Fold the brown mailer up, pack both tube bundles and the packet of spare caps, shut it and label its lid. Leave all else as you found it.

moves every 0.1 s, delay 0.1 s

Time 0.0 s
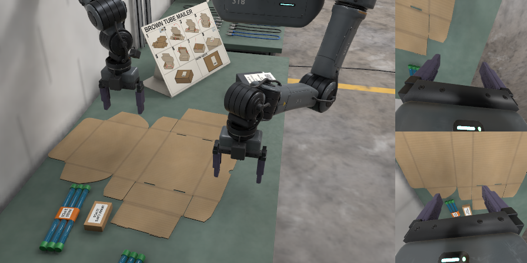C535 R445660507500600500598500478094e403566560 L524669442500600500598500478094e583643504

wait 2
Le505500495
Le507499491
Le507499491
hold
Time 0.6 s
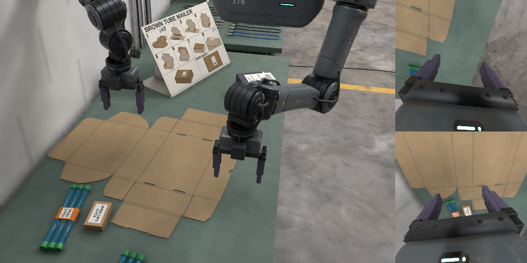C535 R445660507500600500598500478094e403566560 L524669442500600500598500478094e585643502

hold
hold
B499501497
B498503491
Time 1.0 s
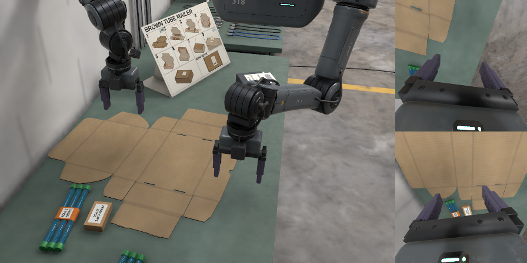C535 R445660507500600500598500478094e403566560 L524669442500600500598500478094e586643501

B497505483
B495508475
B493510466
B492512459
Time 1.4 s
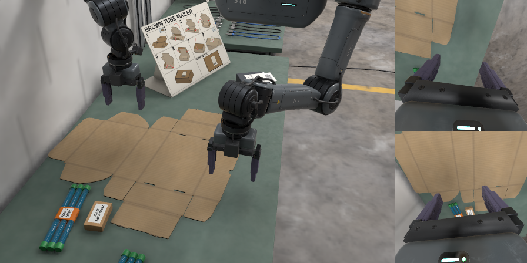C535 R445660514500600500596500472094e406566568 L520668445500600500596500472094e585643500

B490515452
B489517445
B488519439
B487520434
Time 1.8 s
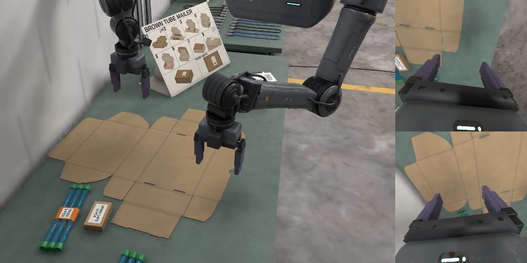C535 R448660534500600500591500458094e416566592 L511669454500600500591500458094e584643498

B487522430
B486523426
B485524423
B485525421
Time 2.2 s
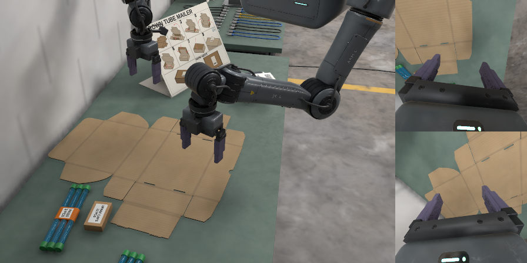C535 R456660560500600500579500439094e438566623 L501669468500600500579500439094e582643495

B485526419
B485526418
B485525418
B485524420
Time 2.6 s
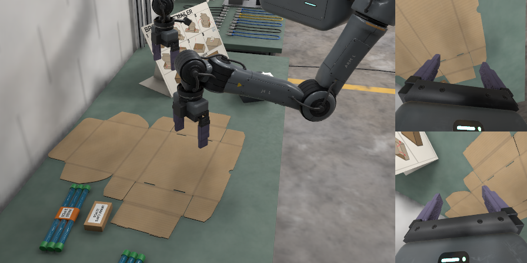C535 R473660586500600500562500421094e470566652 L494669486500600500562500421094e579643493

B485524422
B486524425
B486523428
B487521432
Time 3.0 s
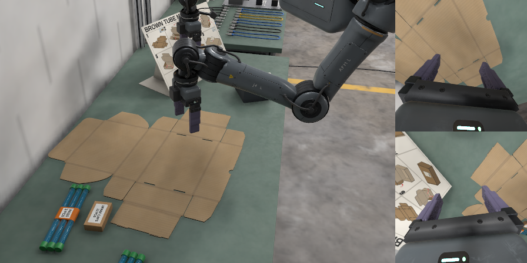C535 R495660607500600500541500409094e507566671 L491669505500600500541500409094e575643491

B488519437
B489517443
B490515450
B491513457
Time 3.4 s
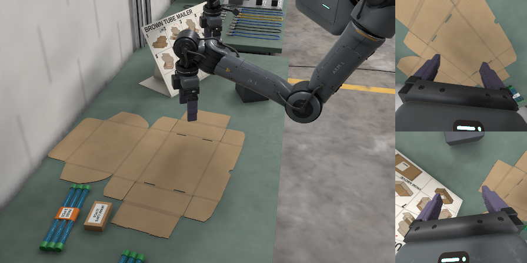C535 R515660619500600500524500403094e541566680 L492669520500600500524500403094e572643491

B493511464
B495509471
B496506479
B497504488
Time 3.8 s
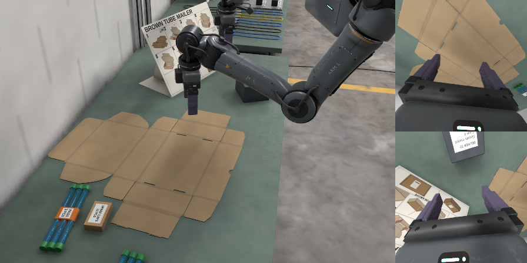C535 R526660624500600500513500401094e561566683 L493669528500600500513500401094e570643490

hold
hold
hold
hold
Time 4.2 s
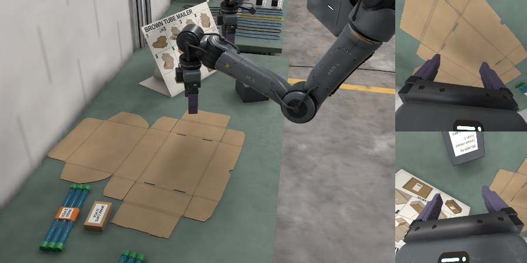C535 R528660625500600500512500401094e564566683 L494669529500600500512500401094e570643490

hold
hold
hold
L499500500
L494499500498502503500
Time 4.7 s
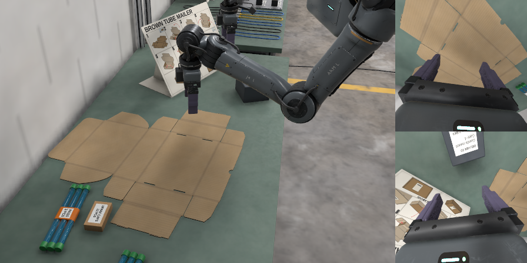C535 R528660625500600500512500401094e564566683 L494669529500600500512500401094e570643490

L486498500496505507500
L477497500494508512500
L468494501493512516500
L462492503491515519500
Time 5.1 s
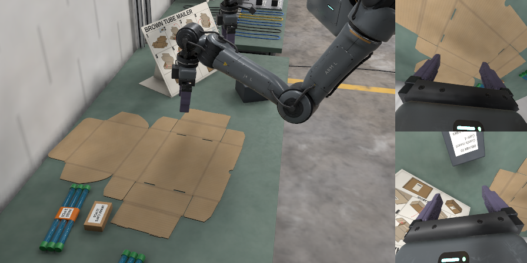C535 R528660625500600500512500401094e564566683 L486668529487599493503493400094e567642488

L457491507490519521500
L455490511489523523500
L457491514489527523500
L461495516489530521500e477482473
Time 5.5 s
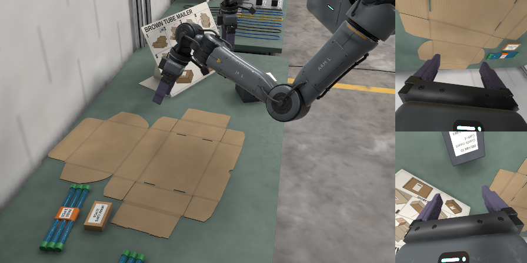C535 R528660625500600500512500401094e564566683 L467664532453587487478474406094e558637480

L467502517489533517500e475477470
L475510512489534512500e476474468
L485520504489534507500e478473467
L495531491489533500500e480470466
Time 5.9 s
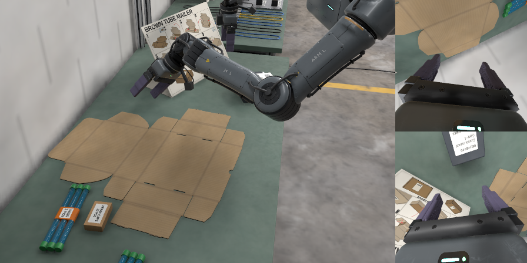C535 R528660625500600500512500401094e564566683 L454666537432573501446450432094e548627468

L503538474488530494500e483468467
L509540457488526488500e486466468
L516540442488521483500e488466469
L521535430489515480500e491466471
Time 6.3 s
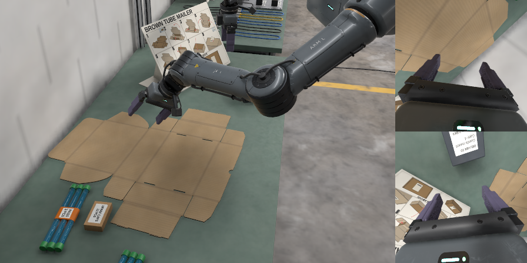C535 R528660625500600500512500401094e564566683 L456682524444582515419450471094e540613453

L526527422490509478500e494467473
L528518420491505478500e496469476
L529510423492501479500e498473479
L528503431493498480500e500477483
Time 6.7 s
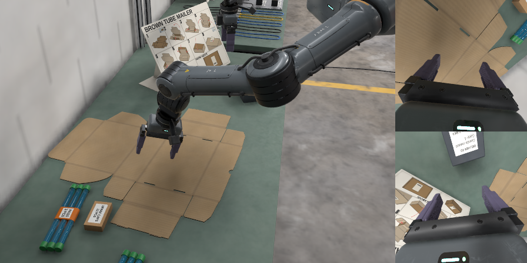C535 R528660625500600500512500401094e564565683 L468692491474596508404475487094e538600441

L526498442495496483500e499480487
L522496454496496486500e500483490
L517496466497496490500e500488493
L511497480498497494500e500493496
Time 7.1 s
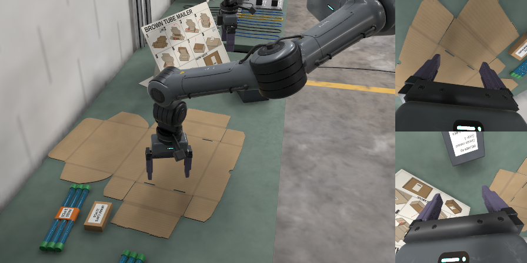C535 R528660625500600500512500401094e564566683 L479692468496600501402496483094e539591434

L505498492
L501499498500500499500
L500500500
hold
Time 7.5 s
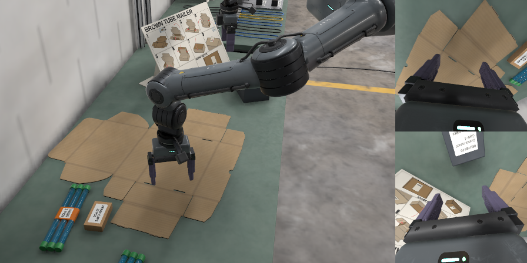C535 R528660625500600500512500401094e564566683 L481691464500600500402500481094e539589433

R500500500500500500460 L500501500500500500460
R489506491500492500460 L500513500500500500460
R475514477500480500460e453492482 L500530500500500500460
R466518469500474500460e442496473 L500539500
R465519466500472500460e446505470 L499540500500500500460
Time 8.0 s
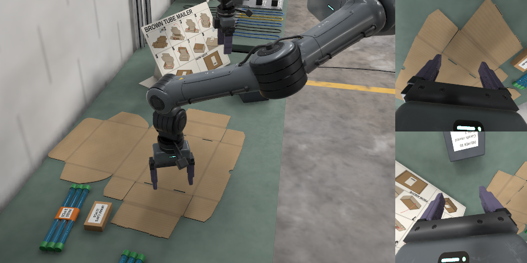C535 R523663620500600500526500404075e554564679 L481697464500600500402500481082e538592435

R465519467500472501460 L501529500500500500460
R465519467500473501460 L500511500500500501460
R464519467500473501469 L499501499500500501460
R465519467500472501500 L499499499499500500460
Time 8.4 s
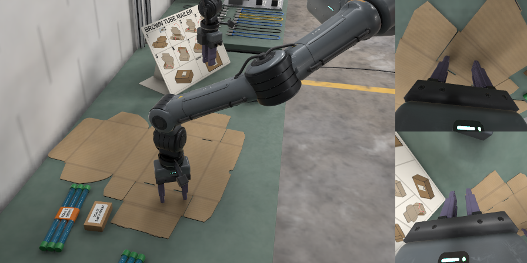C535 R508672605500600501563501423017e533566664 L482709465500600500402500481053e538599441

R466519468500472501500e467505461 L500500500500500500461e499501502
R465519468500473500500e470505459 L500500501e500499500
R464519467500473500500e474507458 Le500498499
R465519468500473501500e478509458
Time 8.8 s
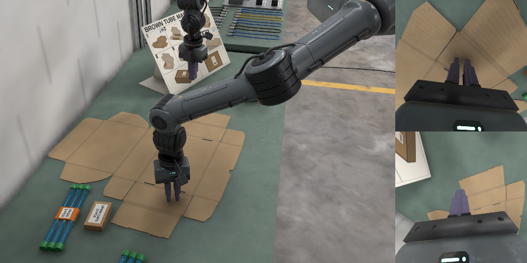C535 R493680591499600500590501456000e518569645 L481709465500600500402500481014e538599441

R465519468500473501500e481509456
R465519468500472501500e483510453
R468524470500474501500e487514453
R472530474500478501500e492523456
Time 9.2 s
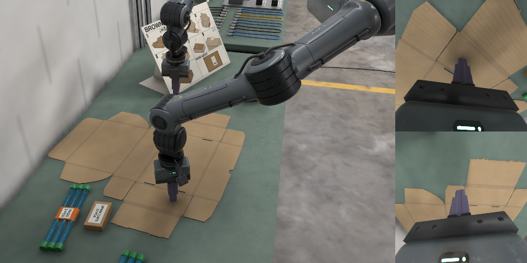C535 R478689576499600500600501496000e510573625 L481709465500600500402500481000e538599441

R482539483500485500500e499535466
R493546493
R500539500500499501500 L501504500
R501523502 L501508500
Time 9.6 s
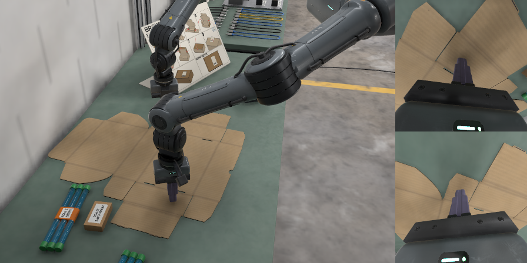C535 R469705567499600500598501519000e509587608 L481709464500600500402500481000e538598441

R499512503 L500509501
R499508501 L499508501
R500506501 L500506500
hold
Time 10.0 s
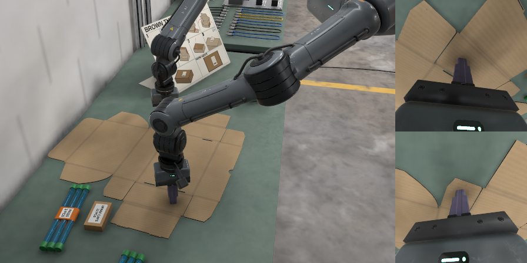C535 R469712568499600500598502519000e510591606 L481712464500600500402500481000e538600442

hold
R501506502 L505506502
R502506503 L510506504
R503506505 L518506507
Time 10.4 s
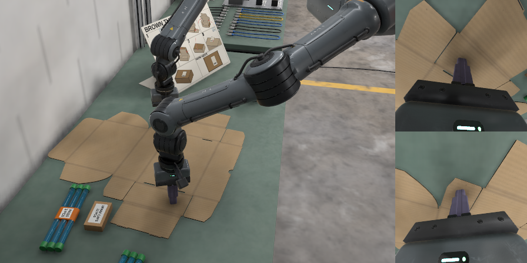C535 R469712568499600499598501519000e510592606 L481712464499600500402499481000e538600442

R505506507 L525507510
R507506509 L529507511
R508506511 L530507512
R509506512 L529507513
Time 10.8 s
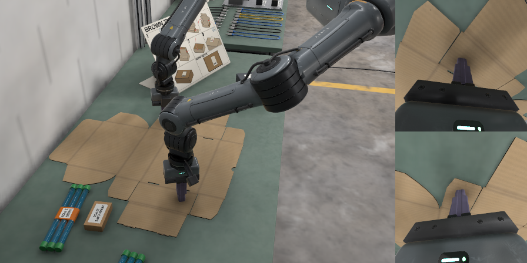C535 R469711569498600499598503520000e510591608 L488712467499600500402499481000e541600437

R508506512 L528507513
R507506512 L528507513
R507505513 L528507514
R506505513 L527507514
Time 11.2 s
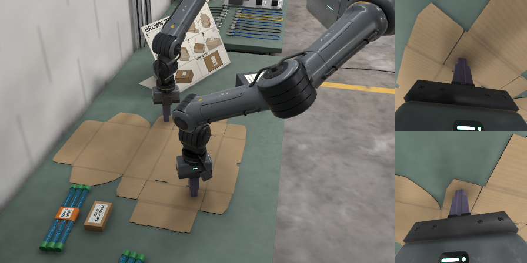C535 R470711571498600499598503520000e510591611 L497712472498600500402498481000e544601433

R504505512 L528507515
R503505511 L528507515
R502504511 L525507515
R499504510 L526507516
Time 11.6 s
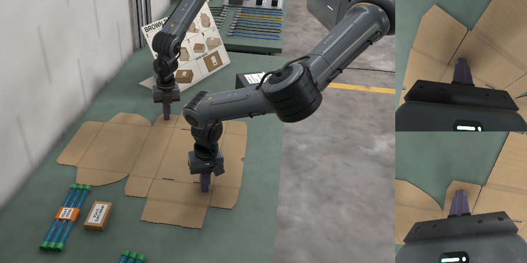C535 R470711574498600499598502520000e510590613 L505712477498600500402498481000e547602431

R497504509 L527507516e501503501
R495504506e502507497 L525507515e501504502
R493504504e502509496 L524507515
R492504501 L524507514
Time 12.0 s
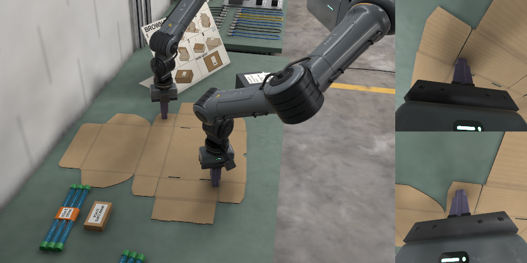C535 R467711576498600499598502519000e511591613 L513712483499600500402499481000e548603430

R491504498 L521507512
R490504496 L520507511
R491504495 L521507512
R491504496 L522506514
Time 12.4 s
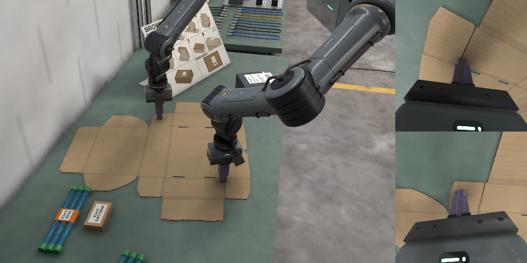C535 R462711574499600500598501519000e511593608 L519712488499600500402499481000e548605430

R492504496 L521506515
R496504497 L516506511
R500501497499501500540 L510504507500500499540
R506488491497501500540 L510490510500500499540
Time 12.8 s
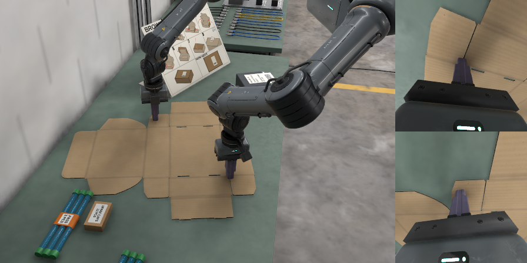C535 R459711573499600500598502519000e511595602 L524712492499600500402499481000e549606431

R510475482495500499540 L514476518500500500540
R513477470491500498540 L515477529500500502540e490498512
R518489456487500498540 L521488538500500503540e487506524
R524497451485500497540 L526495543499500503540
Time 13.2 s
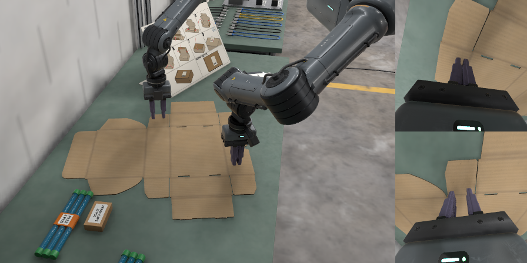C535 R464704562501599489598501519035e510590608 L530704502497600500402497481013e546606434

R524498451484500497540 L527496544499500503530e483508540
R521497451484500497538 L525495545500500503500e477497547
R521496451485500497500 L522495540500500502500e475489550
R522497451485500497500 L514497524e484491533
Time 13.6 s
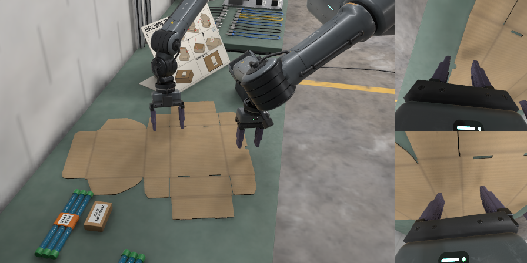C535 R475702540506594467598501519092e511593611 L541702522493600499402493481050e538608451

R522496450485500497500
R522496449484500497500e505514494 L501500499500501500500
R521496453485500498500
R513498473491500499500 L500500501500500500500
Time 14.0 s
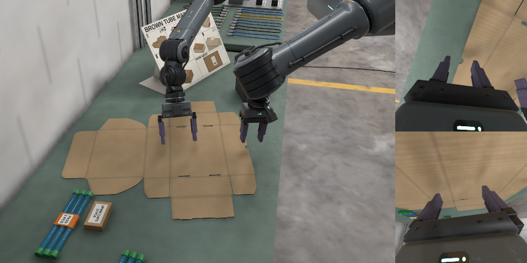C535 R485701519510584446598500519094e513599609 L544701525492600499402492481050e534606459

hold
hold
hold
hold
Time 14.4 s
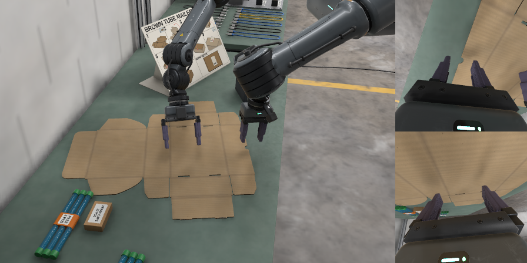C535 R487700515511581442598500519094e514602608 L543701525492600499402492481050e534606459

hold
R489514494500507500500 L493510486500505500500
R480526489500513500500 L487520473500510500500
R487524489500510500500 L488521470500509500500
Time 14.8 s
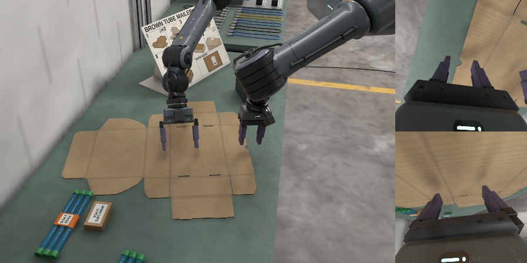C535 R484704514507581442599500512094e515604606 L542704522492600499401492486050e534606457

R495516496 L492516481500506500500
R499511503 L496512493
R502509503 L498510499
R503511504 L500508499
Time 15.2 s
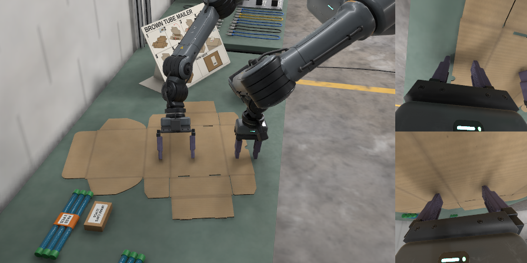C535 R482709511503580441600500506094e517609601 L539711515492600499400492494050e537606449

R505514506 L501507500
R506517506 L502506500
R507519507 L502506500500500501500
hold
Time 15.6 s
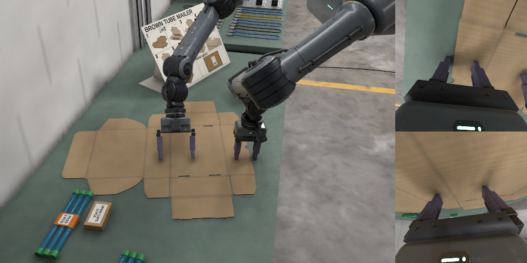C535 R482709511504579439600500506094e518609602 L538712515493600500400493494050e538606449

hold
L498503500
L495501501
R508519507 L492500501
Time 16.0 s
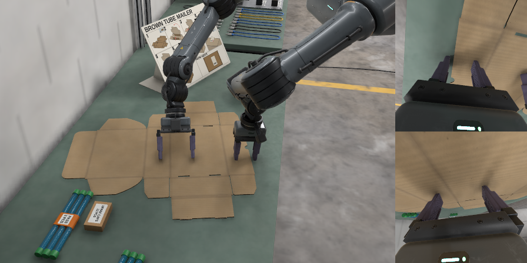C535 R482709511504579439600500506094e518610602 L538712515494600500400494494052e538607449

R509519507 L490500501
R510519507 L494501501
R511519507 L492500501500500502500
R512519507 L491500500
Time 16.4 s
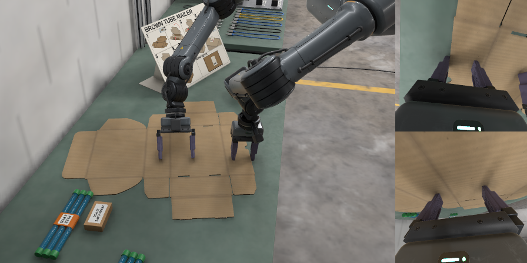C535 R482709511504579439600500506094e518610602 L536712514494600500400494494053e537606450

R513519507 L490500500
L489497500500499503506
L489494500
L489489500e495490499
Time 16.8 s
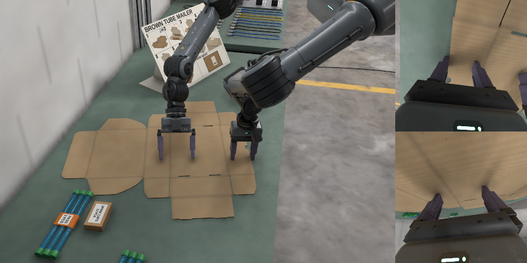C535 R482709511503579439600500505092e518610603 L536711514496600500400496494055e537606450

L488485500500500504500
L486483500
L484483500
R512519507 L483484500
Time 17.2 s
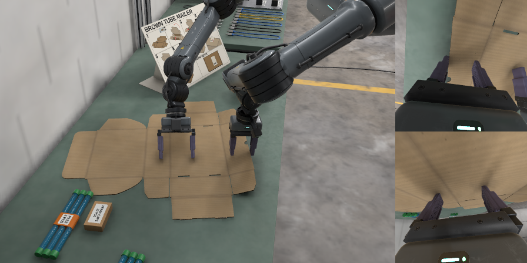C535 R482709511503579439600500505092e518610603 L535706514496600500400496495055e536602449

R511518507 L485487500
R510518507 L496494498500499506500
R508517507 L509503495500499507500
R507516507 L516514487499500507500
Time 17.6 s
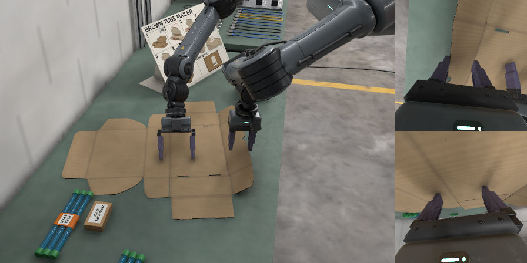C535 R482709511503579439600500505092e518610603 L534702514492600500400492494051e535600448

L518520482499501505500
R506515507 L507519483500500504500
L495514488e505499490
R507515507 L492508495500500501500
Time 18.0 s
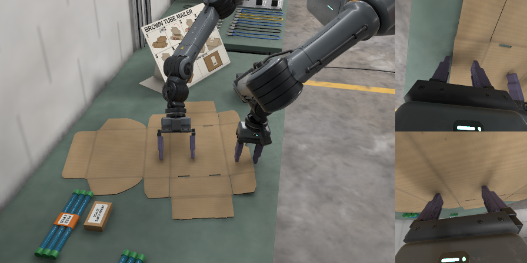C535 R482709511503579439600500505092e518610603 L537709506485599499401485494050e540604442

R508515507 L493502499
R509515507 L492496500
R510515507 L491492500
L488488500502500502500
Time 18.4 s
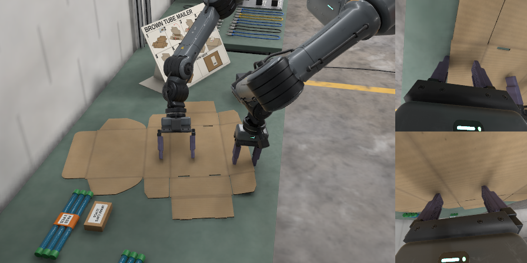C535 R482709511503579439600500505092e518610603 L536709506486599499401486495053e540603441

L486485500503500502506
L482482500504499503500
R500500500500500500500 L503502502500500500500
hold
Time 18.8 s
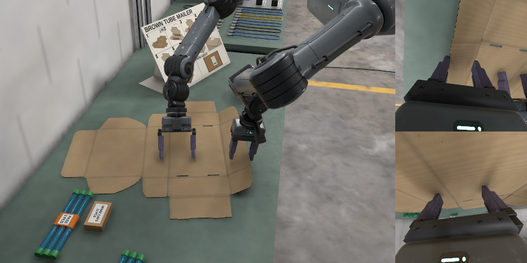C535 R483709512503579439600500505093e518610603 L533703505486599503401487494052e540598437

L504506503499500500510
hold
hold
R501503501 L501501501
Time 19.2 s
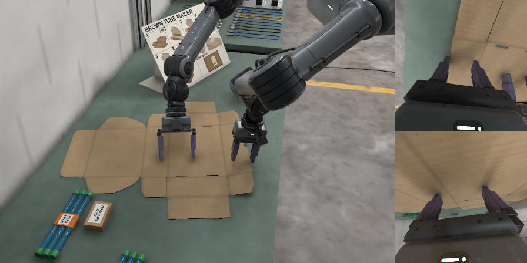C535 R482709511503579439600500505094e518610603 L535706506487599501401487495059e540601439

R502505502501500500500 L500502501500500500490
R503506502 L499503500500500501500
R504508503502500500500 L500503500499500501500
R505510503 L501503501
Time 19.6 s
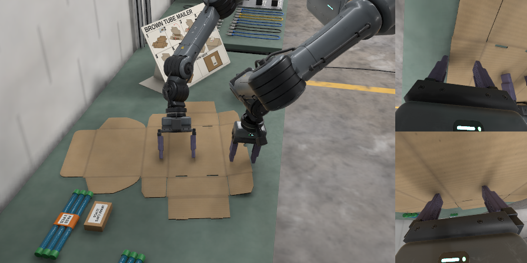C535 R483709511503579439600500505094e518610603 L535707506486599501401486495060e540601439

R506512504502499500500 L500503501500499501500
R508514504 L500503500500499501500
R509516505
R509516505503499500500 L500499500
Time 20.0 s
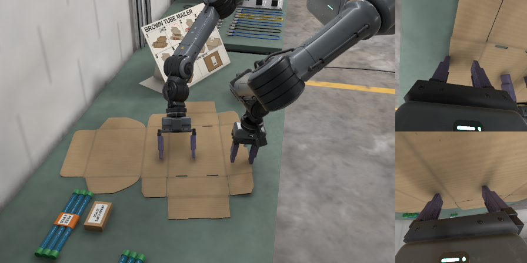C535 R483709511503580439600500505094e518610603 L534708506485599500401485494050e540602440

L499495500501500500500
L499493501
L499493501502500500500
L498492501503500500500
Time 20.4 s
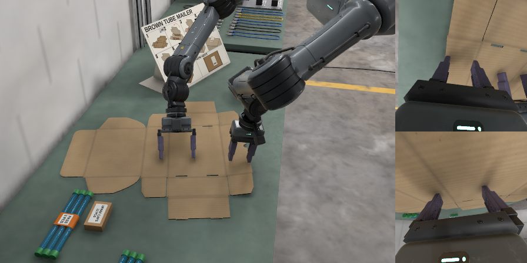C535 R483709511503580440600500505094e518610603 L532705506484599501401485494050e540601439

L497491500503500500500
L496491500503500500500e500490493
L496492500503500500500
L495492500504500500500
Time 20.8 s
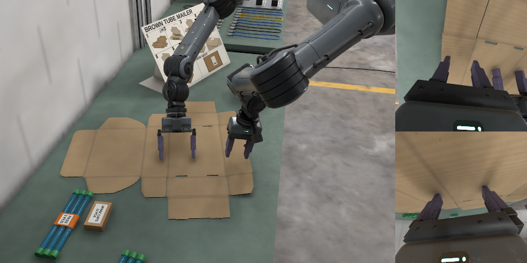C535 R483709511503580440600500505094e518610603 L529701505484599505401484493050e540597436

L493492500505500500500
L492492500505500500500
L492492500505500500500
L491493500506500500500
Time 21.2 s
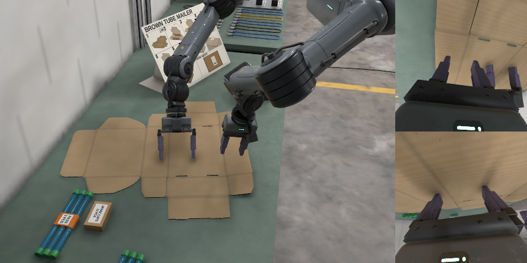C535 R483709511503580440600500505094e518610603 L525697505483598512402484492050e542594431

L489494500506500500500
L488494500506500500500
L487495501507500500500
L483498499508500500500
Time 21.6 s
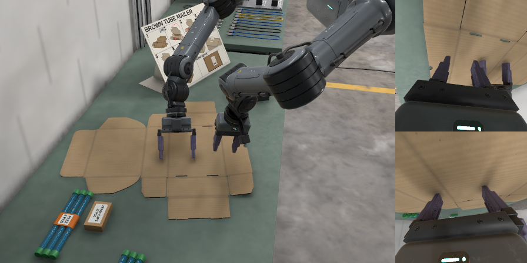C535 R483709511503580440600500505094e518610603 L519694505483596521402485491050e546592426

L479501499508500500500
L476506500505500500500e498499502
L476511500
L478516501
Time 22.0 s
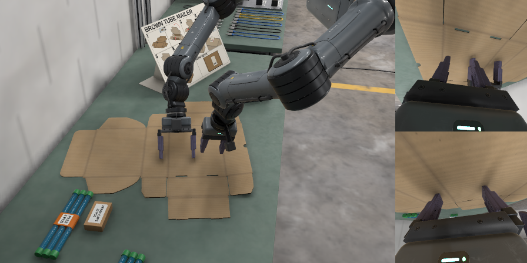C535 R483709511503580440600500505094e518610603 L508696504482594530402485489050e547591424

L484519500
L492513500
hold
hold
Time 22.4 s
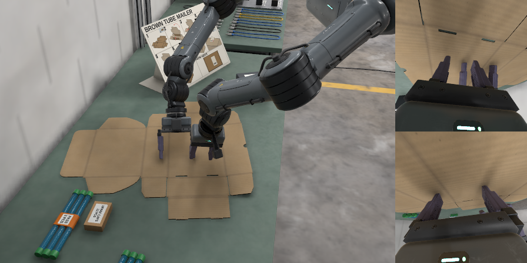C535 R483709511503580440600500505094e518610603 L501701504483594530402485489050e544594429

hold
L503501501
hold
L505502501
L506502501
hold
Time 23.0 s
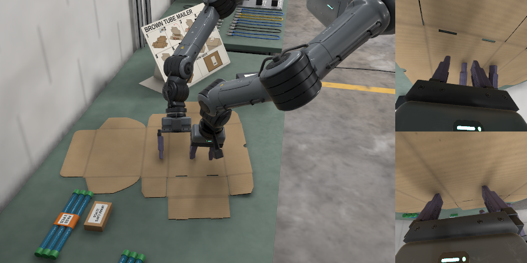C535 R483709511503580440600500505094e518610603 L502701504482594529402485489050e545594428

L503501501
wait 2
L520491499495501498500
L536481498489502496500
L542477498486502496500e488484507
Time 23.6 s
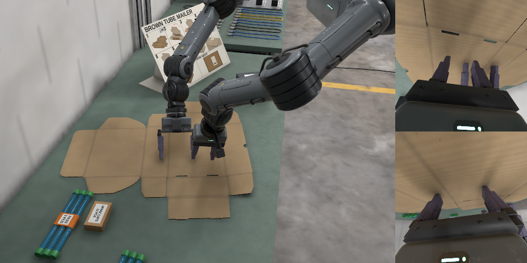C535 R483709511503580440600500505094e518610603 L505700504484595527401486490050e544593428

L543477499486501496500e484484514
L543477498486501496500
L540479497487502496500
L525487498491501497500
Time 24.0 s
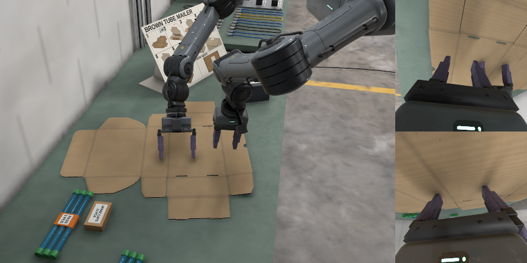C535 R483709511503580440600500505094e518610603 L522689503490599508401490495050e539587432

L510496499
hold
hold
R509502505 L521509505500500504500
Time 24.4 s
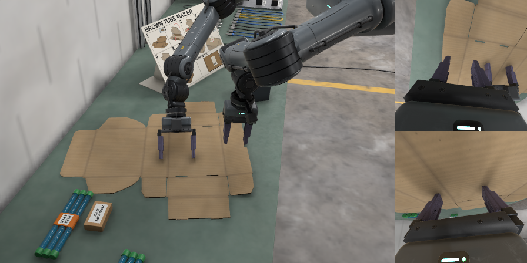C535 R483709511503580440600500505094e518610603 L528686502492600500400492496050e536585436

R508491505 L535519508500500507500
R497489501501501500500 L531531509500501505500
R484494496500502501500 L513540504500500503500e505526509
R486503496 L501545500e507524507
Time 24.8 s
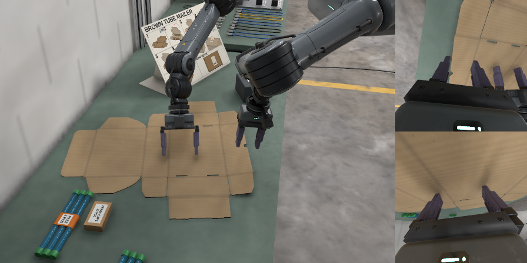C535 R484707513503581441600500505094e517608605 L538694506486599500401486497050e537593439

R497510498 L499544499e508521505
R503512502 L500528500
R503509502
R502509502
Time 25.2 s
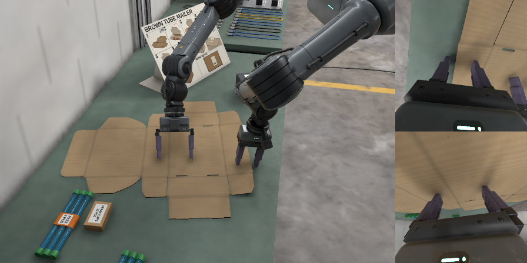C535 R481709512502581441600500504094e518609601 L539710505485599499401485496050e539602441

R504511503
R505514504
R506516505 L501501500
R507517505
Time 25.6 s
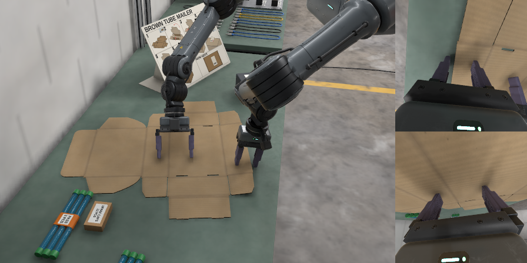C535 R481709512502580440600500504094e518610602 L538710505484599500401484496050e539602441

hold
hold
R507515505 L499500500
R507513505 L496500500
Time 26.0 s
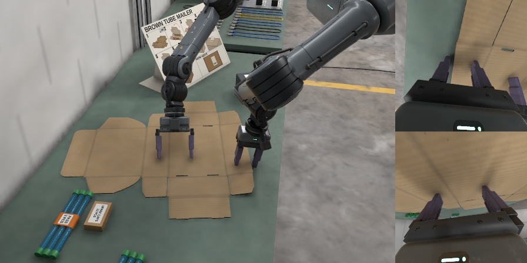C535 R481709512502580439600500504094e518610602 L537711505484599500401484496050e540602441

L495500501
R508513505 L497500502
R509513505 L497497501
R510513505 L495492501
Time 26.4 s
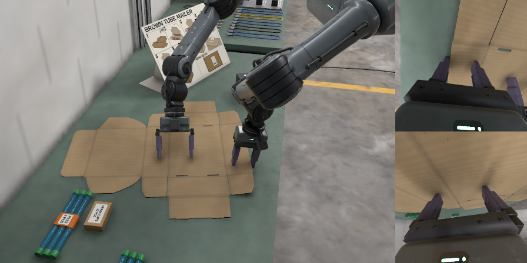C535 R481709512502580440600500504094e518610603 L535710505485599500401485496052e539601441

L494488501
R510513505 L492485501501500501500
L488482501503500501500
L484479501506500502500
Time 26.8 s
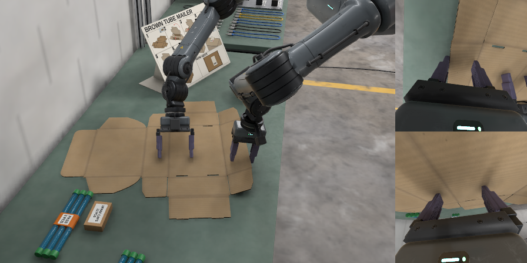C535 R481709512502580440600500503092e518610603 L534705505486599501401486497053e539599440

L479479501508499502500
L475480500509499502500
L470482500511500502500e511483475
L469486500513500502500e513486476
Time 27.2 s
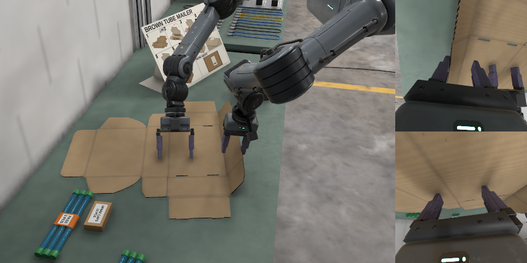C535 R481709512502580440600500503092e518610603 L525696505485598513401486495051e541592431

L468491499513499501500
L468497500511499501500
L468504500507500501500
L469510500
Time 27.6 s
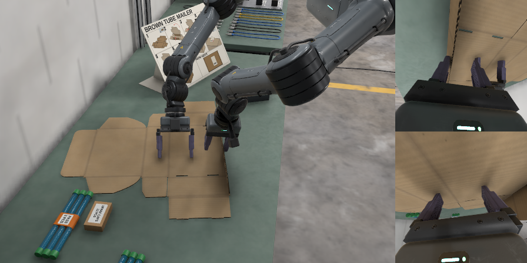C535 R481709512502580440600500503092e518610603 L511693504484594529401486492051e546589424

L472517500
L476521501
L487515501e493504511
L494508501e497502505
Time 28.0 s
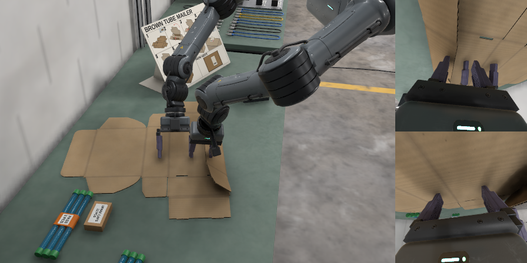C535 R481709512502580440600500503092e518610603 L501699504486594530401487492053e543592429

Le500503501
hold
L497504501500499503500
L504500500
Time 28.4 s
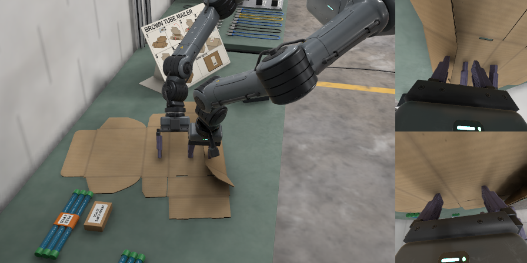C535 R481709512502580440600500503092e518610603 L501700504486594530401488492052e542591430

L520492500498500502500
L536486499496501499500
L546485498493501495500
R510506508 L546483496490501494490e495487501
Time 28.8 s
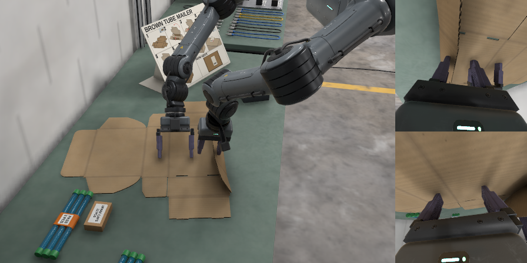C535 R481709512502580440600500503092e518611604 L510695503487596526401489493050e544590427

R510489517e495488522 L543480493488501496500e492484504
R508473526505500500460e492477534 L537481486488500501480e495485501
R508466533510500501460e491470535 L523487472489500508500
R514471537515499501460e491468527 L513494459491499513500
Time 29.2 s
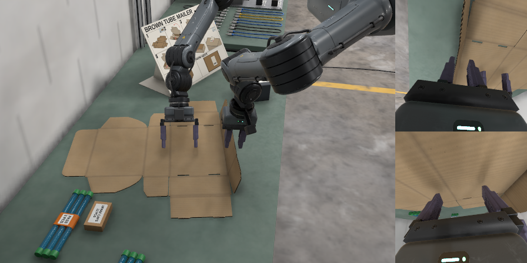C535 R484702520501583444600500503094e516606612 L527687499489599510401489495030e542584427

R522478540519499500500 L511500453492499515500
R524482542522500499500 L509502461494499513500
R523482544523500499460 L504501480497500507500
R523481544523500500460 L500500495
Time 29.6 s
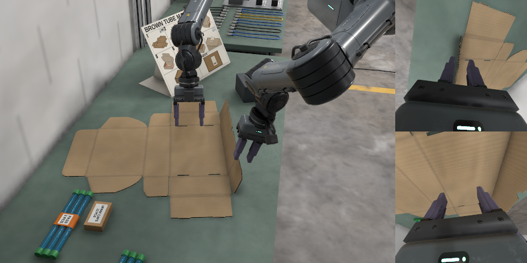C535 R493693538501595470600500503065e513593622 L532687482470595500405470496030e553583415

R525483545523500500473
R529487542520500502500e495482499
R533492535511500508500
R536497531504500512500
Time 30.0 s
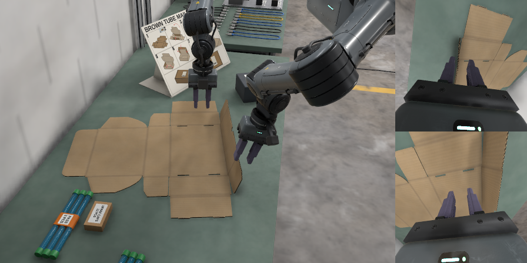C535 R504686556496600498600504504030e511585622 L531686481469595499405469497030e554583414

R539501528501500513500
R539503525500500513500
R539503523500500513500e507510511
R533502520500500511500
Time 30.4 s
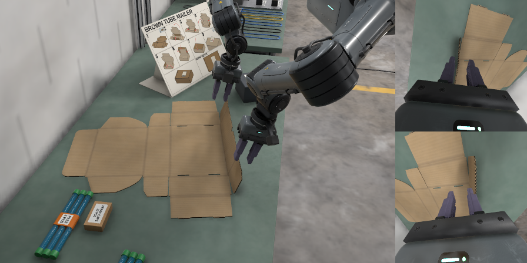C535 R520686569476597499597524503030e514586632 L531686481469595499405469497030e554583414

R517501511500500506500
hold
L499500499
hold
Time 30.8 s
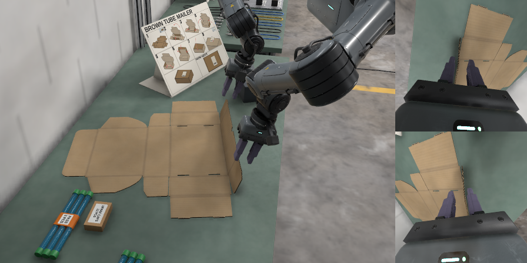C535 R527686573469595499595531503030e516589634 L531686481469595499405469497030e554583414

hold
R500500498500499500500 L502500499500499500500 B500500497
R499500496500498500500 L504500496500498500500 B501500493
R498500494500498500500 L506501494500497500500 B501501488
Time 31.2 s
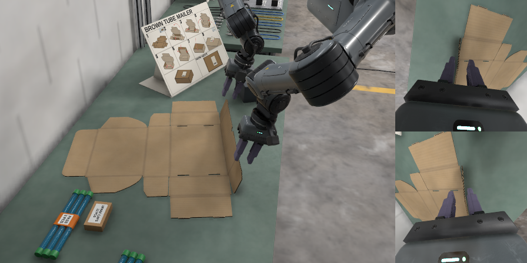C535 R527686573469595499595531504030e516589634 L531686481469595499405469496030e554583414

R498500492500497500500 L507500493500497500500 B502501485
R498500491500496500500 L509500492500497500500 B502501483
R497500490500496500500 L510500491500496500500 B502501481
R497500490500496500500 L511500491500496500500 B502501479
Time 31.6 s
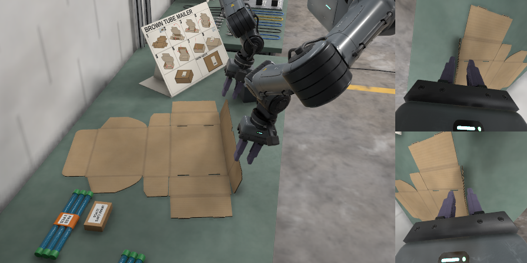C535 R527686573469595499595531504030e518589635 L531686481469595499405469496030e551583414

R498500490500496500500 L511501490500496500500 B502501479
R498500491500496500500 L510501491500496500500 B502501481
R499500492500497500500 L509500492500497500500 B502501483
R499500493500497500500 L507500493500497500500 B502501486
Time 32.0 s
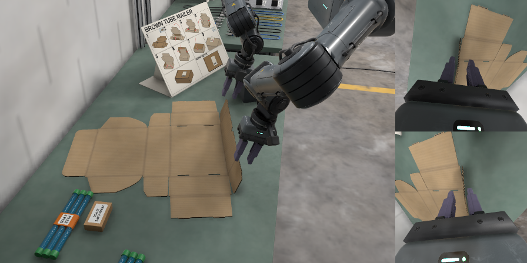C535 R527686573469595499595531504030e522589637 L532687481469595499405469496030e547583413

R498500494 L505500494 B501501489
R499500496500499500500 L504500497500499500500 B501500493
B500500497
L500500500
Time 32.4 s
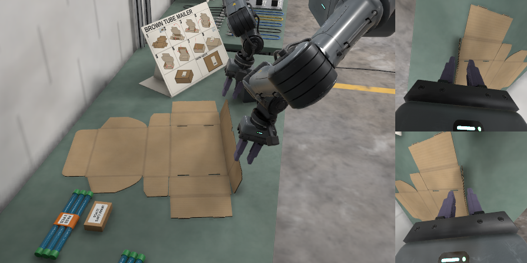C535 R527686573469595499595531504030e524590638 L531687481469595499405469497030e545583413

L500500499
hold
R499500500
hold
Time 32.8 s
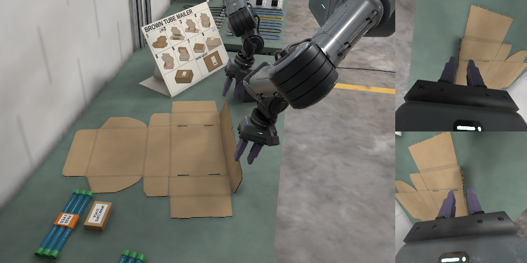C535 R527686573469595499595531504030e524590638 L532687481469595499405469496030e545583413

hold
R498513504500500500492 L498513503500500500492e503513502
R495526507 L496526506499500501500e500522506
R495529506 L496529505
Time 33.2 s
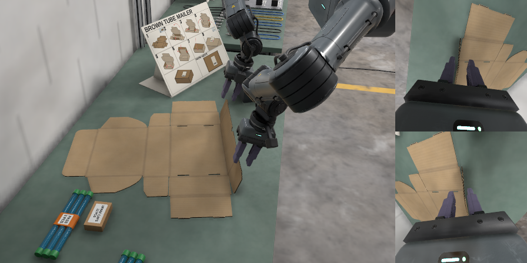C535 R526690574469595499595531503030e525591639 L531691482469595499405469496030e546585413

R493526502 L493525502
R491525499 L491524499
R492523500500499501478 L492523500501500500476
R496513501 L495514501
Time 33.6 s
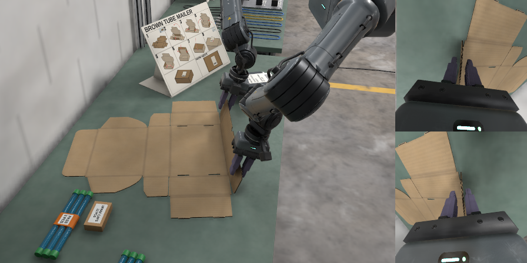C535 R523702575469595499595531504016e528596640 L528702483468595498405468497016e544592416

R499504500499500500500
hold
hold
R499501500501497499500 L500502500499503499500
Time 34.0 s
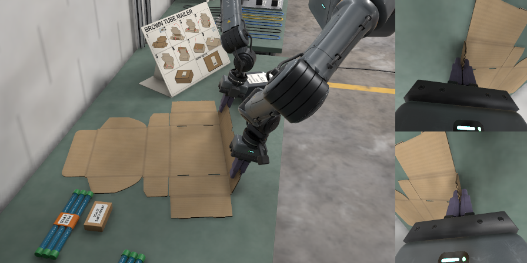C535 R522704575468595499595532504007e528597640 L527704483468595499405468496007e544593417

R497501499502493499500 L499502500497507499500
R494500499505484500500e491490492 L495501501494516499500e499501501
R491499498508475500500e489487489 L492499502492525499500
R489498496510469499500e493492493 L490499504490531500500
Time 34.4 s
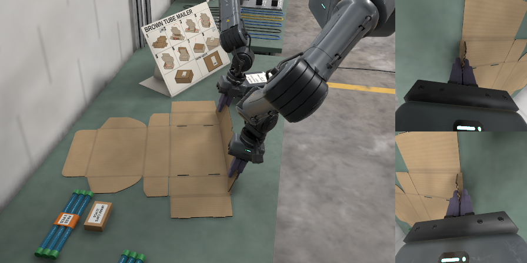C535 R520703575468595499592532522007e527595639 L525703483468595499406469514007e544593417

R489498494511466499500e492493490 L489499506488535500500e488497509
R489498492512465500500e491493486 L490499508488536500500e490500510
R491498490512464500500e493496487 L491499510488536500500
R492499489512465501500e492495484 L493500511488536500500
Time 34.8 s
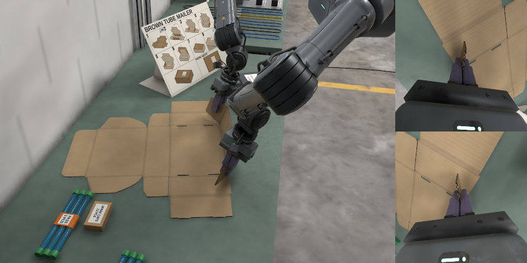C535 R515701572469595499569524569007e523591635 L519701485468595499426476563007e540591420

R494500488512465501500e493499485 L494500513488536500500e489502514
R496500486512465500500e493499483 L496501514488535500500e490505514
R498501486512465500500e492497480 L498501514488535500500
R500501485512464500500e494500482 L500502515488536500500e485500519
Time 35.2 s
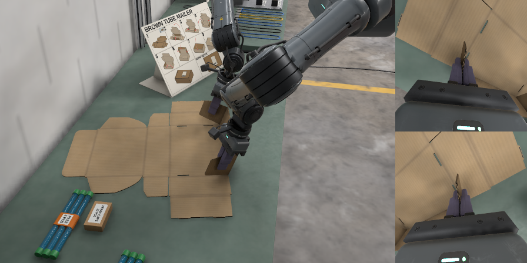C535 R512700566469595499523509597007e520589628 L516700490469595499469491595006e534590426

R502502485512465500500e494500481 L501502516488535500500e490505516
R504503485511465500500e494499480 L504503516489535500500e490502517
R505503486511465500500e496502483 L505504515489535500500e491503517
R507504487512465500500e498505484 L507504515489535500500e493506515
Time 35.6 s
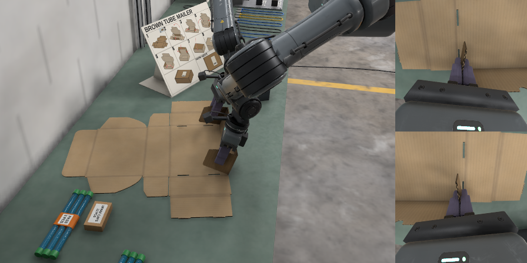C535 R512700560469595499470491595007e518588620 L516700496469595499522509597007e528590433

R509505487512465500500e499506485 L509505514489535500500e493505516
R511505489512465500500e498503483 L511505513489535500500e495507514
R511505490511467500500e500506488 L511506511490532500500e495506513
R508504494507480499500e501507496 L508505508494520499500e496503510
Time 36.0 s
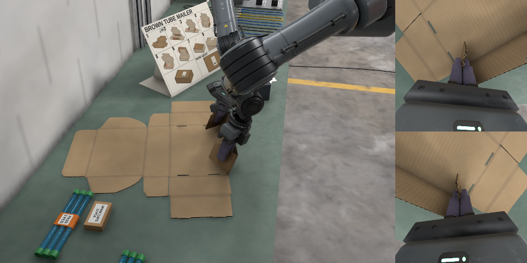C535 R516701555468595499427476564007e517589613 L519701501468595499567524570007e525592440

R504503498502494499500 L504503504498507499500
hold
hold
R496500505494516501510 L498501498506484501510
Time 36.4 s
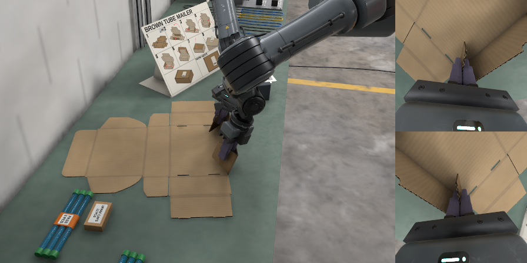C535 R517702554468595499420474554007e517591612 L519702502468595499575526561006e524592442

R490499510489532502515 L493499493511467503515
R490499513487539502500 L492499489514460502500
R491499514486540501534 L494500488515460501535
R495498514486538500500 L495499485514461501500
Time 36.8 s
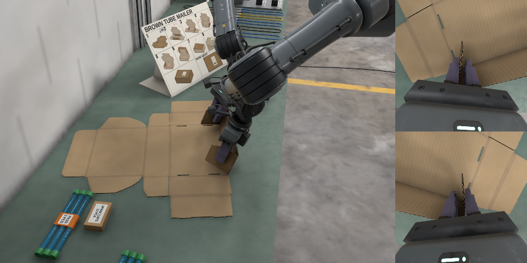C535 R513701558466594499454484587028e520595620 L517701499466594499538515591023e529595435

R497498515487536500515 L497497485513464501520e517502479
R500494513489530500500 L501493487511470500500
R504486509491523500500 L505486491508477500500
R510473505495513500500e501492509 L509473495504487500500
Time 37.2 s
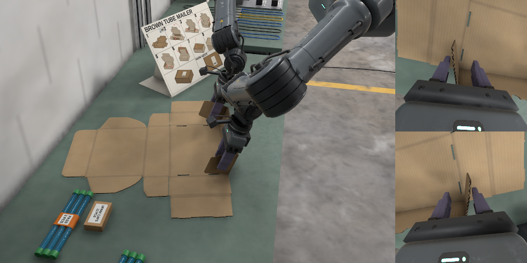C535 R512699564466594498501502600051e525599632 L517699493466594499489498599050e536596426

R510464503 L510464497
R492473507500498495500 L492473493501502495500
R472489512500495490500 L473489487501505490500
R460499515499494488500 L460499484502506489500
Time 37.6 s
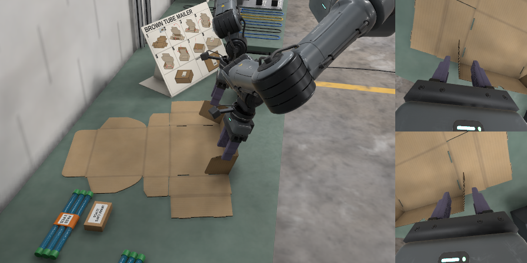C535 R512687567471596498507505600051e525594636 L516687490471596500484495599050e539591421

R458504516498494488500 L458504483502506488500
R458507516498494488500 L459507482502506488500
R458508515498494488500 L458508483502506488500
R458512513498495490500 L458512484502505489500e483498518
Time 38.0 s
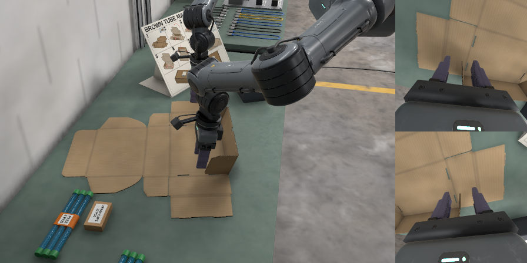C535 R493689573490599494499506600051e525589640 L499689482489599505492494599050e538586420

R459517512499496492500 L460517487502504491500e480502524
R462524510500498495500 L462524490
R463529508 L464529491
R466533506500500500500 L467533492
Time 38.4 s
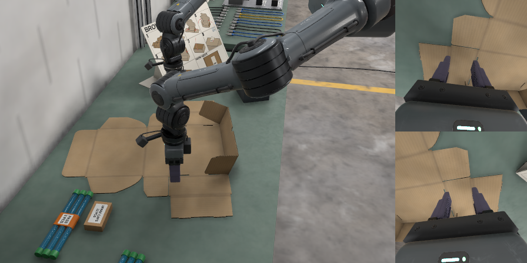C535 R475698577501600492495508600051e521591629 L481698476500600508496492600050e530588429

R470533505e495517455 L470533494
R480524503e498512466 L481524497
R492514501e500507483 L493514498
R499511501e502505492 L500510499
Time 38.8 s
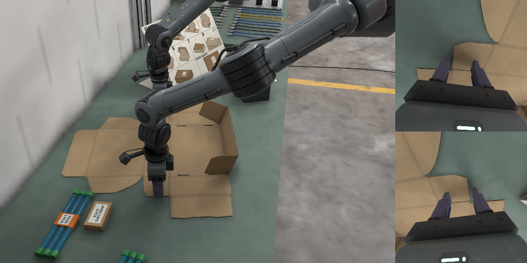C535 R465709578501600492495508600051e519598612 L470709474500600508496492600050e525595442

R501509501e502506495 L501509500
R500505500 L500506500
hold
L500503500500500500500
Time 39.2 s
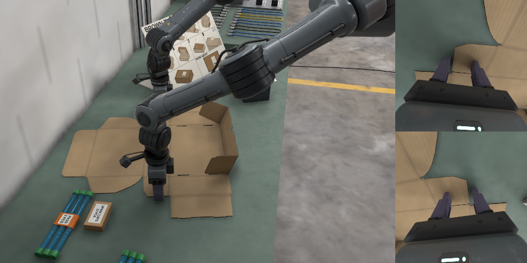C535 R465712579501600493495507600051e520599609 L471712474500600508495492600050e524597444

hold
R500502499 L500503501
R500501496 L500501505
R500500492 L501500509
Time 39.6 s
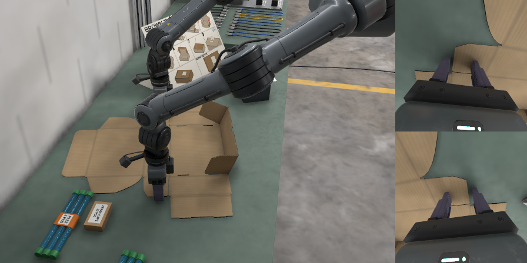C535 R465712578501600493495507600051e520600609 L471712474500600507495493600051e524597444

R500500488 L501500513
R501500488 L501501512
R501500487 L500501513
R501500486 L500500514
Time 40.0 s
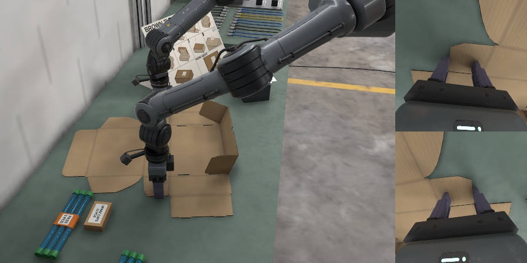C535 R465712576500600494496506600054e520600607 L471712476500600506495494600054e524597446

R501497486 L500497514
R501493486 L500494514
R501489486 L500490514504500500505
R501487485496499500504 L500487515
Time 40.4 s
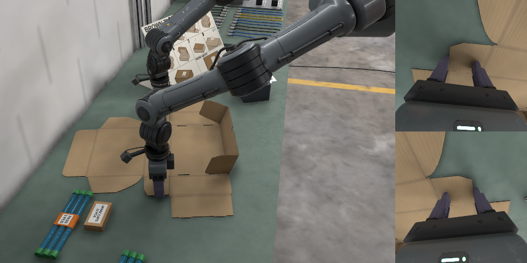C535 R465710576500600496496504600056e519599607 L471710477500600504495496600055e523597446

R501486484 L500484517504501500500
R501485482 L499483518
R501484480 L499484520
R502486482495500500500 L499486518
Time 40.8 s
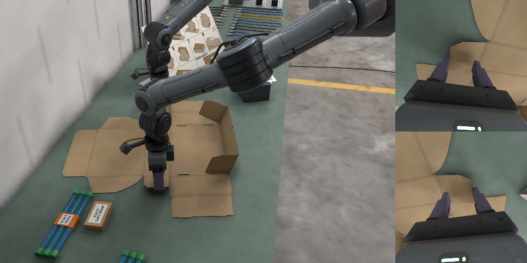C535 R465703574500600496495504600055e518595610 L471704478500600504494496600055e523593444

R501493495493500500500 L500492506508501500500
R501501509491500500500 L500500491510501500500
R502510518492500500500 L502510482508500500500
R501515520495500500500 L501514481505500501500
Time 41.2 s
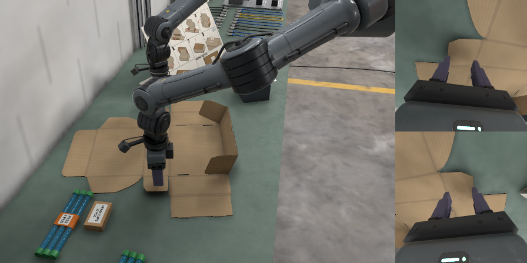C535 R465701576501599488495512599050e518593616 L471701477500599512495488599050e525591439

R499510511 L500510488
R499503504499500500500
hold
R500500501
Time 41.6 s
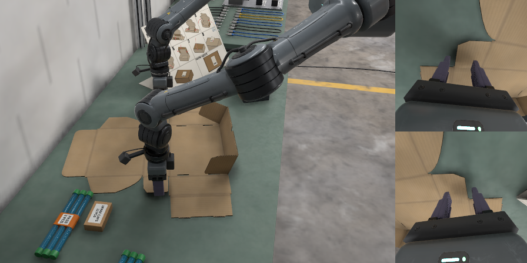C535 R465705580501599484495516599050e520595620 L471705473499599516496484599050e527593436

hold
hold
L499500500
L497499500
hold
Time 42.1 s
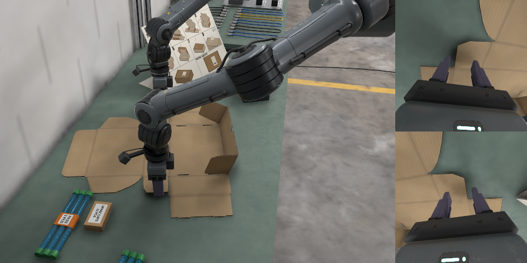C535 R465705580501599484495516599050e520595620 L471705473499599516496484599050e527593436

hold
hold
R500511496 L499510505
R499519493 L499519509
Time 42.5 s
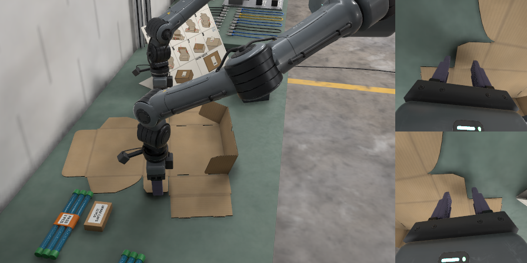C535 R465705580501599485495515599050e520595620 L470705473499599516496484599050e527593437

R500515491 L501515510
R499506492 L500507508500499500500
R499501493 L498502507
R500500494 L499500507
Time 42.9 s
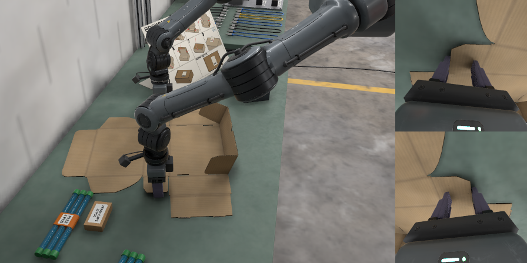C535 R465710576501599485495515599050e520599613 L470710477499599515495485599051e526597442

R501497493 L500496507
R501493492 L500492508
R501488491 L500488510
R501485489 L500485512
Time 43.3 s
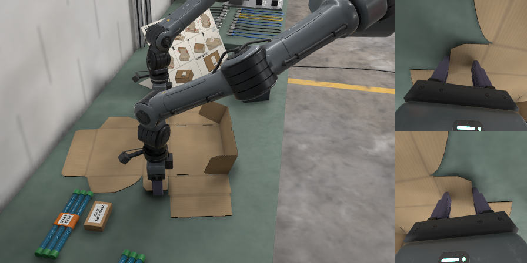C535 R465708576501599486496514599052e520598613 L470708477499599514494486599053e525596442

R501482486 L500482515
R501479482 L500480519
R501478479 L500479522
R501479477 L500479522
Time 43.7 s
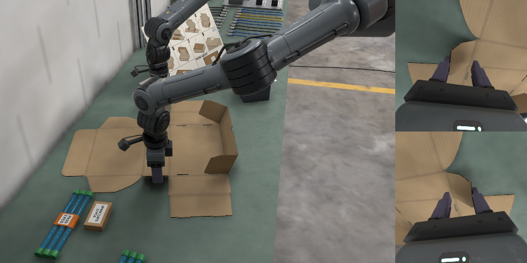C535 R465700570501599485495515599050e519594615 L470700483499599515495485599051e525593440

R500481474 L499481526
R500483471499500500500 L499484528501500500500e492492511
R501489469497500500500 L499490531503500500500
R501496467495500500500 L499496532505500500500
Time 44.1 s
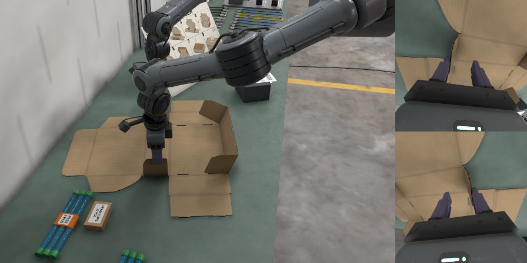C535 R465692558500599484495516599050e517590612 L469692495499599517495483598050e522589443

R501504467494500500500 L501504532506500499500
R501509468495500500500 L500509531505500500500
R501517471496500500500 L499516528504500500500
R501520475497500500500 L500520524503500500500
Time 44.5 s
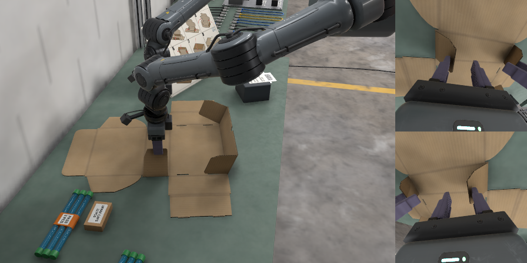C535 R466694544501597476495524597050e517593604 L468695509499597524495476597050e520592449

R501514485 L501514514
hold
hold
hold
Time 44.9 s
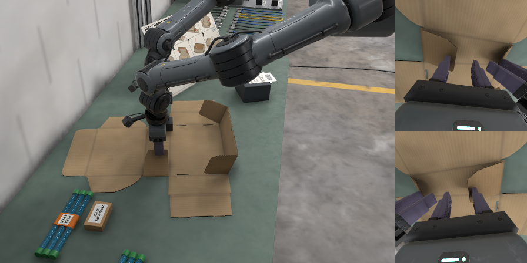C535 R467699539501597474495526597050e519597596 L468699514499597526495474597050e519596455

R499488521504500500500 L500487481496501500500
R499477541509500500500 L500475461491501500500
R498476550512500500500 L499474452488500500500
R502481551512500500494 L503481450488500500494
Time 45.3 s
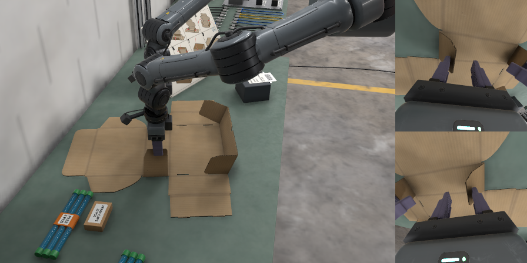C535 R466693550500599483495517598050e517593603 L468692503499599517496483598050e520591450

R509485550508500500500 L511486451492500499500
R515488547e505484548 L519490454
R524497544 L527498457e521491459
R531506542 L532506459
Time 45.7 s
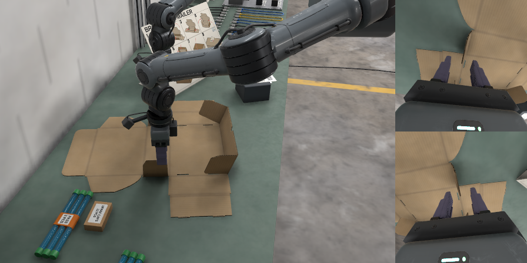C535 R470687571500600492495508600044e517585620 L475687482499600508495492600044e524585437

R534510541 L535509461
R533511540500500499506 L535512462500500500506
R532517538 L532518464
R530526534 L530527467
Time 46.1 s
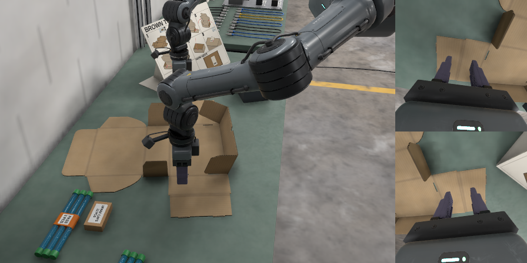C535 R484691590500600492495508600044e524585641 L490691466499600508495492600044e537584421

R527536529500500500500 L527535473
R521539522 L522539479
R513532513 L513531487
R505520506 L505520494
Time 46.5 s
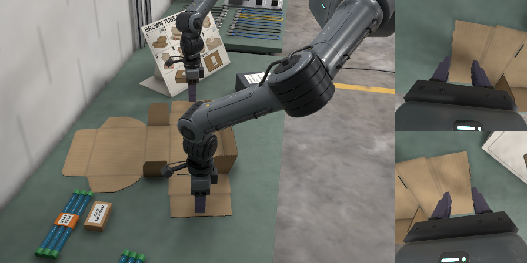C535 R494707601501600492495508600050e532591651 L501707455500600508495492600050e545588414

R500513502 L499512499
R500510501 L499510500
R500506500
L501502500
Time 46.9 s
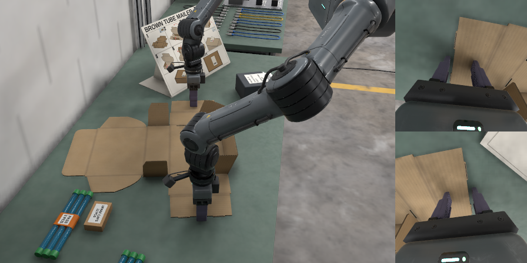C535 R495712602500600493495507600050e533595650 L502712454500600508495492600050e545592416

hold
hold
R500501496 L501501505
R500500493 L501500510
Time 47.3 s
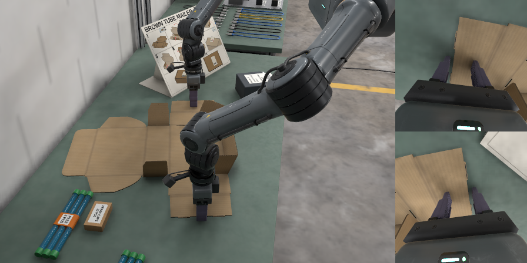C535 R495712602500600493495507600050e533595650 L501712454499600507495493600051e545592416

R500500490 L501500513
R500500490 L500500511
R500500489 L500500510
R500500489 L500499511
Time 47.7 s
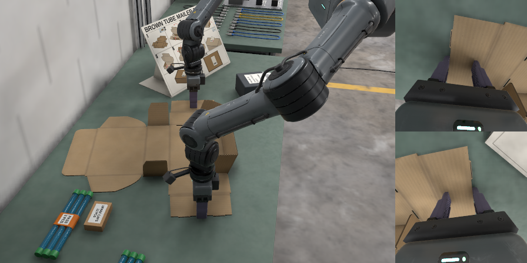C535 R495712600500600494496506600053e532595648 L502712457500600506495494600054e544592417

R500497488 L500497511e496497502
R500494488 L499493512
R499490486497500500506 L498489513503501500505
R499487485 L498487515
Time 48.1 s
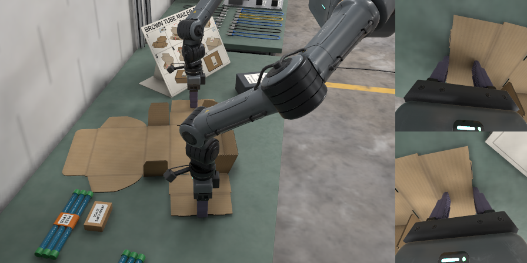C535 R495711600500600496496504600055e532595648 L502710457500600504495496600055e543591417

R499484483 L499485516
R500484481495499500500 L499484518505500500500
R500484480 L499484520
R500484478 L499485522
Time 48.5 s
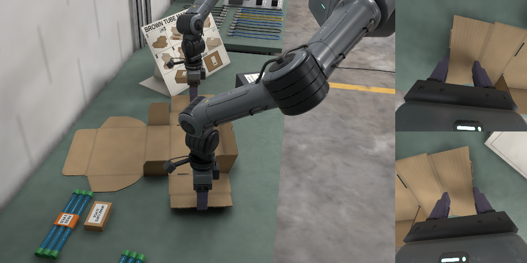C535 R495704599500600497496503600056e531592649 L502704459500600503495497600056e543589416

R500486476e496493498 L499486523
R500488477494500500510 L499488522506501500510
R499491488492500500500 L499492511508501500500
R501497506491499500500 L500498496509500500503
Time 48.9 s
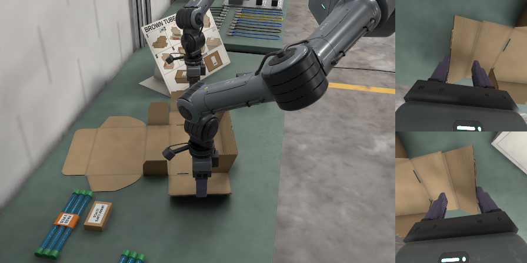C535 R495697593501600495496505600069e530588648 L501697464500600505495495600053e543586416

R500512521491500500500 L501512480509500501500
R500522528491500500500 L501522471508500501500
R501517520494500500490 L501517479505500500500
R500506507 L500506493
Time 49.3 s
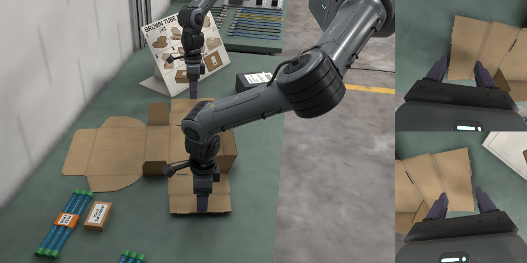C535 R495703602501599483496517599066e536590655 L502703455499599516495484599065e549587411

hold
hold
hold
R500500501
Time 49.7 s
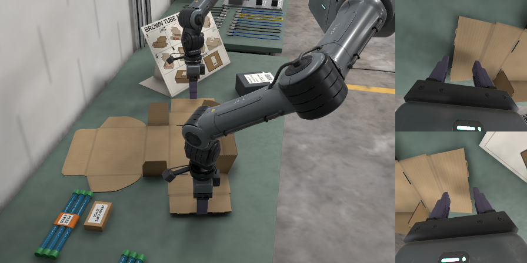C535 R495704602501598482495518598056e537591656 L502703455499599517495483598056e550587411

hold
hold
hold
R500501500504500500494 L499500500497500500494
R500502500507500500500 L499501500494500500500
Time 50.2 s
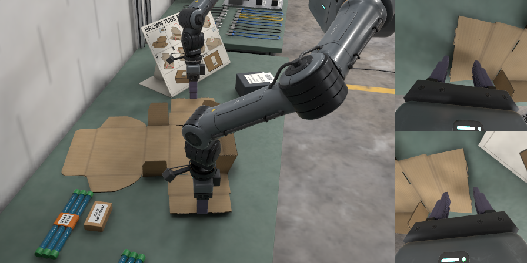C535 R495704603501599483496517598056e537591657 L502703455499599516495484599056e550587411

R499509500506500500500 L499508500493500500500
R500517501505500500500 L500515500495500500500
R501516500 L501515501
R500511499 L500511499499500500500
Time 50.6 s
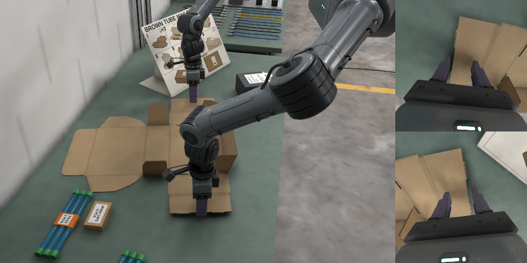C535 R495708603501600492495508600050e534593652 L501707455500600509495491600050e546589414

R500509500 L500509500
R500508501 L499508501
R500505500 L500505500
R500503500
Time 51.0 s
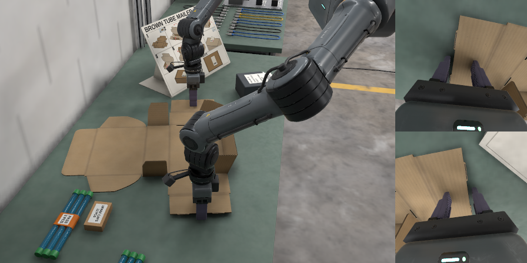C535 R495712603501600492495508600050e533595650 L501711455500600508495492600050e545592416

hold
hold
R500502496 L500498504
R500500493 L500496509
R500500489 L499497511
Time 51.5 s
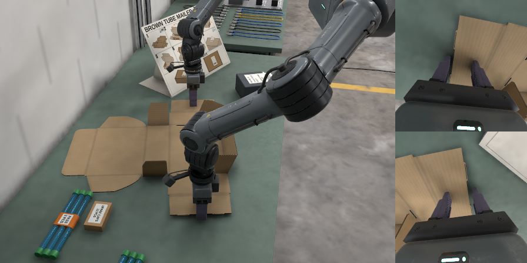C535 R495712603501600493496507600051e533595650 L502711455500600508495492600050e545592416

R500501489 L499499510
R500501490 L499500510
R501500489 L499500511
R501498488
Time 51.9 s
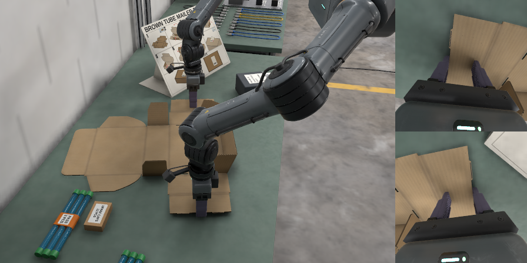C535 R494712601501600493496507600052e532595648 L501710458500600506495494600054e544592417

R500495488
R500490487 L500500512503501500506
R500487485 L500497514
R500486484497500500505 L499483520e496491500
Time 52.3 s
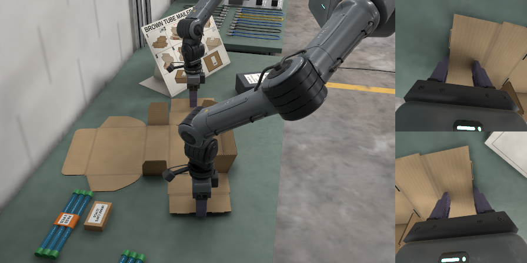C535 R495710600501600495496505600055e532595649 L501710458500600505495495600055e543592417

R500485483 L499471525
R500485481 L499473528505501500490
R500485480 L499483524505501500510
R501486483 L502489504504500500503
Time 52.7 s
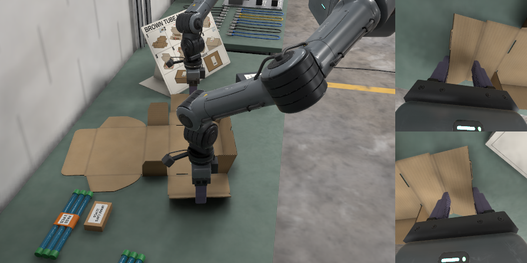C535 R494703597500600495496505600053e531592649 L500700464499600507496493600053e543587416

R501487487498500500510 L501492488506500500500
R501489498496500500506 L501507475507500500500
R500494513495500500500e510492516 L500521471507500500500
R499509527494500500500e514498518 L501518482505500500500
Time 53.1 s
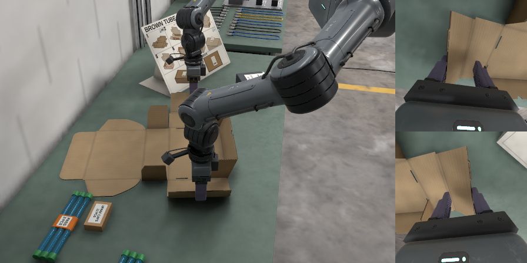C535 R495698592501600491496509599054e532590650 L501699460499599513496487599056e547586412

R500523530494500500500 L500506494
R501518520496500500500
R500506506
hold
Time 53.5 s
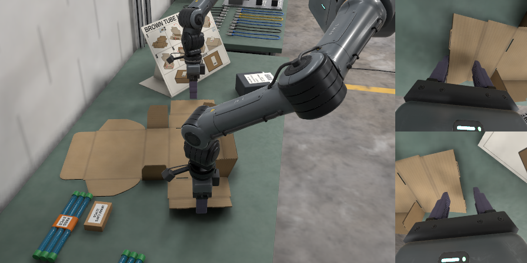C535 R495703603501599483496517598057e537591657 L501703455499598518496482598056e549587411

hold
hold
hold
hold
R499512488 L500513495
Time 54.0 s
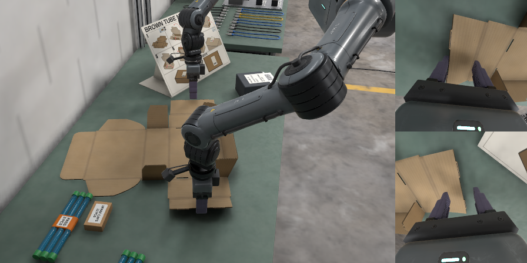C535 R495704603501599483496517598057e537591657 L501703455499598517496483598056e549587411

R499523477500499500500 L501523492
R501518473 L501517501
R500503477 L500503513
R499490483 L499491519
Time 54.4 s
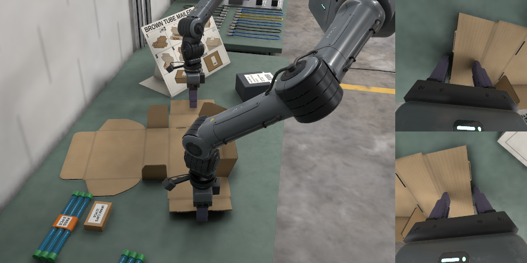C535 R495710595501599483495517598057e534596650 L502710454499598517496483598056e548590413

R500481481498500500491 L499482521501500500491
R500476478 L499478522
R500474476497499500483 L499476521502500500484
R501475476 L500477520
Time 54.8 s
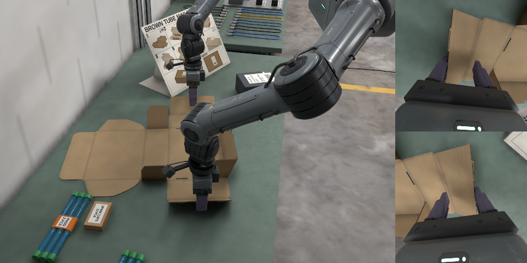C535 R495703591501599485496515599059e532593649 L501702460499599516495484599055e548588412

R501475480498500500479 L500477521502500500492e496489500
R501476480498500500500 L500476521
R501477479497500500500 L500476520502500500500
R501477477496500500500 L500477522504500500500
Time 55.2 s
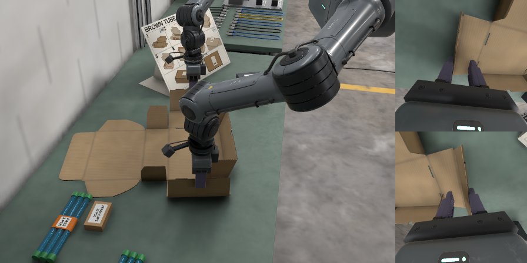C535 R495692581501598483495517598037e530589648 L501692468499598517495483598036e546584412

R501478476495500500500e495490497 L499478525505500500500
R500478473494500500500e495492496 L499479527506500500500
R500480471494500500500 L499481529507500500500
R501485467493500500500 L499484532507500500500
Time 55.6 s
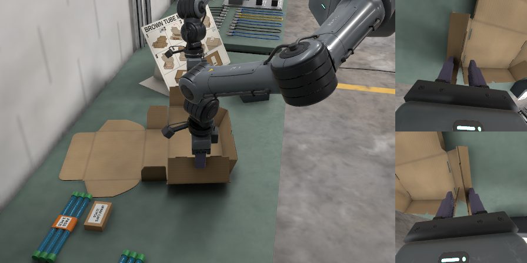C535 R496682571501597476496524597037e528586647 L500682478499597524495476597036e545581412

R501489465492500499500 L500488535507500500500
R501494463493499499500 L499493538508500500500
R501498461493500500500 L499498539507500500500
R501505461 L500504537504500500500
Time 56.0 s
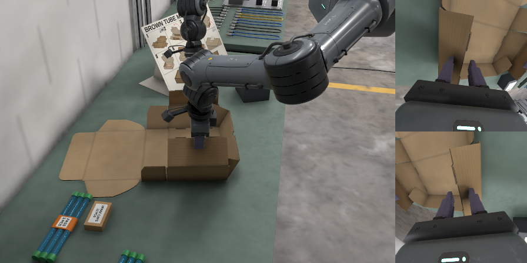C535 R496677556502594466495534594037e525587642 L500677493498594534495466594036e542583415

R501509467 L500509534
R501507480 L500507520
L500503507
R500501500
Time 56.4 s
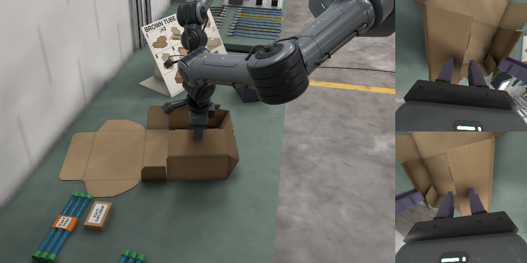C535 R497679542502593463496537593036e522591633 L499679507498593537495463593036e536587422

hold
R500498503501500500500 L500498497499500500500
R499484517509500500500 L499487483494501500500e499485496
R498471529516502500534 L498477468488500500540
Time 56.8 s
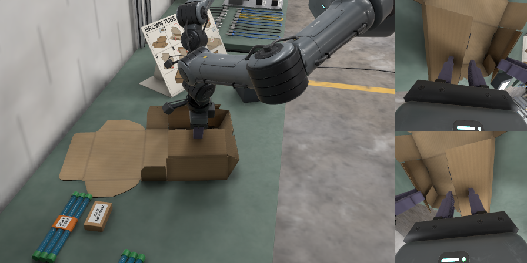C535 R497679543502593464496537593036e522591633 L499679506498593537495463593036e536587422

R498473520515510498500e489473489 L495475462484496499540
R502485504511521495500 L494480466483491497540
R505495487505530493500 L492488476487482494540
R505501474500535493500 L489496486492474492540
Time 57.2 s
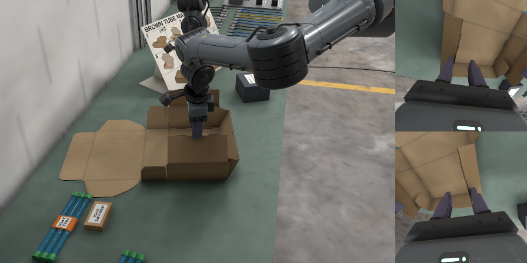C535 R497669550501598483512517598053e519581629 L498670492499599517489484598036e534578421

R505505469498536493500 L488500491495470492540e490499512
R505508467497536493524 L488502493495469492540e488491514
R504511463494535492500 L487502493495469492540e486484516
R503515458491532491500 L485501494495469493528e487484516
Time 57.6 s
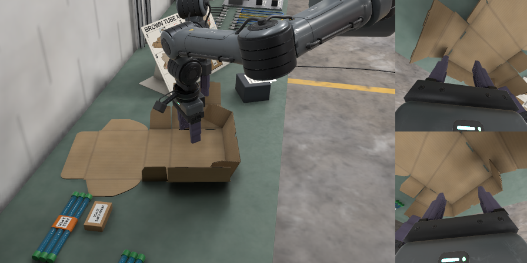C535 R499671538502598481562514577084e517588620 L493669487507599509447496585065e530576426

R503520454489529490500 L486501493495469493500e488491515
R502523452488527489500 L487502493495469492500e491493515
R501525451487527489500 L487502494495469492500e491495514
R500526453487526490500e515532481 L487501495495469493500e492499514
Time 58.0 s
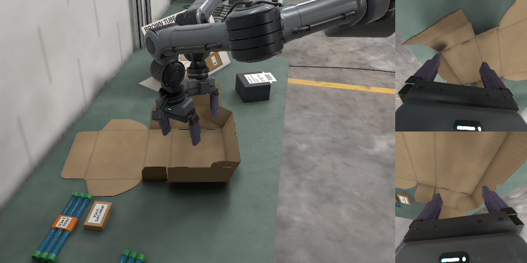C535 R501679518505594465592510539094e520600611 L487670484515599507414510551093e524571433

R501533461489521492500e518527481 L488502495496469493500e493499514
R499539471492516495500 L485505496496471493500e492501517
R500549486496509498500 L480516497497482495500e489510524
R500548497 L473524499498493498500
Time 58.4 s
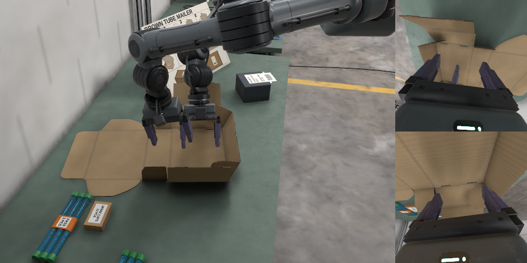C535 R501694501503587450600500506094e527613602 L481671482523597509403522506093e520570440

R499535502 L469531500499500500500
R499519501 L470533501500503500500
R500511501 L481527501
R500508501500500500500 L493520501
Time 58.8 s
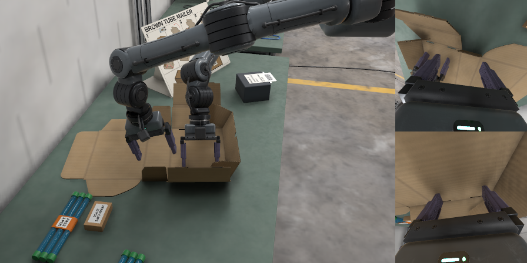C535 R501709500502586449600500504094e532619596 L469683481525596509403525501093e514580458

R500508501 L499517498
R501510501 L500516498
R501513502 L500515500
R501515502 L501515500
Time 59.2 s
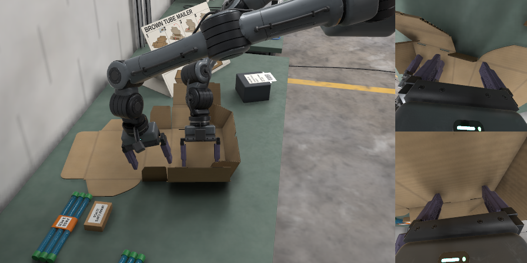C535 R501710500502585448600500504094e532620596 L467691481525597509403525502093e514586465

L501509499
L500503499
hold
hold
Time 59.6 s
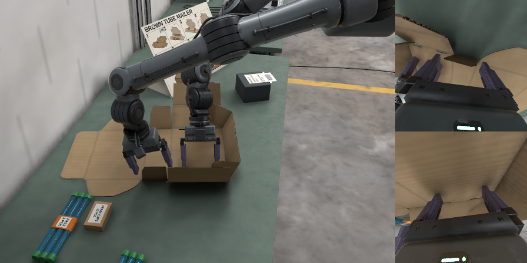C535 R501710500502585448600500504094e532620597 L467695481524597509403524502093e514590468

hold
hold
L501499499
hold
hold
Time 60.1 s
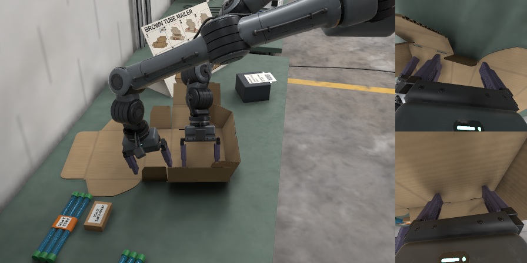C535 R501710500502585448600500504094e532620597 L467695481524597509403524502093e514589468

hold
L507500498500501500500
L513500497
L515496498501502500500
L514491501503502500500
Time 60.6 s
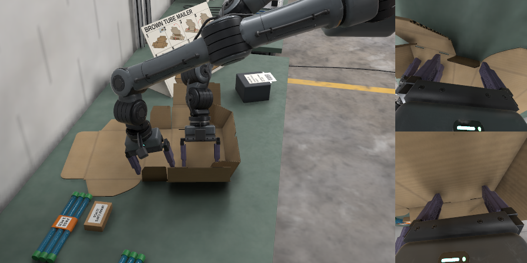C535 R501710500502585448600500504094e532620597 L469695481524597508403524503094e515588463

L515490501504503499500
L518490501504503498500
L521491502504503498500
L523492501504504497500
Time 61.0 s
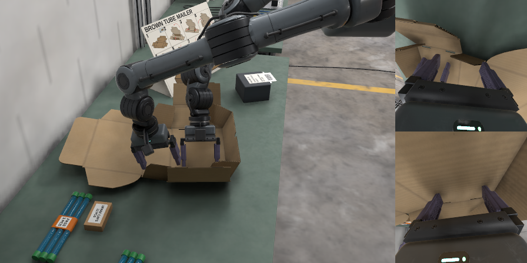C535 R501710500502585448600500504094e532620597 L474690482523597512403522508094e517583451

L526493500504504497500
L528495501505504496500
L529498501505505496500
L530501502505505496500
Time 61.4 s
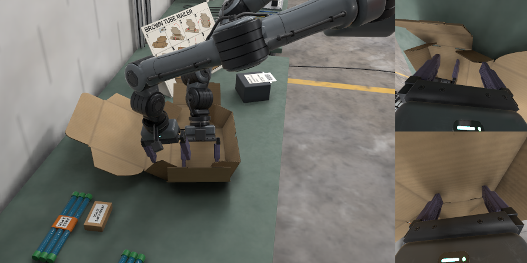C535 R501710500502585448600500504094e532620597 L481686482524596517404522515094e521580441

L531504502505505495500
L530507502505505495500
L529511502505504495500
R502512503501498501466 L528514502504504495500
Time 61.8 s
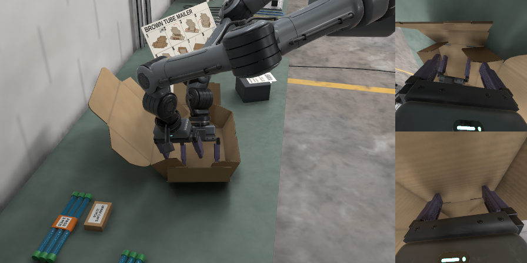C535 R501710500502585448600500504094e532620597 L491684484526594522405521523093e526580433

R503495512505489506500 L521514501502503495500
R506475523509478511500 L512512501
R505457528509473514500
R504453529510472514500e477461521
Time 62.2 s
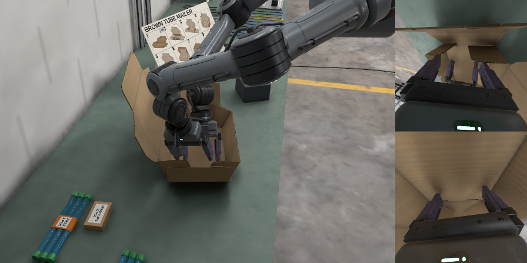C535 R503705504503589454598508520094e529616600 L497686484528592525406521528091e528581429

R506458532510470513460e479459519
R506463536509468512460
R507471543508466510467
R507477548508464510500
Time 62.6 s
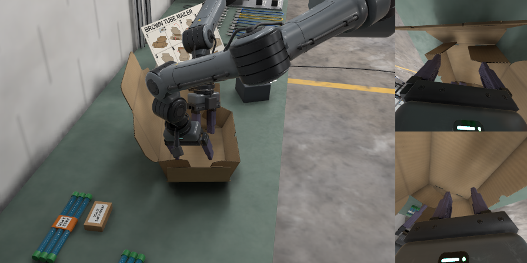C535 R504687518501594466576521561039e520600610 L497685484528592526406521528091e528581430

R507480549507463509500
R507481549507463509540
R506483550506465509540
R504486551505469509540e506472534
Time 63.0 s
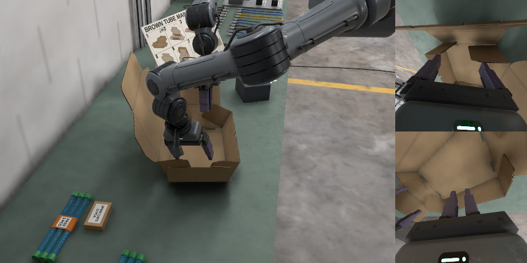C535 R506677538501597477529522593020e518586623 L497685484529592526406521528091e528581430

R500494551500481507540
R497500551495493505540
R497505553492498505540
R496506553492499505500
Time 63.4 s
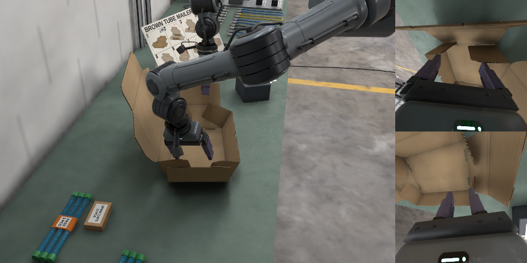C535 R505674560497597477497523597044e524579643 L497685484529592526406521528091e528581430

R495506552492500505500
R494505551492500505500
R495505552492499505500
R495507549491499505500e542497530
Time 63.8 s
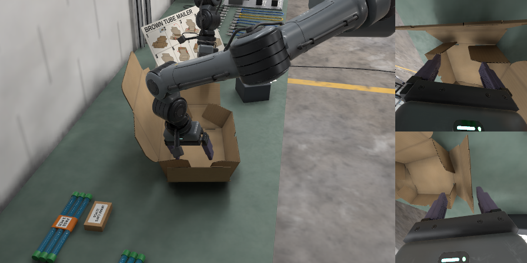C535 R502676582490593465494535594069e543580666 L497685484529592526406521528091e528581430

R496517532489499504500e528503517
R497527513487498502500
R499535495485498501500
R499533483487498501500
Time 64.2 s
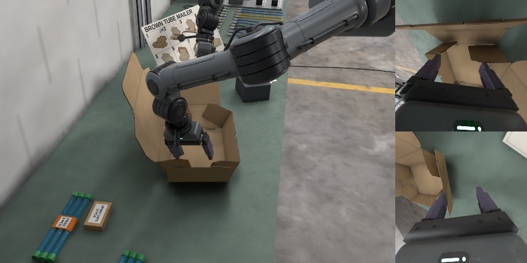C535 R500683596487585450490550586069e555582674 L497685484529592526406521528091e528581430

R500511473496500501500
R500486467505502500500
R500479469510502500500
R501483472511501500500 L505510500
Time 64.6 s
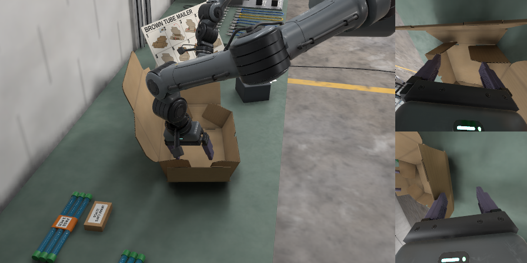C535 R500688586486581443489556582069e551587670 L497685484529592526406521528091e528581430

R501489478509501500500 L510513501500501497500
R501493483506501500500e482496487 L516517502501502497497
R501496487504501499500 L515519503501500500500
R501498489504501499500 L510520504501496503483
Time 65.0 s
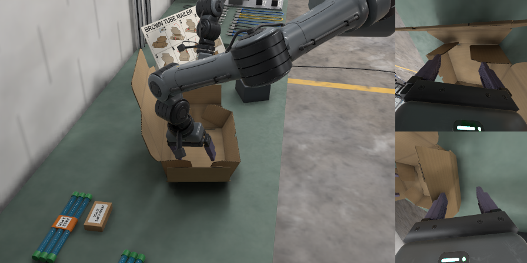C535 R500683575485588454491545589069e543585665 L500687484529592527407521530090e529582428

R500498488 L503514505501493503500
R500499486 L500512504501492503486
R501501487 L498514505501490505500
R501502485 L500514504501487508491
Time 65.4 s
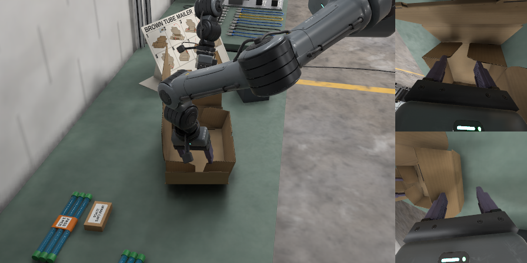C535 R500682570485589458492541591069e539586660 L499691486519593531403513522059e533585425

R502504481 L499516504502484513500
R502505479 L501515503502483515500
R502504487 L503514502501488509500
R502502497 L505514501500495502500
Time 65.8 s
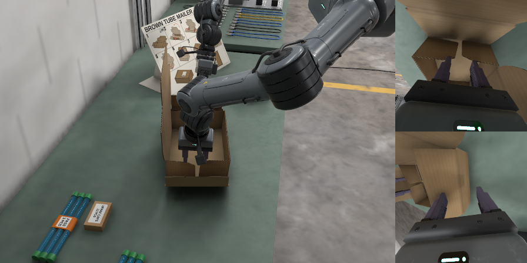C535 R500683561485589458492542591069e534588655 L497692488494594535400493501045e542587416

hold
hold
hold
hold
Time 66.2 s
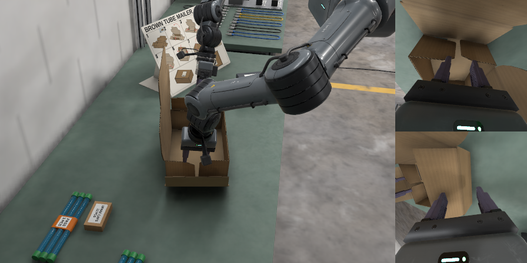C535 R500683560485589458492542591069e534588654 L497692488489593535401489496046e544587415

R502501502
R503501502
hold
hold
hold
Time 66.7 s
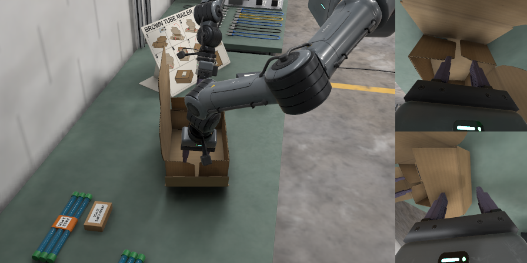C535 R500683561485589458492542591069e534588654 L497692488489593535401489496046e544587415

R504508492
R505515484500501500500
R505517482
R504516485501500500493
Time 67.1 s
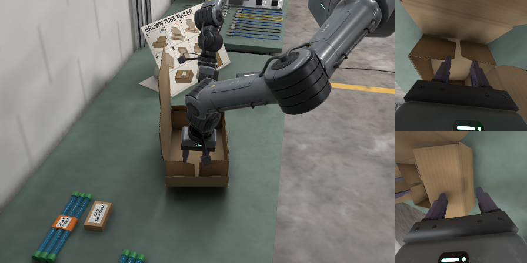C535 R501687556484589458493542591069e533591652 L497692489489593535401489496046e544587415

R502514486504500500500
R502512487508501500481e483502473
R501510492513502499500
R500509500517503499469
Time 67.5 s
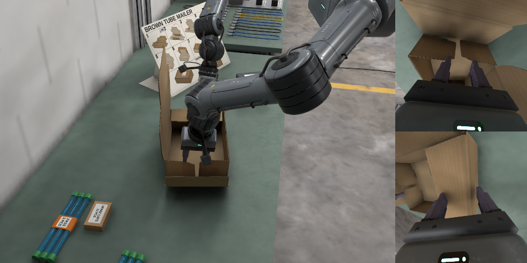C535 R502692551484592465494534594069e528594643 L497692489489593535401489496046e544587415

R500509504517503500500
R500510507517503500460
R500512508516503500460
R501513508514503500470
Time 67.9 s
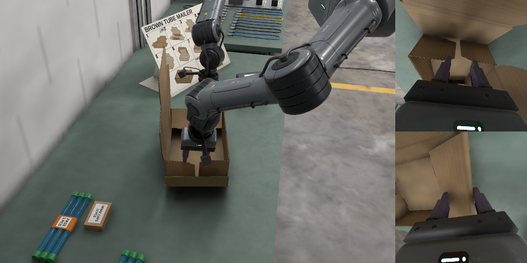C535 R501696552483598489498510599048e522594628 L497692489489593535401489496046e544587415

R502513511509502501500
R503516511503501504490
R503518510501500507483
R503519508501500508500
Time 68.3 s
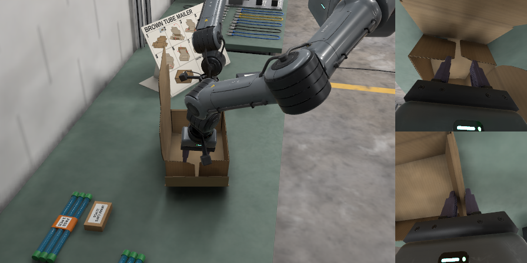C535 R501700555478598499500501600022e520596621 L496692488489593535401489496046e544587415

R504522507502500508500
R505523507503500508500
R505520506504500505500
hold
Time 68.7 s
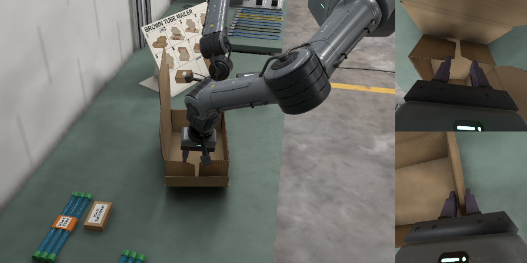C535 R500703555466594497500503600023e522598623 L496692488489593535401489496046e544587415

hold
hold
L508496493499504499524
L509480484498510500500e506482490
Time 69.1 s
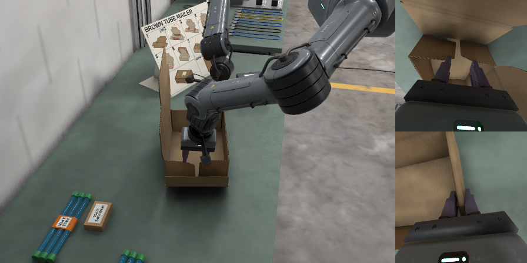C535 R500703555465594497500503600021e522599622 L496692488489593535401489497048e544588415

L510475477496523503500
L509477471495534507500
L511482467495539508500
L510484466495540508500
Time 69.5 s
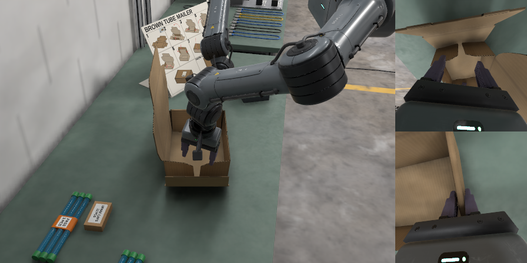C535 R500703555465594497500503600021e522599623 L501681477495595531408483536070e549579410

L507486466496539510500
L505491464498538512500
L501500460501536516500
L496506458506534520500
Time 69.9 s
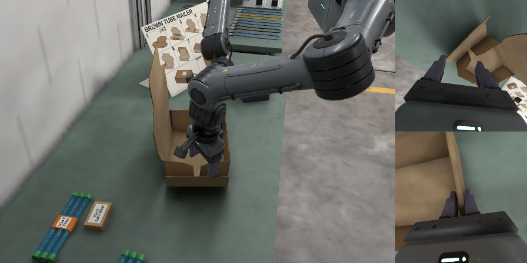C535 R500703555465594497500503600021e522599623 L503676461496596529447473581070e557574404

L496510457508534521500
L496512461508532521500
L497520481510523515500e504504499
L500530501512513507500e487510506
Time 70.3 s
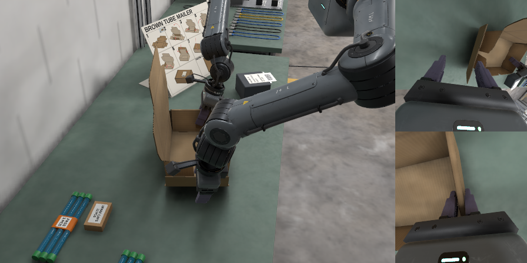C535 R500703555465594497500503600021e522599623 L501680444485588544500455590070e570574398

L500534515514506503500e479517510
L502531520512502501500
L503507530502500500500
L503481539493498500500
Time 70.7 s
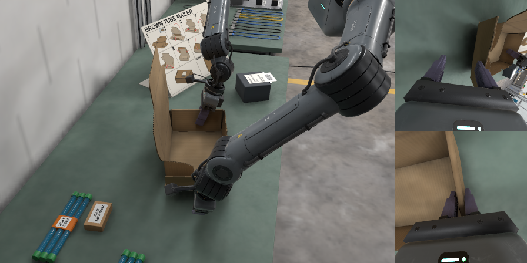C535 R500703555465594497500503600021e522599623 L500693450486579560510441580070e563580402

L502473540488497500500
L504480538488498500500
L504487538491499500500
L504494538494499500500
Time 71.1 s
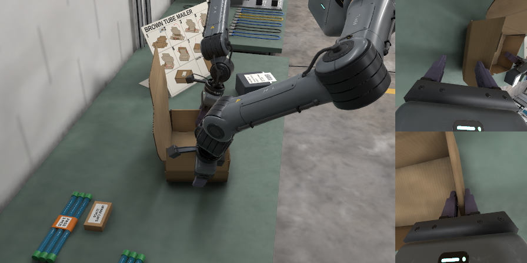C535 R500703555465594497500503600020e522599623 L500683467484587546508455589070e562576402

L503500539
L504506538e476506515
L506510530
L507513521
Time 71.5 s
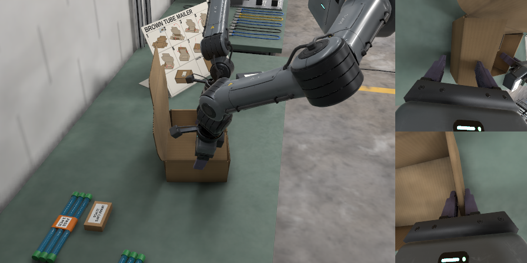C535 R500703555465594497500503600020e522599623 L500683484483589542507458591070e553578406

L507516515
L505516514499500499493
L503514514496500500500
L502512514492499500481
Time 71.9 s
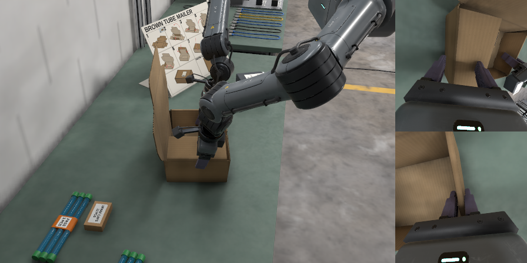C535 R500703555465594497500503600020e522599623 L501689490484590541506459591069e548582411

L502510508487498500500
L501509501484497500468
L501509498483497500500
L501510500484498500480
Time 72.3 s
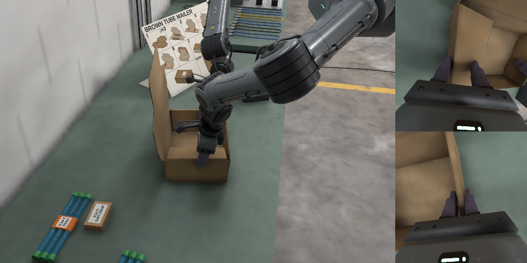C535 R500703555465594498500502600020e522599623 L501693491483596521503479598042e539584418

L501513501486498500500
L501517499488498501490e481507527
L501518496494499502500
L502518492499499504495
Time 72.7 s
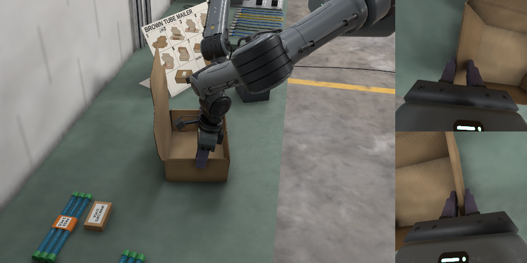C535 R500704555465594498500502600020e522599622 L501696489482598500500500600029e530585429

L503519493501500506500
R505512505503500499510 L504520494500500508500
R506512507503500499505 L504519493500500509500
R506511509 L503515493500500508500
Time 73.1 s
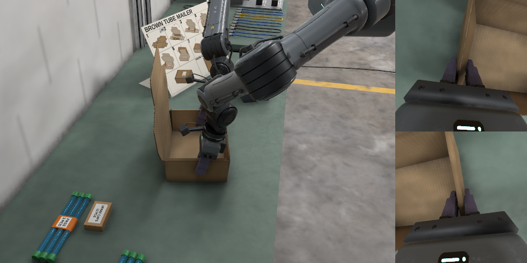C535 R500704555465594497500503600019e522599623 L500703488472596501500499600025e531588428

R506511511 L503510492499500505500
R504510511 L503505491
R501505511 L501503489
R500505512 L500503489
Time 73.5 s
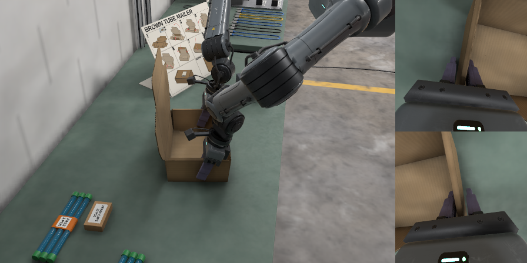C535 R501705557466594498500502600028e522599623 L501705486466594502500498600026e534591426

R500508511 L500505490498500500507
R500510511503500500506 L500508491
R501513511 L500511492
R501514512 L501513492
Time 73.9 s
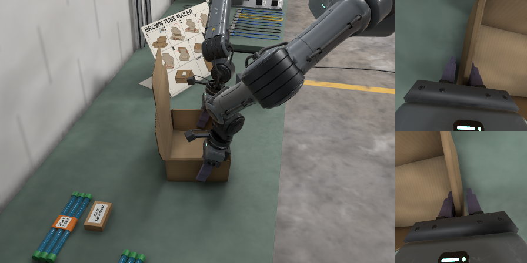C535 R501706557466594496499504600029e523599624 L501706486466594502500498600027e535591425

R501514512 L501512492
R501515512 L501512492
R501515512 L501513493
R501515513 L500514493
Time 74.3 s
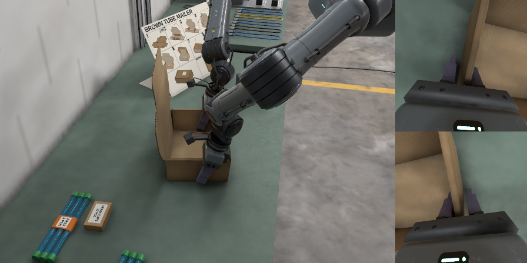C535 R501708557467594496499504600028e523600624 L501708485467595501500499600026e534592427

R501516513505501501500 L500514493
hold
R500508512 L499505494
R500501511505501502510 L499498495499500504510
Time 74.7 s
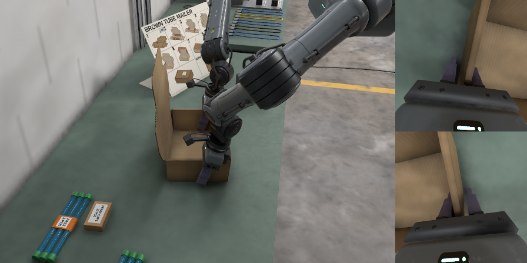C535 R502709557468595496499504600029e523601624 L502709485469595500499500600025e534593427

R500496507504500502503 L499493499500500504506
R499493502e496496492 L499490502e499493498
R498495500 L498492500e499494499
hold
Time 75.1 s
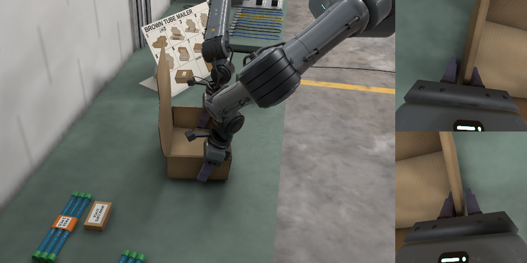C535 R502707558467594499499501600032e522600623 L502706486466594500499500600031e533592427

R500500500 L501500500
hold
hold
hold
hold
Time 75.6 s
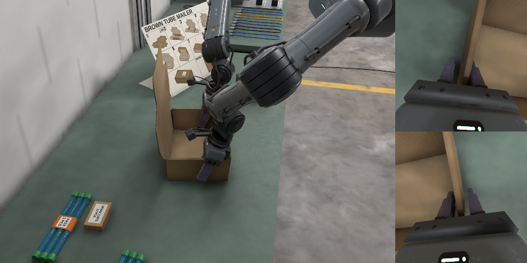C535 R501706558466594500499500600032e522599622 L501706486465594500499500600032e533591426

L500501500
R499501499 L500502501
hold
hold
R500500500
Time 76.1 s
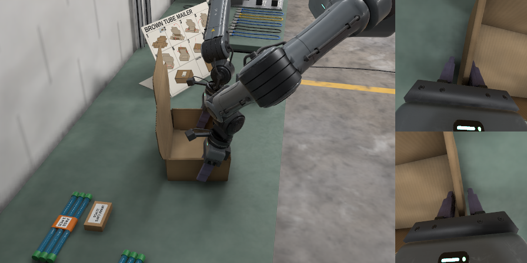C535 R501706557466594500499500600032e522600622 L501706486465594500499500600032e533591427

hold
R500500501500500500492 L499500499500500500492
R500500503 L499500497
R500500504 L500501496
R500501505 L500501495
R500502505 L500502495
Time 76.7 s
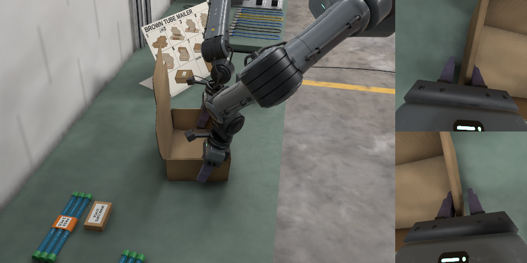C535 R501706558466594499500501600028e522599623 L501706485465594500499499600028e534591426

R500505508 L500504493
R500508508 L500507493
R500510508 L500510493
R500512508503500500506 L500511493499500499507
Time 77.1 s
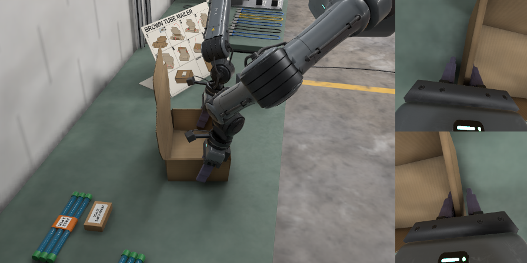C535 R501707558466594497499503600027e522599624 L501707486465594500500499600027e534591426

R501512508 L501511493
R501513508 L500512493
R501515508 L500513493
R501517509 L500514493500499502500
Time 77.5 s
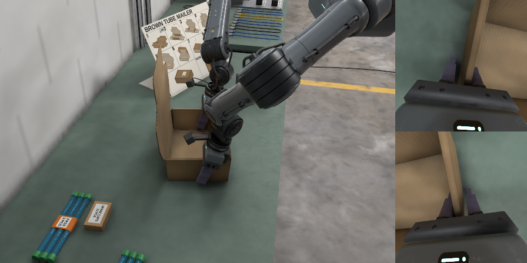C535 R501709558467595497499503600027e523600623 L502709486468595500500500600027e533592427

R500517509 L499515493
hold
R499508508504501504500 L498506493
R499500507504501504510 L498498494499499505510
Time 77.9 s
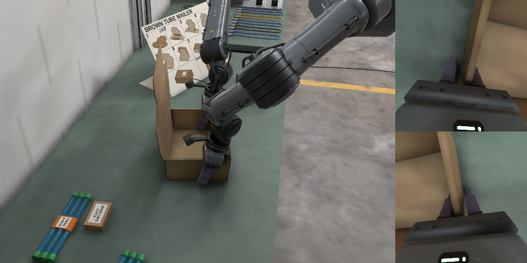C535 R501709558469595497499503600027e523600623 L502709486470595501500499600027e533592428

R499495503503501504505 L498493498500500505504
R498492499 L499492506
R499494497 L499493505
R499498497501500502500 L499497501
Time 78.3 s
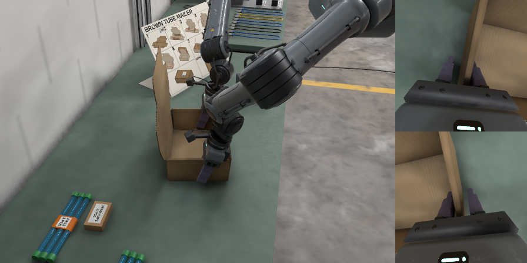C535 R501707558467594499500501600032e522600623 L502706486466594500500500600031e534592426

R500500500
hold
hold
hold
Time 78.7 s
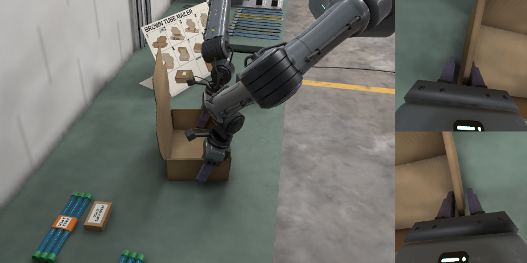C535 R501706557466594500500500600032e522600622 L501706486466594500500500600031e534591426

R500501502500500500492 L500500498500500500493
R500501504 L500501496
R500501505 L500501495
R500501505 L500502495
R500504506 L499504495
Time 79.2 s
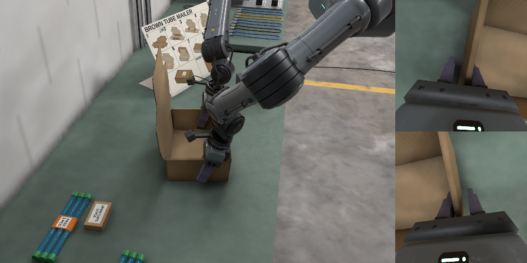C535 R501706558466594499500501600028e522600623 L502706485466594501500499600032e535591425

R500508508 L499507494
R500509508 L500510494
R500511508502500500507 L500511493
R501512508503500500500 L501511493499500499506
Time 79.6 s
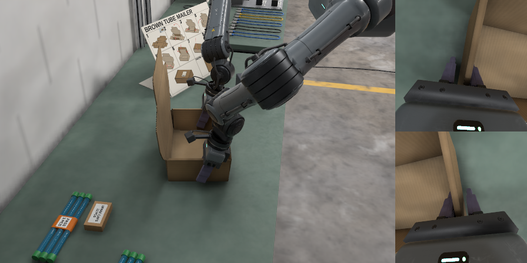C535 R501707558466594498500503600027e523600624 L501707486465594501500499600028e534592426

R501513508 L501512493
R501516508 L500514493500499501500e500504502
R500518508 L500516493
R500518508 L499516493
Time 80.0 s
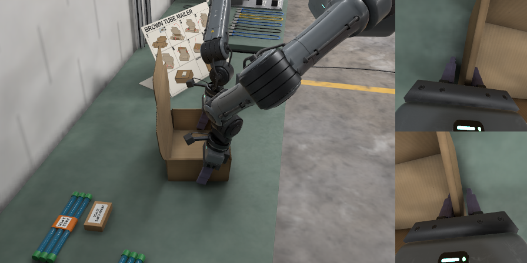C535 R501709558468595497499503600027e523601624 L502709486468595501500499600027e534592427

hold
R498509508 L498507493
R498500507504501505510 L498498494499499505510
R498494503503500505505 L498493498500500505505
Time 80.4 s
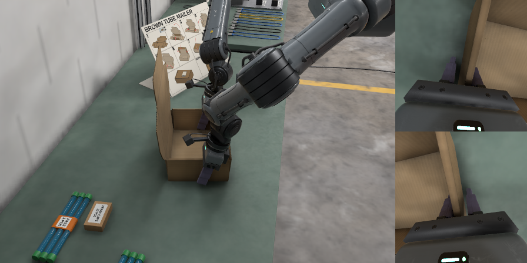C535 R502709558470595497500502600027e523601623 L502709486470595500500499600027e533592428

R497492499e496494494 L498490502
R498494499 L498492502
hold
hold
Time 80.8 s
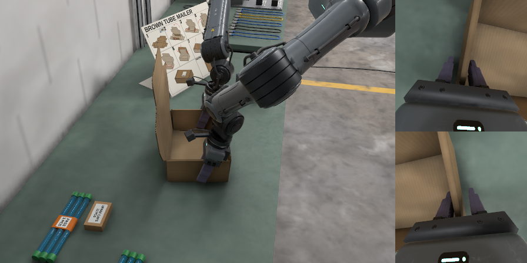C535 R501706557467594499499501600036e522600622 L501706486466594500500500600032e533591426

hold
hold
hold
R500500503500500500488 L500500498500500500488
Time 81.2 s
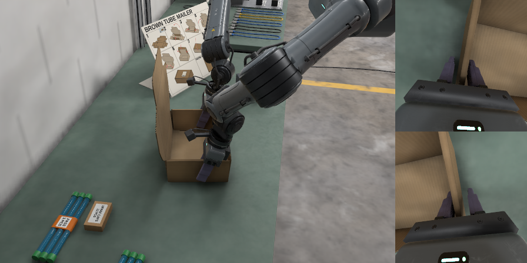C535 R501706557466594500499500600032e522600622 L501706486466594500500500600032e534591426

R500500506 L500500496
R500500508 L500500496
R500500509 L500500494
R500501508
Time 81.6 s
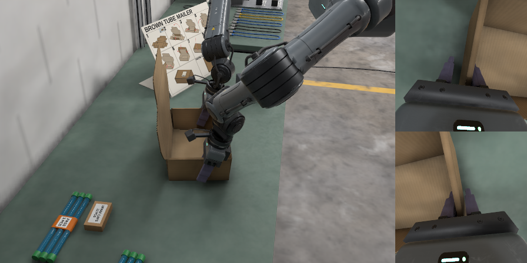C535 R501706559466594499500501600023e522599623 L502706486466594501500499600034e534591426

hold
hold
hold
R499505509502500500505 L499504492
R499508509 L499506492499500500505
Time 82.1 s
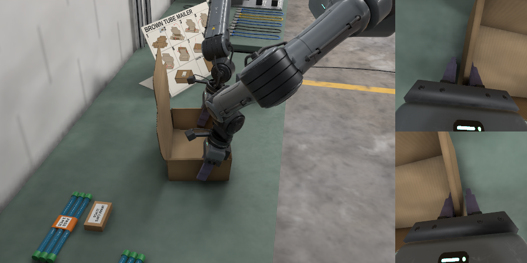C535 R501706558466594498500502600025e522599624 L502706486466594500500499600025e534591426

R500510509 L500508492
R500511510 L500511492
R500512510 L501512492
R501512510 L501511491
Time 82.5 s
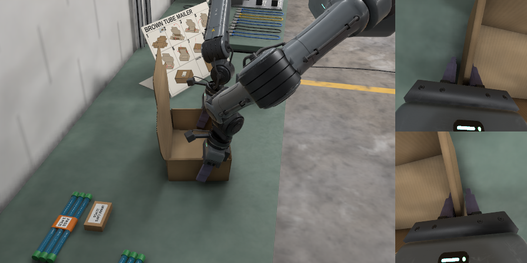C535 R501708558466594497500503600024e523600624 L501707486466594500499500600024e533592427

R501513511 L501511491
R501514511 L501512491
R501514512 L501512491
R500514512 L500513491
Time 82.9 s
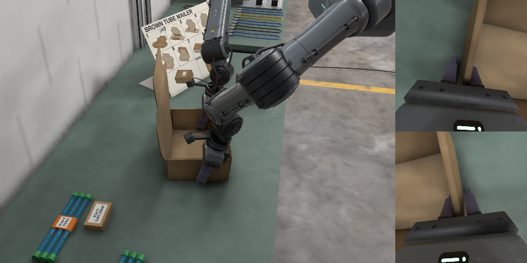C535 R501708558467594497499503600023e523600624 L501709486468595500499500600023e533593428

R500514512
hold
hold
R500509511505500503500 L499510491
R500503510506500503490 L499508491
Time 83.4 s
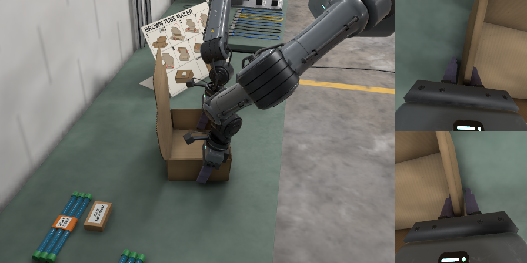C535 R501709558468595497500503600023e523600624 L502709486469595500499500600023e533593428

R500499509508500503500 L499507490
R499496508508501503500 L499506490
R498497506506501502477
L499506491
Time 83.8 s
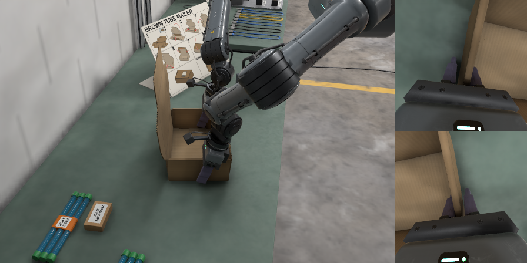C535 R502707558467594503499496600017e522601620 L502709486468595500499500600024e533593427

R499502510 L499506491
R499503511 L499506490
R499503512
R499503513
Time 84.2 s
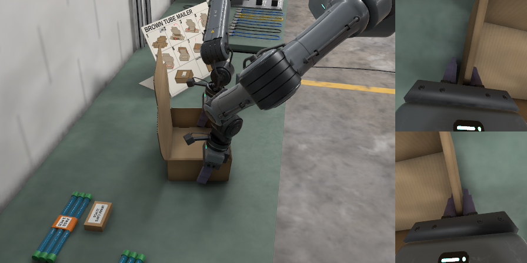C535 R502707558467594504499496600014e522601619 L502709486468595500499499600024e534593427

R499503514 L499506489
R499503515
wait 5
R498505515 L499507489
R498508515
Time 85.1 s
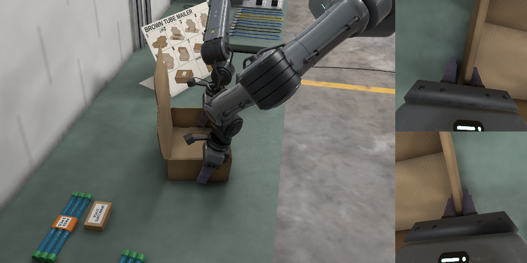C535 R502707558467594504499496600014e522601620 L502709486468595500499499600024e534593427

R498510514 L499508489
R498511514
R499511513 L499508489
R499513513
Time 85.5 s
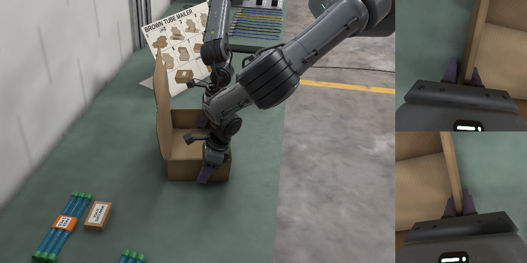C535 R502708558468595503499496600015e522601620 L502709486469595500499500600024e533593428

R499514513 L499509489
R499515512
hold
hold
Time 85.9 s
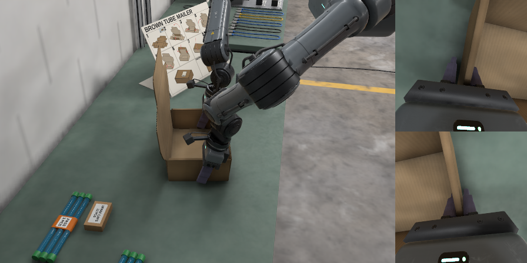C535 R502709558467594503500496600015e522602620 L502709486469595500499500600024e533593428

hold
R499514512504500502510
R499514512504500502509
L499509490
hold
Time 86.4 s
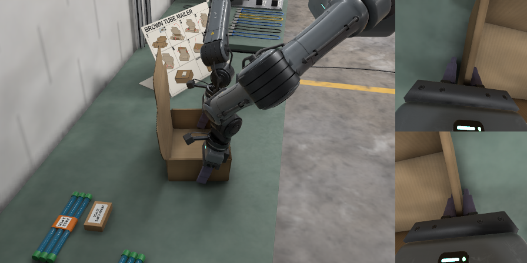C535 R502709558467594503500497600015e522602620 L502709486469595500499500600024e533593428

R499513512504500502500
hold
hold
hold
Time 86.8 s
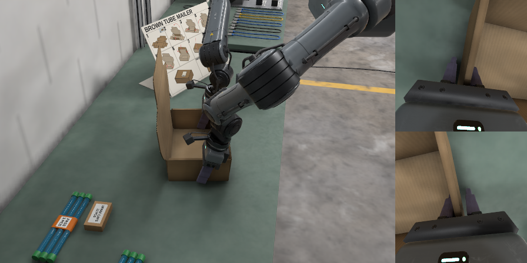C535 R502709559469595507501493600024e522602618 L502709486469595500499500600024e533593428

hold
L499510491
R497512507
L499511492
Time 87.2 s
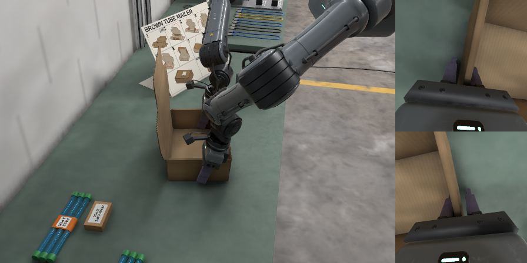C535 R502709559469595507502493600024e522602618 L502709486469595500499500600024e533593428

R497513507 L499512491
hold
L500513491
R497514508
hold
L499513491
hold
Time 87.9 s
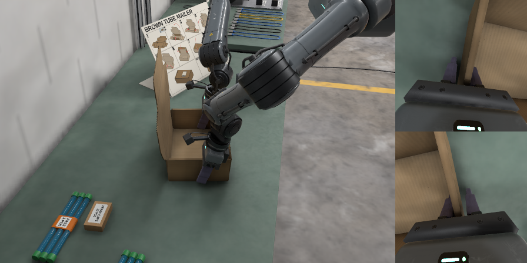C535 R502709559470595507501493600024e522602618 L502709486469595500499499600023e533593428

R497513508500498505503 L499513491500500504510
R497510506 L500510494
R497506503500498505508 L500506497499500504508
R497502499499498505500 L501502500
R498498496497498505510 L501498503500500504510
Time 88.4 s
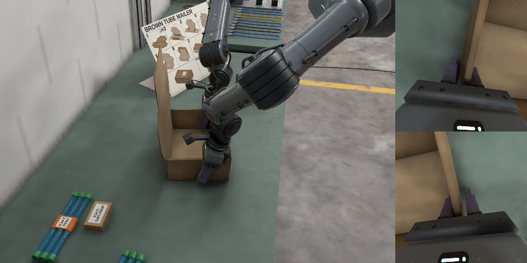C535 R502709559470595507501493600026e522602618 L502709486469595500499500600027e533593428

R499495495495499504500 L501494505
R500492496495499503500 L501492505e498495501
R499493497497499502500 L500493503
hold
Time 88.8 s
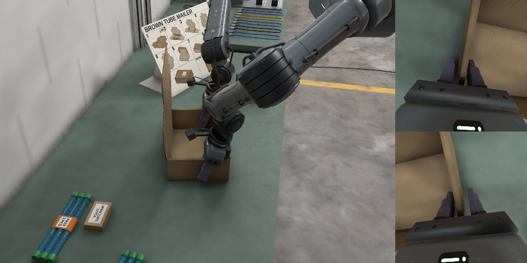C535 R502706558466594501500499600034e522601622 L502706488466594500499500600031e533592428

R500501499499500501500
L500501500
R501501501500500500500
hold
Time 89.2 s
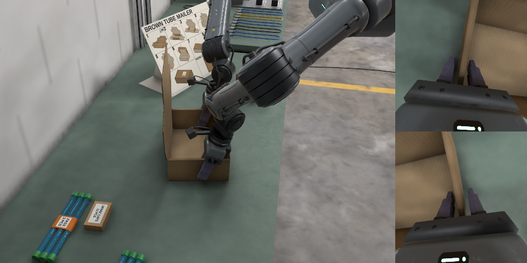C535 R502706557466594500500500600034e522600622 L502706488466594500499500600033e533591428

hold
hold
R507482500 L508480500
R514462500e495483506 L515459500
R516455499e493479504 L517451499
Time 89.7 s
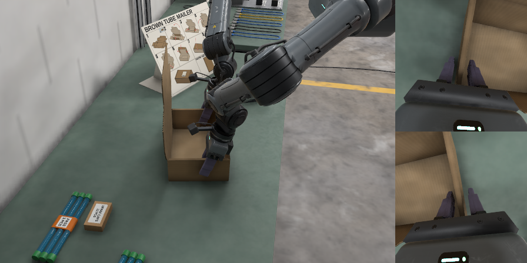C535 R504700558466594500500500600034e522599623 L504699488466594500500500600033e533590426

R515456500500501499526 L517453497500498499526
R513461504499505497500e494478502 L513463488501491496500
R510468510499511495500e492471502 L507475476503483493500
R505480517497520492500e494468506 L501487465504475489500
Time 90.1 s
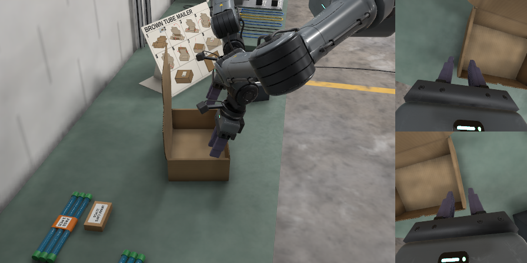C535 R510682559468595500505502600039e519590626 L511681485469595499491498600043e537581420

R502489523496526489500e498469513 L497495459505470487500
R500493526495529487500e503476519 L495499459505468486500
R499493526495530487500e508486526 L493500460505468486520
R499493525494530487500e512494528 L488500460504469488500
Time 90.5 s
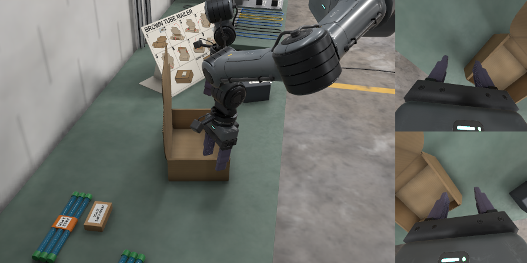C535 R511677569485599503543504590060e519577631 L510679467489599497447496585066e545576411

R500494522495527488500e513499527 L481501461503471492500
R500497514497516492500e509501517 L473504463502473496500
L466505463501475498500
L462506464500476500500
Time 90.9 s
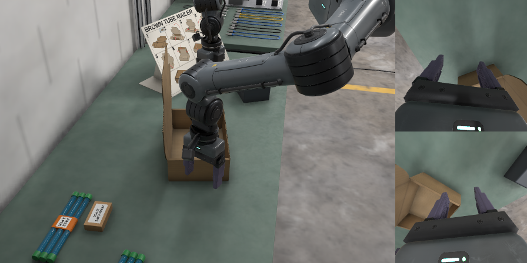C535 R510675577500600500569500572060e523576642 L501680450500600500416500554079e550574408

R500500500500500500500 L463505468499478501500
L478504481499486500500
L492501494
hold
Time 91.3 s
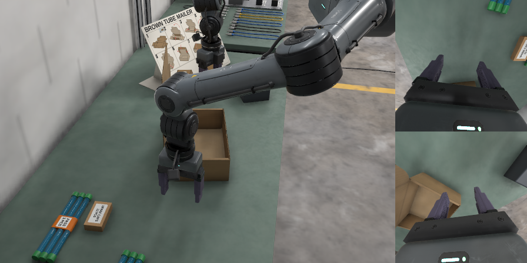C535 R510675576500600500570500572060e523576642 L489681439500600500405500531079e546576411

hold
hold
R500500499 L502500499 B500500499
R501501498 L504500498 B501500497
R501501497500499500500 L506501496500499500500 B502500496
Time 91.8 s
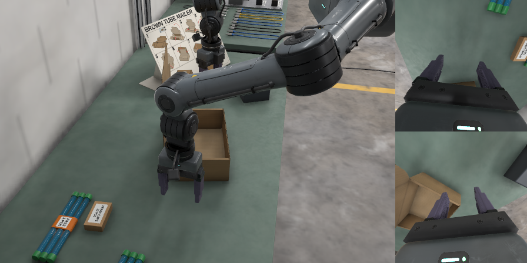C535 R510675576500600500570500572060e523576642 L489681439500600500405500531079e546576411

R501500496 L507501494500498500500 B503500494
R502500494500498500500 L509500493500498500500 B504500492
R503500492500498500500 L512500492500498500500 B505500490
R502500492500498500500 L514500490500498500500 B506500488
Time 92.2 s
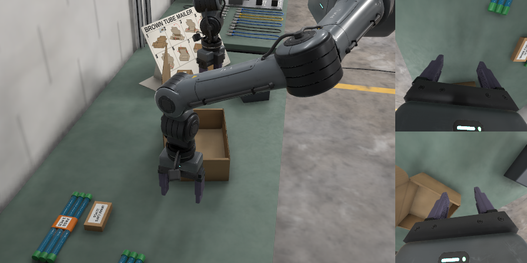C535 R510675576500600500570500572060e523576642 L489681439500600500405500531079e546575410

R503500491500497500500 L516500489500498500500 B507500487
R503500490500497500500 L517500488500497500500 B507500485
R504500489500497500500 L519500486500497500500 B508500484
R504500488500496500500 L521500485500497500500 B508499483
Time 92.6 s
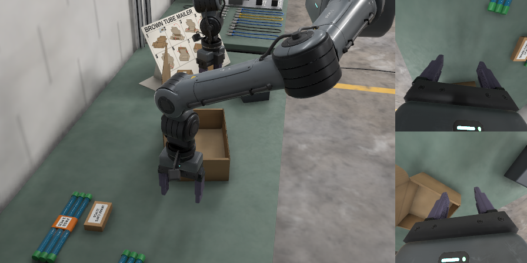C535 R510675576500600500570500572060e523577642 L489681439500600500405500531079e544575408

R504500486500496500500 L522500483500496500500 B509499481
R505500486500496500500 L523500483500496500500 B510499480
R505500485500496500500 L524500482500496500500 B510499479
R504500485500496500500 L525500481500495500500 B510499479
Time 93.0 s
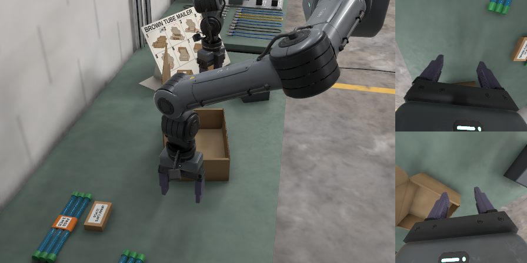C535 R511675576500600500570500572060e522578643 L489681439500600500405500531079e543574406

R506500484500496500500 L528501481500495500500 B511499478
R506500484500495500500 L528501480500496500500 B511500477
R505500484500495500500 L527500480500496500500 B511500476
R506500484500495500500 L528500480500495499500 B512500476
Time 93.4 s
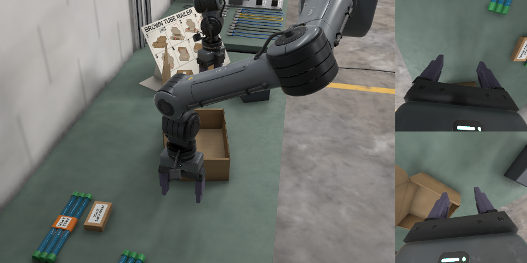C535 R511675576500600500570500572060e522579643 L489682439499600500405500531079e541572405

R506500485500495500500 L529500481501495499500 B512500476
R505500485500496500500 L528500481501495500500 B511499476
R506501484500496500500e493499486 L529500481500495500500e533496490 B511499476
R507501484500495500500 L529500482500496500500 B512500477
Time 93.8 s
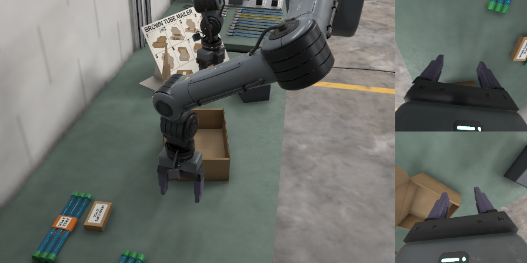C535 R510675577500600500570500572060e521579644 L489681439500600500405500531079e539569406

R505500485500495500500 L526500482500496500500 B512500477
R505499485500496500500 L526500480500495500500 B511500477
R506500485500496499500 L526501482500495500500 B510500478
R506500485500496499500 L526501482500496500500 B510499479
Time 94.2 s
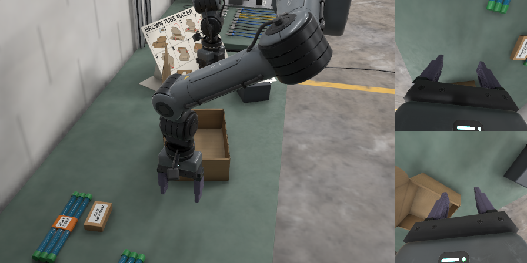C535 R510675577499600500570500571060e521580644 L489681440500600500405500531079e539567407

R504500486500496500500 L523500483500497500500 B510499480
R504500488500496501500 L522500485500497500500e526497496 B509500481
R504500488500496500500 L521500485500496500500 B508500482
R504500488500497500500 L520500485500496500500 B508500484
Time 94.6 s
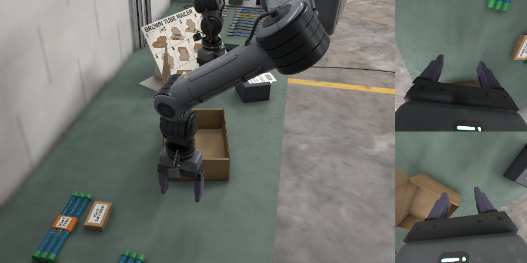C535 R511675577500600500570500571060e521580644 L489682440500600500405500532079e538564410

R504500490500497500500 L518500487500497500500 B508500485
R503500492500497500500 L515500489500498500500 B507500486
R503500492500498500500 L514500490500498500500 B506500488
R503500493500498500500 L512500491500498500500 B505500490
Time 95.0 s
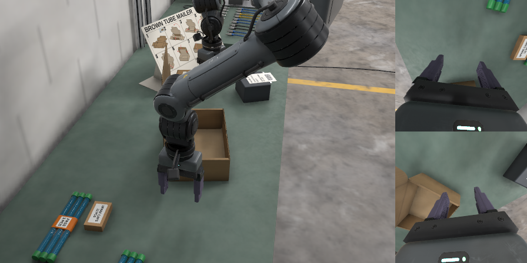C535 R511675577500600500570500572060e520581645 L488682440500600500405500532079e537562413

R502500494 L510500492500498500500 B504500491
R501500495500499500500 L508500494 B503500493
R501500496500499500500 L506500496500499500500 B502500495
L503500497 B501500497
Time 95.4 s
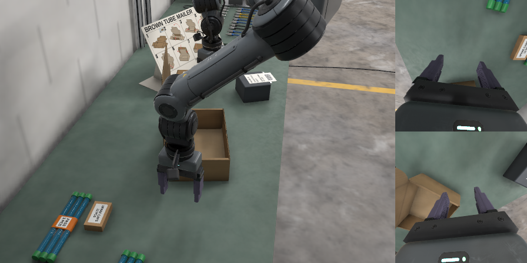C535 R511675577500600500570500571060e520581645 L488682440500600500405500532079e536560415

L502500499
L501500500
hold
hold
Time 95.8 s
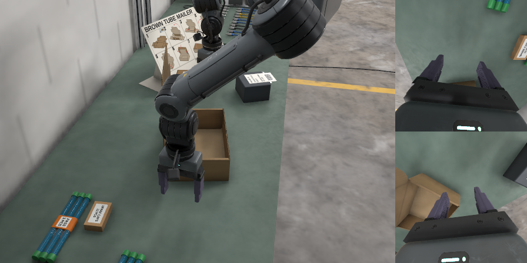C535 R511675577500600500570500571060e520581645 L489682440500600500405500532079e536560415

L478501494500495500500
L456502487500490500500
L445502487500488500500
L446504489500489500500
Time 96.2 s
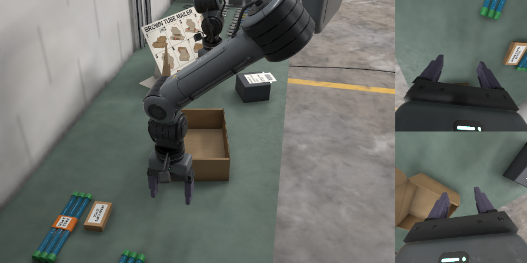C535 R511675577500600500570500571060e520581645 L480682437500600500403499525079e530562415

L447508495500493500500e456515510
L447511500e453515514
L448513504
L449514507499501500500
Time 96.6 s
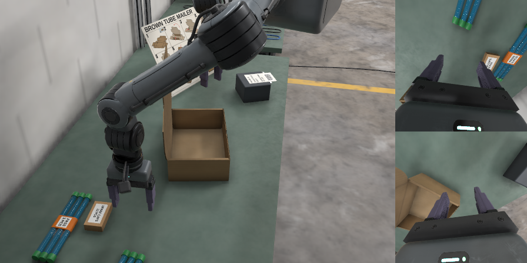C535 R511675577500600500570500571060e520581645 L456685433500600501401500514079e511567419

L449515509499502500500
L449516510500502500500
L449516510500502501500
L450515509500502501500
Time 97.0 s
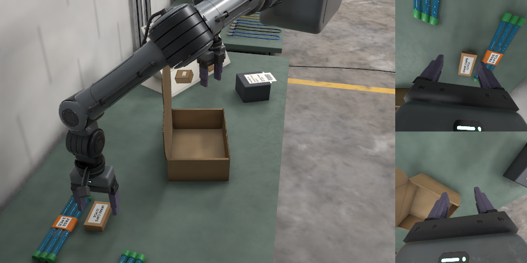C535 R511675577500600500570500571060e520581645 L433692436501600500401500516079e488572431

L450515509499502500500e459520548
L453515508499502500500
L469509506
L491503501
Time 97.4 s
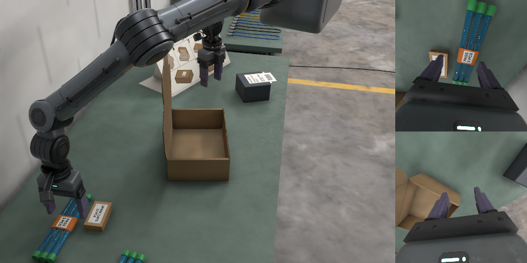C535 R511675577500600500570500571060e520581645 L411699440501600500402501519079e470582451

hold
hold
L499500501
hold
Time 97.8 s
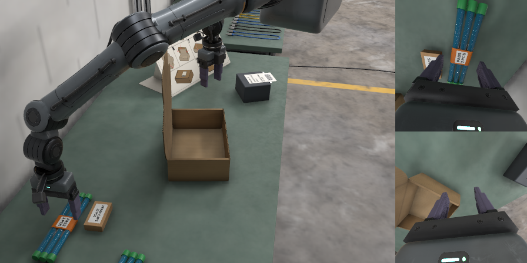C535 R511675577500600500570500571060e520581645 L409700440500600500402500519079e469584454

L501508499
L501521498500501500500
L501528500500502500500
L501526501
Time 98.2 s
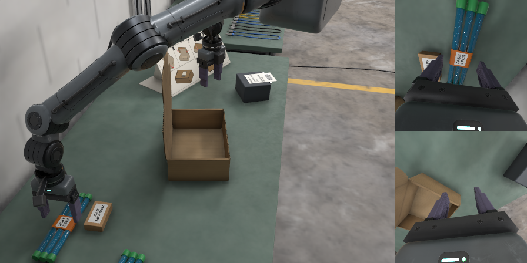C535 R511675577500600500570500571060e520581645 L409704440500600500402500520079e468587456

L500517500
L500507499
hold
hold
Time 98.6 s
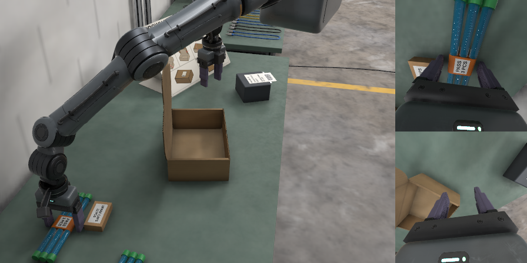C535 R511675577500600500570500571060e520581645 L409712440500600500402500521079e468595461

L500500500500500500460
L500500500500500500460
L500500500500500500460
L500500500500500500460
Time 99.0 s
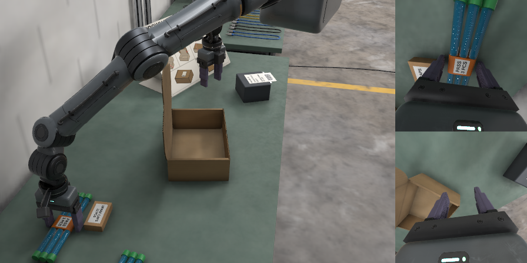C535 R511675577500600500570500571060e520581645 L409712440500600500402500521067e468595461

L500500500500500500460
L500500500500500500490
L500500500500500500490
L500500500500500500490
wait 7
L499499500
hold
hold
hold
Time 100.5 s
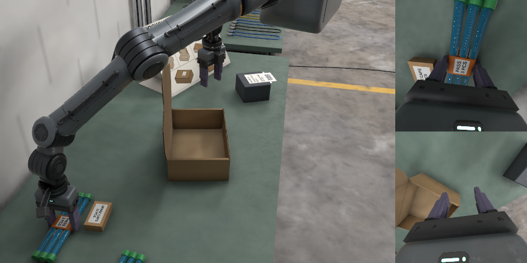C535 R511675577500600500570500571060e520581645 L409711440500600500402500521059e468595462

L500478499
L502457499
L510452496500499500500
L524460496
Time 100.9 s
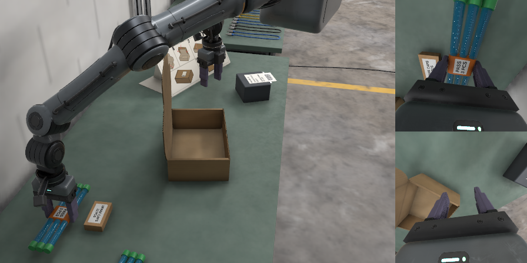C535 R511675577500600500570500571060e520581645 L410700440500600499402500520059e469586455

L538473496501499500500
L546483494501498500500
L549488493501497499500
L549489493
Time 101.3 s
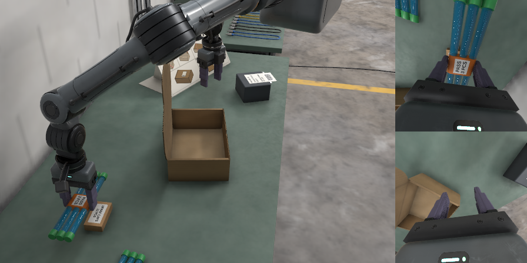C535 R511675577500600500570500571060e520581645 L427689438499600500402499518059e483573435

L549489493500498500500
L549490492500497500500e547495474
L549490492e548497477
L545490494501498499500e545498482
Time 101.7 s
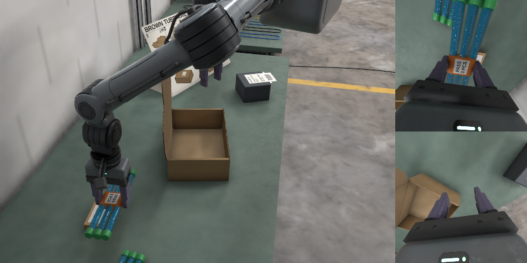C535 R511675577500600500570500571060e520581645 L448684435499600500401499514059e503569422

L528494496e526496491
L509498499e508498497
hold
hold
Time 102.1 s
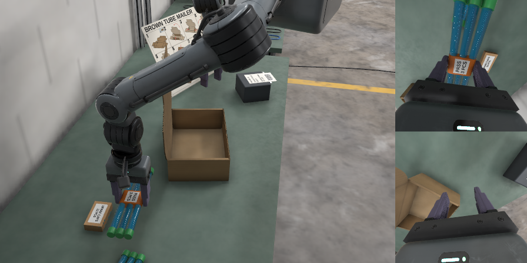C535 R511675577500600500570500571060e520581645 L458682434500600500401500513059e515568418

L499500500
R499500502 L495501503 B498500502
R496500505500501500500 L490500507500501500500 B495499506
R494500508500502500500 L485500511499503500500 B492499510
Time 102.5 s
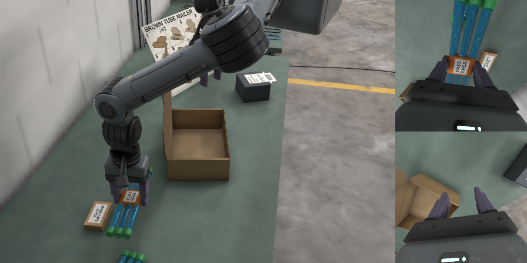C535 R511675577500600500570500571060e521582645 L458682434500600501401500513059e515568418

R493500510500503500500 L481500515499503500500 B490498514
R491500511500503500500 L476499518500503500500 B488498516
R491500512500504500500 L474499519500503500500 B487498517
R491500512500504500500 L475500519500503501500 B487498517
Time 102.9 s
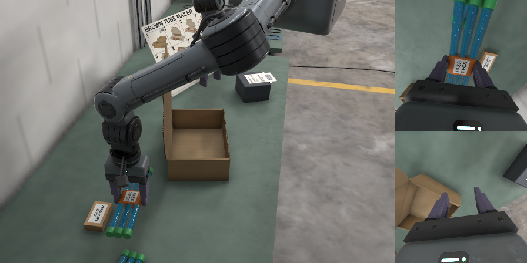C535 R510675577500600500570500571060e522581644 L458682434500600500401500513059e515569417

R492500512500503500500 L477500518500503501500 B488497516
R493500511500502500500 L479500516500503500500 B489498513
R494500508500502500500 L484500512 B492499510
R496500503 L490499506500501500500 B495499506
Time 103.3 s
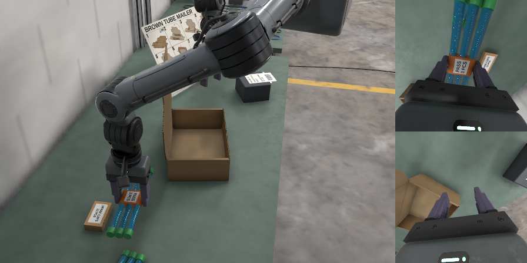C535 R511675578500600500570500571060e525580644 L458682434500600500401500513059e516570417

R498500501
L499500502
hold
hold
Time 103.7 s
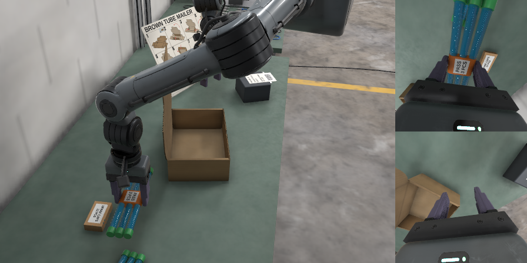C535 R511675577500600500570500571060e525580644 L458682435500600500401500513059e516571417

hold
hold
hold
L522500501500498500500
L544500501500496500500
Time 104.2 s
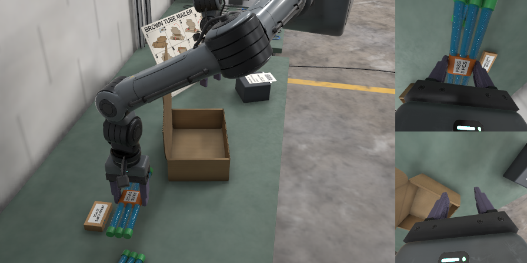C535 R511675577500600500570500571060e525580644 L458682434500600500401500513059e516571417

L554501501500496500500
L551501502500496500500
L549500505501496500500e537494488
L549500508501496499500e536495491
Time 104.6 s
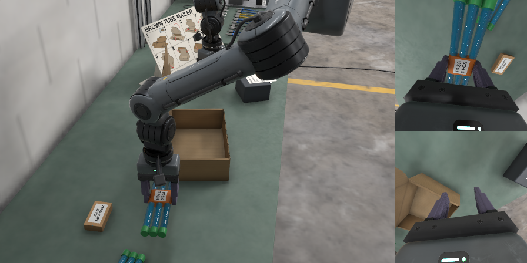C535 R511675577500600500570500571060e525580644 L479682436500600499400500507059e532568411

L546501518500496499500e526497495
L539500529500497500500
L530500539500498500500
L522499545500498500500
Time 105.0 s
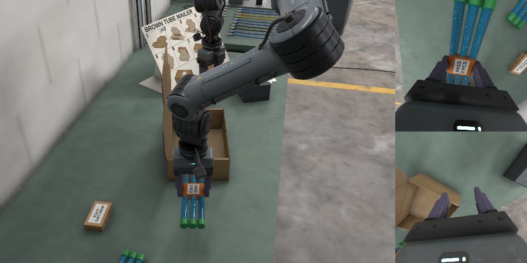C535 R511675577500600500570500571060e525580644 L498682444500600500400500501059e544566409

L515499548
L511500550501499499500
L508501550
L506501550
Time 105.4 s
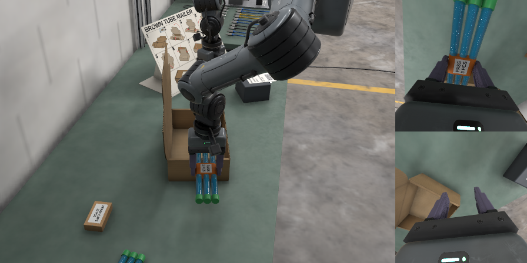C535 R511675577500600500570500571060e525580644 L505682465500600500400500498059e532568411

L503501551
L501501552e438515539
L500501552
L499501551
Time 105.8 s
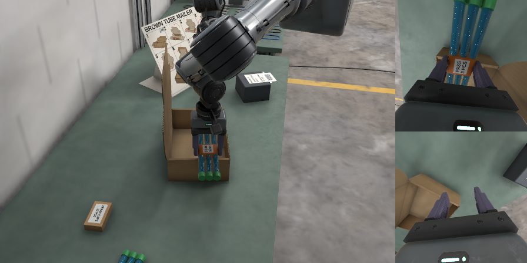C535 R511675577500600500570500571060e525580644 L506683487500600500400500498059e506575423

L501502551
L501502551
L501501551e465511561
L501501548e472507559
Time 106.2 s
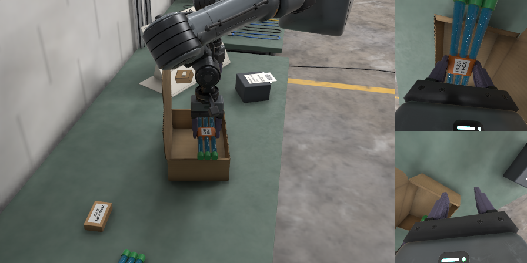C535 R511675577500600500570500571060e525580644 L506684510500600500400500499059e484581447

L501501529e486504537
L500500509e497502511
hold
hold
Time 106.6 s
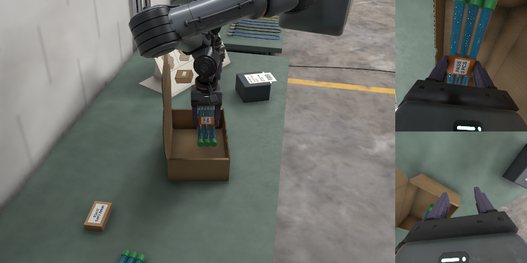C535 R511675578500600500570500571060e525580644 L506684523500600500400500498059e476583463

L500522500
L500544499
L501552498
L500549499e506525508
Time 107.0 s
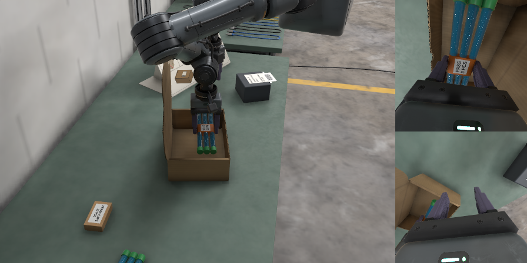C535 R510675577500600500570500571060e525580644 L506694523501600500400501498059e477589463

L499537499
L499522500500500501514
L500510499
hold
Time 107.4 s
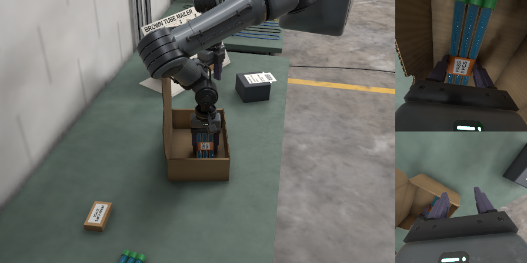C535 R511675577500600500570500571060e525580644 L505710522500600500400500498059e479597466

L500500500
hold
hold
L500478500
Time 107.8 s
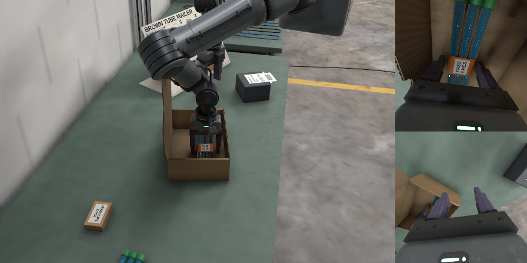C535 R511675577500600500570500571060e525580644 L506711522500600500400500498073e479598466

L500455500e494476492
L499447500500500500500e492470493
L499449497500500500507
L498459483
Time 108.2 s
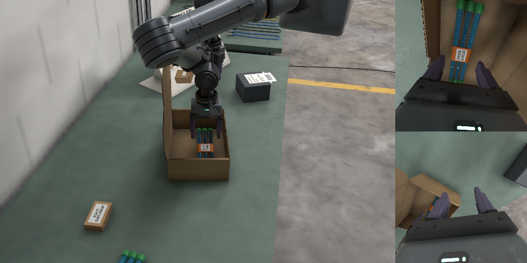C535 R510675577500600500570500571060e525580644 L506693522500600500400500498073e477589464

L497471467
L496485455499501499500
L495496450
L495501448500501500500
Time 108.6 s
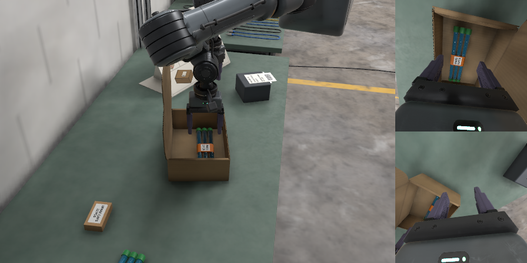C535 R510675577500600500570500571060e525580644 L504682507500600500400500499080e483580447

L495501447
L495500447500501500500
L495500448500502500500
L494500448
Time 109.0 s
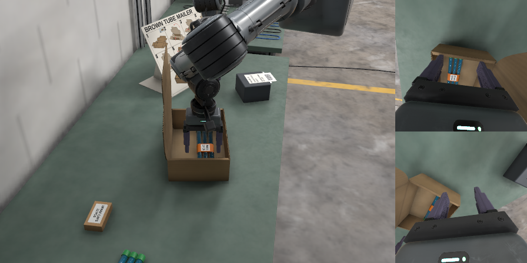C535 R511675577500600500570500571060e525580644 L503682484500600500400500501080e506574423

L494500448
L494500448500501500500e553491481
L494501448e548493484
L494501449500501500500e540493490
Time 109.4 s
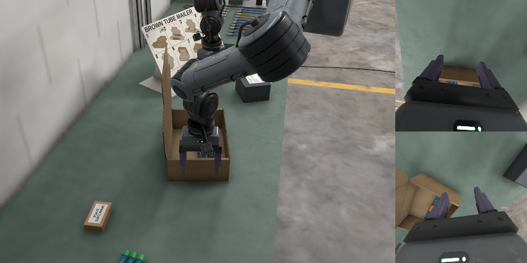C535 R511675577500600500570500571060e525580644 L501682461500600500400500502080e531569412

L493501448e533493494
L490502449499501501500e524495496
L486503450499502501500e514496498
L481505452500503500500e502500499
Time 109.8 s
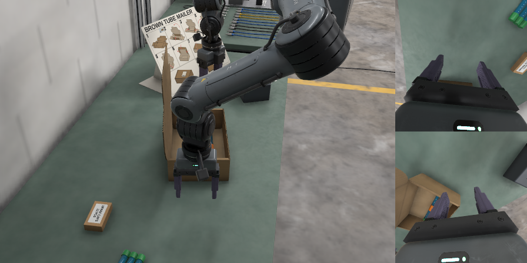C535 R511675577500600500570500571060e525580644 L498683438500600500400500504080e545566409

L476507455500504500500
L471509458500505500500
L467510461499505500500
L464512465499506500500
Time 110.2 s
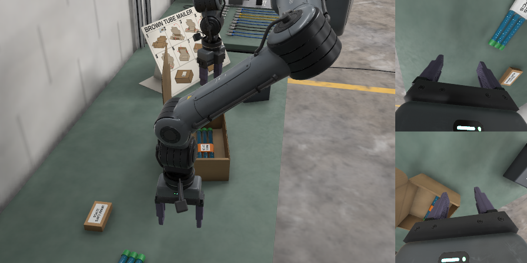C535 R511675577500600500570500571060e525580644 L487687418500600500401500511080e542566409

L462513467500506501500
L461513468500506501500
L461512468499506500500
L461513468499506500500
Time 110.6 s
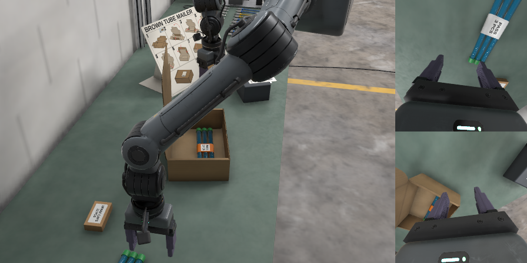C535 R511675577500600500570500571060e525580644 L471692403500600501402500520080e526570413

L461513468499505500500
L465512470499505500500
L468511474500505501500
L476509480500504501500
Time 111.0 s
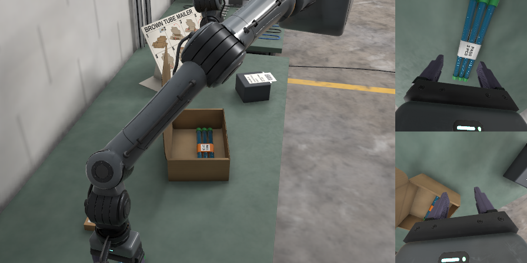C535 R510675577500600500570500571060e525580644 L455698390500600500404500528080e506578424

L489505490
hold
hold
hold
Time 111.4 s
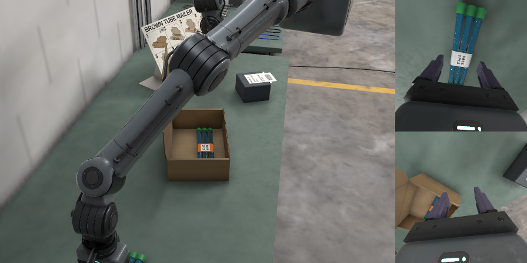C535 R511675577500600500570500571060e525580644 L450700386500600501405500531080e500587431

L501514504
L503527508500501500500
L503529507
L501522502
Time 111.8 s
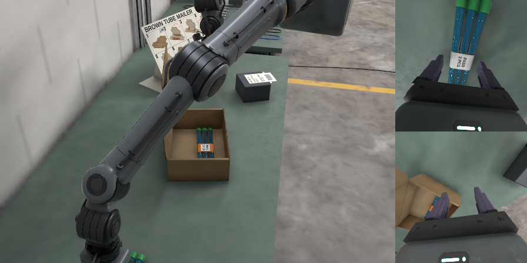C535 R511675577500600500570500571060e525580644 L451707388500600501405500532080e499591433

L500512499
L500504499
hold
L500500500499500500460
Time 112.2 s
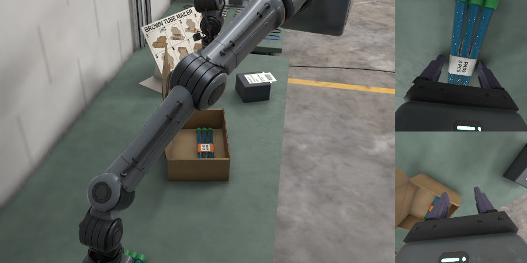C535 R511675577500600500570500571060e525580644 L451711388500600500405500532080e499599436

L500500500499500500460
L500500500500500500460
L500500500500500500460
L500500500500500500460
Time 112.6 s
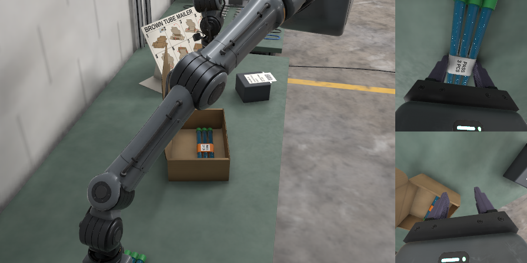C535 R511675577500600500570500571060e525580644 L451711388500600500405500532059e499598436

L500500500500500500490
L500500500500500500490
L500500500500500500490
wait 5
L499478500
L501456501
L510450505500498500500
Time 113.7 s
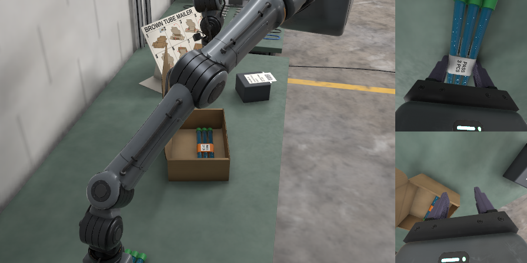C535 R511675578500600500570500571060e525580644 L451708389500600500405500532059e499593434

L523460517501496499500
L534476528501495499500
L538486532501494499500
L540490533501494500500
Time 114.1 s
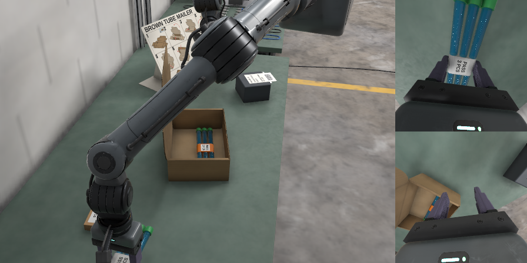C535 R511675577500600500570500571060e525580644 L459691395500600499404500527059e513573419

L540491534501494500500
L540491534500494499500
L539491533500493499500
L539492533501493500500
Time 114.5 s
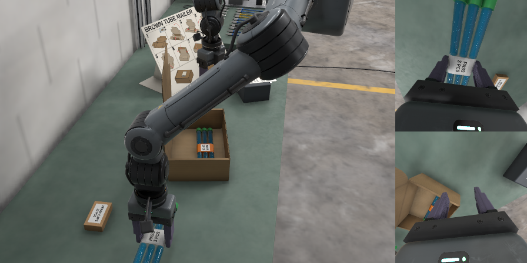C535 R511675577500600500570500571060e525580644 L476687410500600499402500518059e532567411

L539492535501494500500
L536493538501494500500e525495496
L531494541500494500500e517497498
L526496544500495500500e508500499
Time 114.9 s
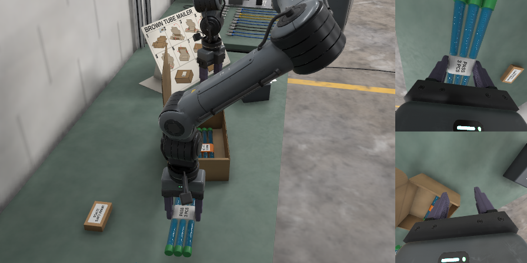C535 R511675577500600500570500571060e525580644 L493684426500600500400500508059e545564409

L522497546501497499500e499503500
L518498548501497499500e489505501
L514499550500497500500
L511499551500498500500
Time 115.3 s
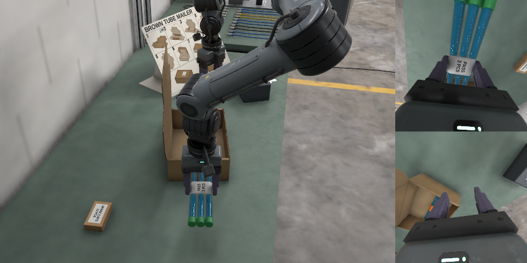C535 R511675577500600500570500571060e525580644 L502682446500600500400500502059e545565409

L510500551501498500500
L507501551
L505501552
L503501553500500499500
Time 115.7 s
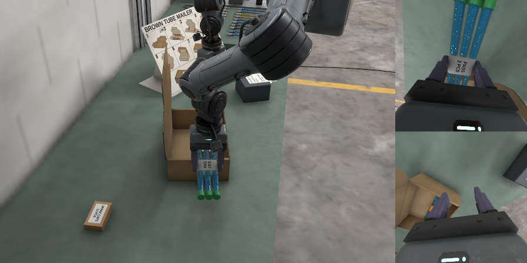C535 R511675577500600500570500571060e525580644 L506682469499600500400499498059e528569412

L502501552
L501501552e439516544
L500502552
L500502552
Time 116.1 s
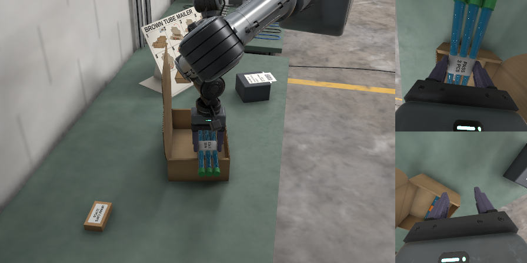C535 R511675577500600500570500571060e525580644 L506683492500600500400500498059e501576427

L501502552
L501501552
L501501548e471508559
L501500530e484504538
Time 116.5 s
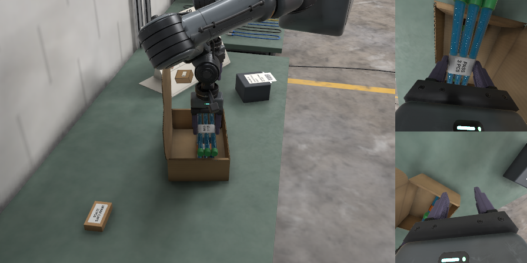C535 R511675577500600500570500571060e525580644 L506684515500600500400500498059e481583452

L500500510
L500500499
hold
L499503501
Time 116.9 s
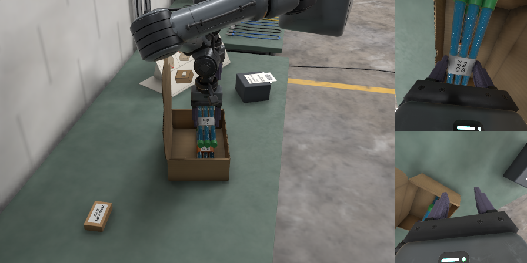C535 R511675577500600500570500571060e525580644 L506684522500600500400500498059e477584462

L500518500
L500535499
L501543499
L500541499e505520505
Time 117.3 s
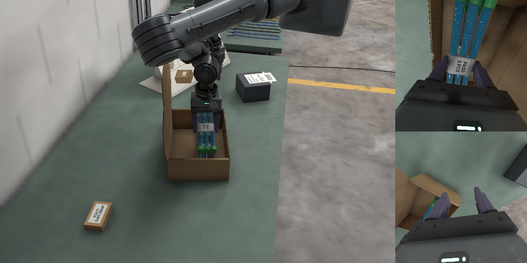C535 R511675577500600500570500571060e525580644 L506692522500600500400500498059e477589462

L500528499
L500515500500500501514
L500506500
L500502500
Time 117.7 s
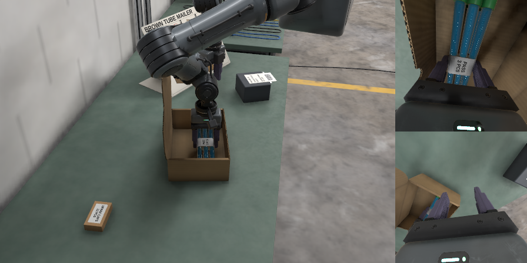C535 R511675577500600500570500571060e525580644 L506705522500600500400500498059e479596464

hold
hold
hold
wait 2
L500478500
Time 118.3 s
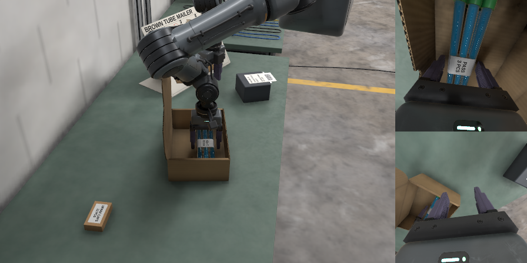C535 R511675577500600500570500571060e525580644 L506706522500600500400500498073e479596464

L500456500500500500507
L498449496e495472489
L498453491e497471484
L497469475e508476469
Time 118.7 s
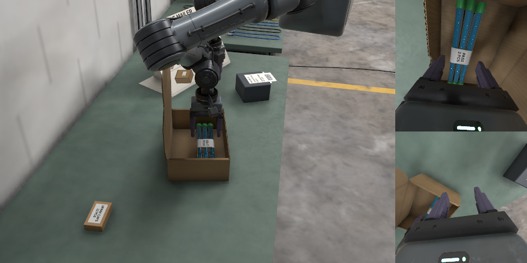C535 R510675577500600500570500571060e525580644 L505691522499600500400499499073e478588461

L496486458e522483449
L495496449500501499500e534484441
L495499448e542484439
L494500450
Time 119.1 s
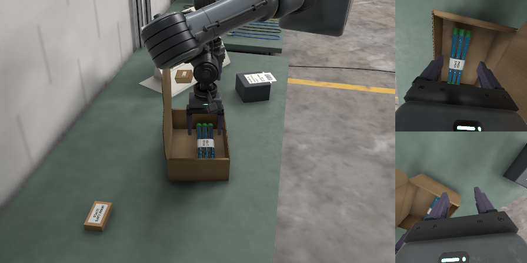C535 R511675577500600500570500571060e525580644 L504682506500600500400500499080e487579442

L495500450
L495500449
L494501449
L494501449500501500500
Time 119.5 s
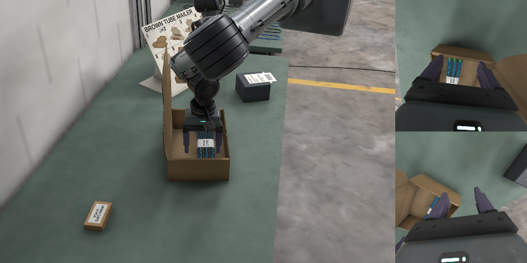C535 R511675577500600500570500571060e525580644 L502682484500600500400500499080e510573421

L494500449
L493500449e546489484
L492501450e539492488
L486502453499501501500e527495492
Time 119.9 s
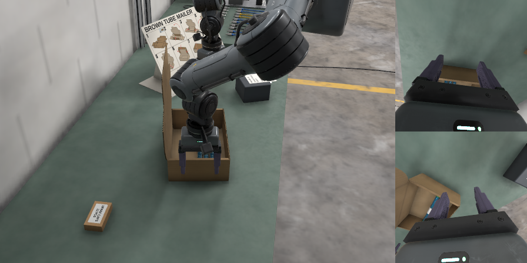C535 R511675577500600500570500571060e525580644 L500682461500600500400500500080e532568411

L478504456e513498497
L468507465500502500500
L459509476500502500500
L453510490500503500500
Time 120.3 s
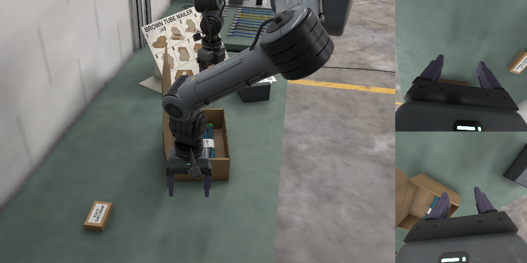C535 R511675577500600500570500571060e525580644 L492684442500600500400500502080e538567410

L451511500500503500500
L451512505499502500500
L451512507499502501500
L451512508500503501500
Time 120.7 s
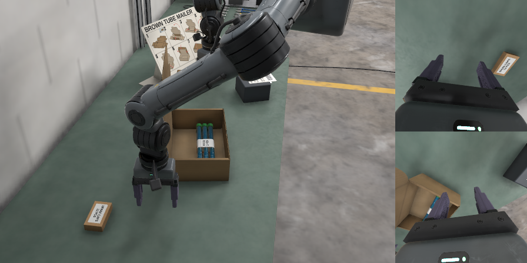C535 R511675577500600500570500571060e525580644 L471689439501600500400501506080e520570415

L451511508500503500500
L451511508500502500500
L451512508500502500500e461512534
L452512508499502500500e462511539
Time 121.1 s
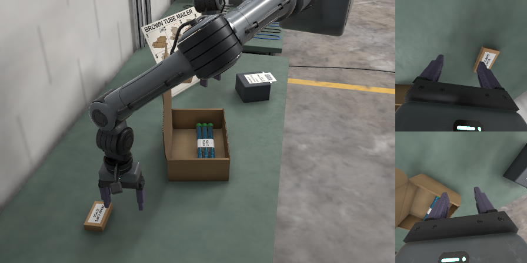C535 R510675577500600500570500571060e525580644 L449694442500600500401500510080e502576426

L454510508499502501500
L471506505500502501500
hold
hold
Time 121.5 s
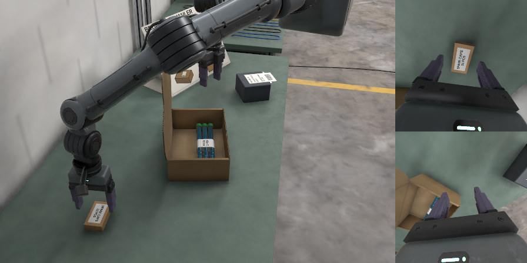C535 R510675578500600500570500571060e525580644 L431699445500600500401500513080e488581441

hold
L500514505
L501527508
L503529507
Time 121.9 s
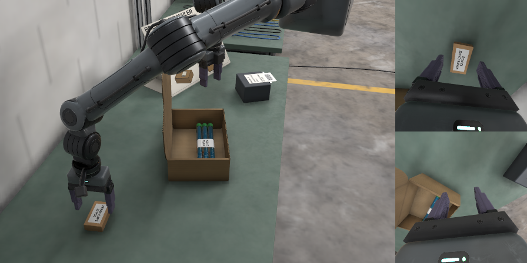C535 R510675577500600500570500571060e525580644 L431701445500600500401500513080e488582442

L501522502
L500512500
L500504500
hold
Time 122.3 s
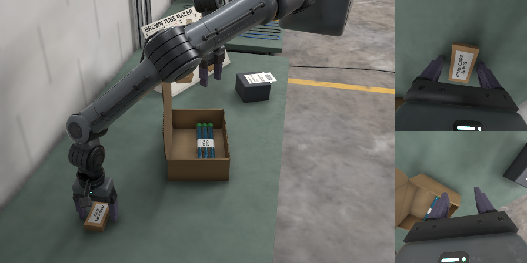C535 R511675577500600500570500571060e525580644 L431711447500600500401500513080e486589447

L500500499500500500460
L500500500500500500460
L500500500500500500460
hold
hold
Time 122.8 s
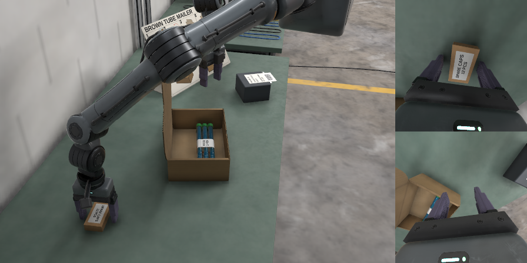C535 R511675577500600500570500571060e525580644 L431711447500600500401500513078e486589447

L500500500500500500460
L500500500500500500460
L500500500500500500490
L500500500500500500490
L500500500500500500490
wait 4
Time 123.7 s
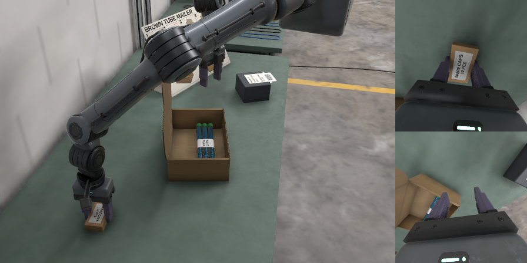C535 R511675577500600500570500571060e525580644 L431711447500600500401500513048e486589447

L500477499
L500454498
L502447488500499500500
L508453479500498499500
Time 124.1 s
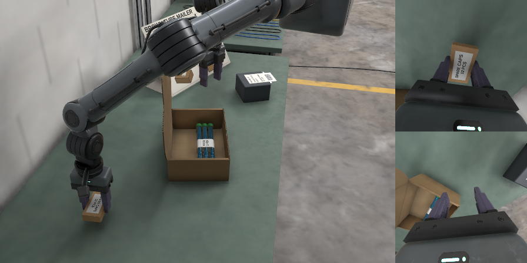C535 R510675577500600500570500571060e525580644 L431698446499600500401499513048e488582441

L517463470500497499500
L525473467500497500500
L538484477500497500500
L549493490500497499500
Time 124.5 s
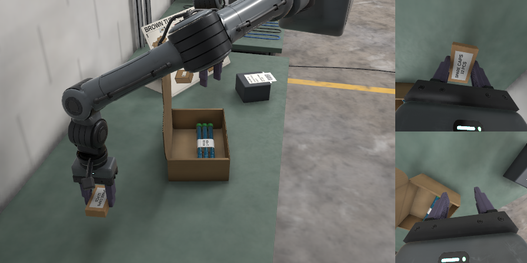C535 R510675577500600500570500571060e525580644 L440684434499600500400499509048e500573428

L554499498500498499500
L554500501500498500500
L554500502e543496480
L554500502501498499500e544499483
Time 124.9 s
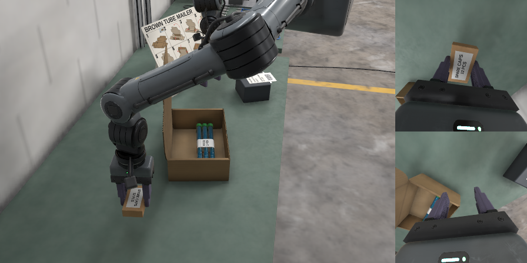C535 R511675577500600500570500571060e525580644 L464682434499600499400499506048e518570416

L554500503501498499500e544498485
L554500504500498500500
L552501511500498500500
L547500520500498500500
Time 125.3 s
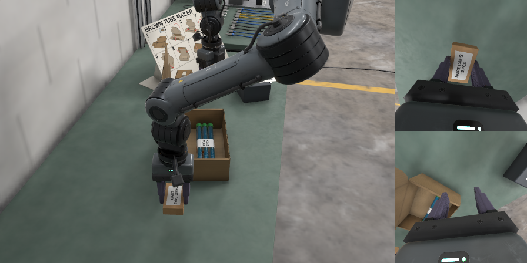C535 R511675577500600500570500571060e525580644 L487683436500600499400500502048e538569410

L538499532500498500500e516499497
L530499542501498499500e499502500
L521500549e479504504
L514500551500499500500e462502507
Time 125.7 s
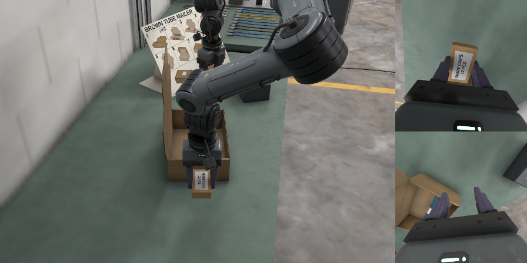C535 R511675577500600500570500571060e525580644 L503682452500600500400500500048e545568409

L510500553500499500500
L508501554
L505502554
L502501554
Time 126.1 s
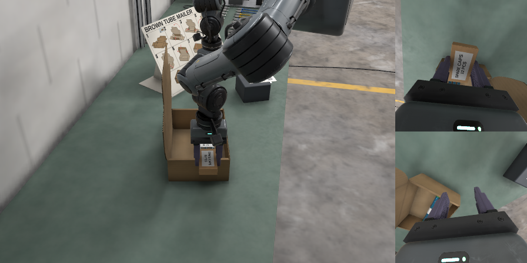C535 R511675577500600500570500571060e525580644 L506683475500600500400500499048e524570414

L501501554
L500502554
L500502554
L500502554
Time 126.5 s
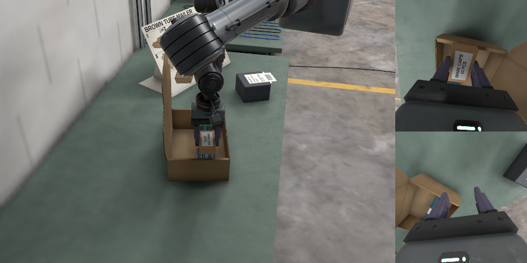C535 R511675577500600500570500571060e525580644 L506683499500600500400500499048e495577432

L501502554e460511566
L501502551e469509563
L500500532e484505538
L501500510
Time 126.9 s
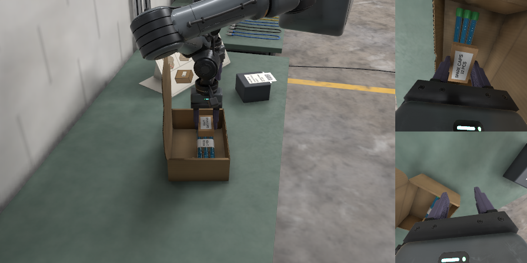C535 R510675578500600500570500571060e525580644 L505684522500600500400500499048e477583460

hold
hold
L499522500
L500543500
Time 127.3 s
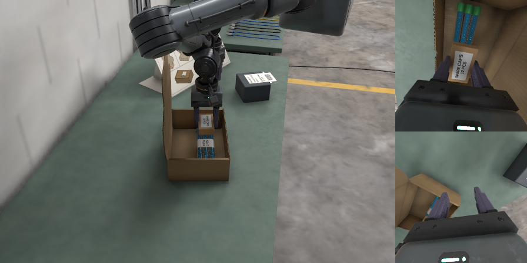C535 R511675577500600500570500571060e525580644 L505685522500600500400500499048e476583463

L501540499
L500524499500500500514e502511503
L499511500e500504502
Le500502500
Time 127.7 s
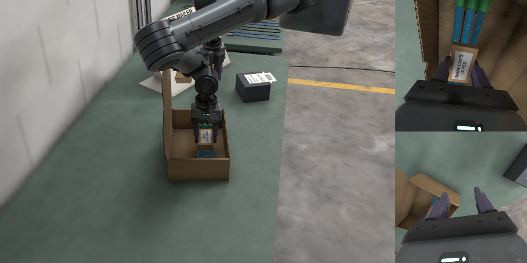C535 R511675577500600500570500571060e525580644 L505700522500600499400500499048e478591464

hold
hold
hold
hold
hold
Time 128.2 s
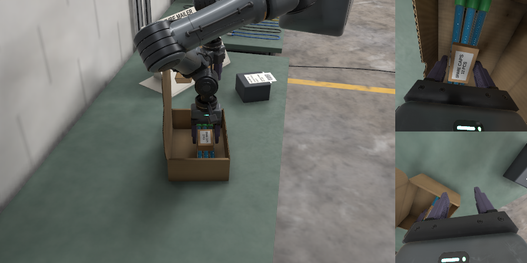C535 R511675577500600500570500571060e525580644 L506700522500600500400500499062e478592464

L500479499
L500460495500500500488e496475489
L499463480
L500476465
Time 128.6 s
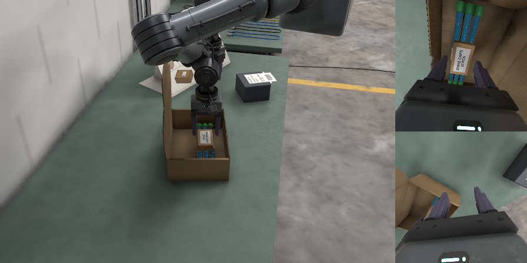C535 R510675577500600500570500571060e525580644 L505689520500600500400500499062e477587462

L501486454
L500492451
L500495450
L500496451
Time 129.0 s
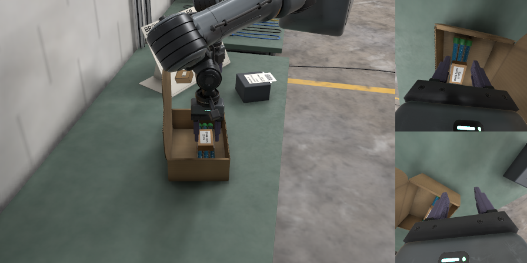C535 R511675577500600500570500571060e525580644 L506684500500600500400500499050e489579440

L500496451
L500496454
L500497471
hold
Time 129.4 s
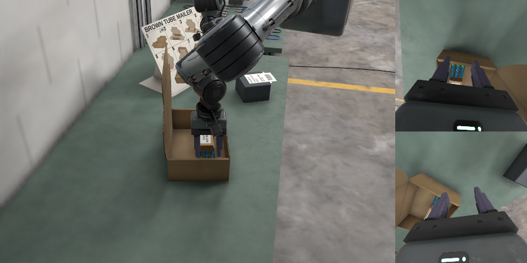C535 R511675577500600500570500571060e525580644 L507682480500600500400500498050e513573419

hold
hold
hold
R500496500e500496500 L500496499e501496499
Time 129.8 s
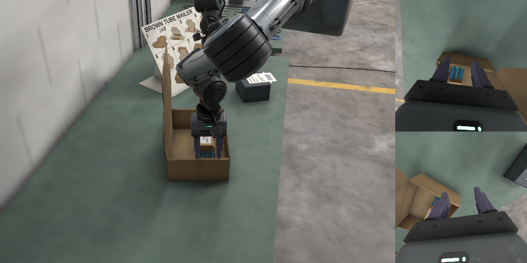C535 R511675577500600500570500571060e525580644 L507682480500600500400500499050e516572417

R500489500e500489500 L500490500e502489499
R500482500e500483500 L500483500e501483499
R500477500e500479500 L500477500e502479499
R500476500e500477501 L500475500e502478499
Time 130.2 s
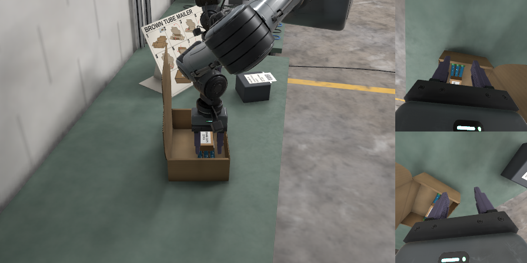C535 R511669577500600500570500571060e525576644 L507676479500600500400500499050e516568417

R500477500e500478500 L500477501e501478499
R500478500e500479500 L500478500e501478500
R500478500e500478500 L500478500e501478500
R499480500e500479500 L500480500e500478500
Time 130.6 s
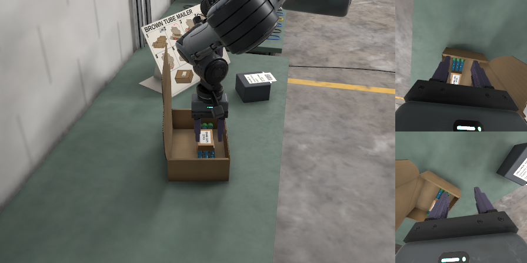C535 R511658577500600500570500571060e525566644 L507666479500600500400500499050e517558417

R500479500e500479500 L500479500e500478500
R500478500e500478500 L500478500e500477500
R500479500e500478500 L500479500e500477500
R500484500e500481499 L500483500e497479501
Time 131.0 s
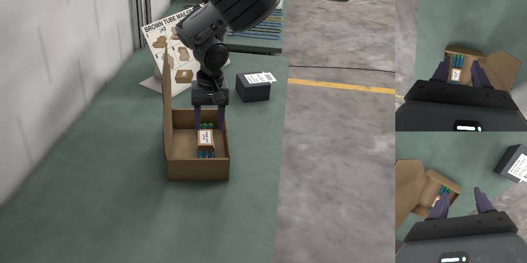C535 R510649577500600500570500571060e525556644 L507656479500600500400500499050e517549417

R500490500e500487499 L499489500e497485501
L500497500e499494501
Le501499500
hold
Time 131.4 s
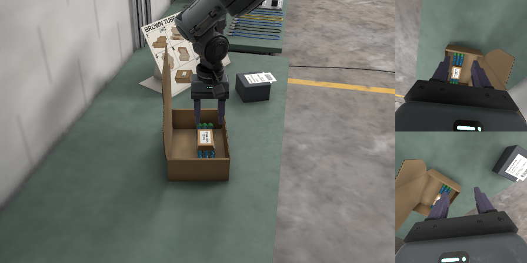C535 R510645577500600500570500571060e525550644 L507653479500600500400500499050e516542417

hold
hold
L499499501
R499500501 L498499502 B499500501
R498500503500501500500 L496500503 B497500503
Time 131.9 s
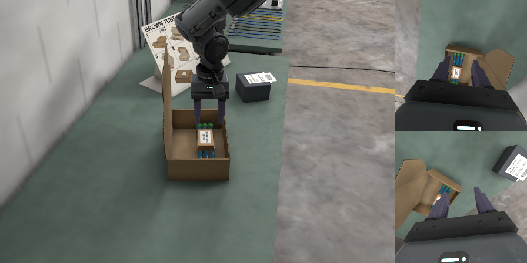C535 R510645577500600500570500571060e525551644 L506652480500600500400500498050e516543417

R498500504 L494500504500501500500 B496500505
R497499505500501500500 L492500505 B495500506
R494499507500502500500 L490500507500502500500 B493500507
R494500509500502500500 L489500509500502500500 B491500509
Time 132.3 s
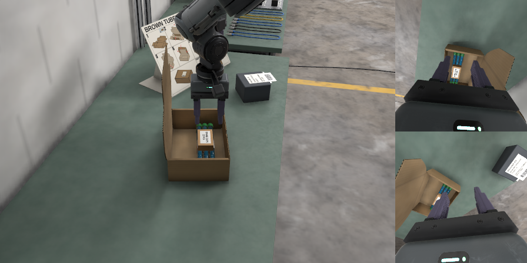C535 R510645577500600500570500571060e526550644 L506652480500600500400500498050e516543418

R494500510500502500500 L487500511500502500500 B490500511
R492500511500502500500 L484500512500502500500 B489500512
R491500512500502500500 L482500513500503500500 B488500513
R492500512500503500500 L482500513500503500500 B487500514
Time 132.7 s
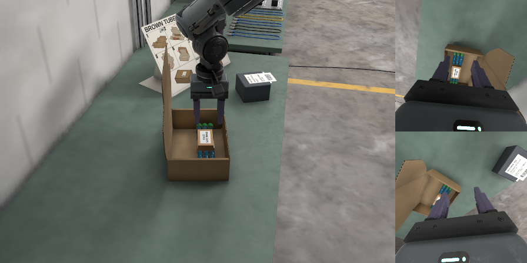C535 R510645578500600500570500571060e528550643 L506652480500600500400500498050e516543418

R491500514500504500500 L481499514500503500500 B486499515
R490500515500503500500 L480499515500503500500 B485499516
R490500516500503500500 L479500517500503500500e477496518 B485500517
R489500515500503500500 L478500516500503500500 B484500517
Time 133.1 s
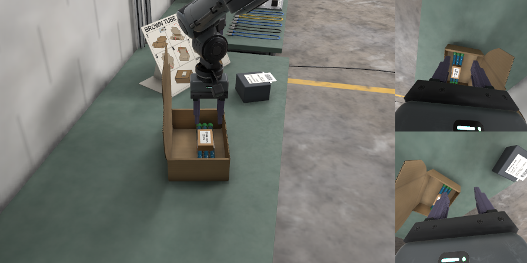C535 R510645578500600500570500571060e531549642 L506652480500600500400500498050e518543419

R488499515500503500500 L476500516500504500500 B484500517
R490500516500504500500 L478500517500504500500 B484500518
R489500516500504501500 L477500518500503501500 B484500518
R489500515500503501500 L477500517500503500500 B483499518
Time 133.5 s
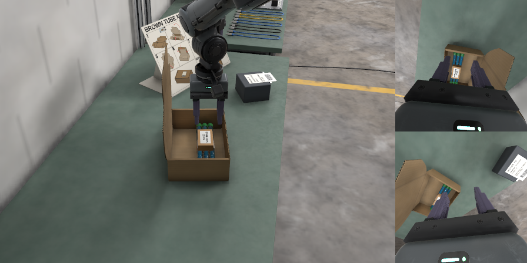C535 R510645578500600500570500571060e534548640 L506652480500600500400500499050e522542421

R489500516500503500500 L477500517501504500500 B484499517
R490500516500504500500 L478500517501504500500e484496517 B484500517
R489499515500504500500 L478499516500503500500 B485500516
R490500514500503500500 L480499515499503500500 B485500516
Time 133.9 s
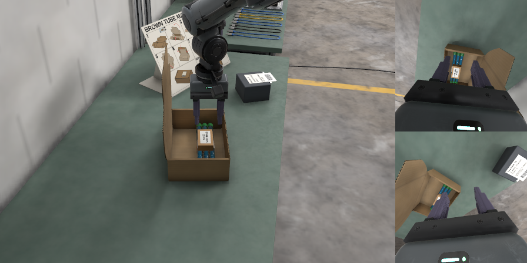C535 R510645577500600500570500571060e538548638 L506653480500600500400500499050e527541423

R491500515500503500500 L482500515500503500500 B486500515
R492500513500503500500 L482500513 B487500514
R492500511500502500500 L483500512500502500500 B488499513
R492500511500502500500 L485500512500503501500 B489499512
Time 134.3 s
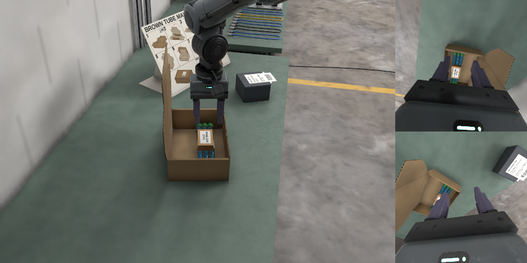C535 R510645577500600500570500571060e541547637 L506652479500600500400500498050e533541425

R494500510500502500500 L487500510500503501500 B491500510
R495500508500502500500 L488500508 B492500509
R495499506 L489499507500501500500 B493500507
R496500505500501500500 L493500506 B495500506
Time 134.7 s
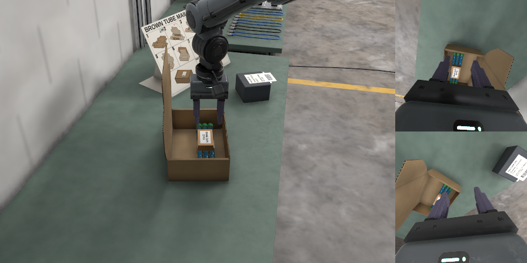C535 R510645577500600500570500571060e543547636 L506652479500600500400500498050e536542427

R497500504 L495500504500501500500 B496500504
B497500503
L499500501
R500500500
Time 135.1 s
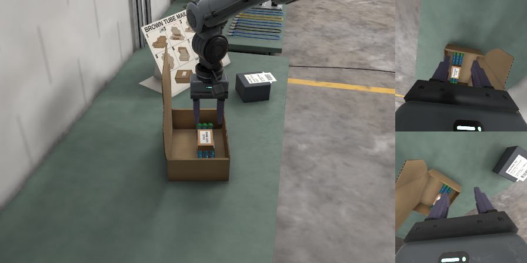C535 R510645577500600500570500572060e543547635 L506652480500600500400500498050e538542427

hold
hold
hold
R489500497496512498490 L482493494508500499500
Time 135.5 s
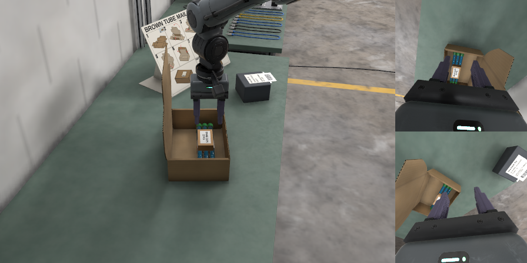C535 R510645577500600500570500572060e543547635 L506652480500600500400500498050e538542428

R479501494493523497500 L464486489516500499500
R474501492492527496500 L454484487518500499500
R474500493491528496500 L455489491515501499500
R474500495491528496500 L454496496509501499500
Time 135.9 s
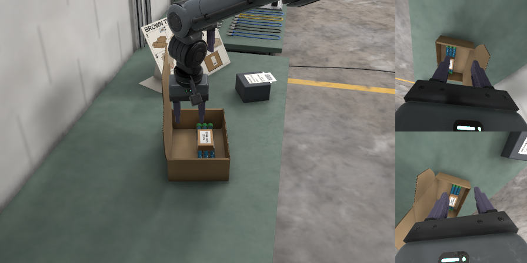C535 R501645574504599489589501545057e543550634 L491647475501598521400502498050e542541423

R474501495492527496500 L455502499503500500500e480503529
R471501495493524497500 L472503500
R467502495494519498500 L491501500
R462505496496511499500
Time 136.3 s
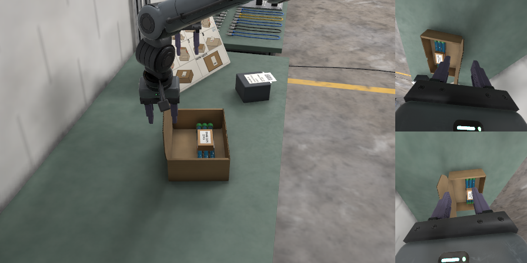C535 R488646572503597476600499508050e543554631 L476647474502597526400502499050e536543431

R459507499499504499500e484496451 L500500500
R471503500
R488499500
hold
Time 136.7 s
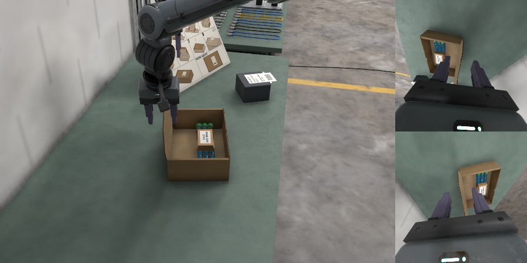C535 R475647570503596474600497501050e538554614 L476647474501597526400502499050e536543431

R500500501500500501500
hold
R500500500
R500502500500500500472 L501502500500500500472
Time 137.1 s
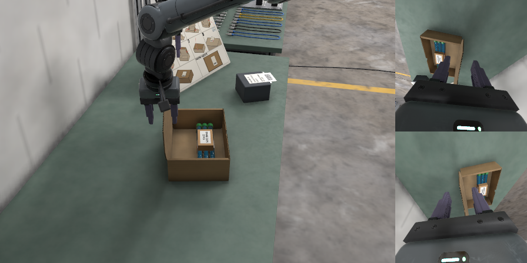C535 R475647571502597474600498501050e538554614 L476647474501597526400502499050e536543431

R500513496 L501513502
R500525491500499501500 L502525505500499501500
R501530490 L502530507
R500528492 L501528506500500501465
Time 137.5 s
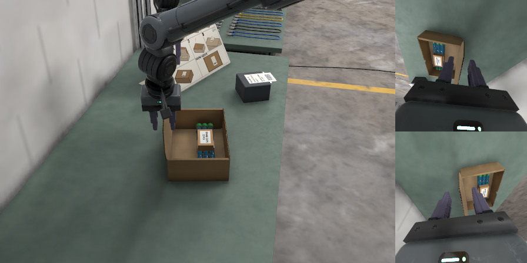C535 R475655569502596474600498502044e538557610 L477655475501597525400501498028e535546433

R499517496500500501463 L500517505
L501507502500500500500
hold
R502501502501501500500 L504507501
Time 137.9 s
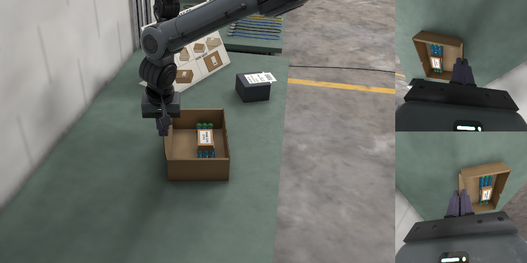C535 R475661566501596473600499502007e539562604 L476659476500597526400501498003e535550435

R504502502501505500500 L506507501500496501500
R508502502500510501500 L509507502500490502500
R514503501500518503500 L515508503500481503500
R518503500499526504500 L520508504501473504500e518505473
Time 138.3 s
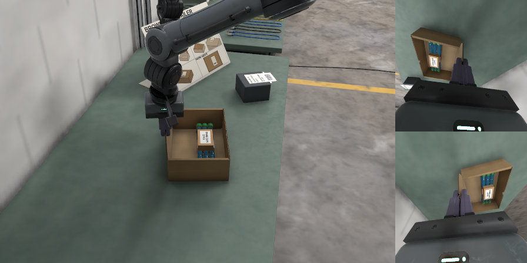C535 R476661566497597474600501491007e540562610 L478659476495597526401499488002e536550432

R521504498498531505500 L522509506502468505500
R522504496497534506500 L522510507502466506500
R521505493496535506500e520519526 L521511509503465505500
R519505491496535506500 L520511510504465504500
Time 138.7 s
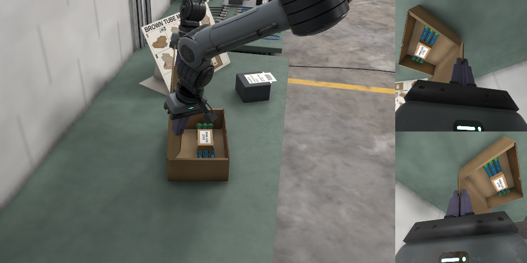C535 R485661565477595478584508447007e548569630 L486660479475594521418491443002e546552420

R517506490495534506500 L517511512505465504500
R515506489494534506500 L516512513506466505500
R513506487494534505500 L514511513506467504500e499517508
R511506486493534505500 L512511513507467504500e495517513
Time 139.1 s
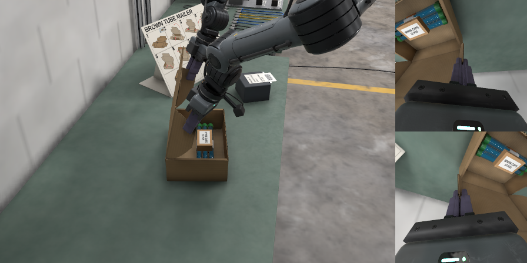C535 R492663561459590487546509411007e555578635 L493662484457590511458491410002e551559417

R509506486492532505500 L510511513508468504500
R508506487492529505500e508521484 L509510512508471504500
R510509490494520507500e506512492 L510513509506480505500
R513513494496510510500 L514517505504490508500
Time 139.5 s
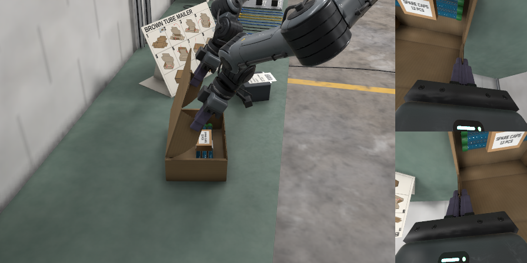C535 R495665556448585499501500400007e559588629 L497664490447585499503500400002e550566421

R516516496498504511500 L516520502502496510500e498505505
R515516498499501512500 L515521501501499511500e489501513
R512514498500499514500 L512519500499500512500e482503524
R510514499500499513500 L510518500499500512500
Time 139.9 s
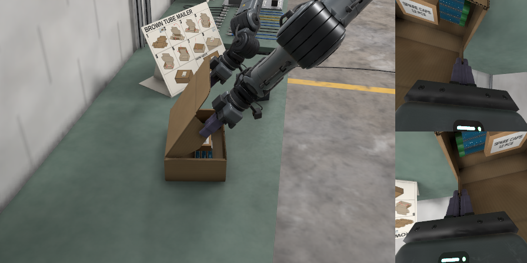C535 R502672555433574501495497400007e558587630 L503671490433574498508505400002e549569424

R509515500500499513500e486493478 L509518500499500512500e481515541
R509516500500500513500e489500472 L507518500499500512500e496530536
R510518500500500513500 L508520500499500513500e514547527
R510520500500499513519e498512461 L509522498499500513524e525553524
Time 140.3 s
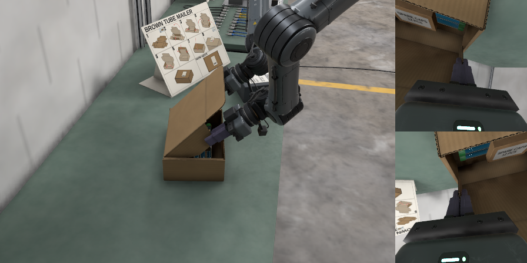C535 R505678555419559500496495400007e552583621 L506678491419559498507506400002e541575440

R507515500500499510500e504514472 L508517499499499510500e522539518
R504507500 L505508499499499504500
hold
hold
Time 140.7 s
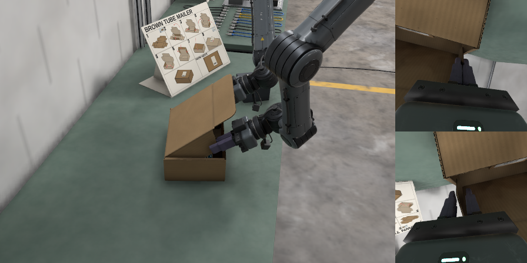C535 R507683555413549499498495400026e552587609 L509683490412548498506506400013e549591448

R500501500500500500500
hold
R507495499e500499503 L507495500e503502497
R518487499500500498500e502501508 L518488500500500498500e508504492
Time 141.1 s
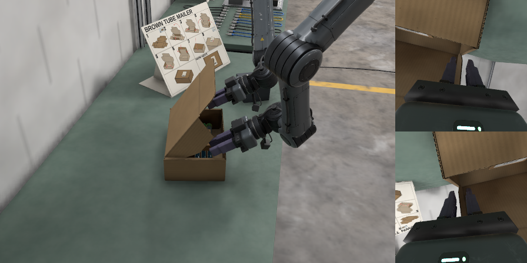C535 R508683555413549499498495400026e552587609 L509683490413549497506506400026e549591448

R523486500e505505509 L527489503501500497500e524513480
R519490500e508509504 L520490501500500499500e543521467
R515493500e508510501 L513490497e543518470
R513493499e508510499 L511490496e533512480
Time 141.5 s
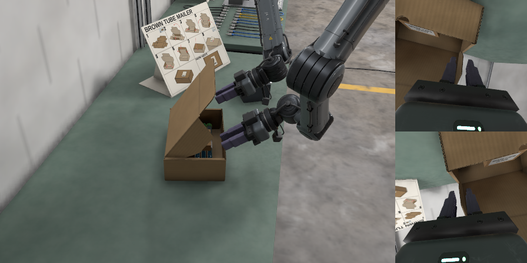C535 R516678555414551499498495400026e554589612 L518678491414551497507506400026e559596440

R512492500e509511498 L511491499e529510486
R510495501e507508497 L509494499500500501500e522508491
R505498500e503504497 Le511504497
hold
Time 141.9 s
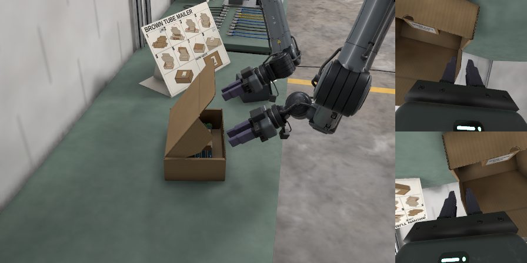C535 R521675555414551499498495400026e557593613 L522675491414551497506505400026e572600433

hold
R501498499500500499534 L499500499499502499533
R504485496500500492500 L491496492492509493500e497479475
R505470491501500486500 L482491484484517487500e492457456
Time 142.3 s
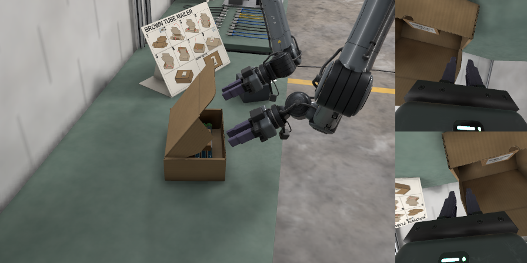C535 R521674555415552499498495400026e557593612 L522675491415552499503503400026e572600432

R504464488501499484500 L479489481482520485500
R505466489501499485500 L483491482483519485500
R506469492501499487500 L487492484485517486500
R504470491501499488534 L486492484485517487500
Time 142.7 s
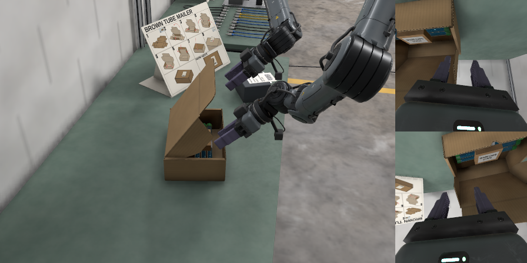C535 R524659550429570500498498400060e561591629 L513671483428570505475480405056e569581415

R500472488500499488500 L484492484485517487500
R497473487500500488500 L484493485485516486500
R493472485500500488500 L482493485484518487530
R485470477500500488500 L473492487481524489500e478485508
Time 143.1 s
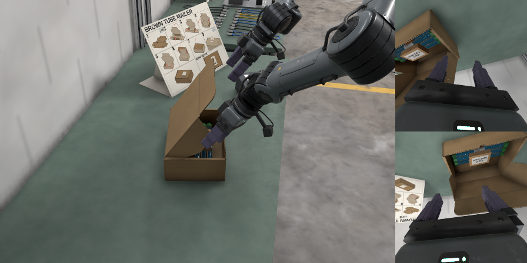C535 R524647545443582501499500400094e578604631 L507668476444583504447469421059e568568408

R479471470500501487500 L464493491479531492500e472488515
R473473466500501488500 L457495497480534495500e471492519
R470482467499500489500 L456499503481536497500e471495523
R466498470499500492500 L456500506482536498500e470494526
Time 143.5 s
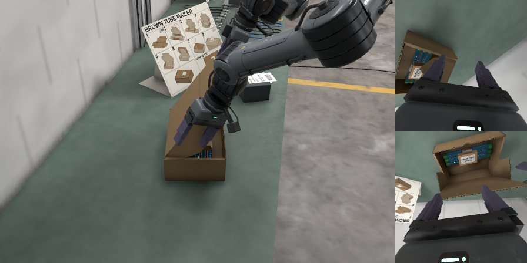C535 R515635531460592501498500400094e581612607 L491665473455589502416458465079e557563413

R473515475500500496500 L456500508482536498500e470496530
R505530485500500499500 L460502512482536499500e471497533
R535540495 L469506518482536500500e472497536
R544544500 L478510525480535503500
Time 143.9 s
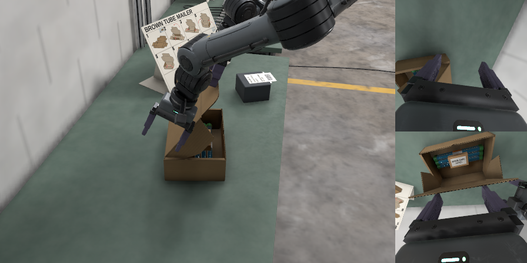C535 R511643522467594501498500400094e580612590 L472666477458591501412460526089e544561426

R536542499 L483512529480535506500
R528542499 L489514534480535507500
R525545499 L494517538480534507500
R522547500 L496518541480534507500
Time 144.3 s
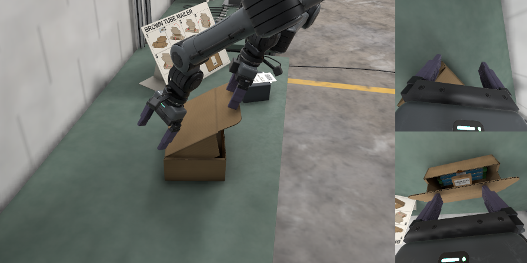C535 R526662522466594501498500400094e590616597 L465672490452588497444471577089e534562442

R517548500 L496518540480535507500
R512549499 L497518539481535507500e495512538
R508543499 L500521538484529508500e502521532
R504524499 L506529534491516509500e508531530
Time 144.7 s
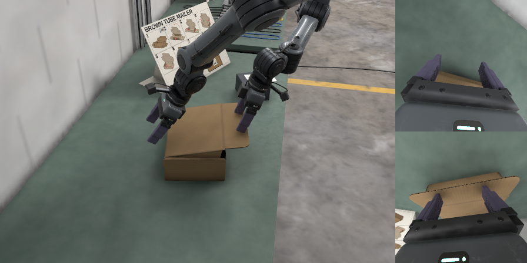C535 R533683522466594501498500400094e598619596 L463680508442582500493495600089e529566460

R501507500 L511533529497505509500
L513525520500500507500
L512515510501499504500e509517508
L506507503e506509500
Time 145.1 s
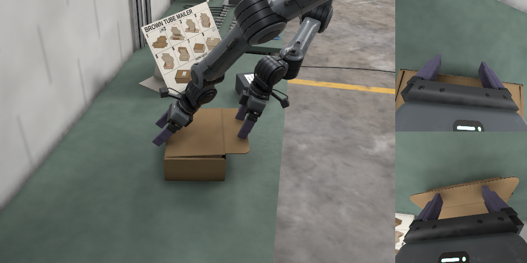C535 R533687522466594500498500400094e600620595 L467691519434575501502501600089e533578472

hold
R500501500
hold
hold
R500500500e494499506
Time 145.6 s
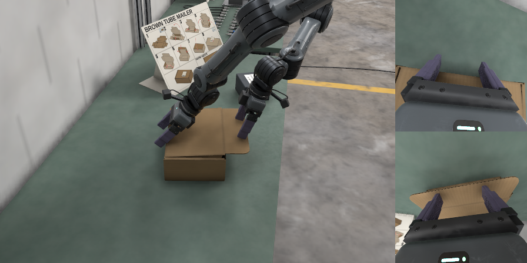C535 R533687522466594500498500400094e601620595 L468692519433575501501500600089e535580472

Re488498511
Re487497512
Re488497510
Re488496508
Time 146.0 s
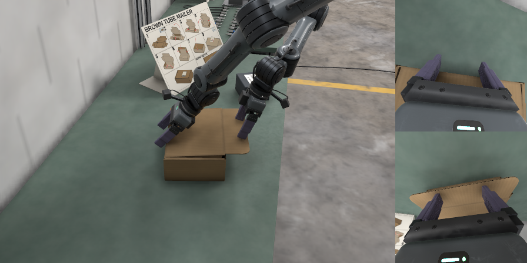C535 R533687522466594500498500400094e597619598 L468693519433575501501500600089e535580472

R501502500e489496507 L501500500
R510513500e495498505 L502500500
R520526500 L503501499
R518529500
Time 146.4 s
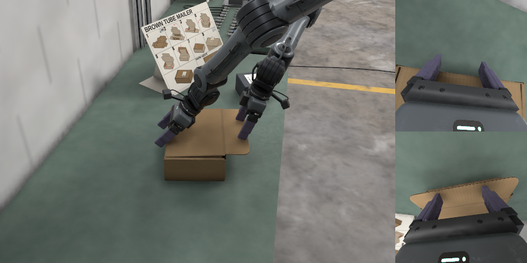C535 R534689522466594500498500400094e592617601 L468692519433574501501500600089e535580472

R506524500
R496521500
R494519501
R494518501
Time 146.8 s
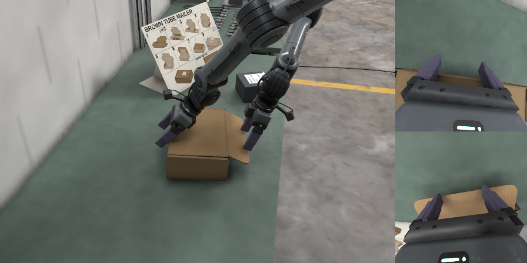C535 R538699522465594500498500400094e593617599 L468692519433574501501500600089e535580472

R495517501
R498516501
R499515501
R495513501
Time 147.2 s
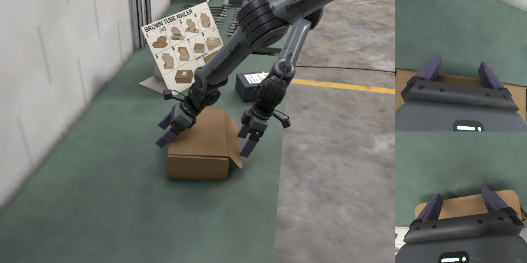C535 R536706522466594500498500400094e593617596 L469693519433575501501500600089e535580472

R488509502
R482500500 L500501500500500495500
R480494500 L501502501500500489500
R480489500 L502503501499500485500
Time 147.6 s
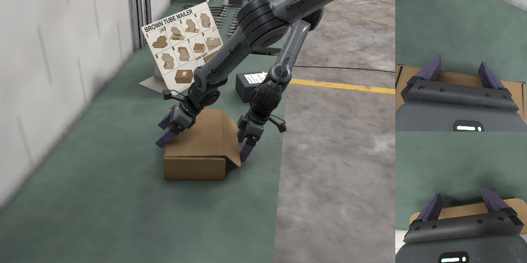C535 R533710522466594500499500400094e591617593 L468693519435576501501500600089e534580472

R482484500 L504504501499500484500
R486478500 L504504500499500483500
R490473500 L505504500500500484500
R493471500 L504503500500500489500
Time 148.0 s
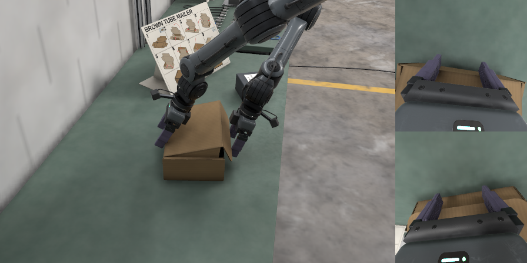C535 R527704522466594500499500400094e589616593 L468694519454589500501500600089e534579475

R495470500
R494469500e496499509
R493469500
R509470499
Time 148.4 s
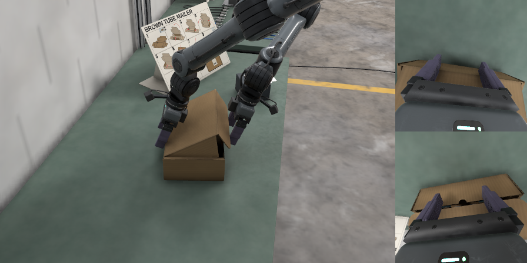C535 R525691523466594500499500400094e589616597 L469694519462593501502500600089e533579478

R531471498
R535466498499502500500
R525460497496505499500
R505460495488515496500 L501501500
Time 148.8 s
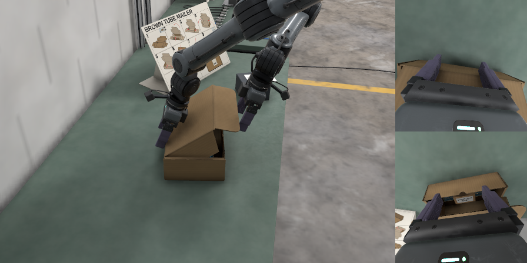C535 R534678522466594500497499400094e592617603 L469694519463593501501500600089e533579478

R487465494481526493500
R478468494477531492500
R475469495477532492500
R470476497481527493500
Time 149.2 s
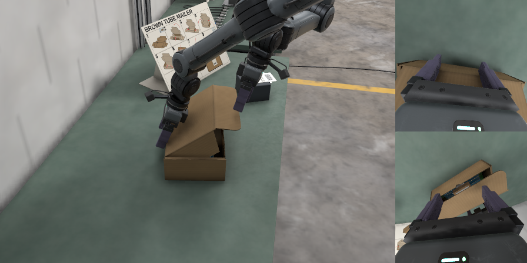C535 R531662520473595486464476410094e604620596 L469694519463593501501500600089e533579478

R465485498486520495500
R476493499492511498500
hold
R500500500
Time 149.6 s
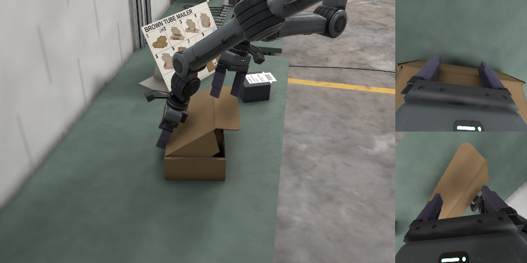C535 R519655518475593473436463432094e608619581 L469694519463593501501500600089e534579478

hold
R500499500500500500500
hold
R500500500
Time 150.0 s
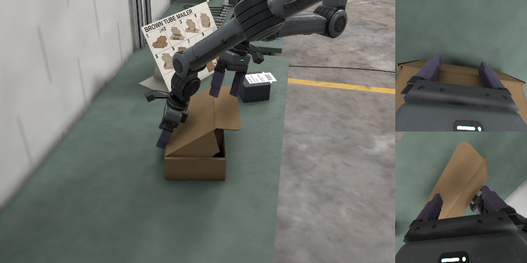C535 R518655518475593473436463432094e608619581 L470694519463593501501500600089e534579478

Re498501504
hold
R500504501
R500515500e499500504
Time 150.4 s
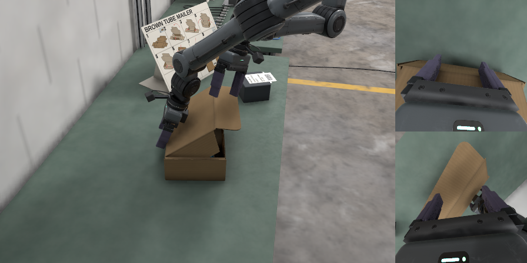C535 R518655519474593473436463432094e607619582 L470695519463593501501500600089e533579478

R500526500
R504529500
R509528499
R507526500
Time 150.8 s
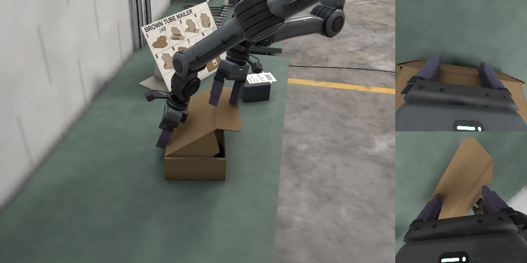C535 R519664519475593473436463432094e607620585 L470694519463593501501500600089e534579478

R502521500
R497512500
R491504500
R487499501
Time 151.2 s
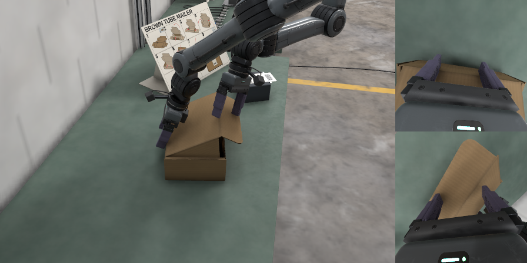C535 R521673518475593473436463432094e608620586 L470694519463593501501500600089e534579478

R484496501
R484498501
R483501500
R485505501e486497501
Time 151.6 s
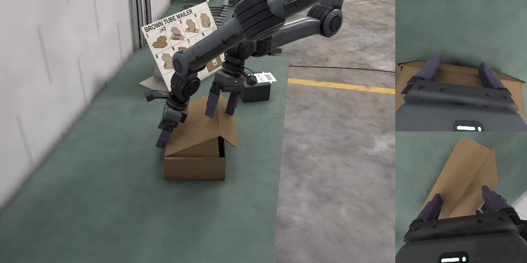C535 R515672519475593473436464433094e604619583 L469694519462593501501500600089e534579478

R487506500e486498505
R492505501
hold
hold
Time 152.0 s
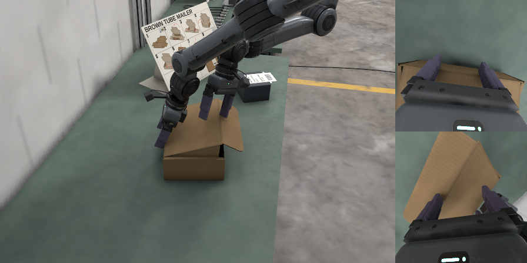C535 R511674519476593474435464433094e599618583 L468694519462592500500500600089e533579478

hold
R503497500505491504500
R509495501511483506500
R515499503513481506500
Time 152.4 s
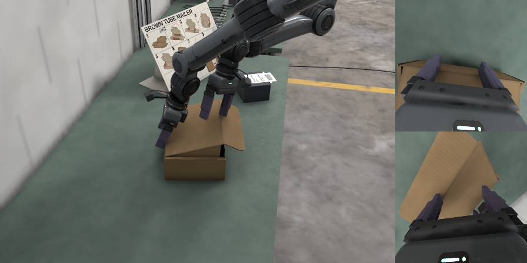C535 R512673519475594477442466426094e598618584 L469694519462593501501500600089e533579478

R518502504513481505500
R520506504513482504500
R522510504513482504500
R523511504513481505500
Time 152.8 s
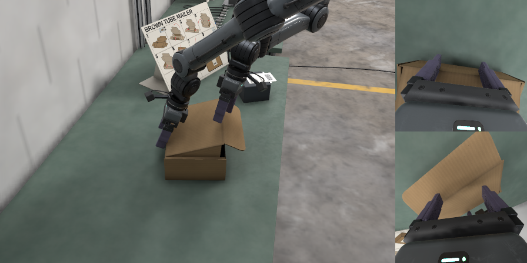C535 R519675521472595488468479408094e595618593 L469694519463593501501500600089e533579478

R522512505513482505500
R521514505512484504500
R518516504511486503500
R511521502507491502500
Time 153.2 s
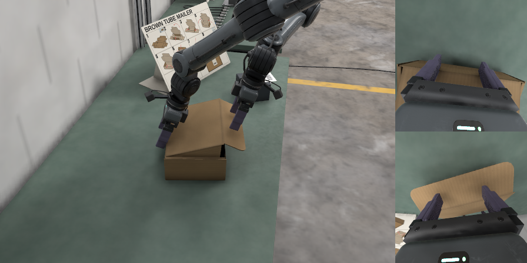C535 R529681523467594498495496400094e591617602 L469694519463593501501500600089e533579478

R504524501
R499523500
R496519500
R493514500
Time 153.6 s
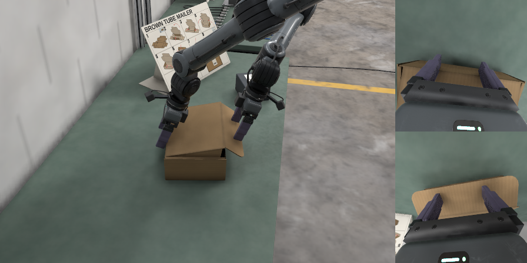C535 R530690523465594500500500400094e587616602 L469694519463593501501500600089e533579478

R492508500
R491504500
R490501500
R489495500
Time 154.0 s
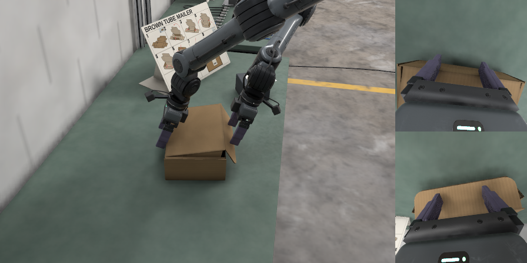C535 R527694523466594500500500400094e586615600 L469694519462593501501500600089e533579478

R488489501
R489486501
R490484501
R489482500
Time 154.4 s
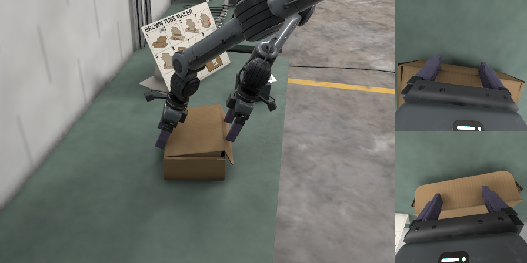C535 R524690523466594500500500400094e586615599 L469694519462592501501500600089e533579478

R487483501e494497500
R485485501e493497499
R483488501e493497498
R483491501e493497497
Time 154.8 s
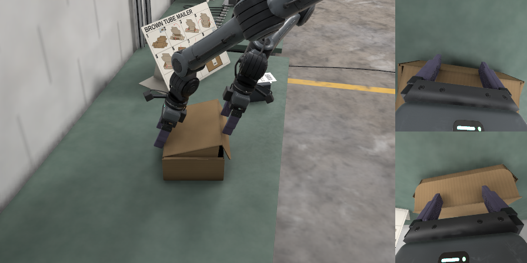C535 R520683523466594500500500400094e585614599 L468694519462592501501500600089e533579478

R491494501e496498498
R497497500e498499499
Re499500500
hold
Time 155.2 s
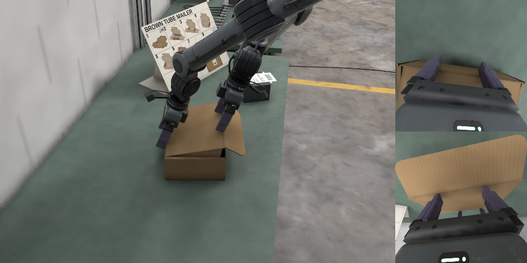C535 R516681523466594500500500400094e583614598 L469694519463593501501500600089e533579478

hold
hold
R500500500
hold
hold
R500500500
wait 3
Re493496502
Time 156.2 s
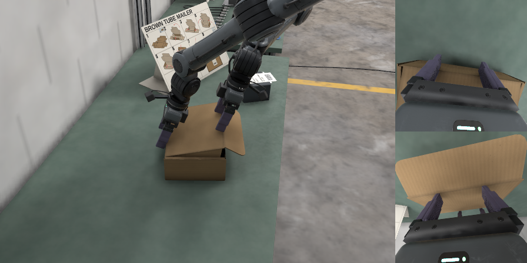C535 R516681523466594500500500400094e583614598 L470694519463593501501500600089e533579478

Re485492503
Re480489503
Re479488502
Re479486500
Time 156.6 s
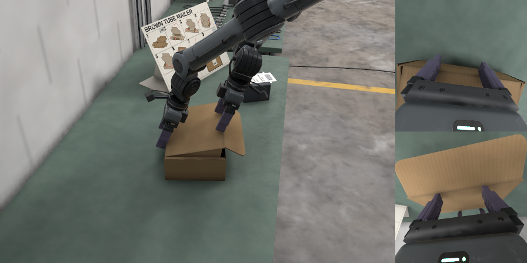C535 R516681523465594500500500400094e577611599 L470694519463593501501500600089e533579478

Re478484499
R500499499e476482498
Re475481497
Re475479496
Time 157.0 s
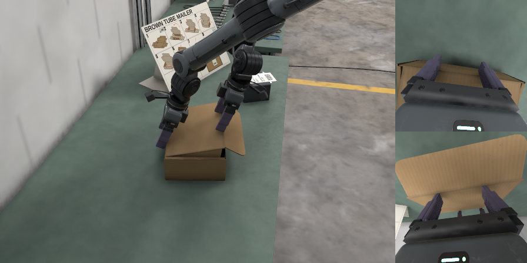C535 R516681523465594500500500400094e567604599 L470694519463593501501500600089e534579478

R500500500500500499500e476477495
R506492500499491499500e479478505
R515479500499477498500e484482522
R522472501499468498500e488484530
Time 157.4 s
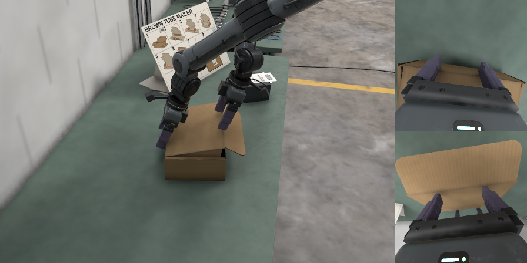C535 R518678523466594496510499401094e557594598 L470694519463593501501500600089e534579478

R524471500499465498500e490483530
R525474500499464497500e492483527
R525477499497465495500e493483524
R526481499496466493500
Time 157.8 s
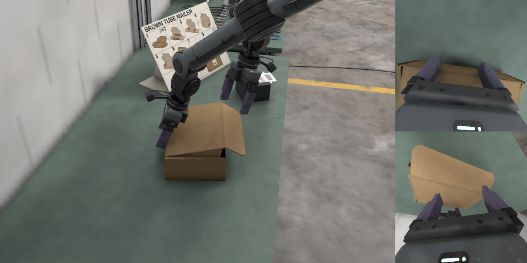C535 R528666524476595479558497419094e552587611 L470694519463593501501500600089e533579478

R526484499496466491500
R527486499495466491500
R528487500495466491500
R529487501495466490500
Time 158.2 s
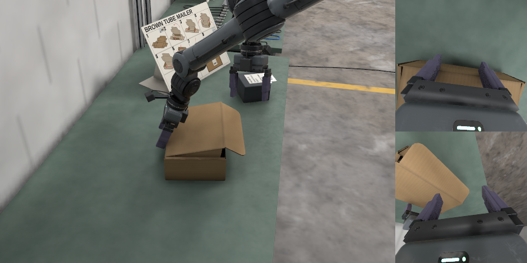C535 R540659524502595468589483458094e550581618 L470694519463593501501500600089e534579478

R528487501495466490500e489483494
R520490500496475493500e489484493
R509495499498489497500
R503499499
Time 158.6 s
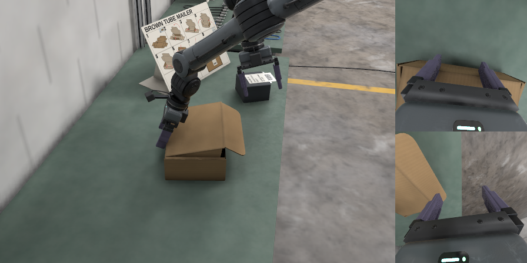C535 R550655525527591469596471498094e546575617 L470695519463593501501500600089e534579478

hold
hold
R501514500500500505500
R504536499500500513500
R507550499501500518500
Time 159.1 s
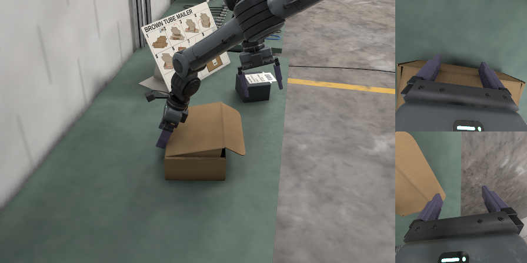C535 R550657525524592469597474498094e546576617 L469694519463593501501500600089e533579478

R506553500501500520500e515524500
R504552499500500521500e517524500
R504552500500500521500e518525497
R502547501501500515500e515521494
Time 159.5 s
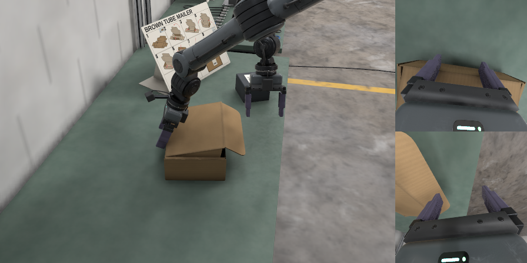C535 R552679525498595469600502499094e553586617 L470694519463593501501500600089e533579478

R497539501e510515491
R492525500500501502500e505508492
R492510500
R491499501
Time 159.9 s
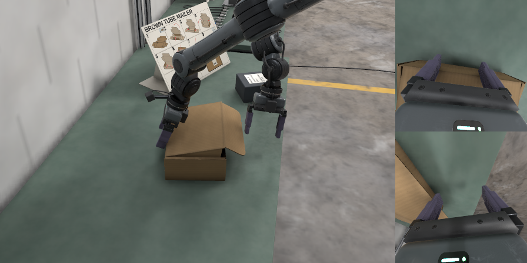C535 R552696525485594470599515499094e557593613 L470694519463593501501500600089e533579478

R490493501
R489490501
R486489501500500499500
R485489501500500498500
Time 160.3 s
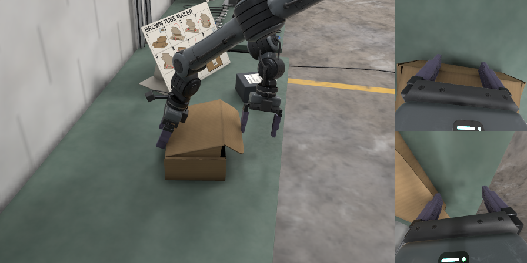C535 R548694525485594470599515498093e556591614 L470695519463593501501500600089e533579478

R483488501500500498500
R482489501500500497500
R481491501500500496500
R480492501500501497500
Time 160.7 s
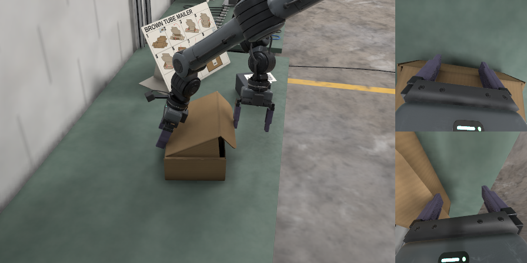C535 R541689525489595469599511499093e554588614 L469694519462593501501500600089e533579478

R478493501500501498500e492491495
R478495501500500498500e492491494
R479497501500500498500e494493494
R481499501500500498500
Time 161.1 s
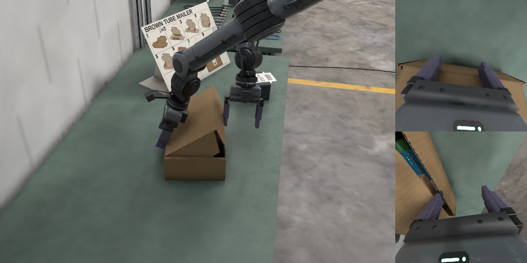C535 R533687525493595469600507499093e551585612 L469694519462593501501500600089e533579478

R481501501
R485502501
hold
hold
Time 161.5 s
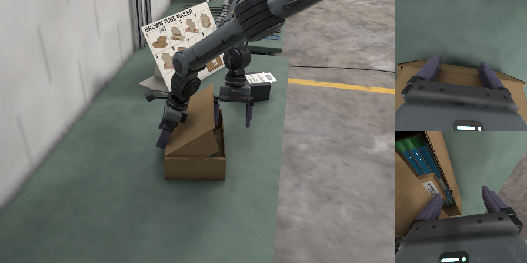C535 R526687525495595469600505499093e550584609 L469694519462593501501500600089e533579478

R499500500499500500500 L501500500500500501500
R499500500495500500500 L501500500500500504500
R499500499490500501500 L501499500500501507500
R501501499488500501500 L501500500500501508500
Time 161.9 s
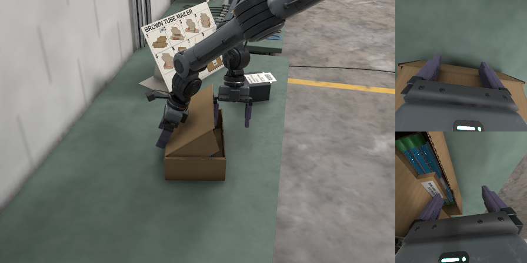C535 R526687525495594466600505499093e550584611 L469694519460592500501500600089e533579477

R502501499488500500500 L501500500500500509500
R503501499488500500500 L500501500500500509500
R504501499489500501500 L499502500500501509500
R505500500491500501500 L499502500500501509500
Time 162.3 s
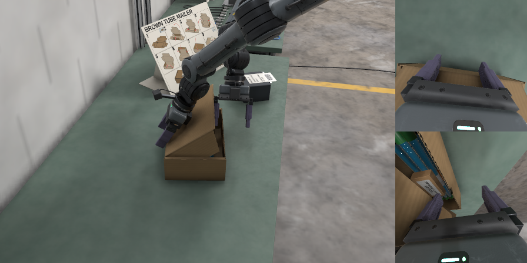C535 R527687524495587450600505499093e554587619 L469693519448586500501500600089e534579473

R506499499493500501500 L499502500500500510500
R506499499496500500500 L498503500500500510500
R506499499 L498503500501500510500
R505499500 L498503499500500509500
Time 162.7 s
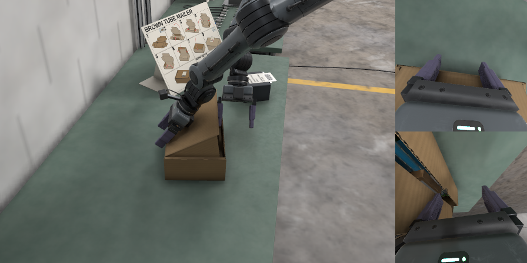C535 R530687524495581442600505498093e558590623 L468693519438579501501500600089e535581472

R505499500 L499503499500500508500
R503500500
R500500500500500501500
hold
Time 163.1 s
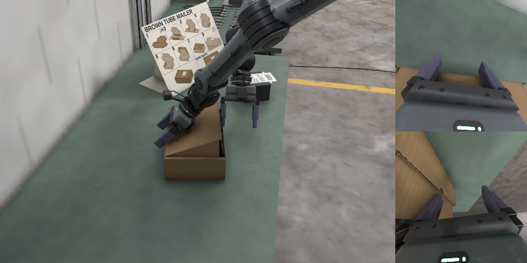C535 R532687524496581441600504498093e558590624 L467693519432573501501499600089e535582472

hold
R506485508502500501500e498489513
R513470516504500500500e497481526
R511463523505500500500e496477528
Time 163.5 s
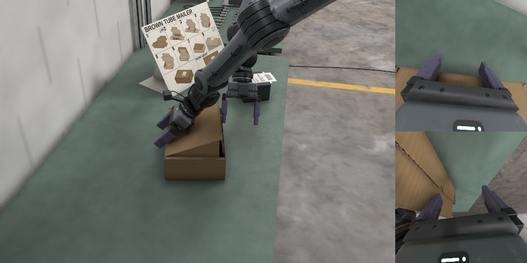C535 R534683526495582443600505498094e558588626 L467693519432573501501499600089e535582472

R502465524506500500500e494475522
R482478523509500499500
R468494520510500499500 L502500499499501499500
R477507511507500499500 L509486496499500490500
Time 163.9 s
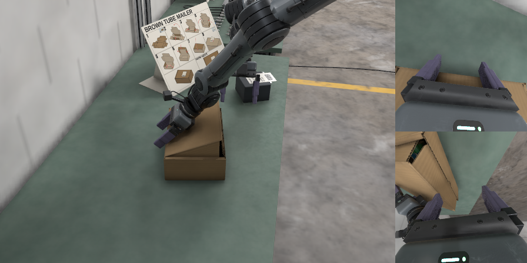C535 R530671536494588452600506498094e555578635 L467693519432573501501499600089e535582472

R493516504 L516468492499500482500
R502519499 L514459479499500482500e486462464
R504519499 L511461466499500485500
R505519500 L511464461499500487500
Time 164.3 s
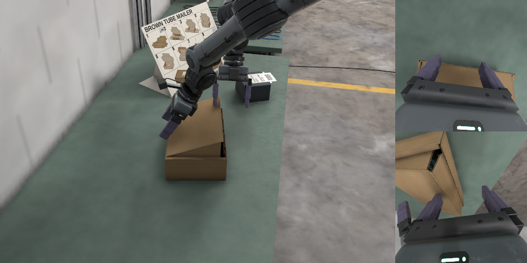C535 R526677538495590456600505499094e553579631 L473680513450587501501500600089e531571461

R504517499 L511467462499500488500
R503516500 L506479477500500492500
R502516500 L502492492
R503516501
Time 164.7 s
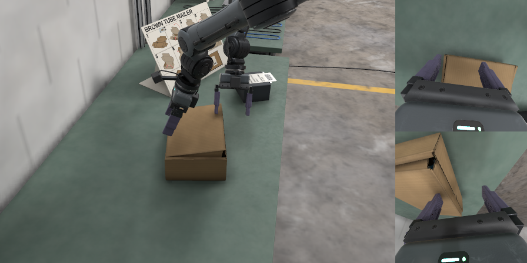C535 R528685538495590456600505499094e555583629 L477669501462593501502500600089e532560446

R502515501 L499500500
R501513500
R501510500e499502495
R500505500
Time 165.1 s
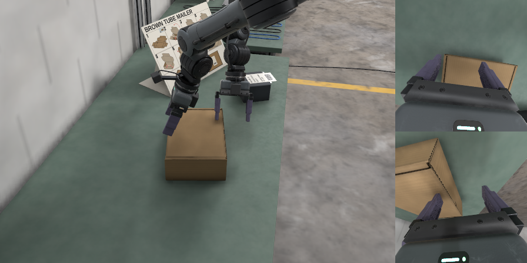C535 R528691538495590456600505499094e556586627 L477669501463593501502500600089e531560446

R500499500
R500484500
R500465500
R504451501
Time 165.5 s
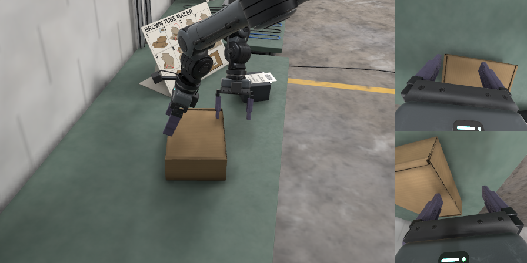C535 R529686538495590456600505499094e555584627 L477669501463593501502500600089e531560446

R510450500e495477519
R508468499
R503489499
hold
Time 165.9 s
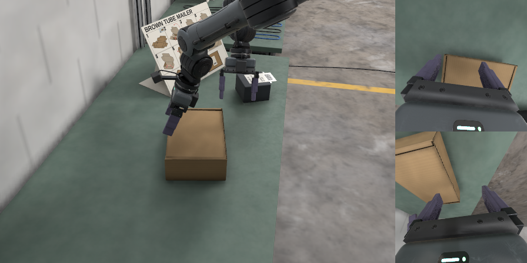C535 R531670538495590456600505498094e553576635 L477669501463593501502500600089e532560446

hold
B499500501
B492502509
B479506523
B464508539
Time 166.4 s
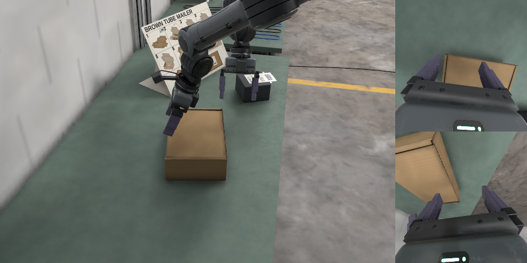C535 R532669537495590456600505500094e553576634 L478669500462593501501500600089e534560445

B453508551
B446509557
B446512558
B451512554
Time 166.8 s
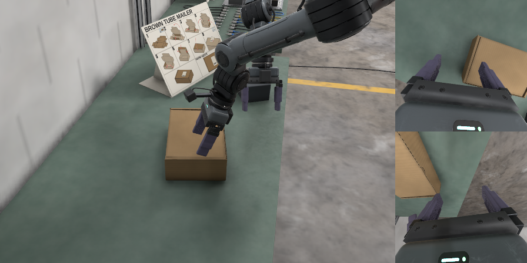C535 R552670519502590456599505514094e559576617 L504669474463593495486500599089e566560428

B460511544
B472508530
B487503514
hold
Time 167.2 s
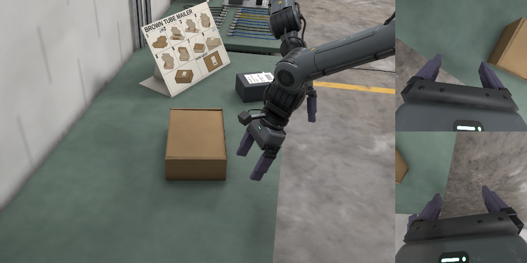C535 R574670503508590456596505527094e567576602 L533669452464593490473500596089e600560415

hold
hold
hold
hold
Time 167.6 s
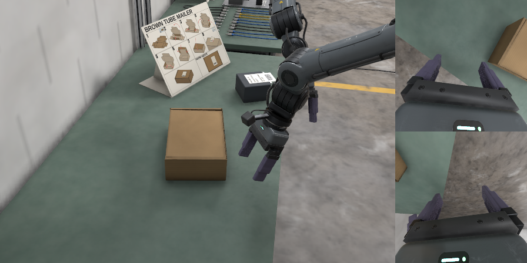C535 R574670503508590457596505528094e567576602 L533669452464593490473500596089e601560415

hold
R504498521501502505460 L508497495501494499470
R509497543503503511460 L517495491503489497500
R512497552503504513460 L521496491504487496500
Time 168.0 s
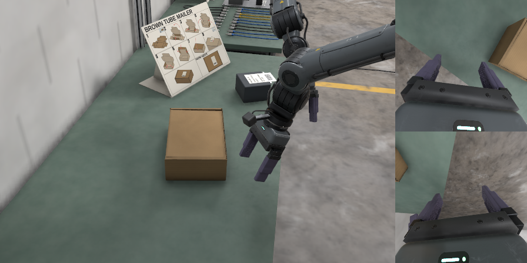C535 R574669506505590457596508527094e567576605 L534668450465593489469499595089e601560414

R511496550503504512500e515492544 L520495490504487496500
R510496550503504512460e518491543 L519494489503487497500
R510496550503504513463e523492544 L519494489503486497500
R511497550503503513500e528493544 L521495490503486496500
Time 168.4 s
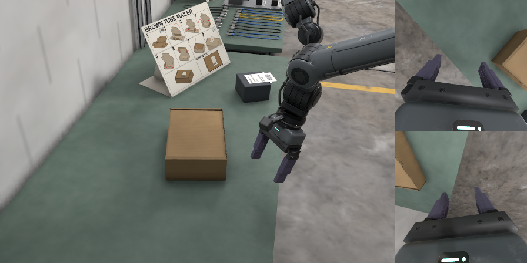C535 R578667529485591461594525522054e574572625 L543666446471595488451496587089e606559408

R510497549503503513500e532492543 L520495490504487496500
R508498550503504513500e536494540 L519495490504487496500
R508500550503504512500e545500539 L520495489503487496500
R507502551503504512500e548503535 L520494490503487497500
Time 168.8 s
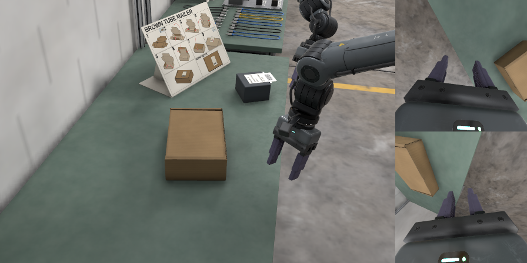C535 R582666551465587466589542518032e587569644 L552663442479597489434494575059e611558404

R505502552502504512500e546501528 L520494490503487497500
R503504553502503512500e540497523 L520495490504487496500
R502505553503503511500e531494517 L519495490504487496500
R502506551502503511500e523492513 L519494490503487496500
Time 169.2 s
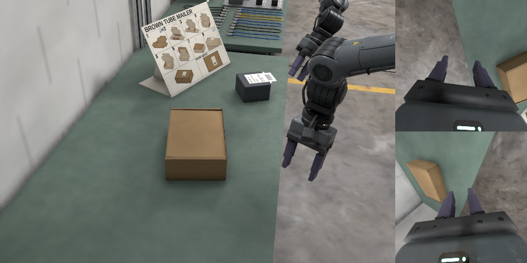C535 R584667574450582472582556515032e606568658 L561661438486599491420494559059e617557399

R501508550502503510500e521493510 L519494490503487496500
R501510551502503510500 L519494490503487497500
R500510551502502510500 L520494491504487497500
R500510550502502509500 L519494490504486496500
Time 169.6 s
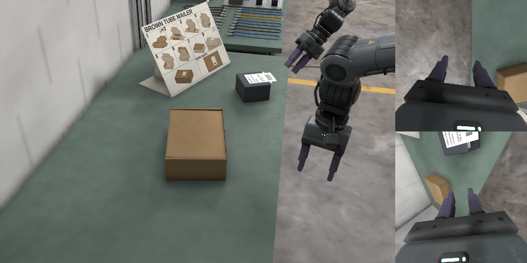C535 R584670596437574477573567514032e615565663 L570658434492599493409496542059e623555394

R500510550502503509500 L519494490503486496500
R500510551502503509500 L519494490503487497500
R500509546502503508500 L518495492504488497500
R500506528502502505500 L511497495502493498500
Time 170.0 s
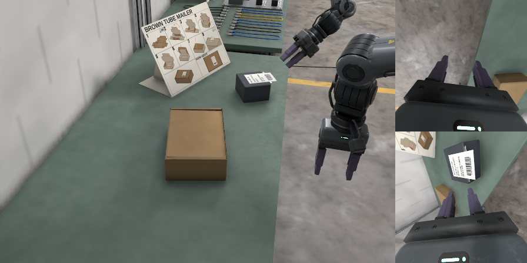C535 R584675619426565481563576513032e619565664 L578655430498600498402498522059e631553390

R500502509501501502500
hold
L500500500
R499504500500500501500
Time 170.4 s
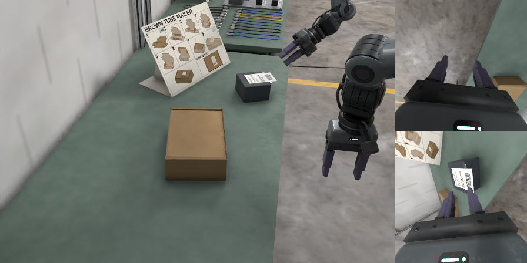C535 R584676626423561483560579513032e620567664 L581655429500600500401500516059e633553389

R495520501499500506500
R492536500498501511492e510549478
R489538497498501511500e519551475
R488531499498501509500e516540476
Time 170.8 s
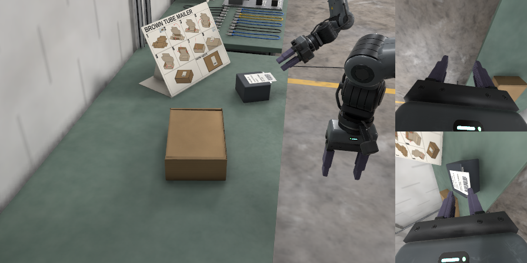C535 R581684626418554482553584512032e621579659 L581655429500600500401500516059e633553389

R482518499
R480507497
R487501499501500500500
R496500500
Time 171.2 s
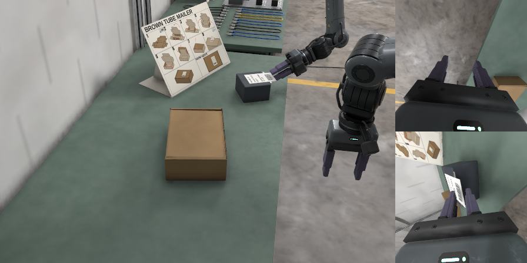C535 R574693625414547481546588509024e625590652 L581655429500600500401500516059e633553389

hold
R500499500500500500476
hold
hold
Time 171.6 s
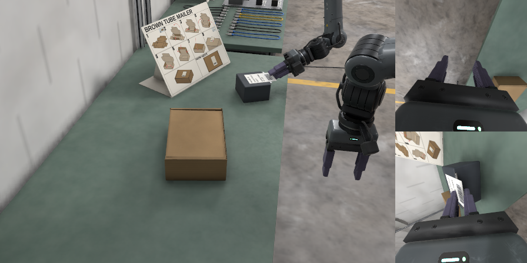C535 R573693625414547482546588510010e624590652 L581655429500600500401500516059e633553389

R501502500
hold
hold
R501499500
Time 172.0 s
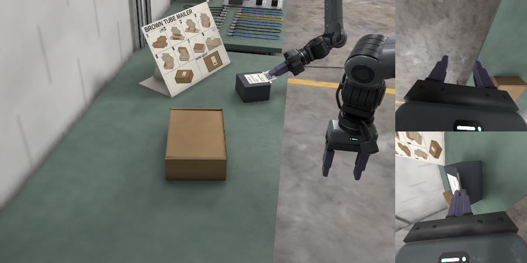C535 R573692625413545481544589510003e624590652 L581655429500600500401500516059e633553389

R500495500
R500491500
R499485500
R497480499
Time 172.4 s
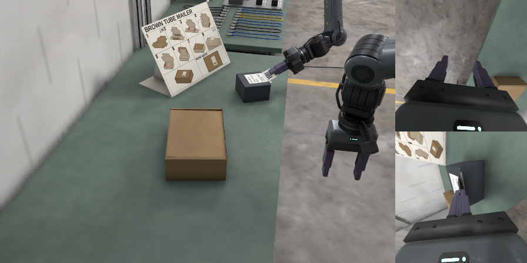C535 R572689625413546482545589510000e624587654 L581655429500600500401500516059e633553389

R496477499
R494473499
R495470499
R496467499
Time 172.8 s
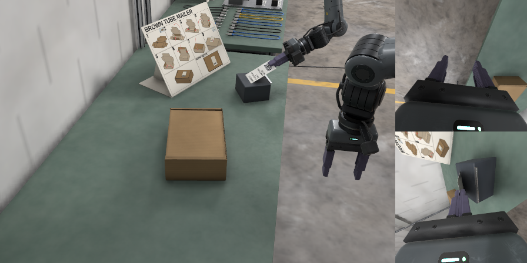C535 R571679624414547482546588510000e622578659 L581655429500600500401500516059e633553389

R497467500
R498479500
R500493500
hold
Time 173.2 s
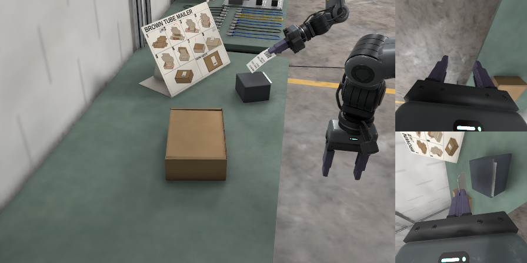C535 R570667624414547482546588510000e622567664 L581655429500600500401500516059e633553389

R500500500
L500500500
hold
R493500490
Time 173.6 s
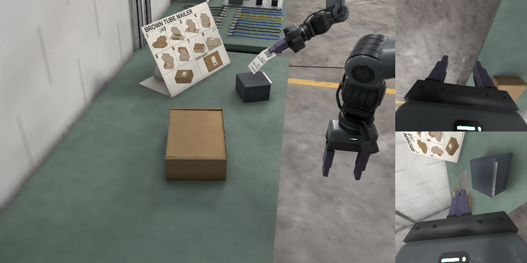C535 R570667624414547482546588510000e622567664 L581655429500600500401500516059e633553389

R480499473500502500500
R470498460500503500500e486514491
R468497456500503500500
R469497457500503500500
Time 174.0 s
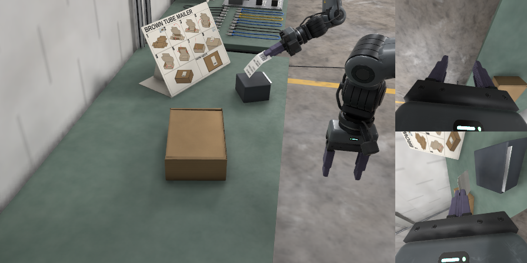C535 R562666614413547484546588509000e619571662 L581655428500600500401500516059e633553389

R470497457500503500500
R469497456500503500500
R468497457500503500500
R469499458500503499500
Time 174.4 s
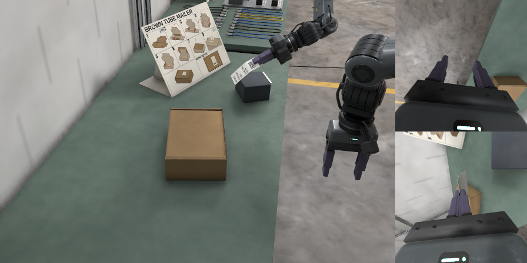C535 R549665594412546488546589507000e613580655 L581655429500600500401500516059e633553389

R470500457499503500500e479523472
R469500457500503500500
R469501457500503500500
R469502458500503500500
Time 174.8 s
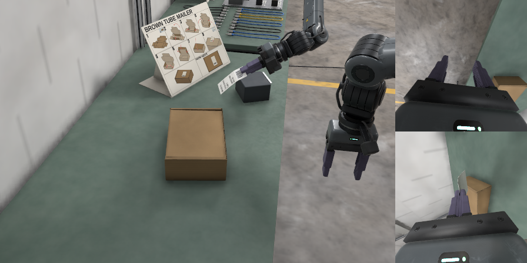C535 R536665575412547492546588505000e605590643 L581655429500600500401500516059e633553389

R470502457500503500500
R470502457
R469503457500502499500e482513460
R469505458500503499500e482511457
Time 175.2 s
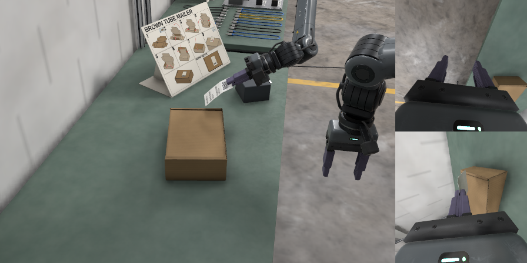C535 R523666556412546495546589503000e598599626 L581655428500600500401500516059e633553389

R469504457500503500500
R470504457500502500500
R470504457500502500500
R477503467500502500500
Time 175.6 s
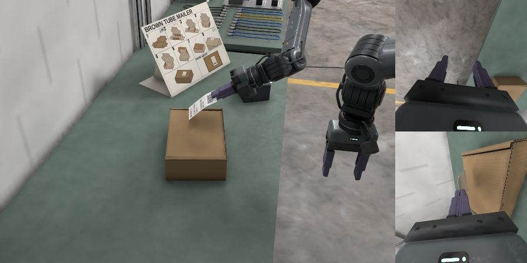C535 R509668537412547499547588501000e592604606 L581655428500600500401500516059e633553389

R490502485
R499501499
hold
hold
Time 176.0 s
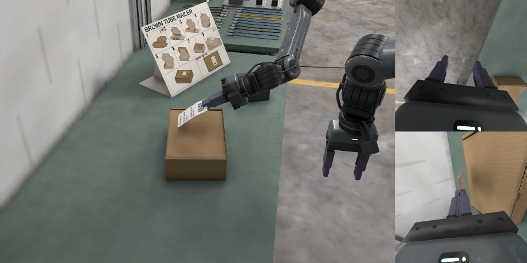C535 R503669528412547501547588500000e590605595 L581655429500600500401500516059e633553389

R500508501
R500515504
R501517503
R502515501
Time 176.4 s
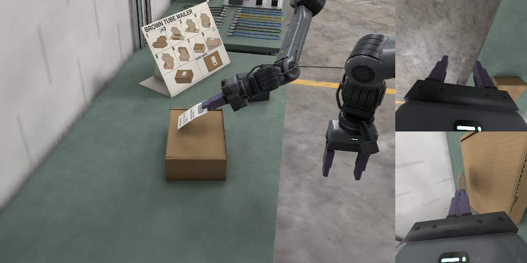C535 R503672529412547501547588500000e591606594 L581655429500600500401500516059e633553389

R506514499
R509514500
R510516500
R509517500
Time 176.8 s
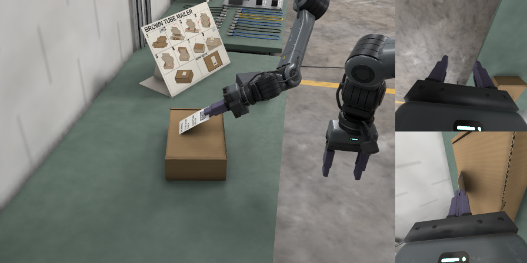C535 R506678529412547501547588500000e594608591 L581655429500600500401500516059e633553389

R507516500
R505514500500500500512
R503509499
hold
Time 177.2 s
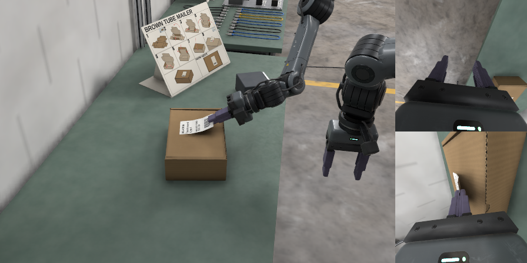C535 R509685529411546500546589500000e596610587 L581655429500600500401500516059e633553389

hold
R501500500
R507499500
R513497500
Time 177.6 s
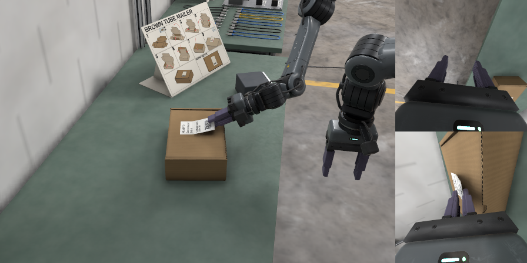C535 R509686529411547500547589500012e597610587 L581655429500600500401500516059e633553389

R521495500
R523494500e502500513
R516497500
R504499500500500500500
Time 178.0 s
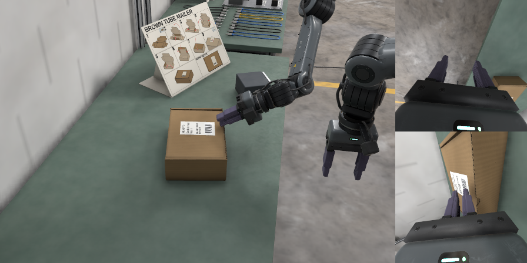C535 R517684529412547500547588500012e598610591 L581655429500600500401500516059e633553389

hold
hold
R494492499500500494488
R486485497499501488500
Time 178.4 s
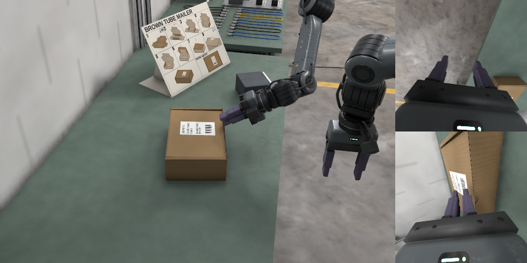C535 R518684529412547500547588500012e598610592 L581655429500600500401500516059e633553389

R469489499499501489500
R458499500500500493500
R454504501500499495500
R454505501500499495500
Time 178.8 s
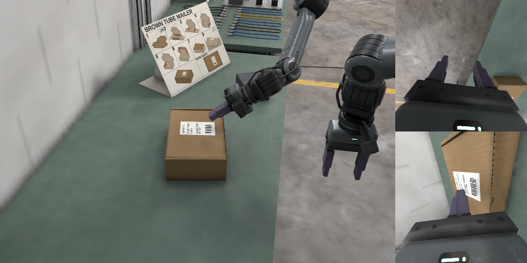C535 R507681528419559501559581500000e593607593 L581655429500600500401500516059e633553389

R459513502500500496500
R467520501499500497500
R482520500
R494515500500500499500
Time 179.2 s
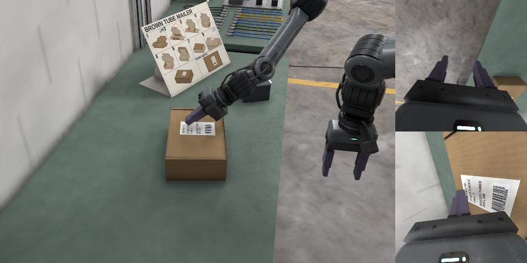C535 R488686528423563501563577500000e588603578 L581655429500600500401500516059e633553389

R500509501
hold
R502499501
R505493500
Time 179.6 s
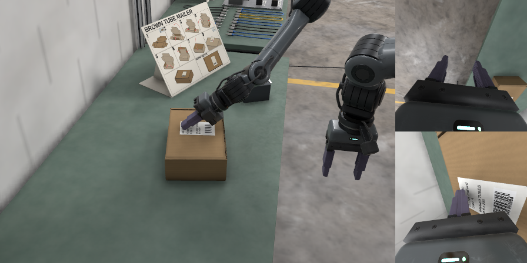C535 R487689528423564501564577499000e588601571 L581655429500600500401500516059e633553389

R513492500
R521496500
R519505500
R509511499
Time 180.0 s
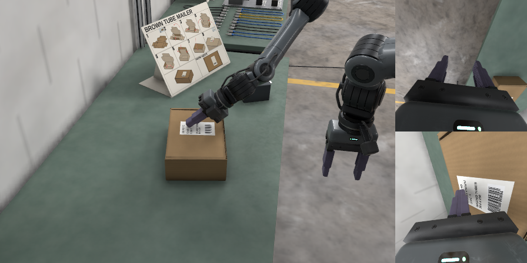C535 R492687528423564501564577500000e590605581 L581655429500600500401500516059e633553389

R501508499
hold
R502498501
R504492501
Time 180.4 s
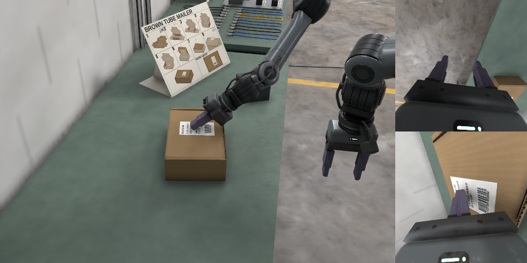C535 R494689528423564501564577499000e591605580 L581655429500600500401500516059e633553389

R512492500
R521497499
R519506499
R508511500
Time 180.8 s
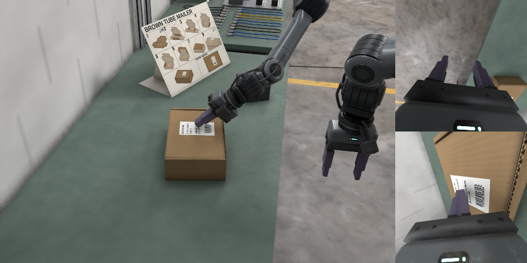C535 R499687528423564501564577500000e593607586 L581655429500600500401500516059e633553389

R501509499
R500503499
R501498500
R503492500
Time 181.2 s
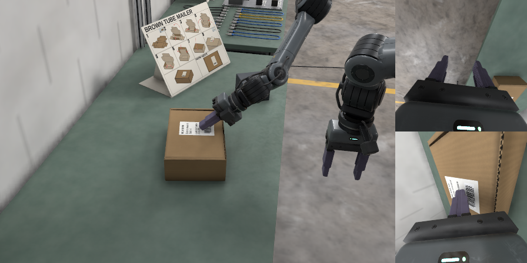C535 R501690528423564501564577499000e594608585 L581655429500600500401500516059e633553389

R511491500
R521496499
R519506499
R508512499
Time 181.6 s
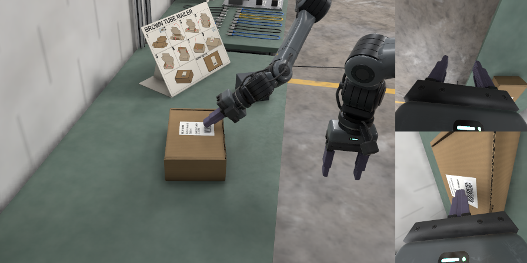C535 R506687528423564501564577500000e595609590 L581655429500600500401500516059e633553389

R500509500
hold
hold
R505482500500500499540e496496517
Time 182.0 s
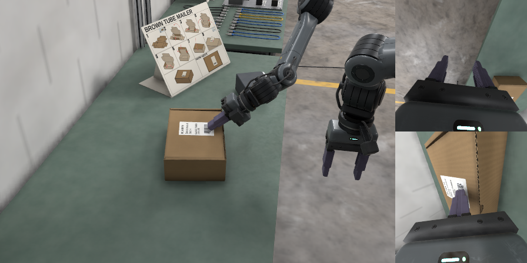C535 R508690528423564501564577499000e596609589 L581655429500600500401500516059e633553389

R510463500500500498540
R518457501500500496540
R529462499500500494540
R535465498500500493540
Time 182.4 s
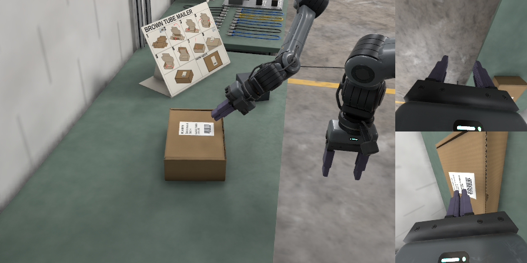C535 R513678528425566501566575500013e595608599 L581655429500600500401500516059e633553389

R535466499500500493533
R535466499500500493500
R533468499500500493500
R521480499500500495500
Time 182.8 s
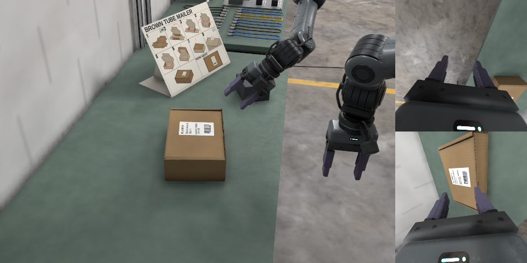C535 R529662528432574501574568500060e597606609 L581655429500600500401500516059e633553389

hold
hold
hold
hold
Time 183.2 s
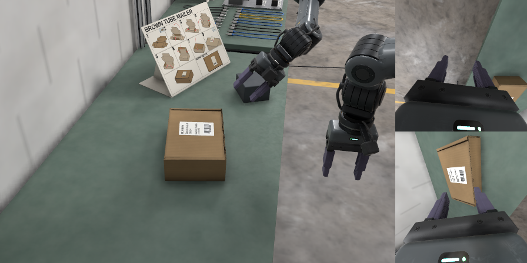C535 R534658528436577501577564500060e597606611 L581655428500600500401500516059e633553389

hold
hold
hold
hold
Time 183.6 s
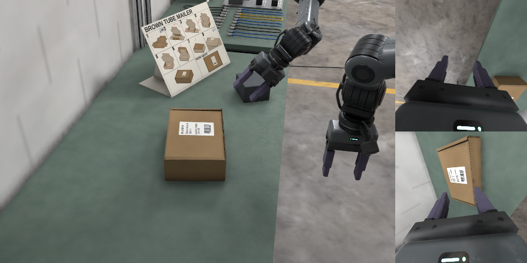C535 R534658528436577501577564500060e597606611 L581655429500600500401500516059e633553389

hold
hold
hold
hold
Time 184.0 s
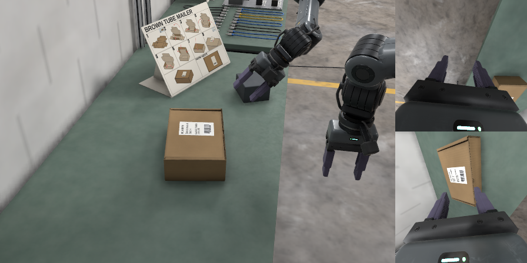C535 R534657528436577501577564500060e597606611 L581655429500600500401500516059e633553389

done
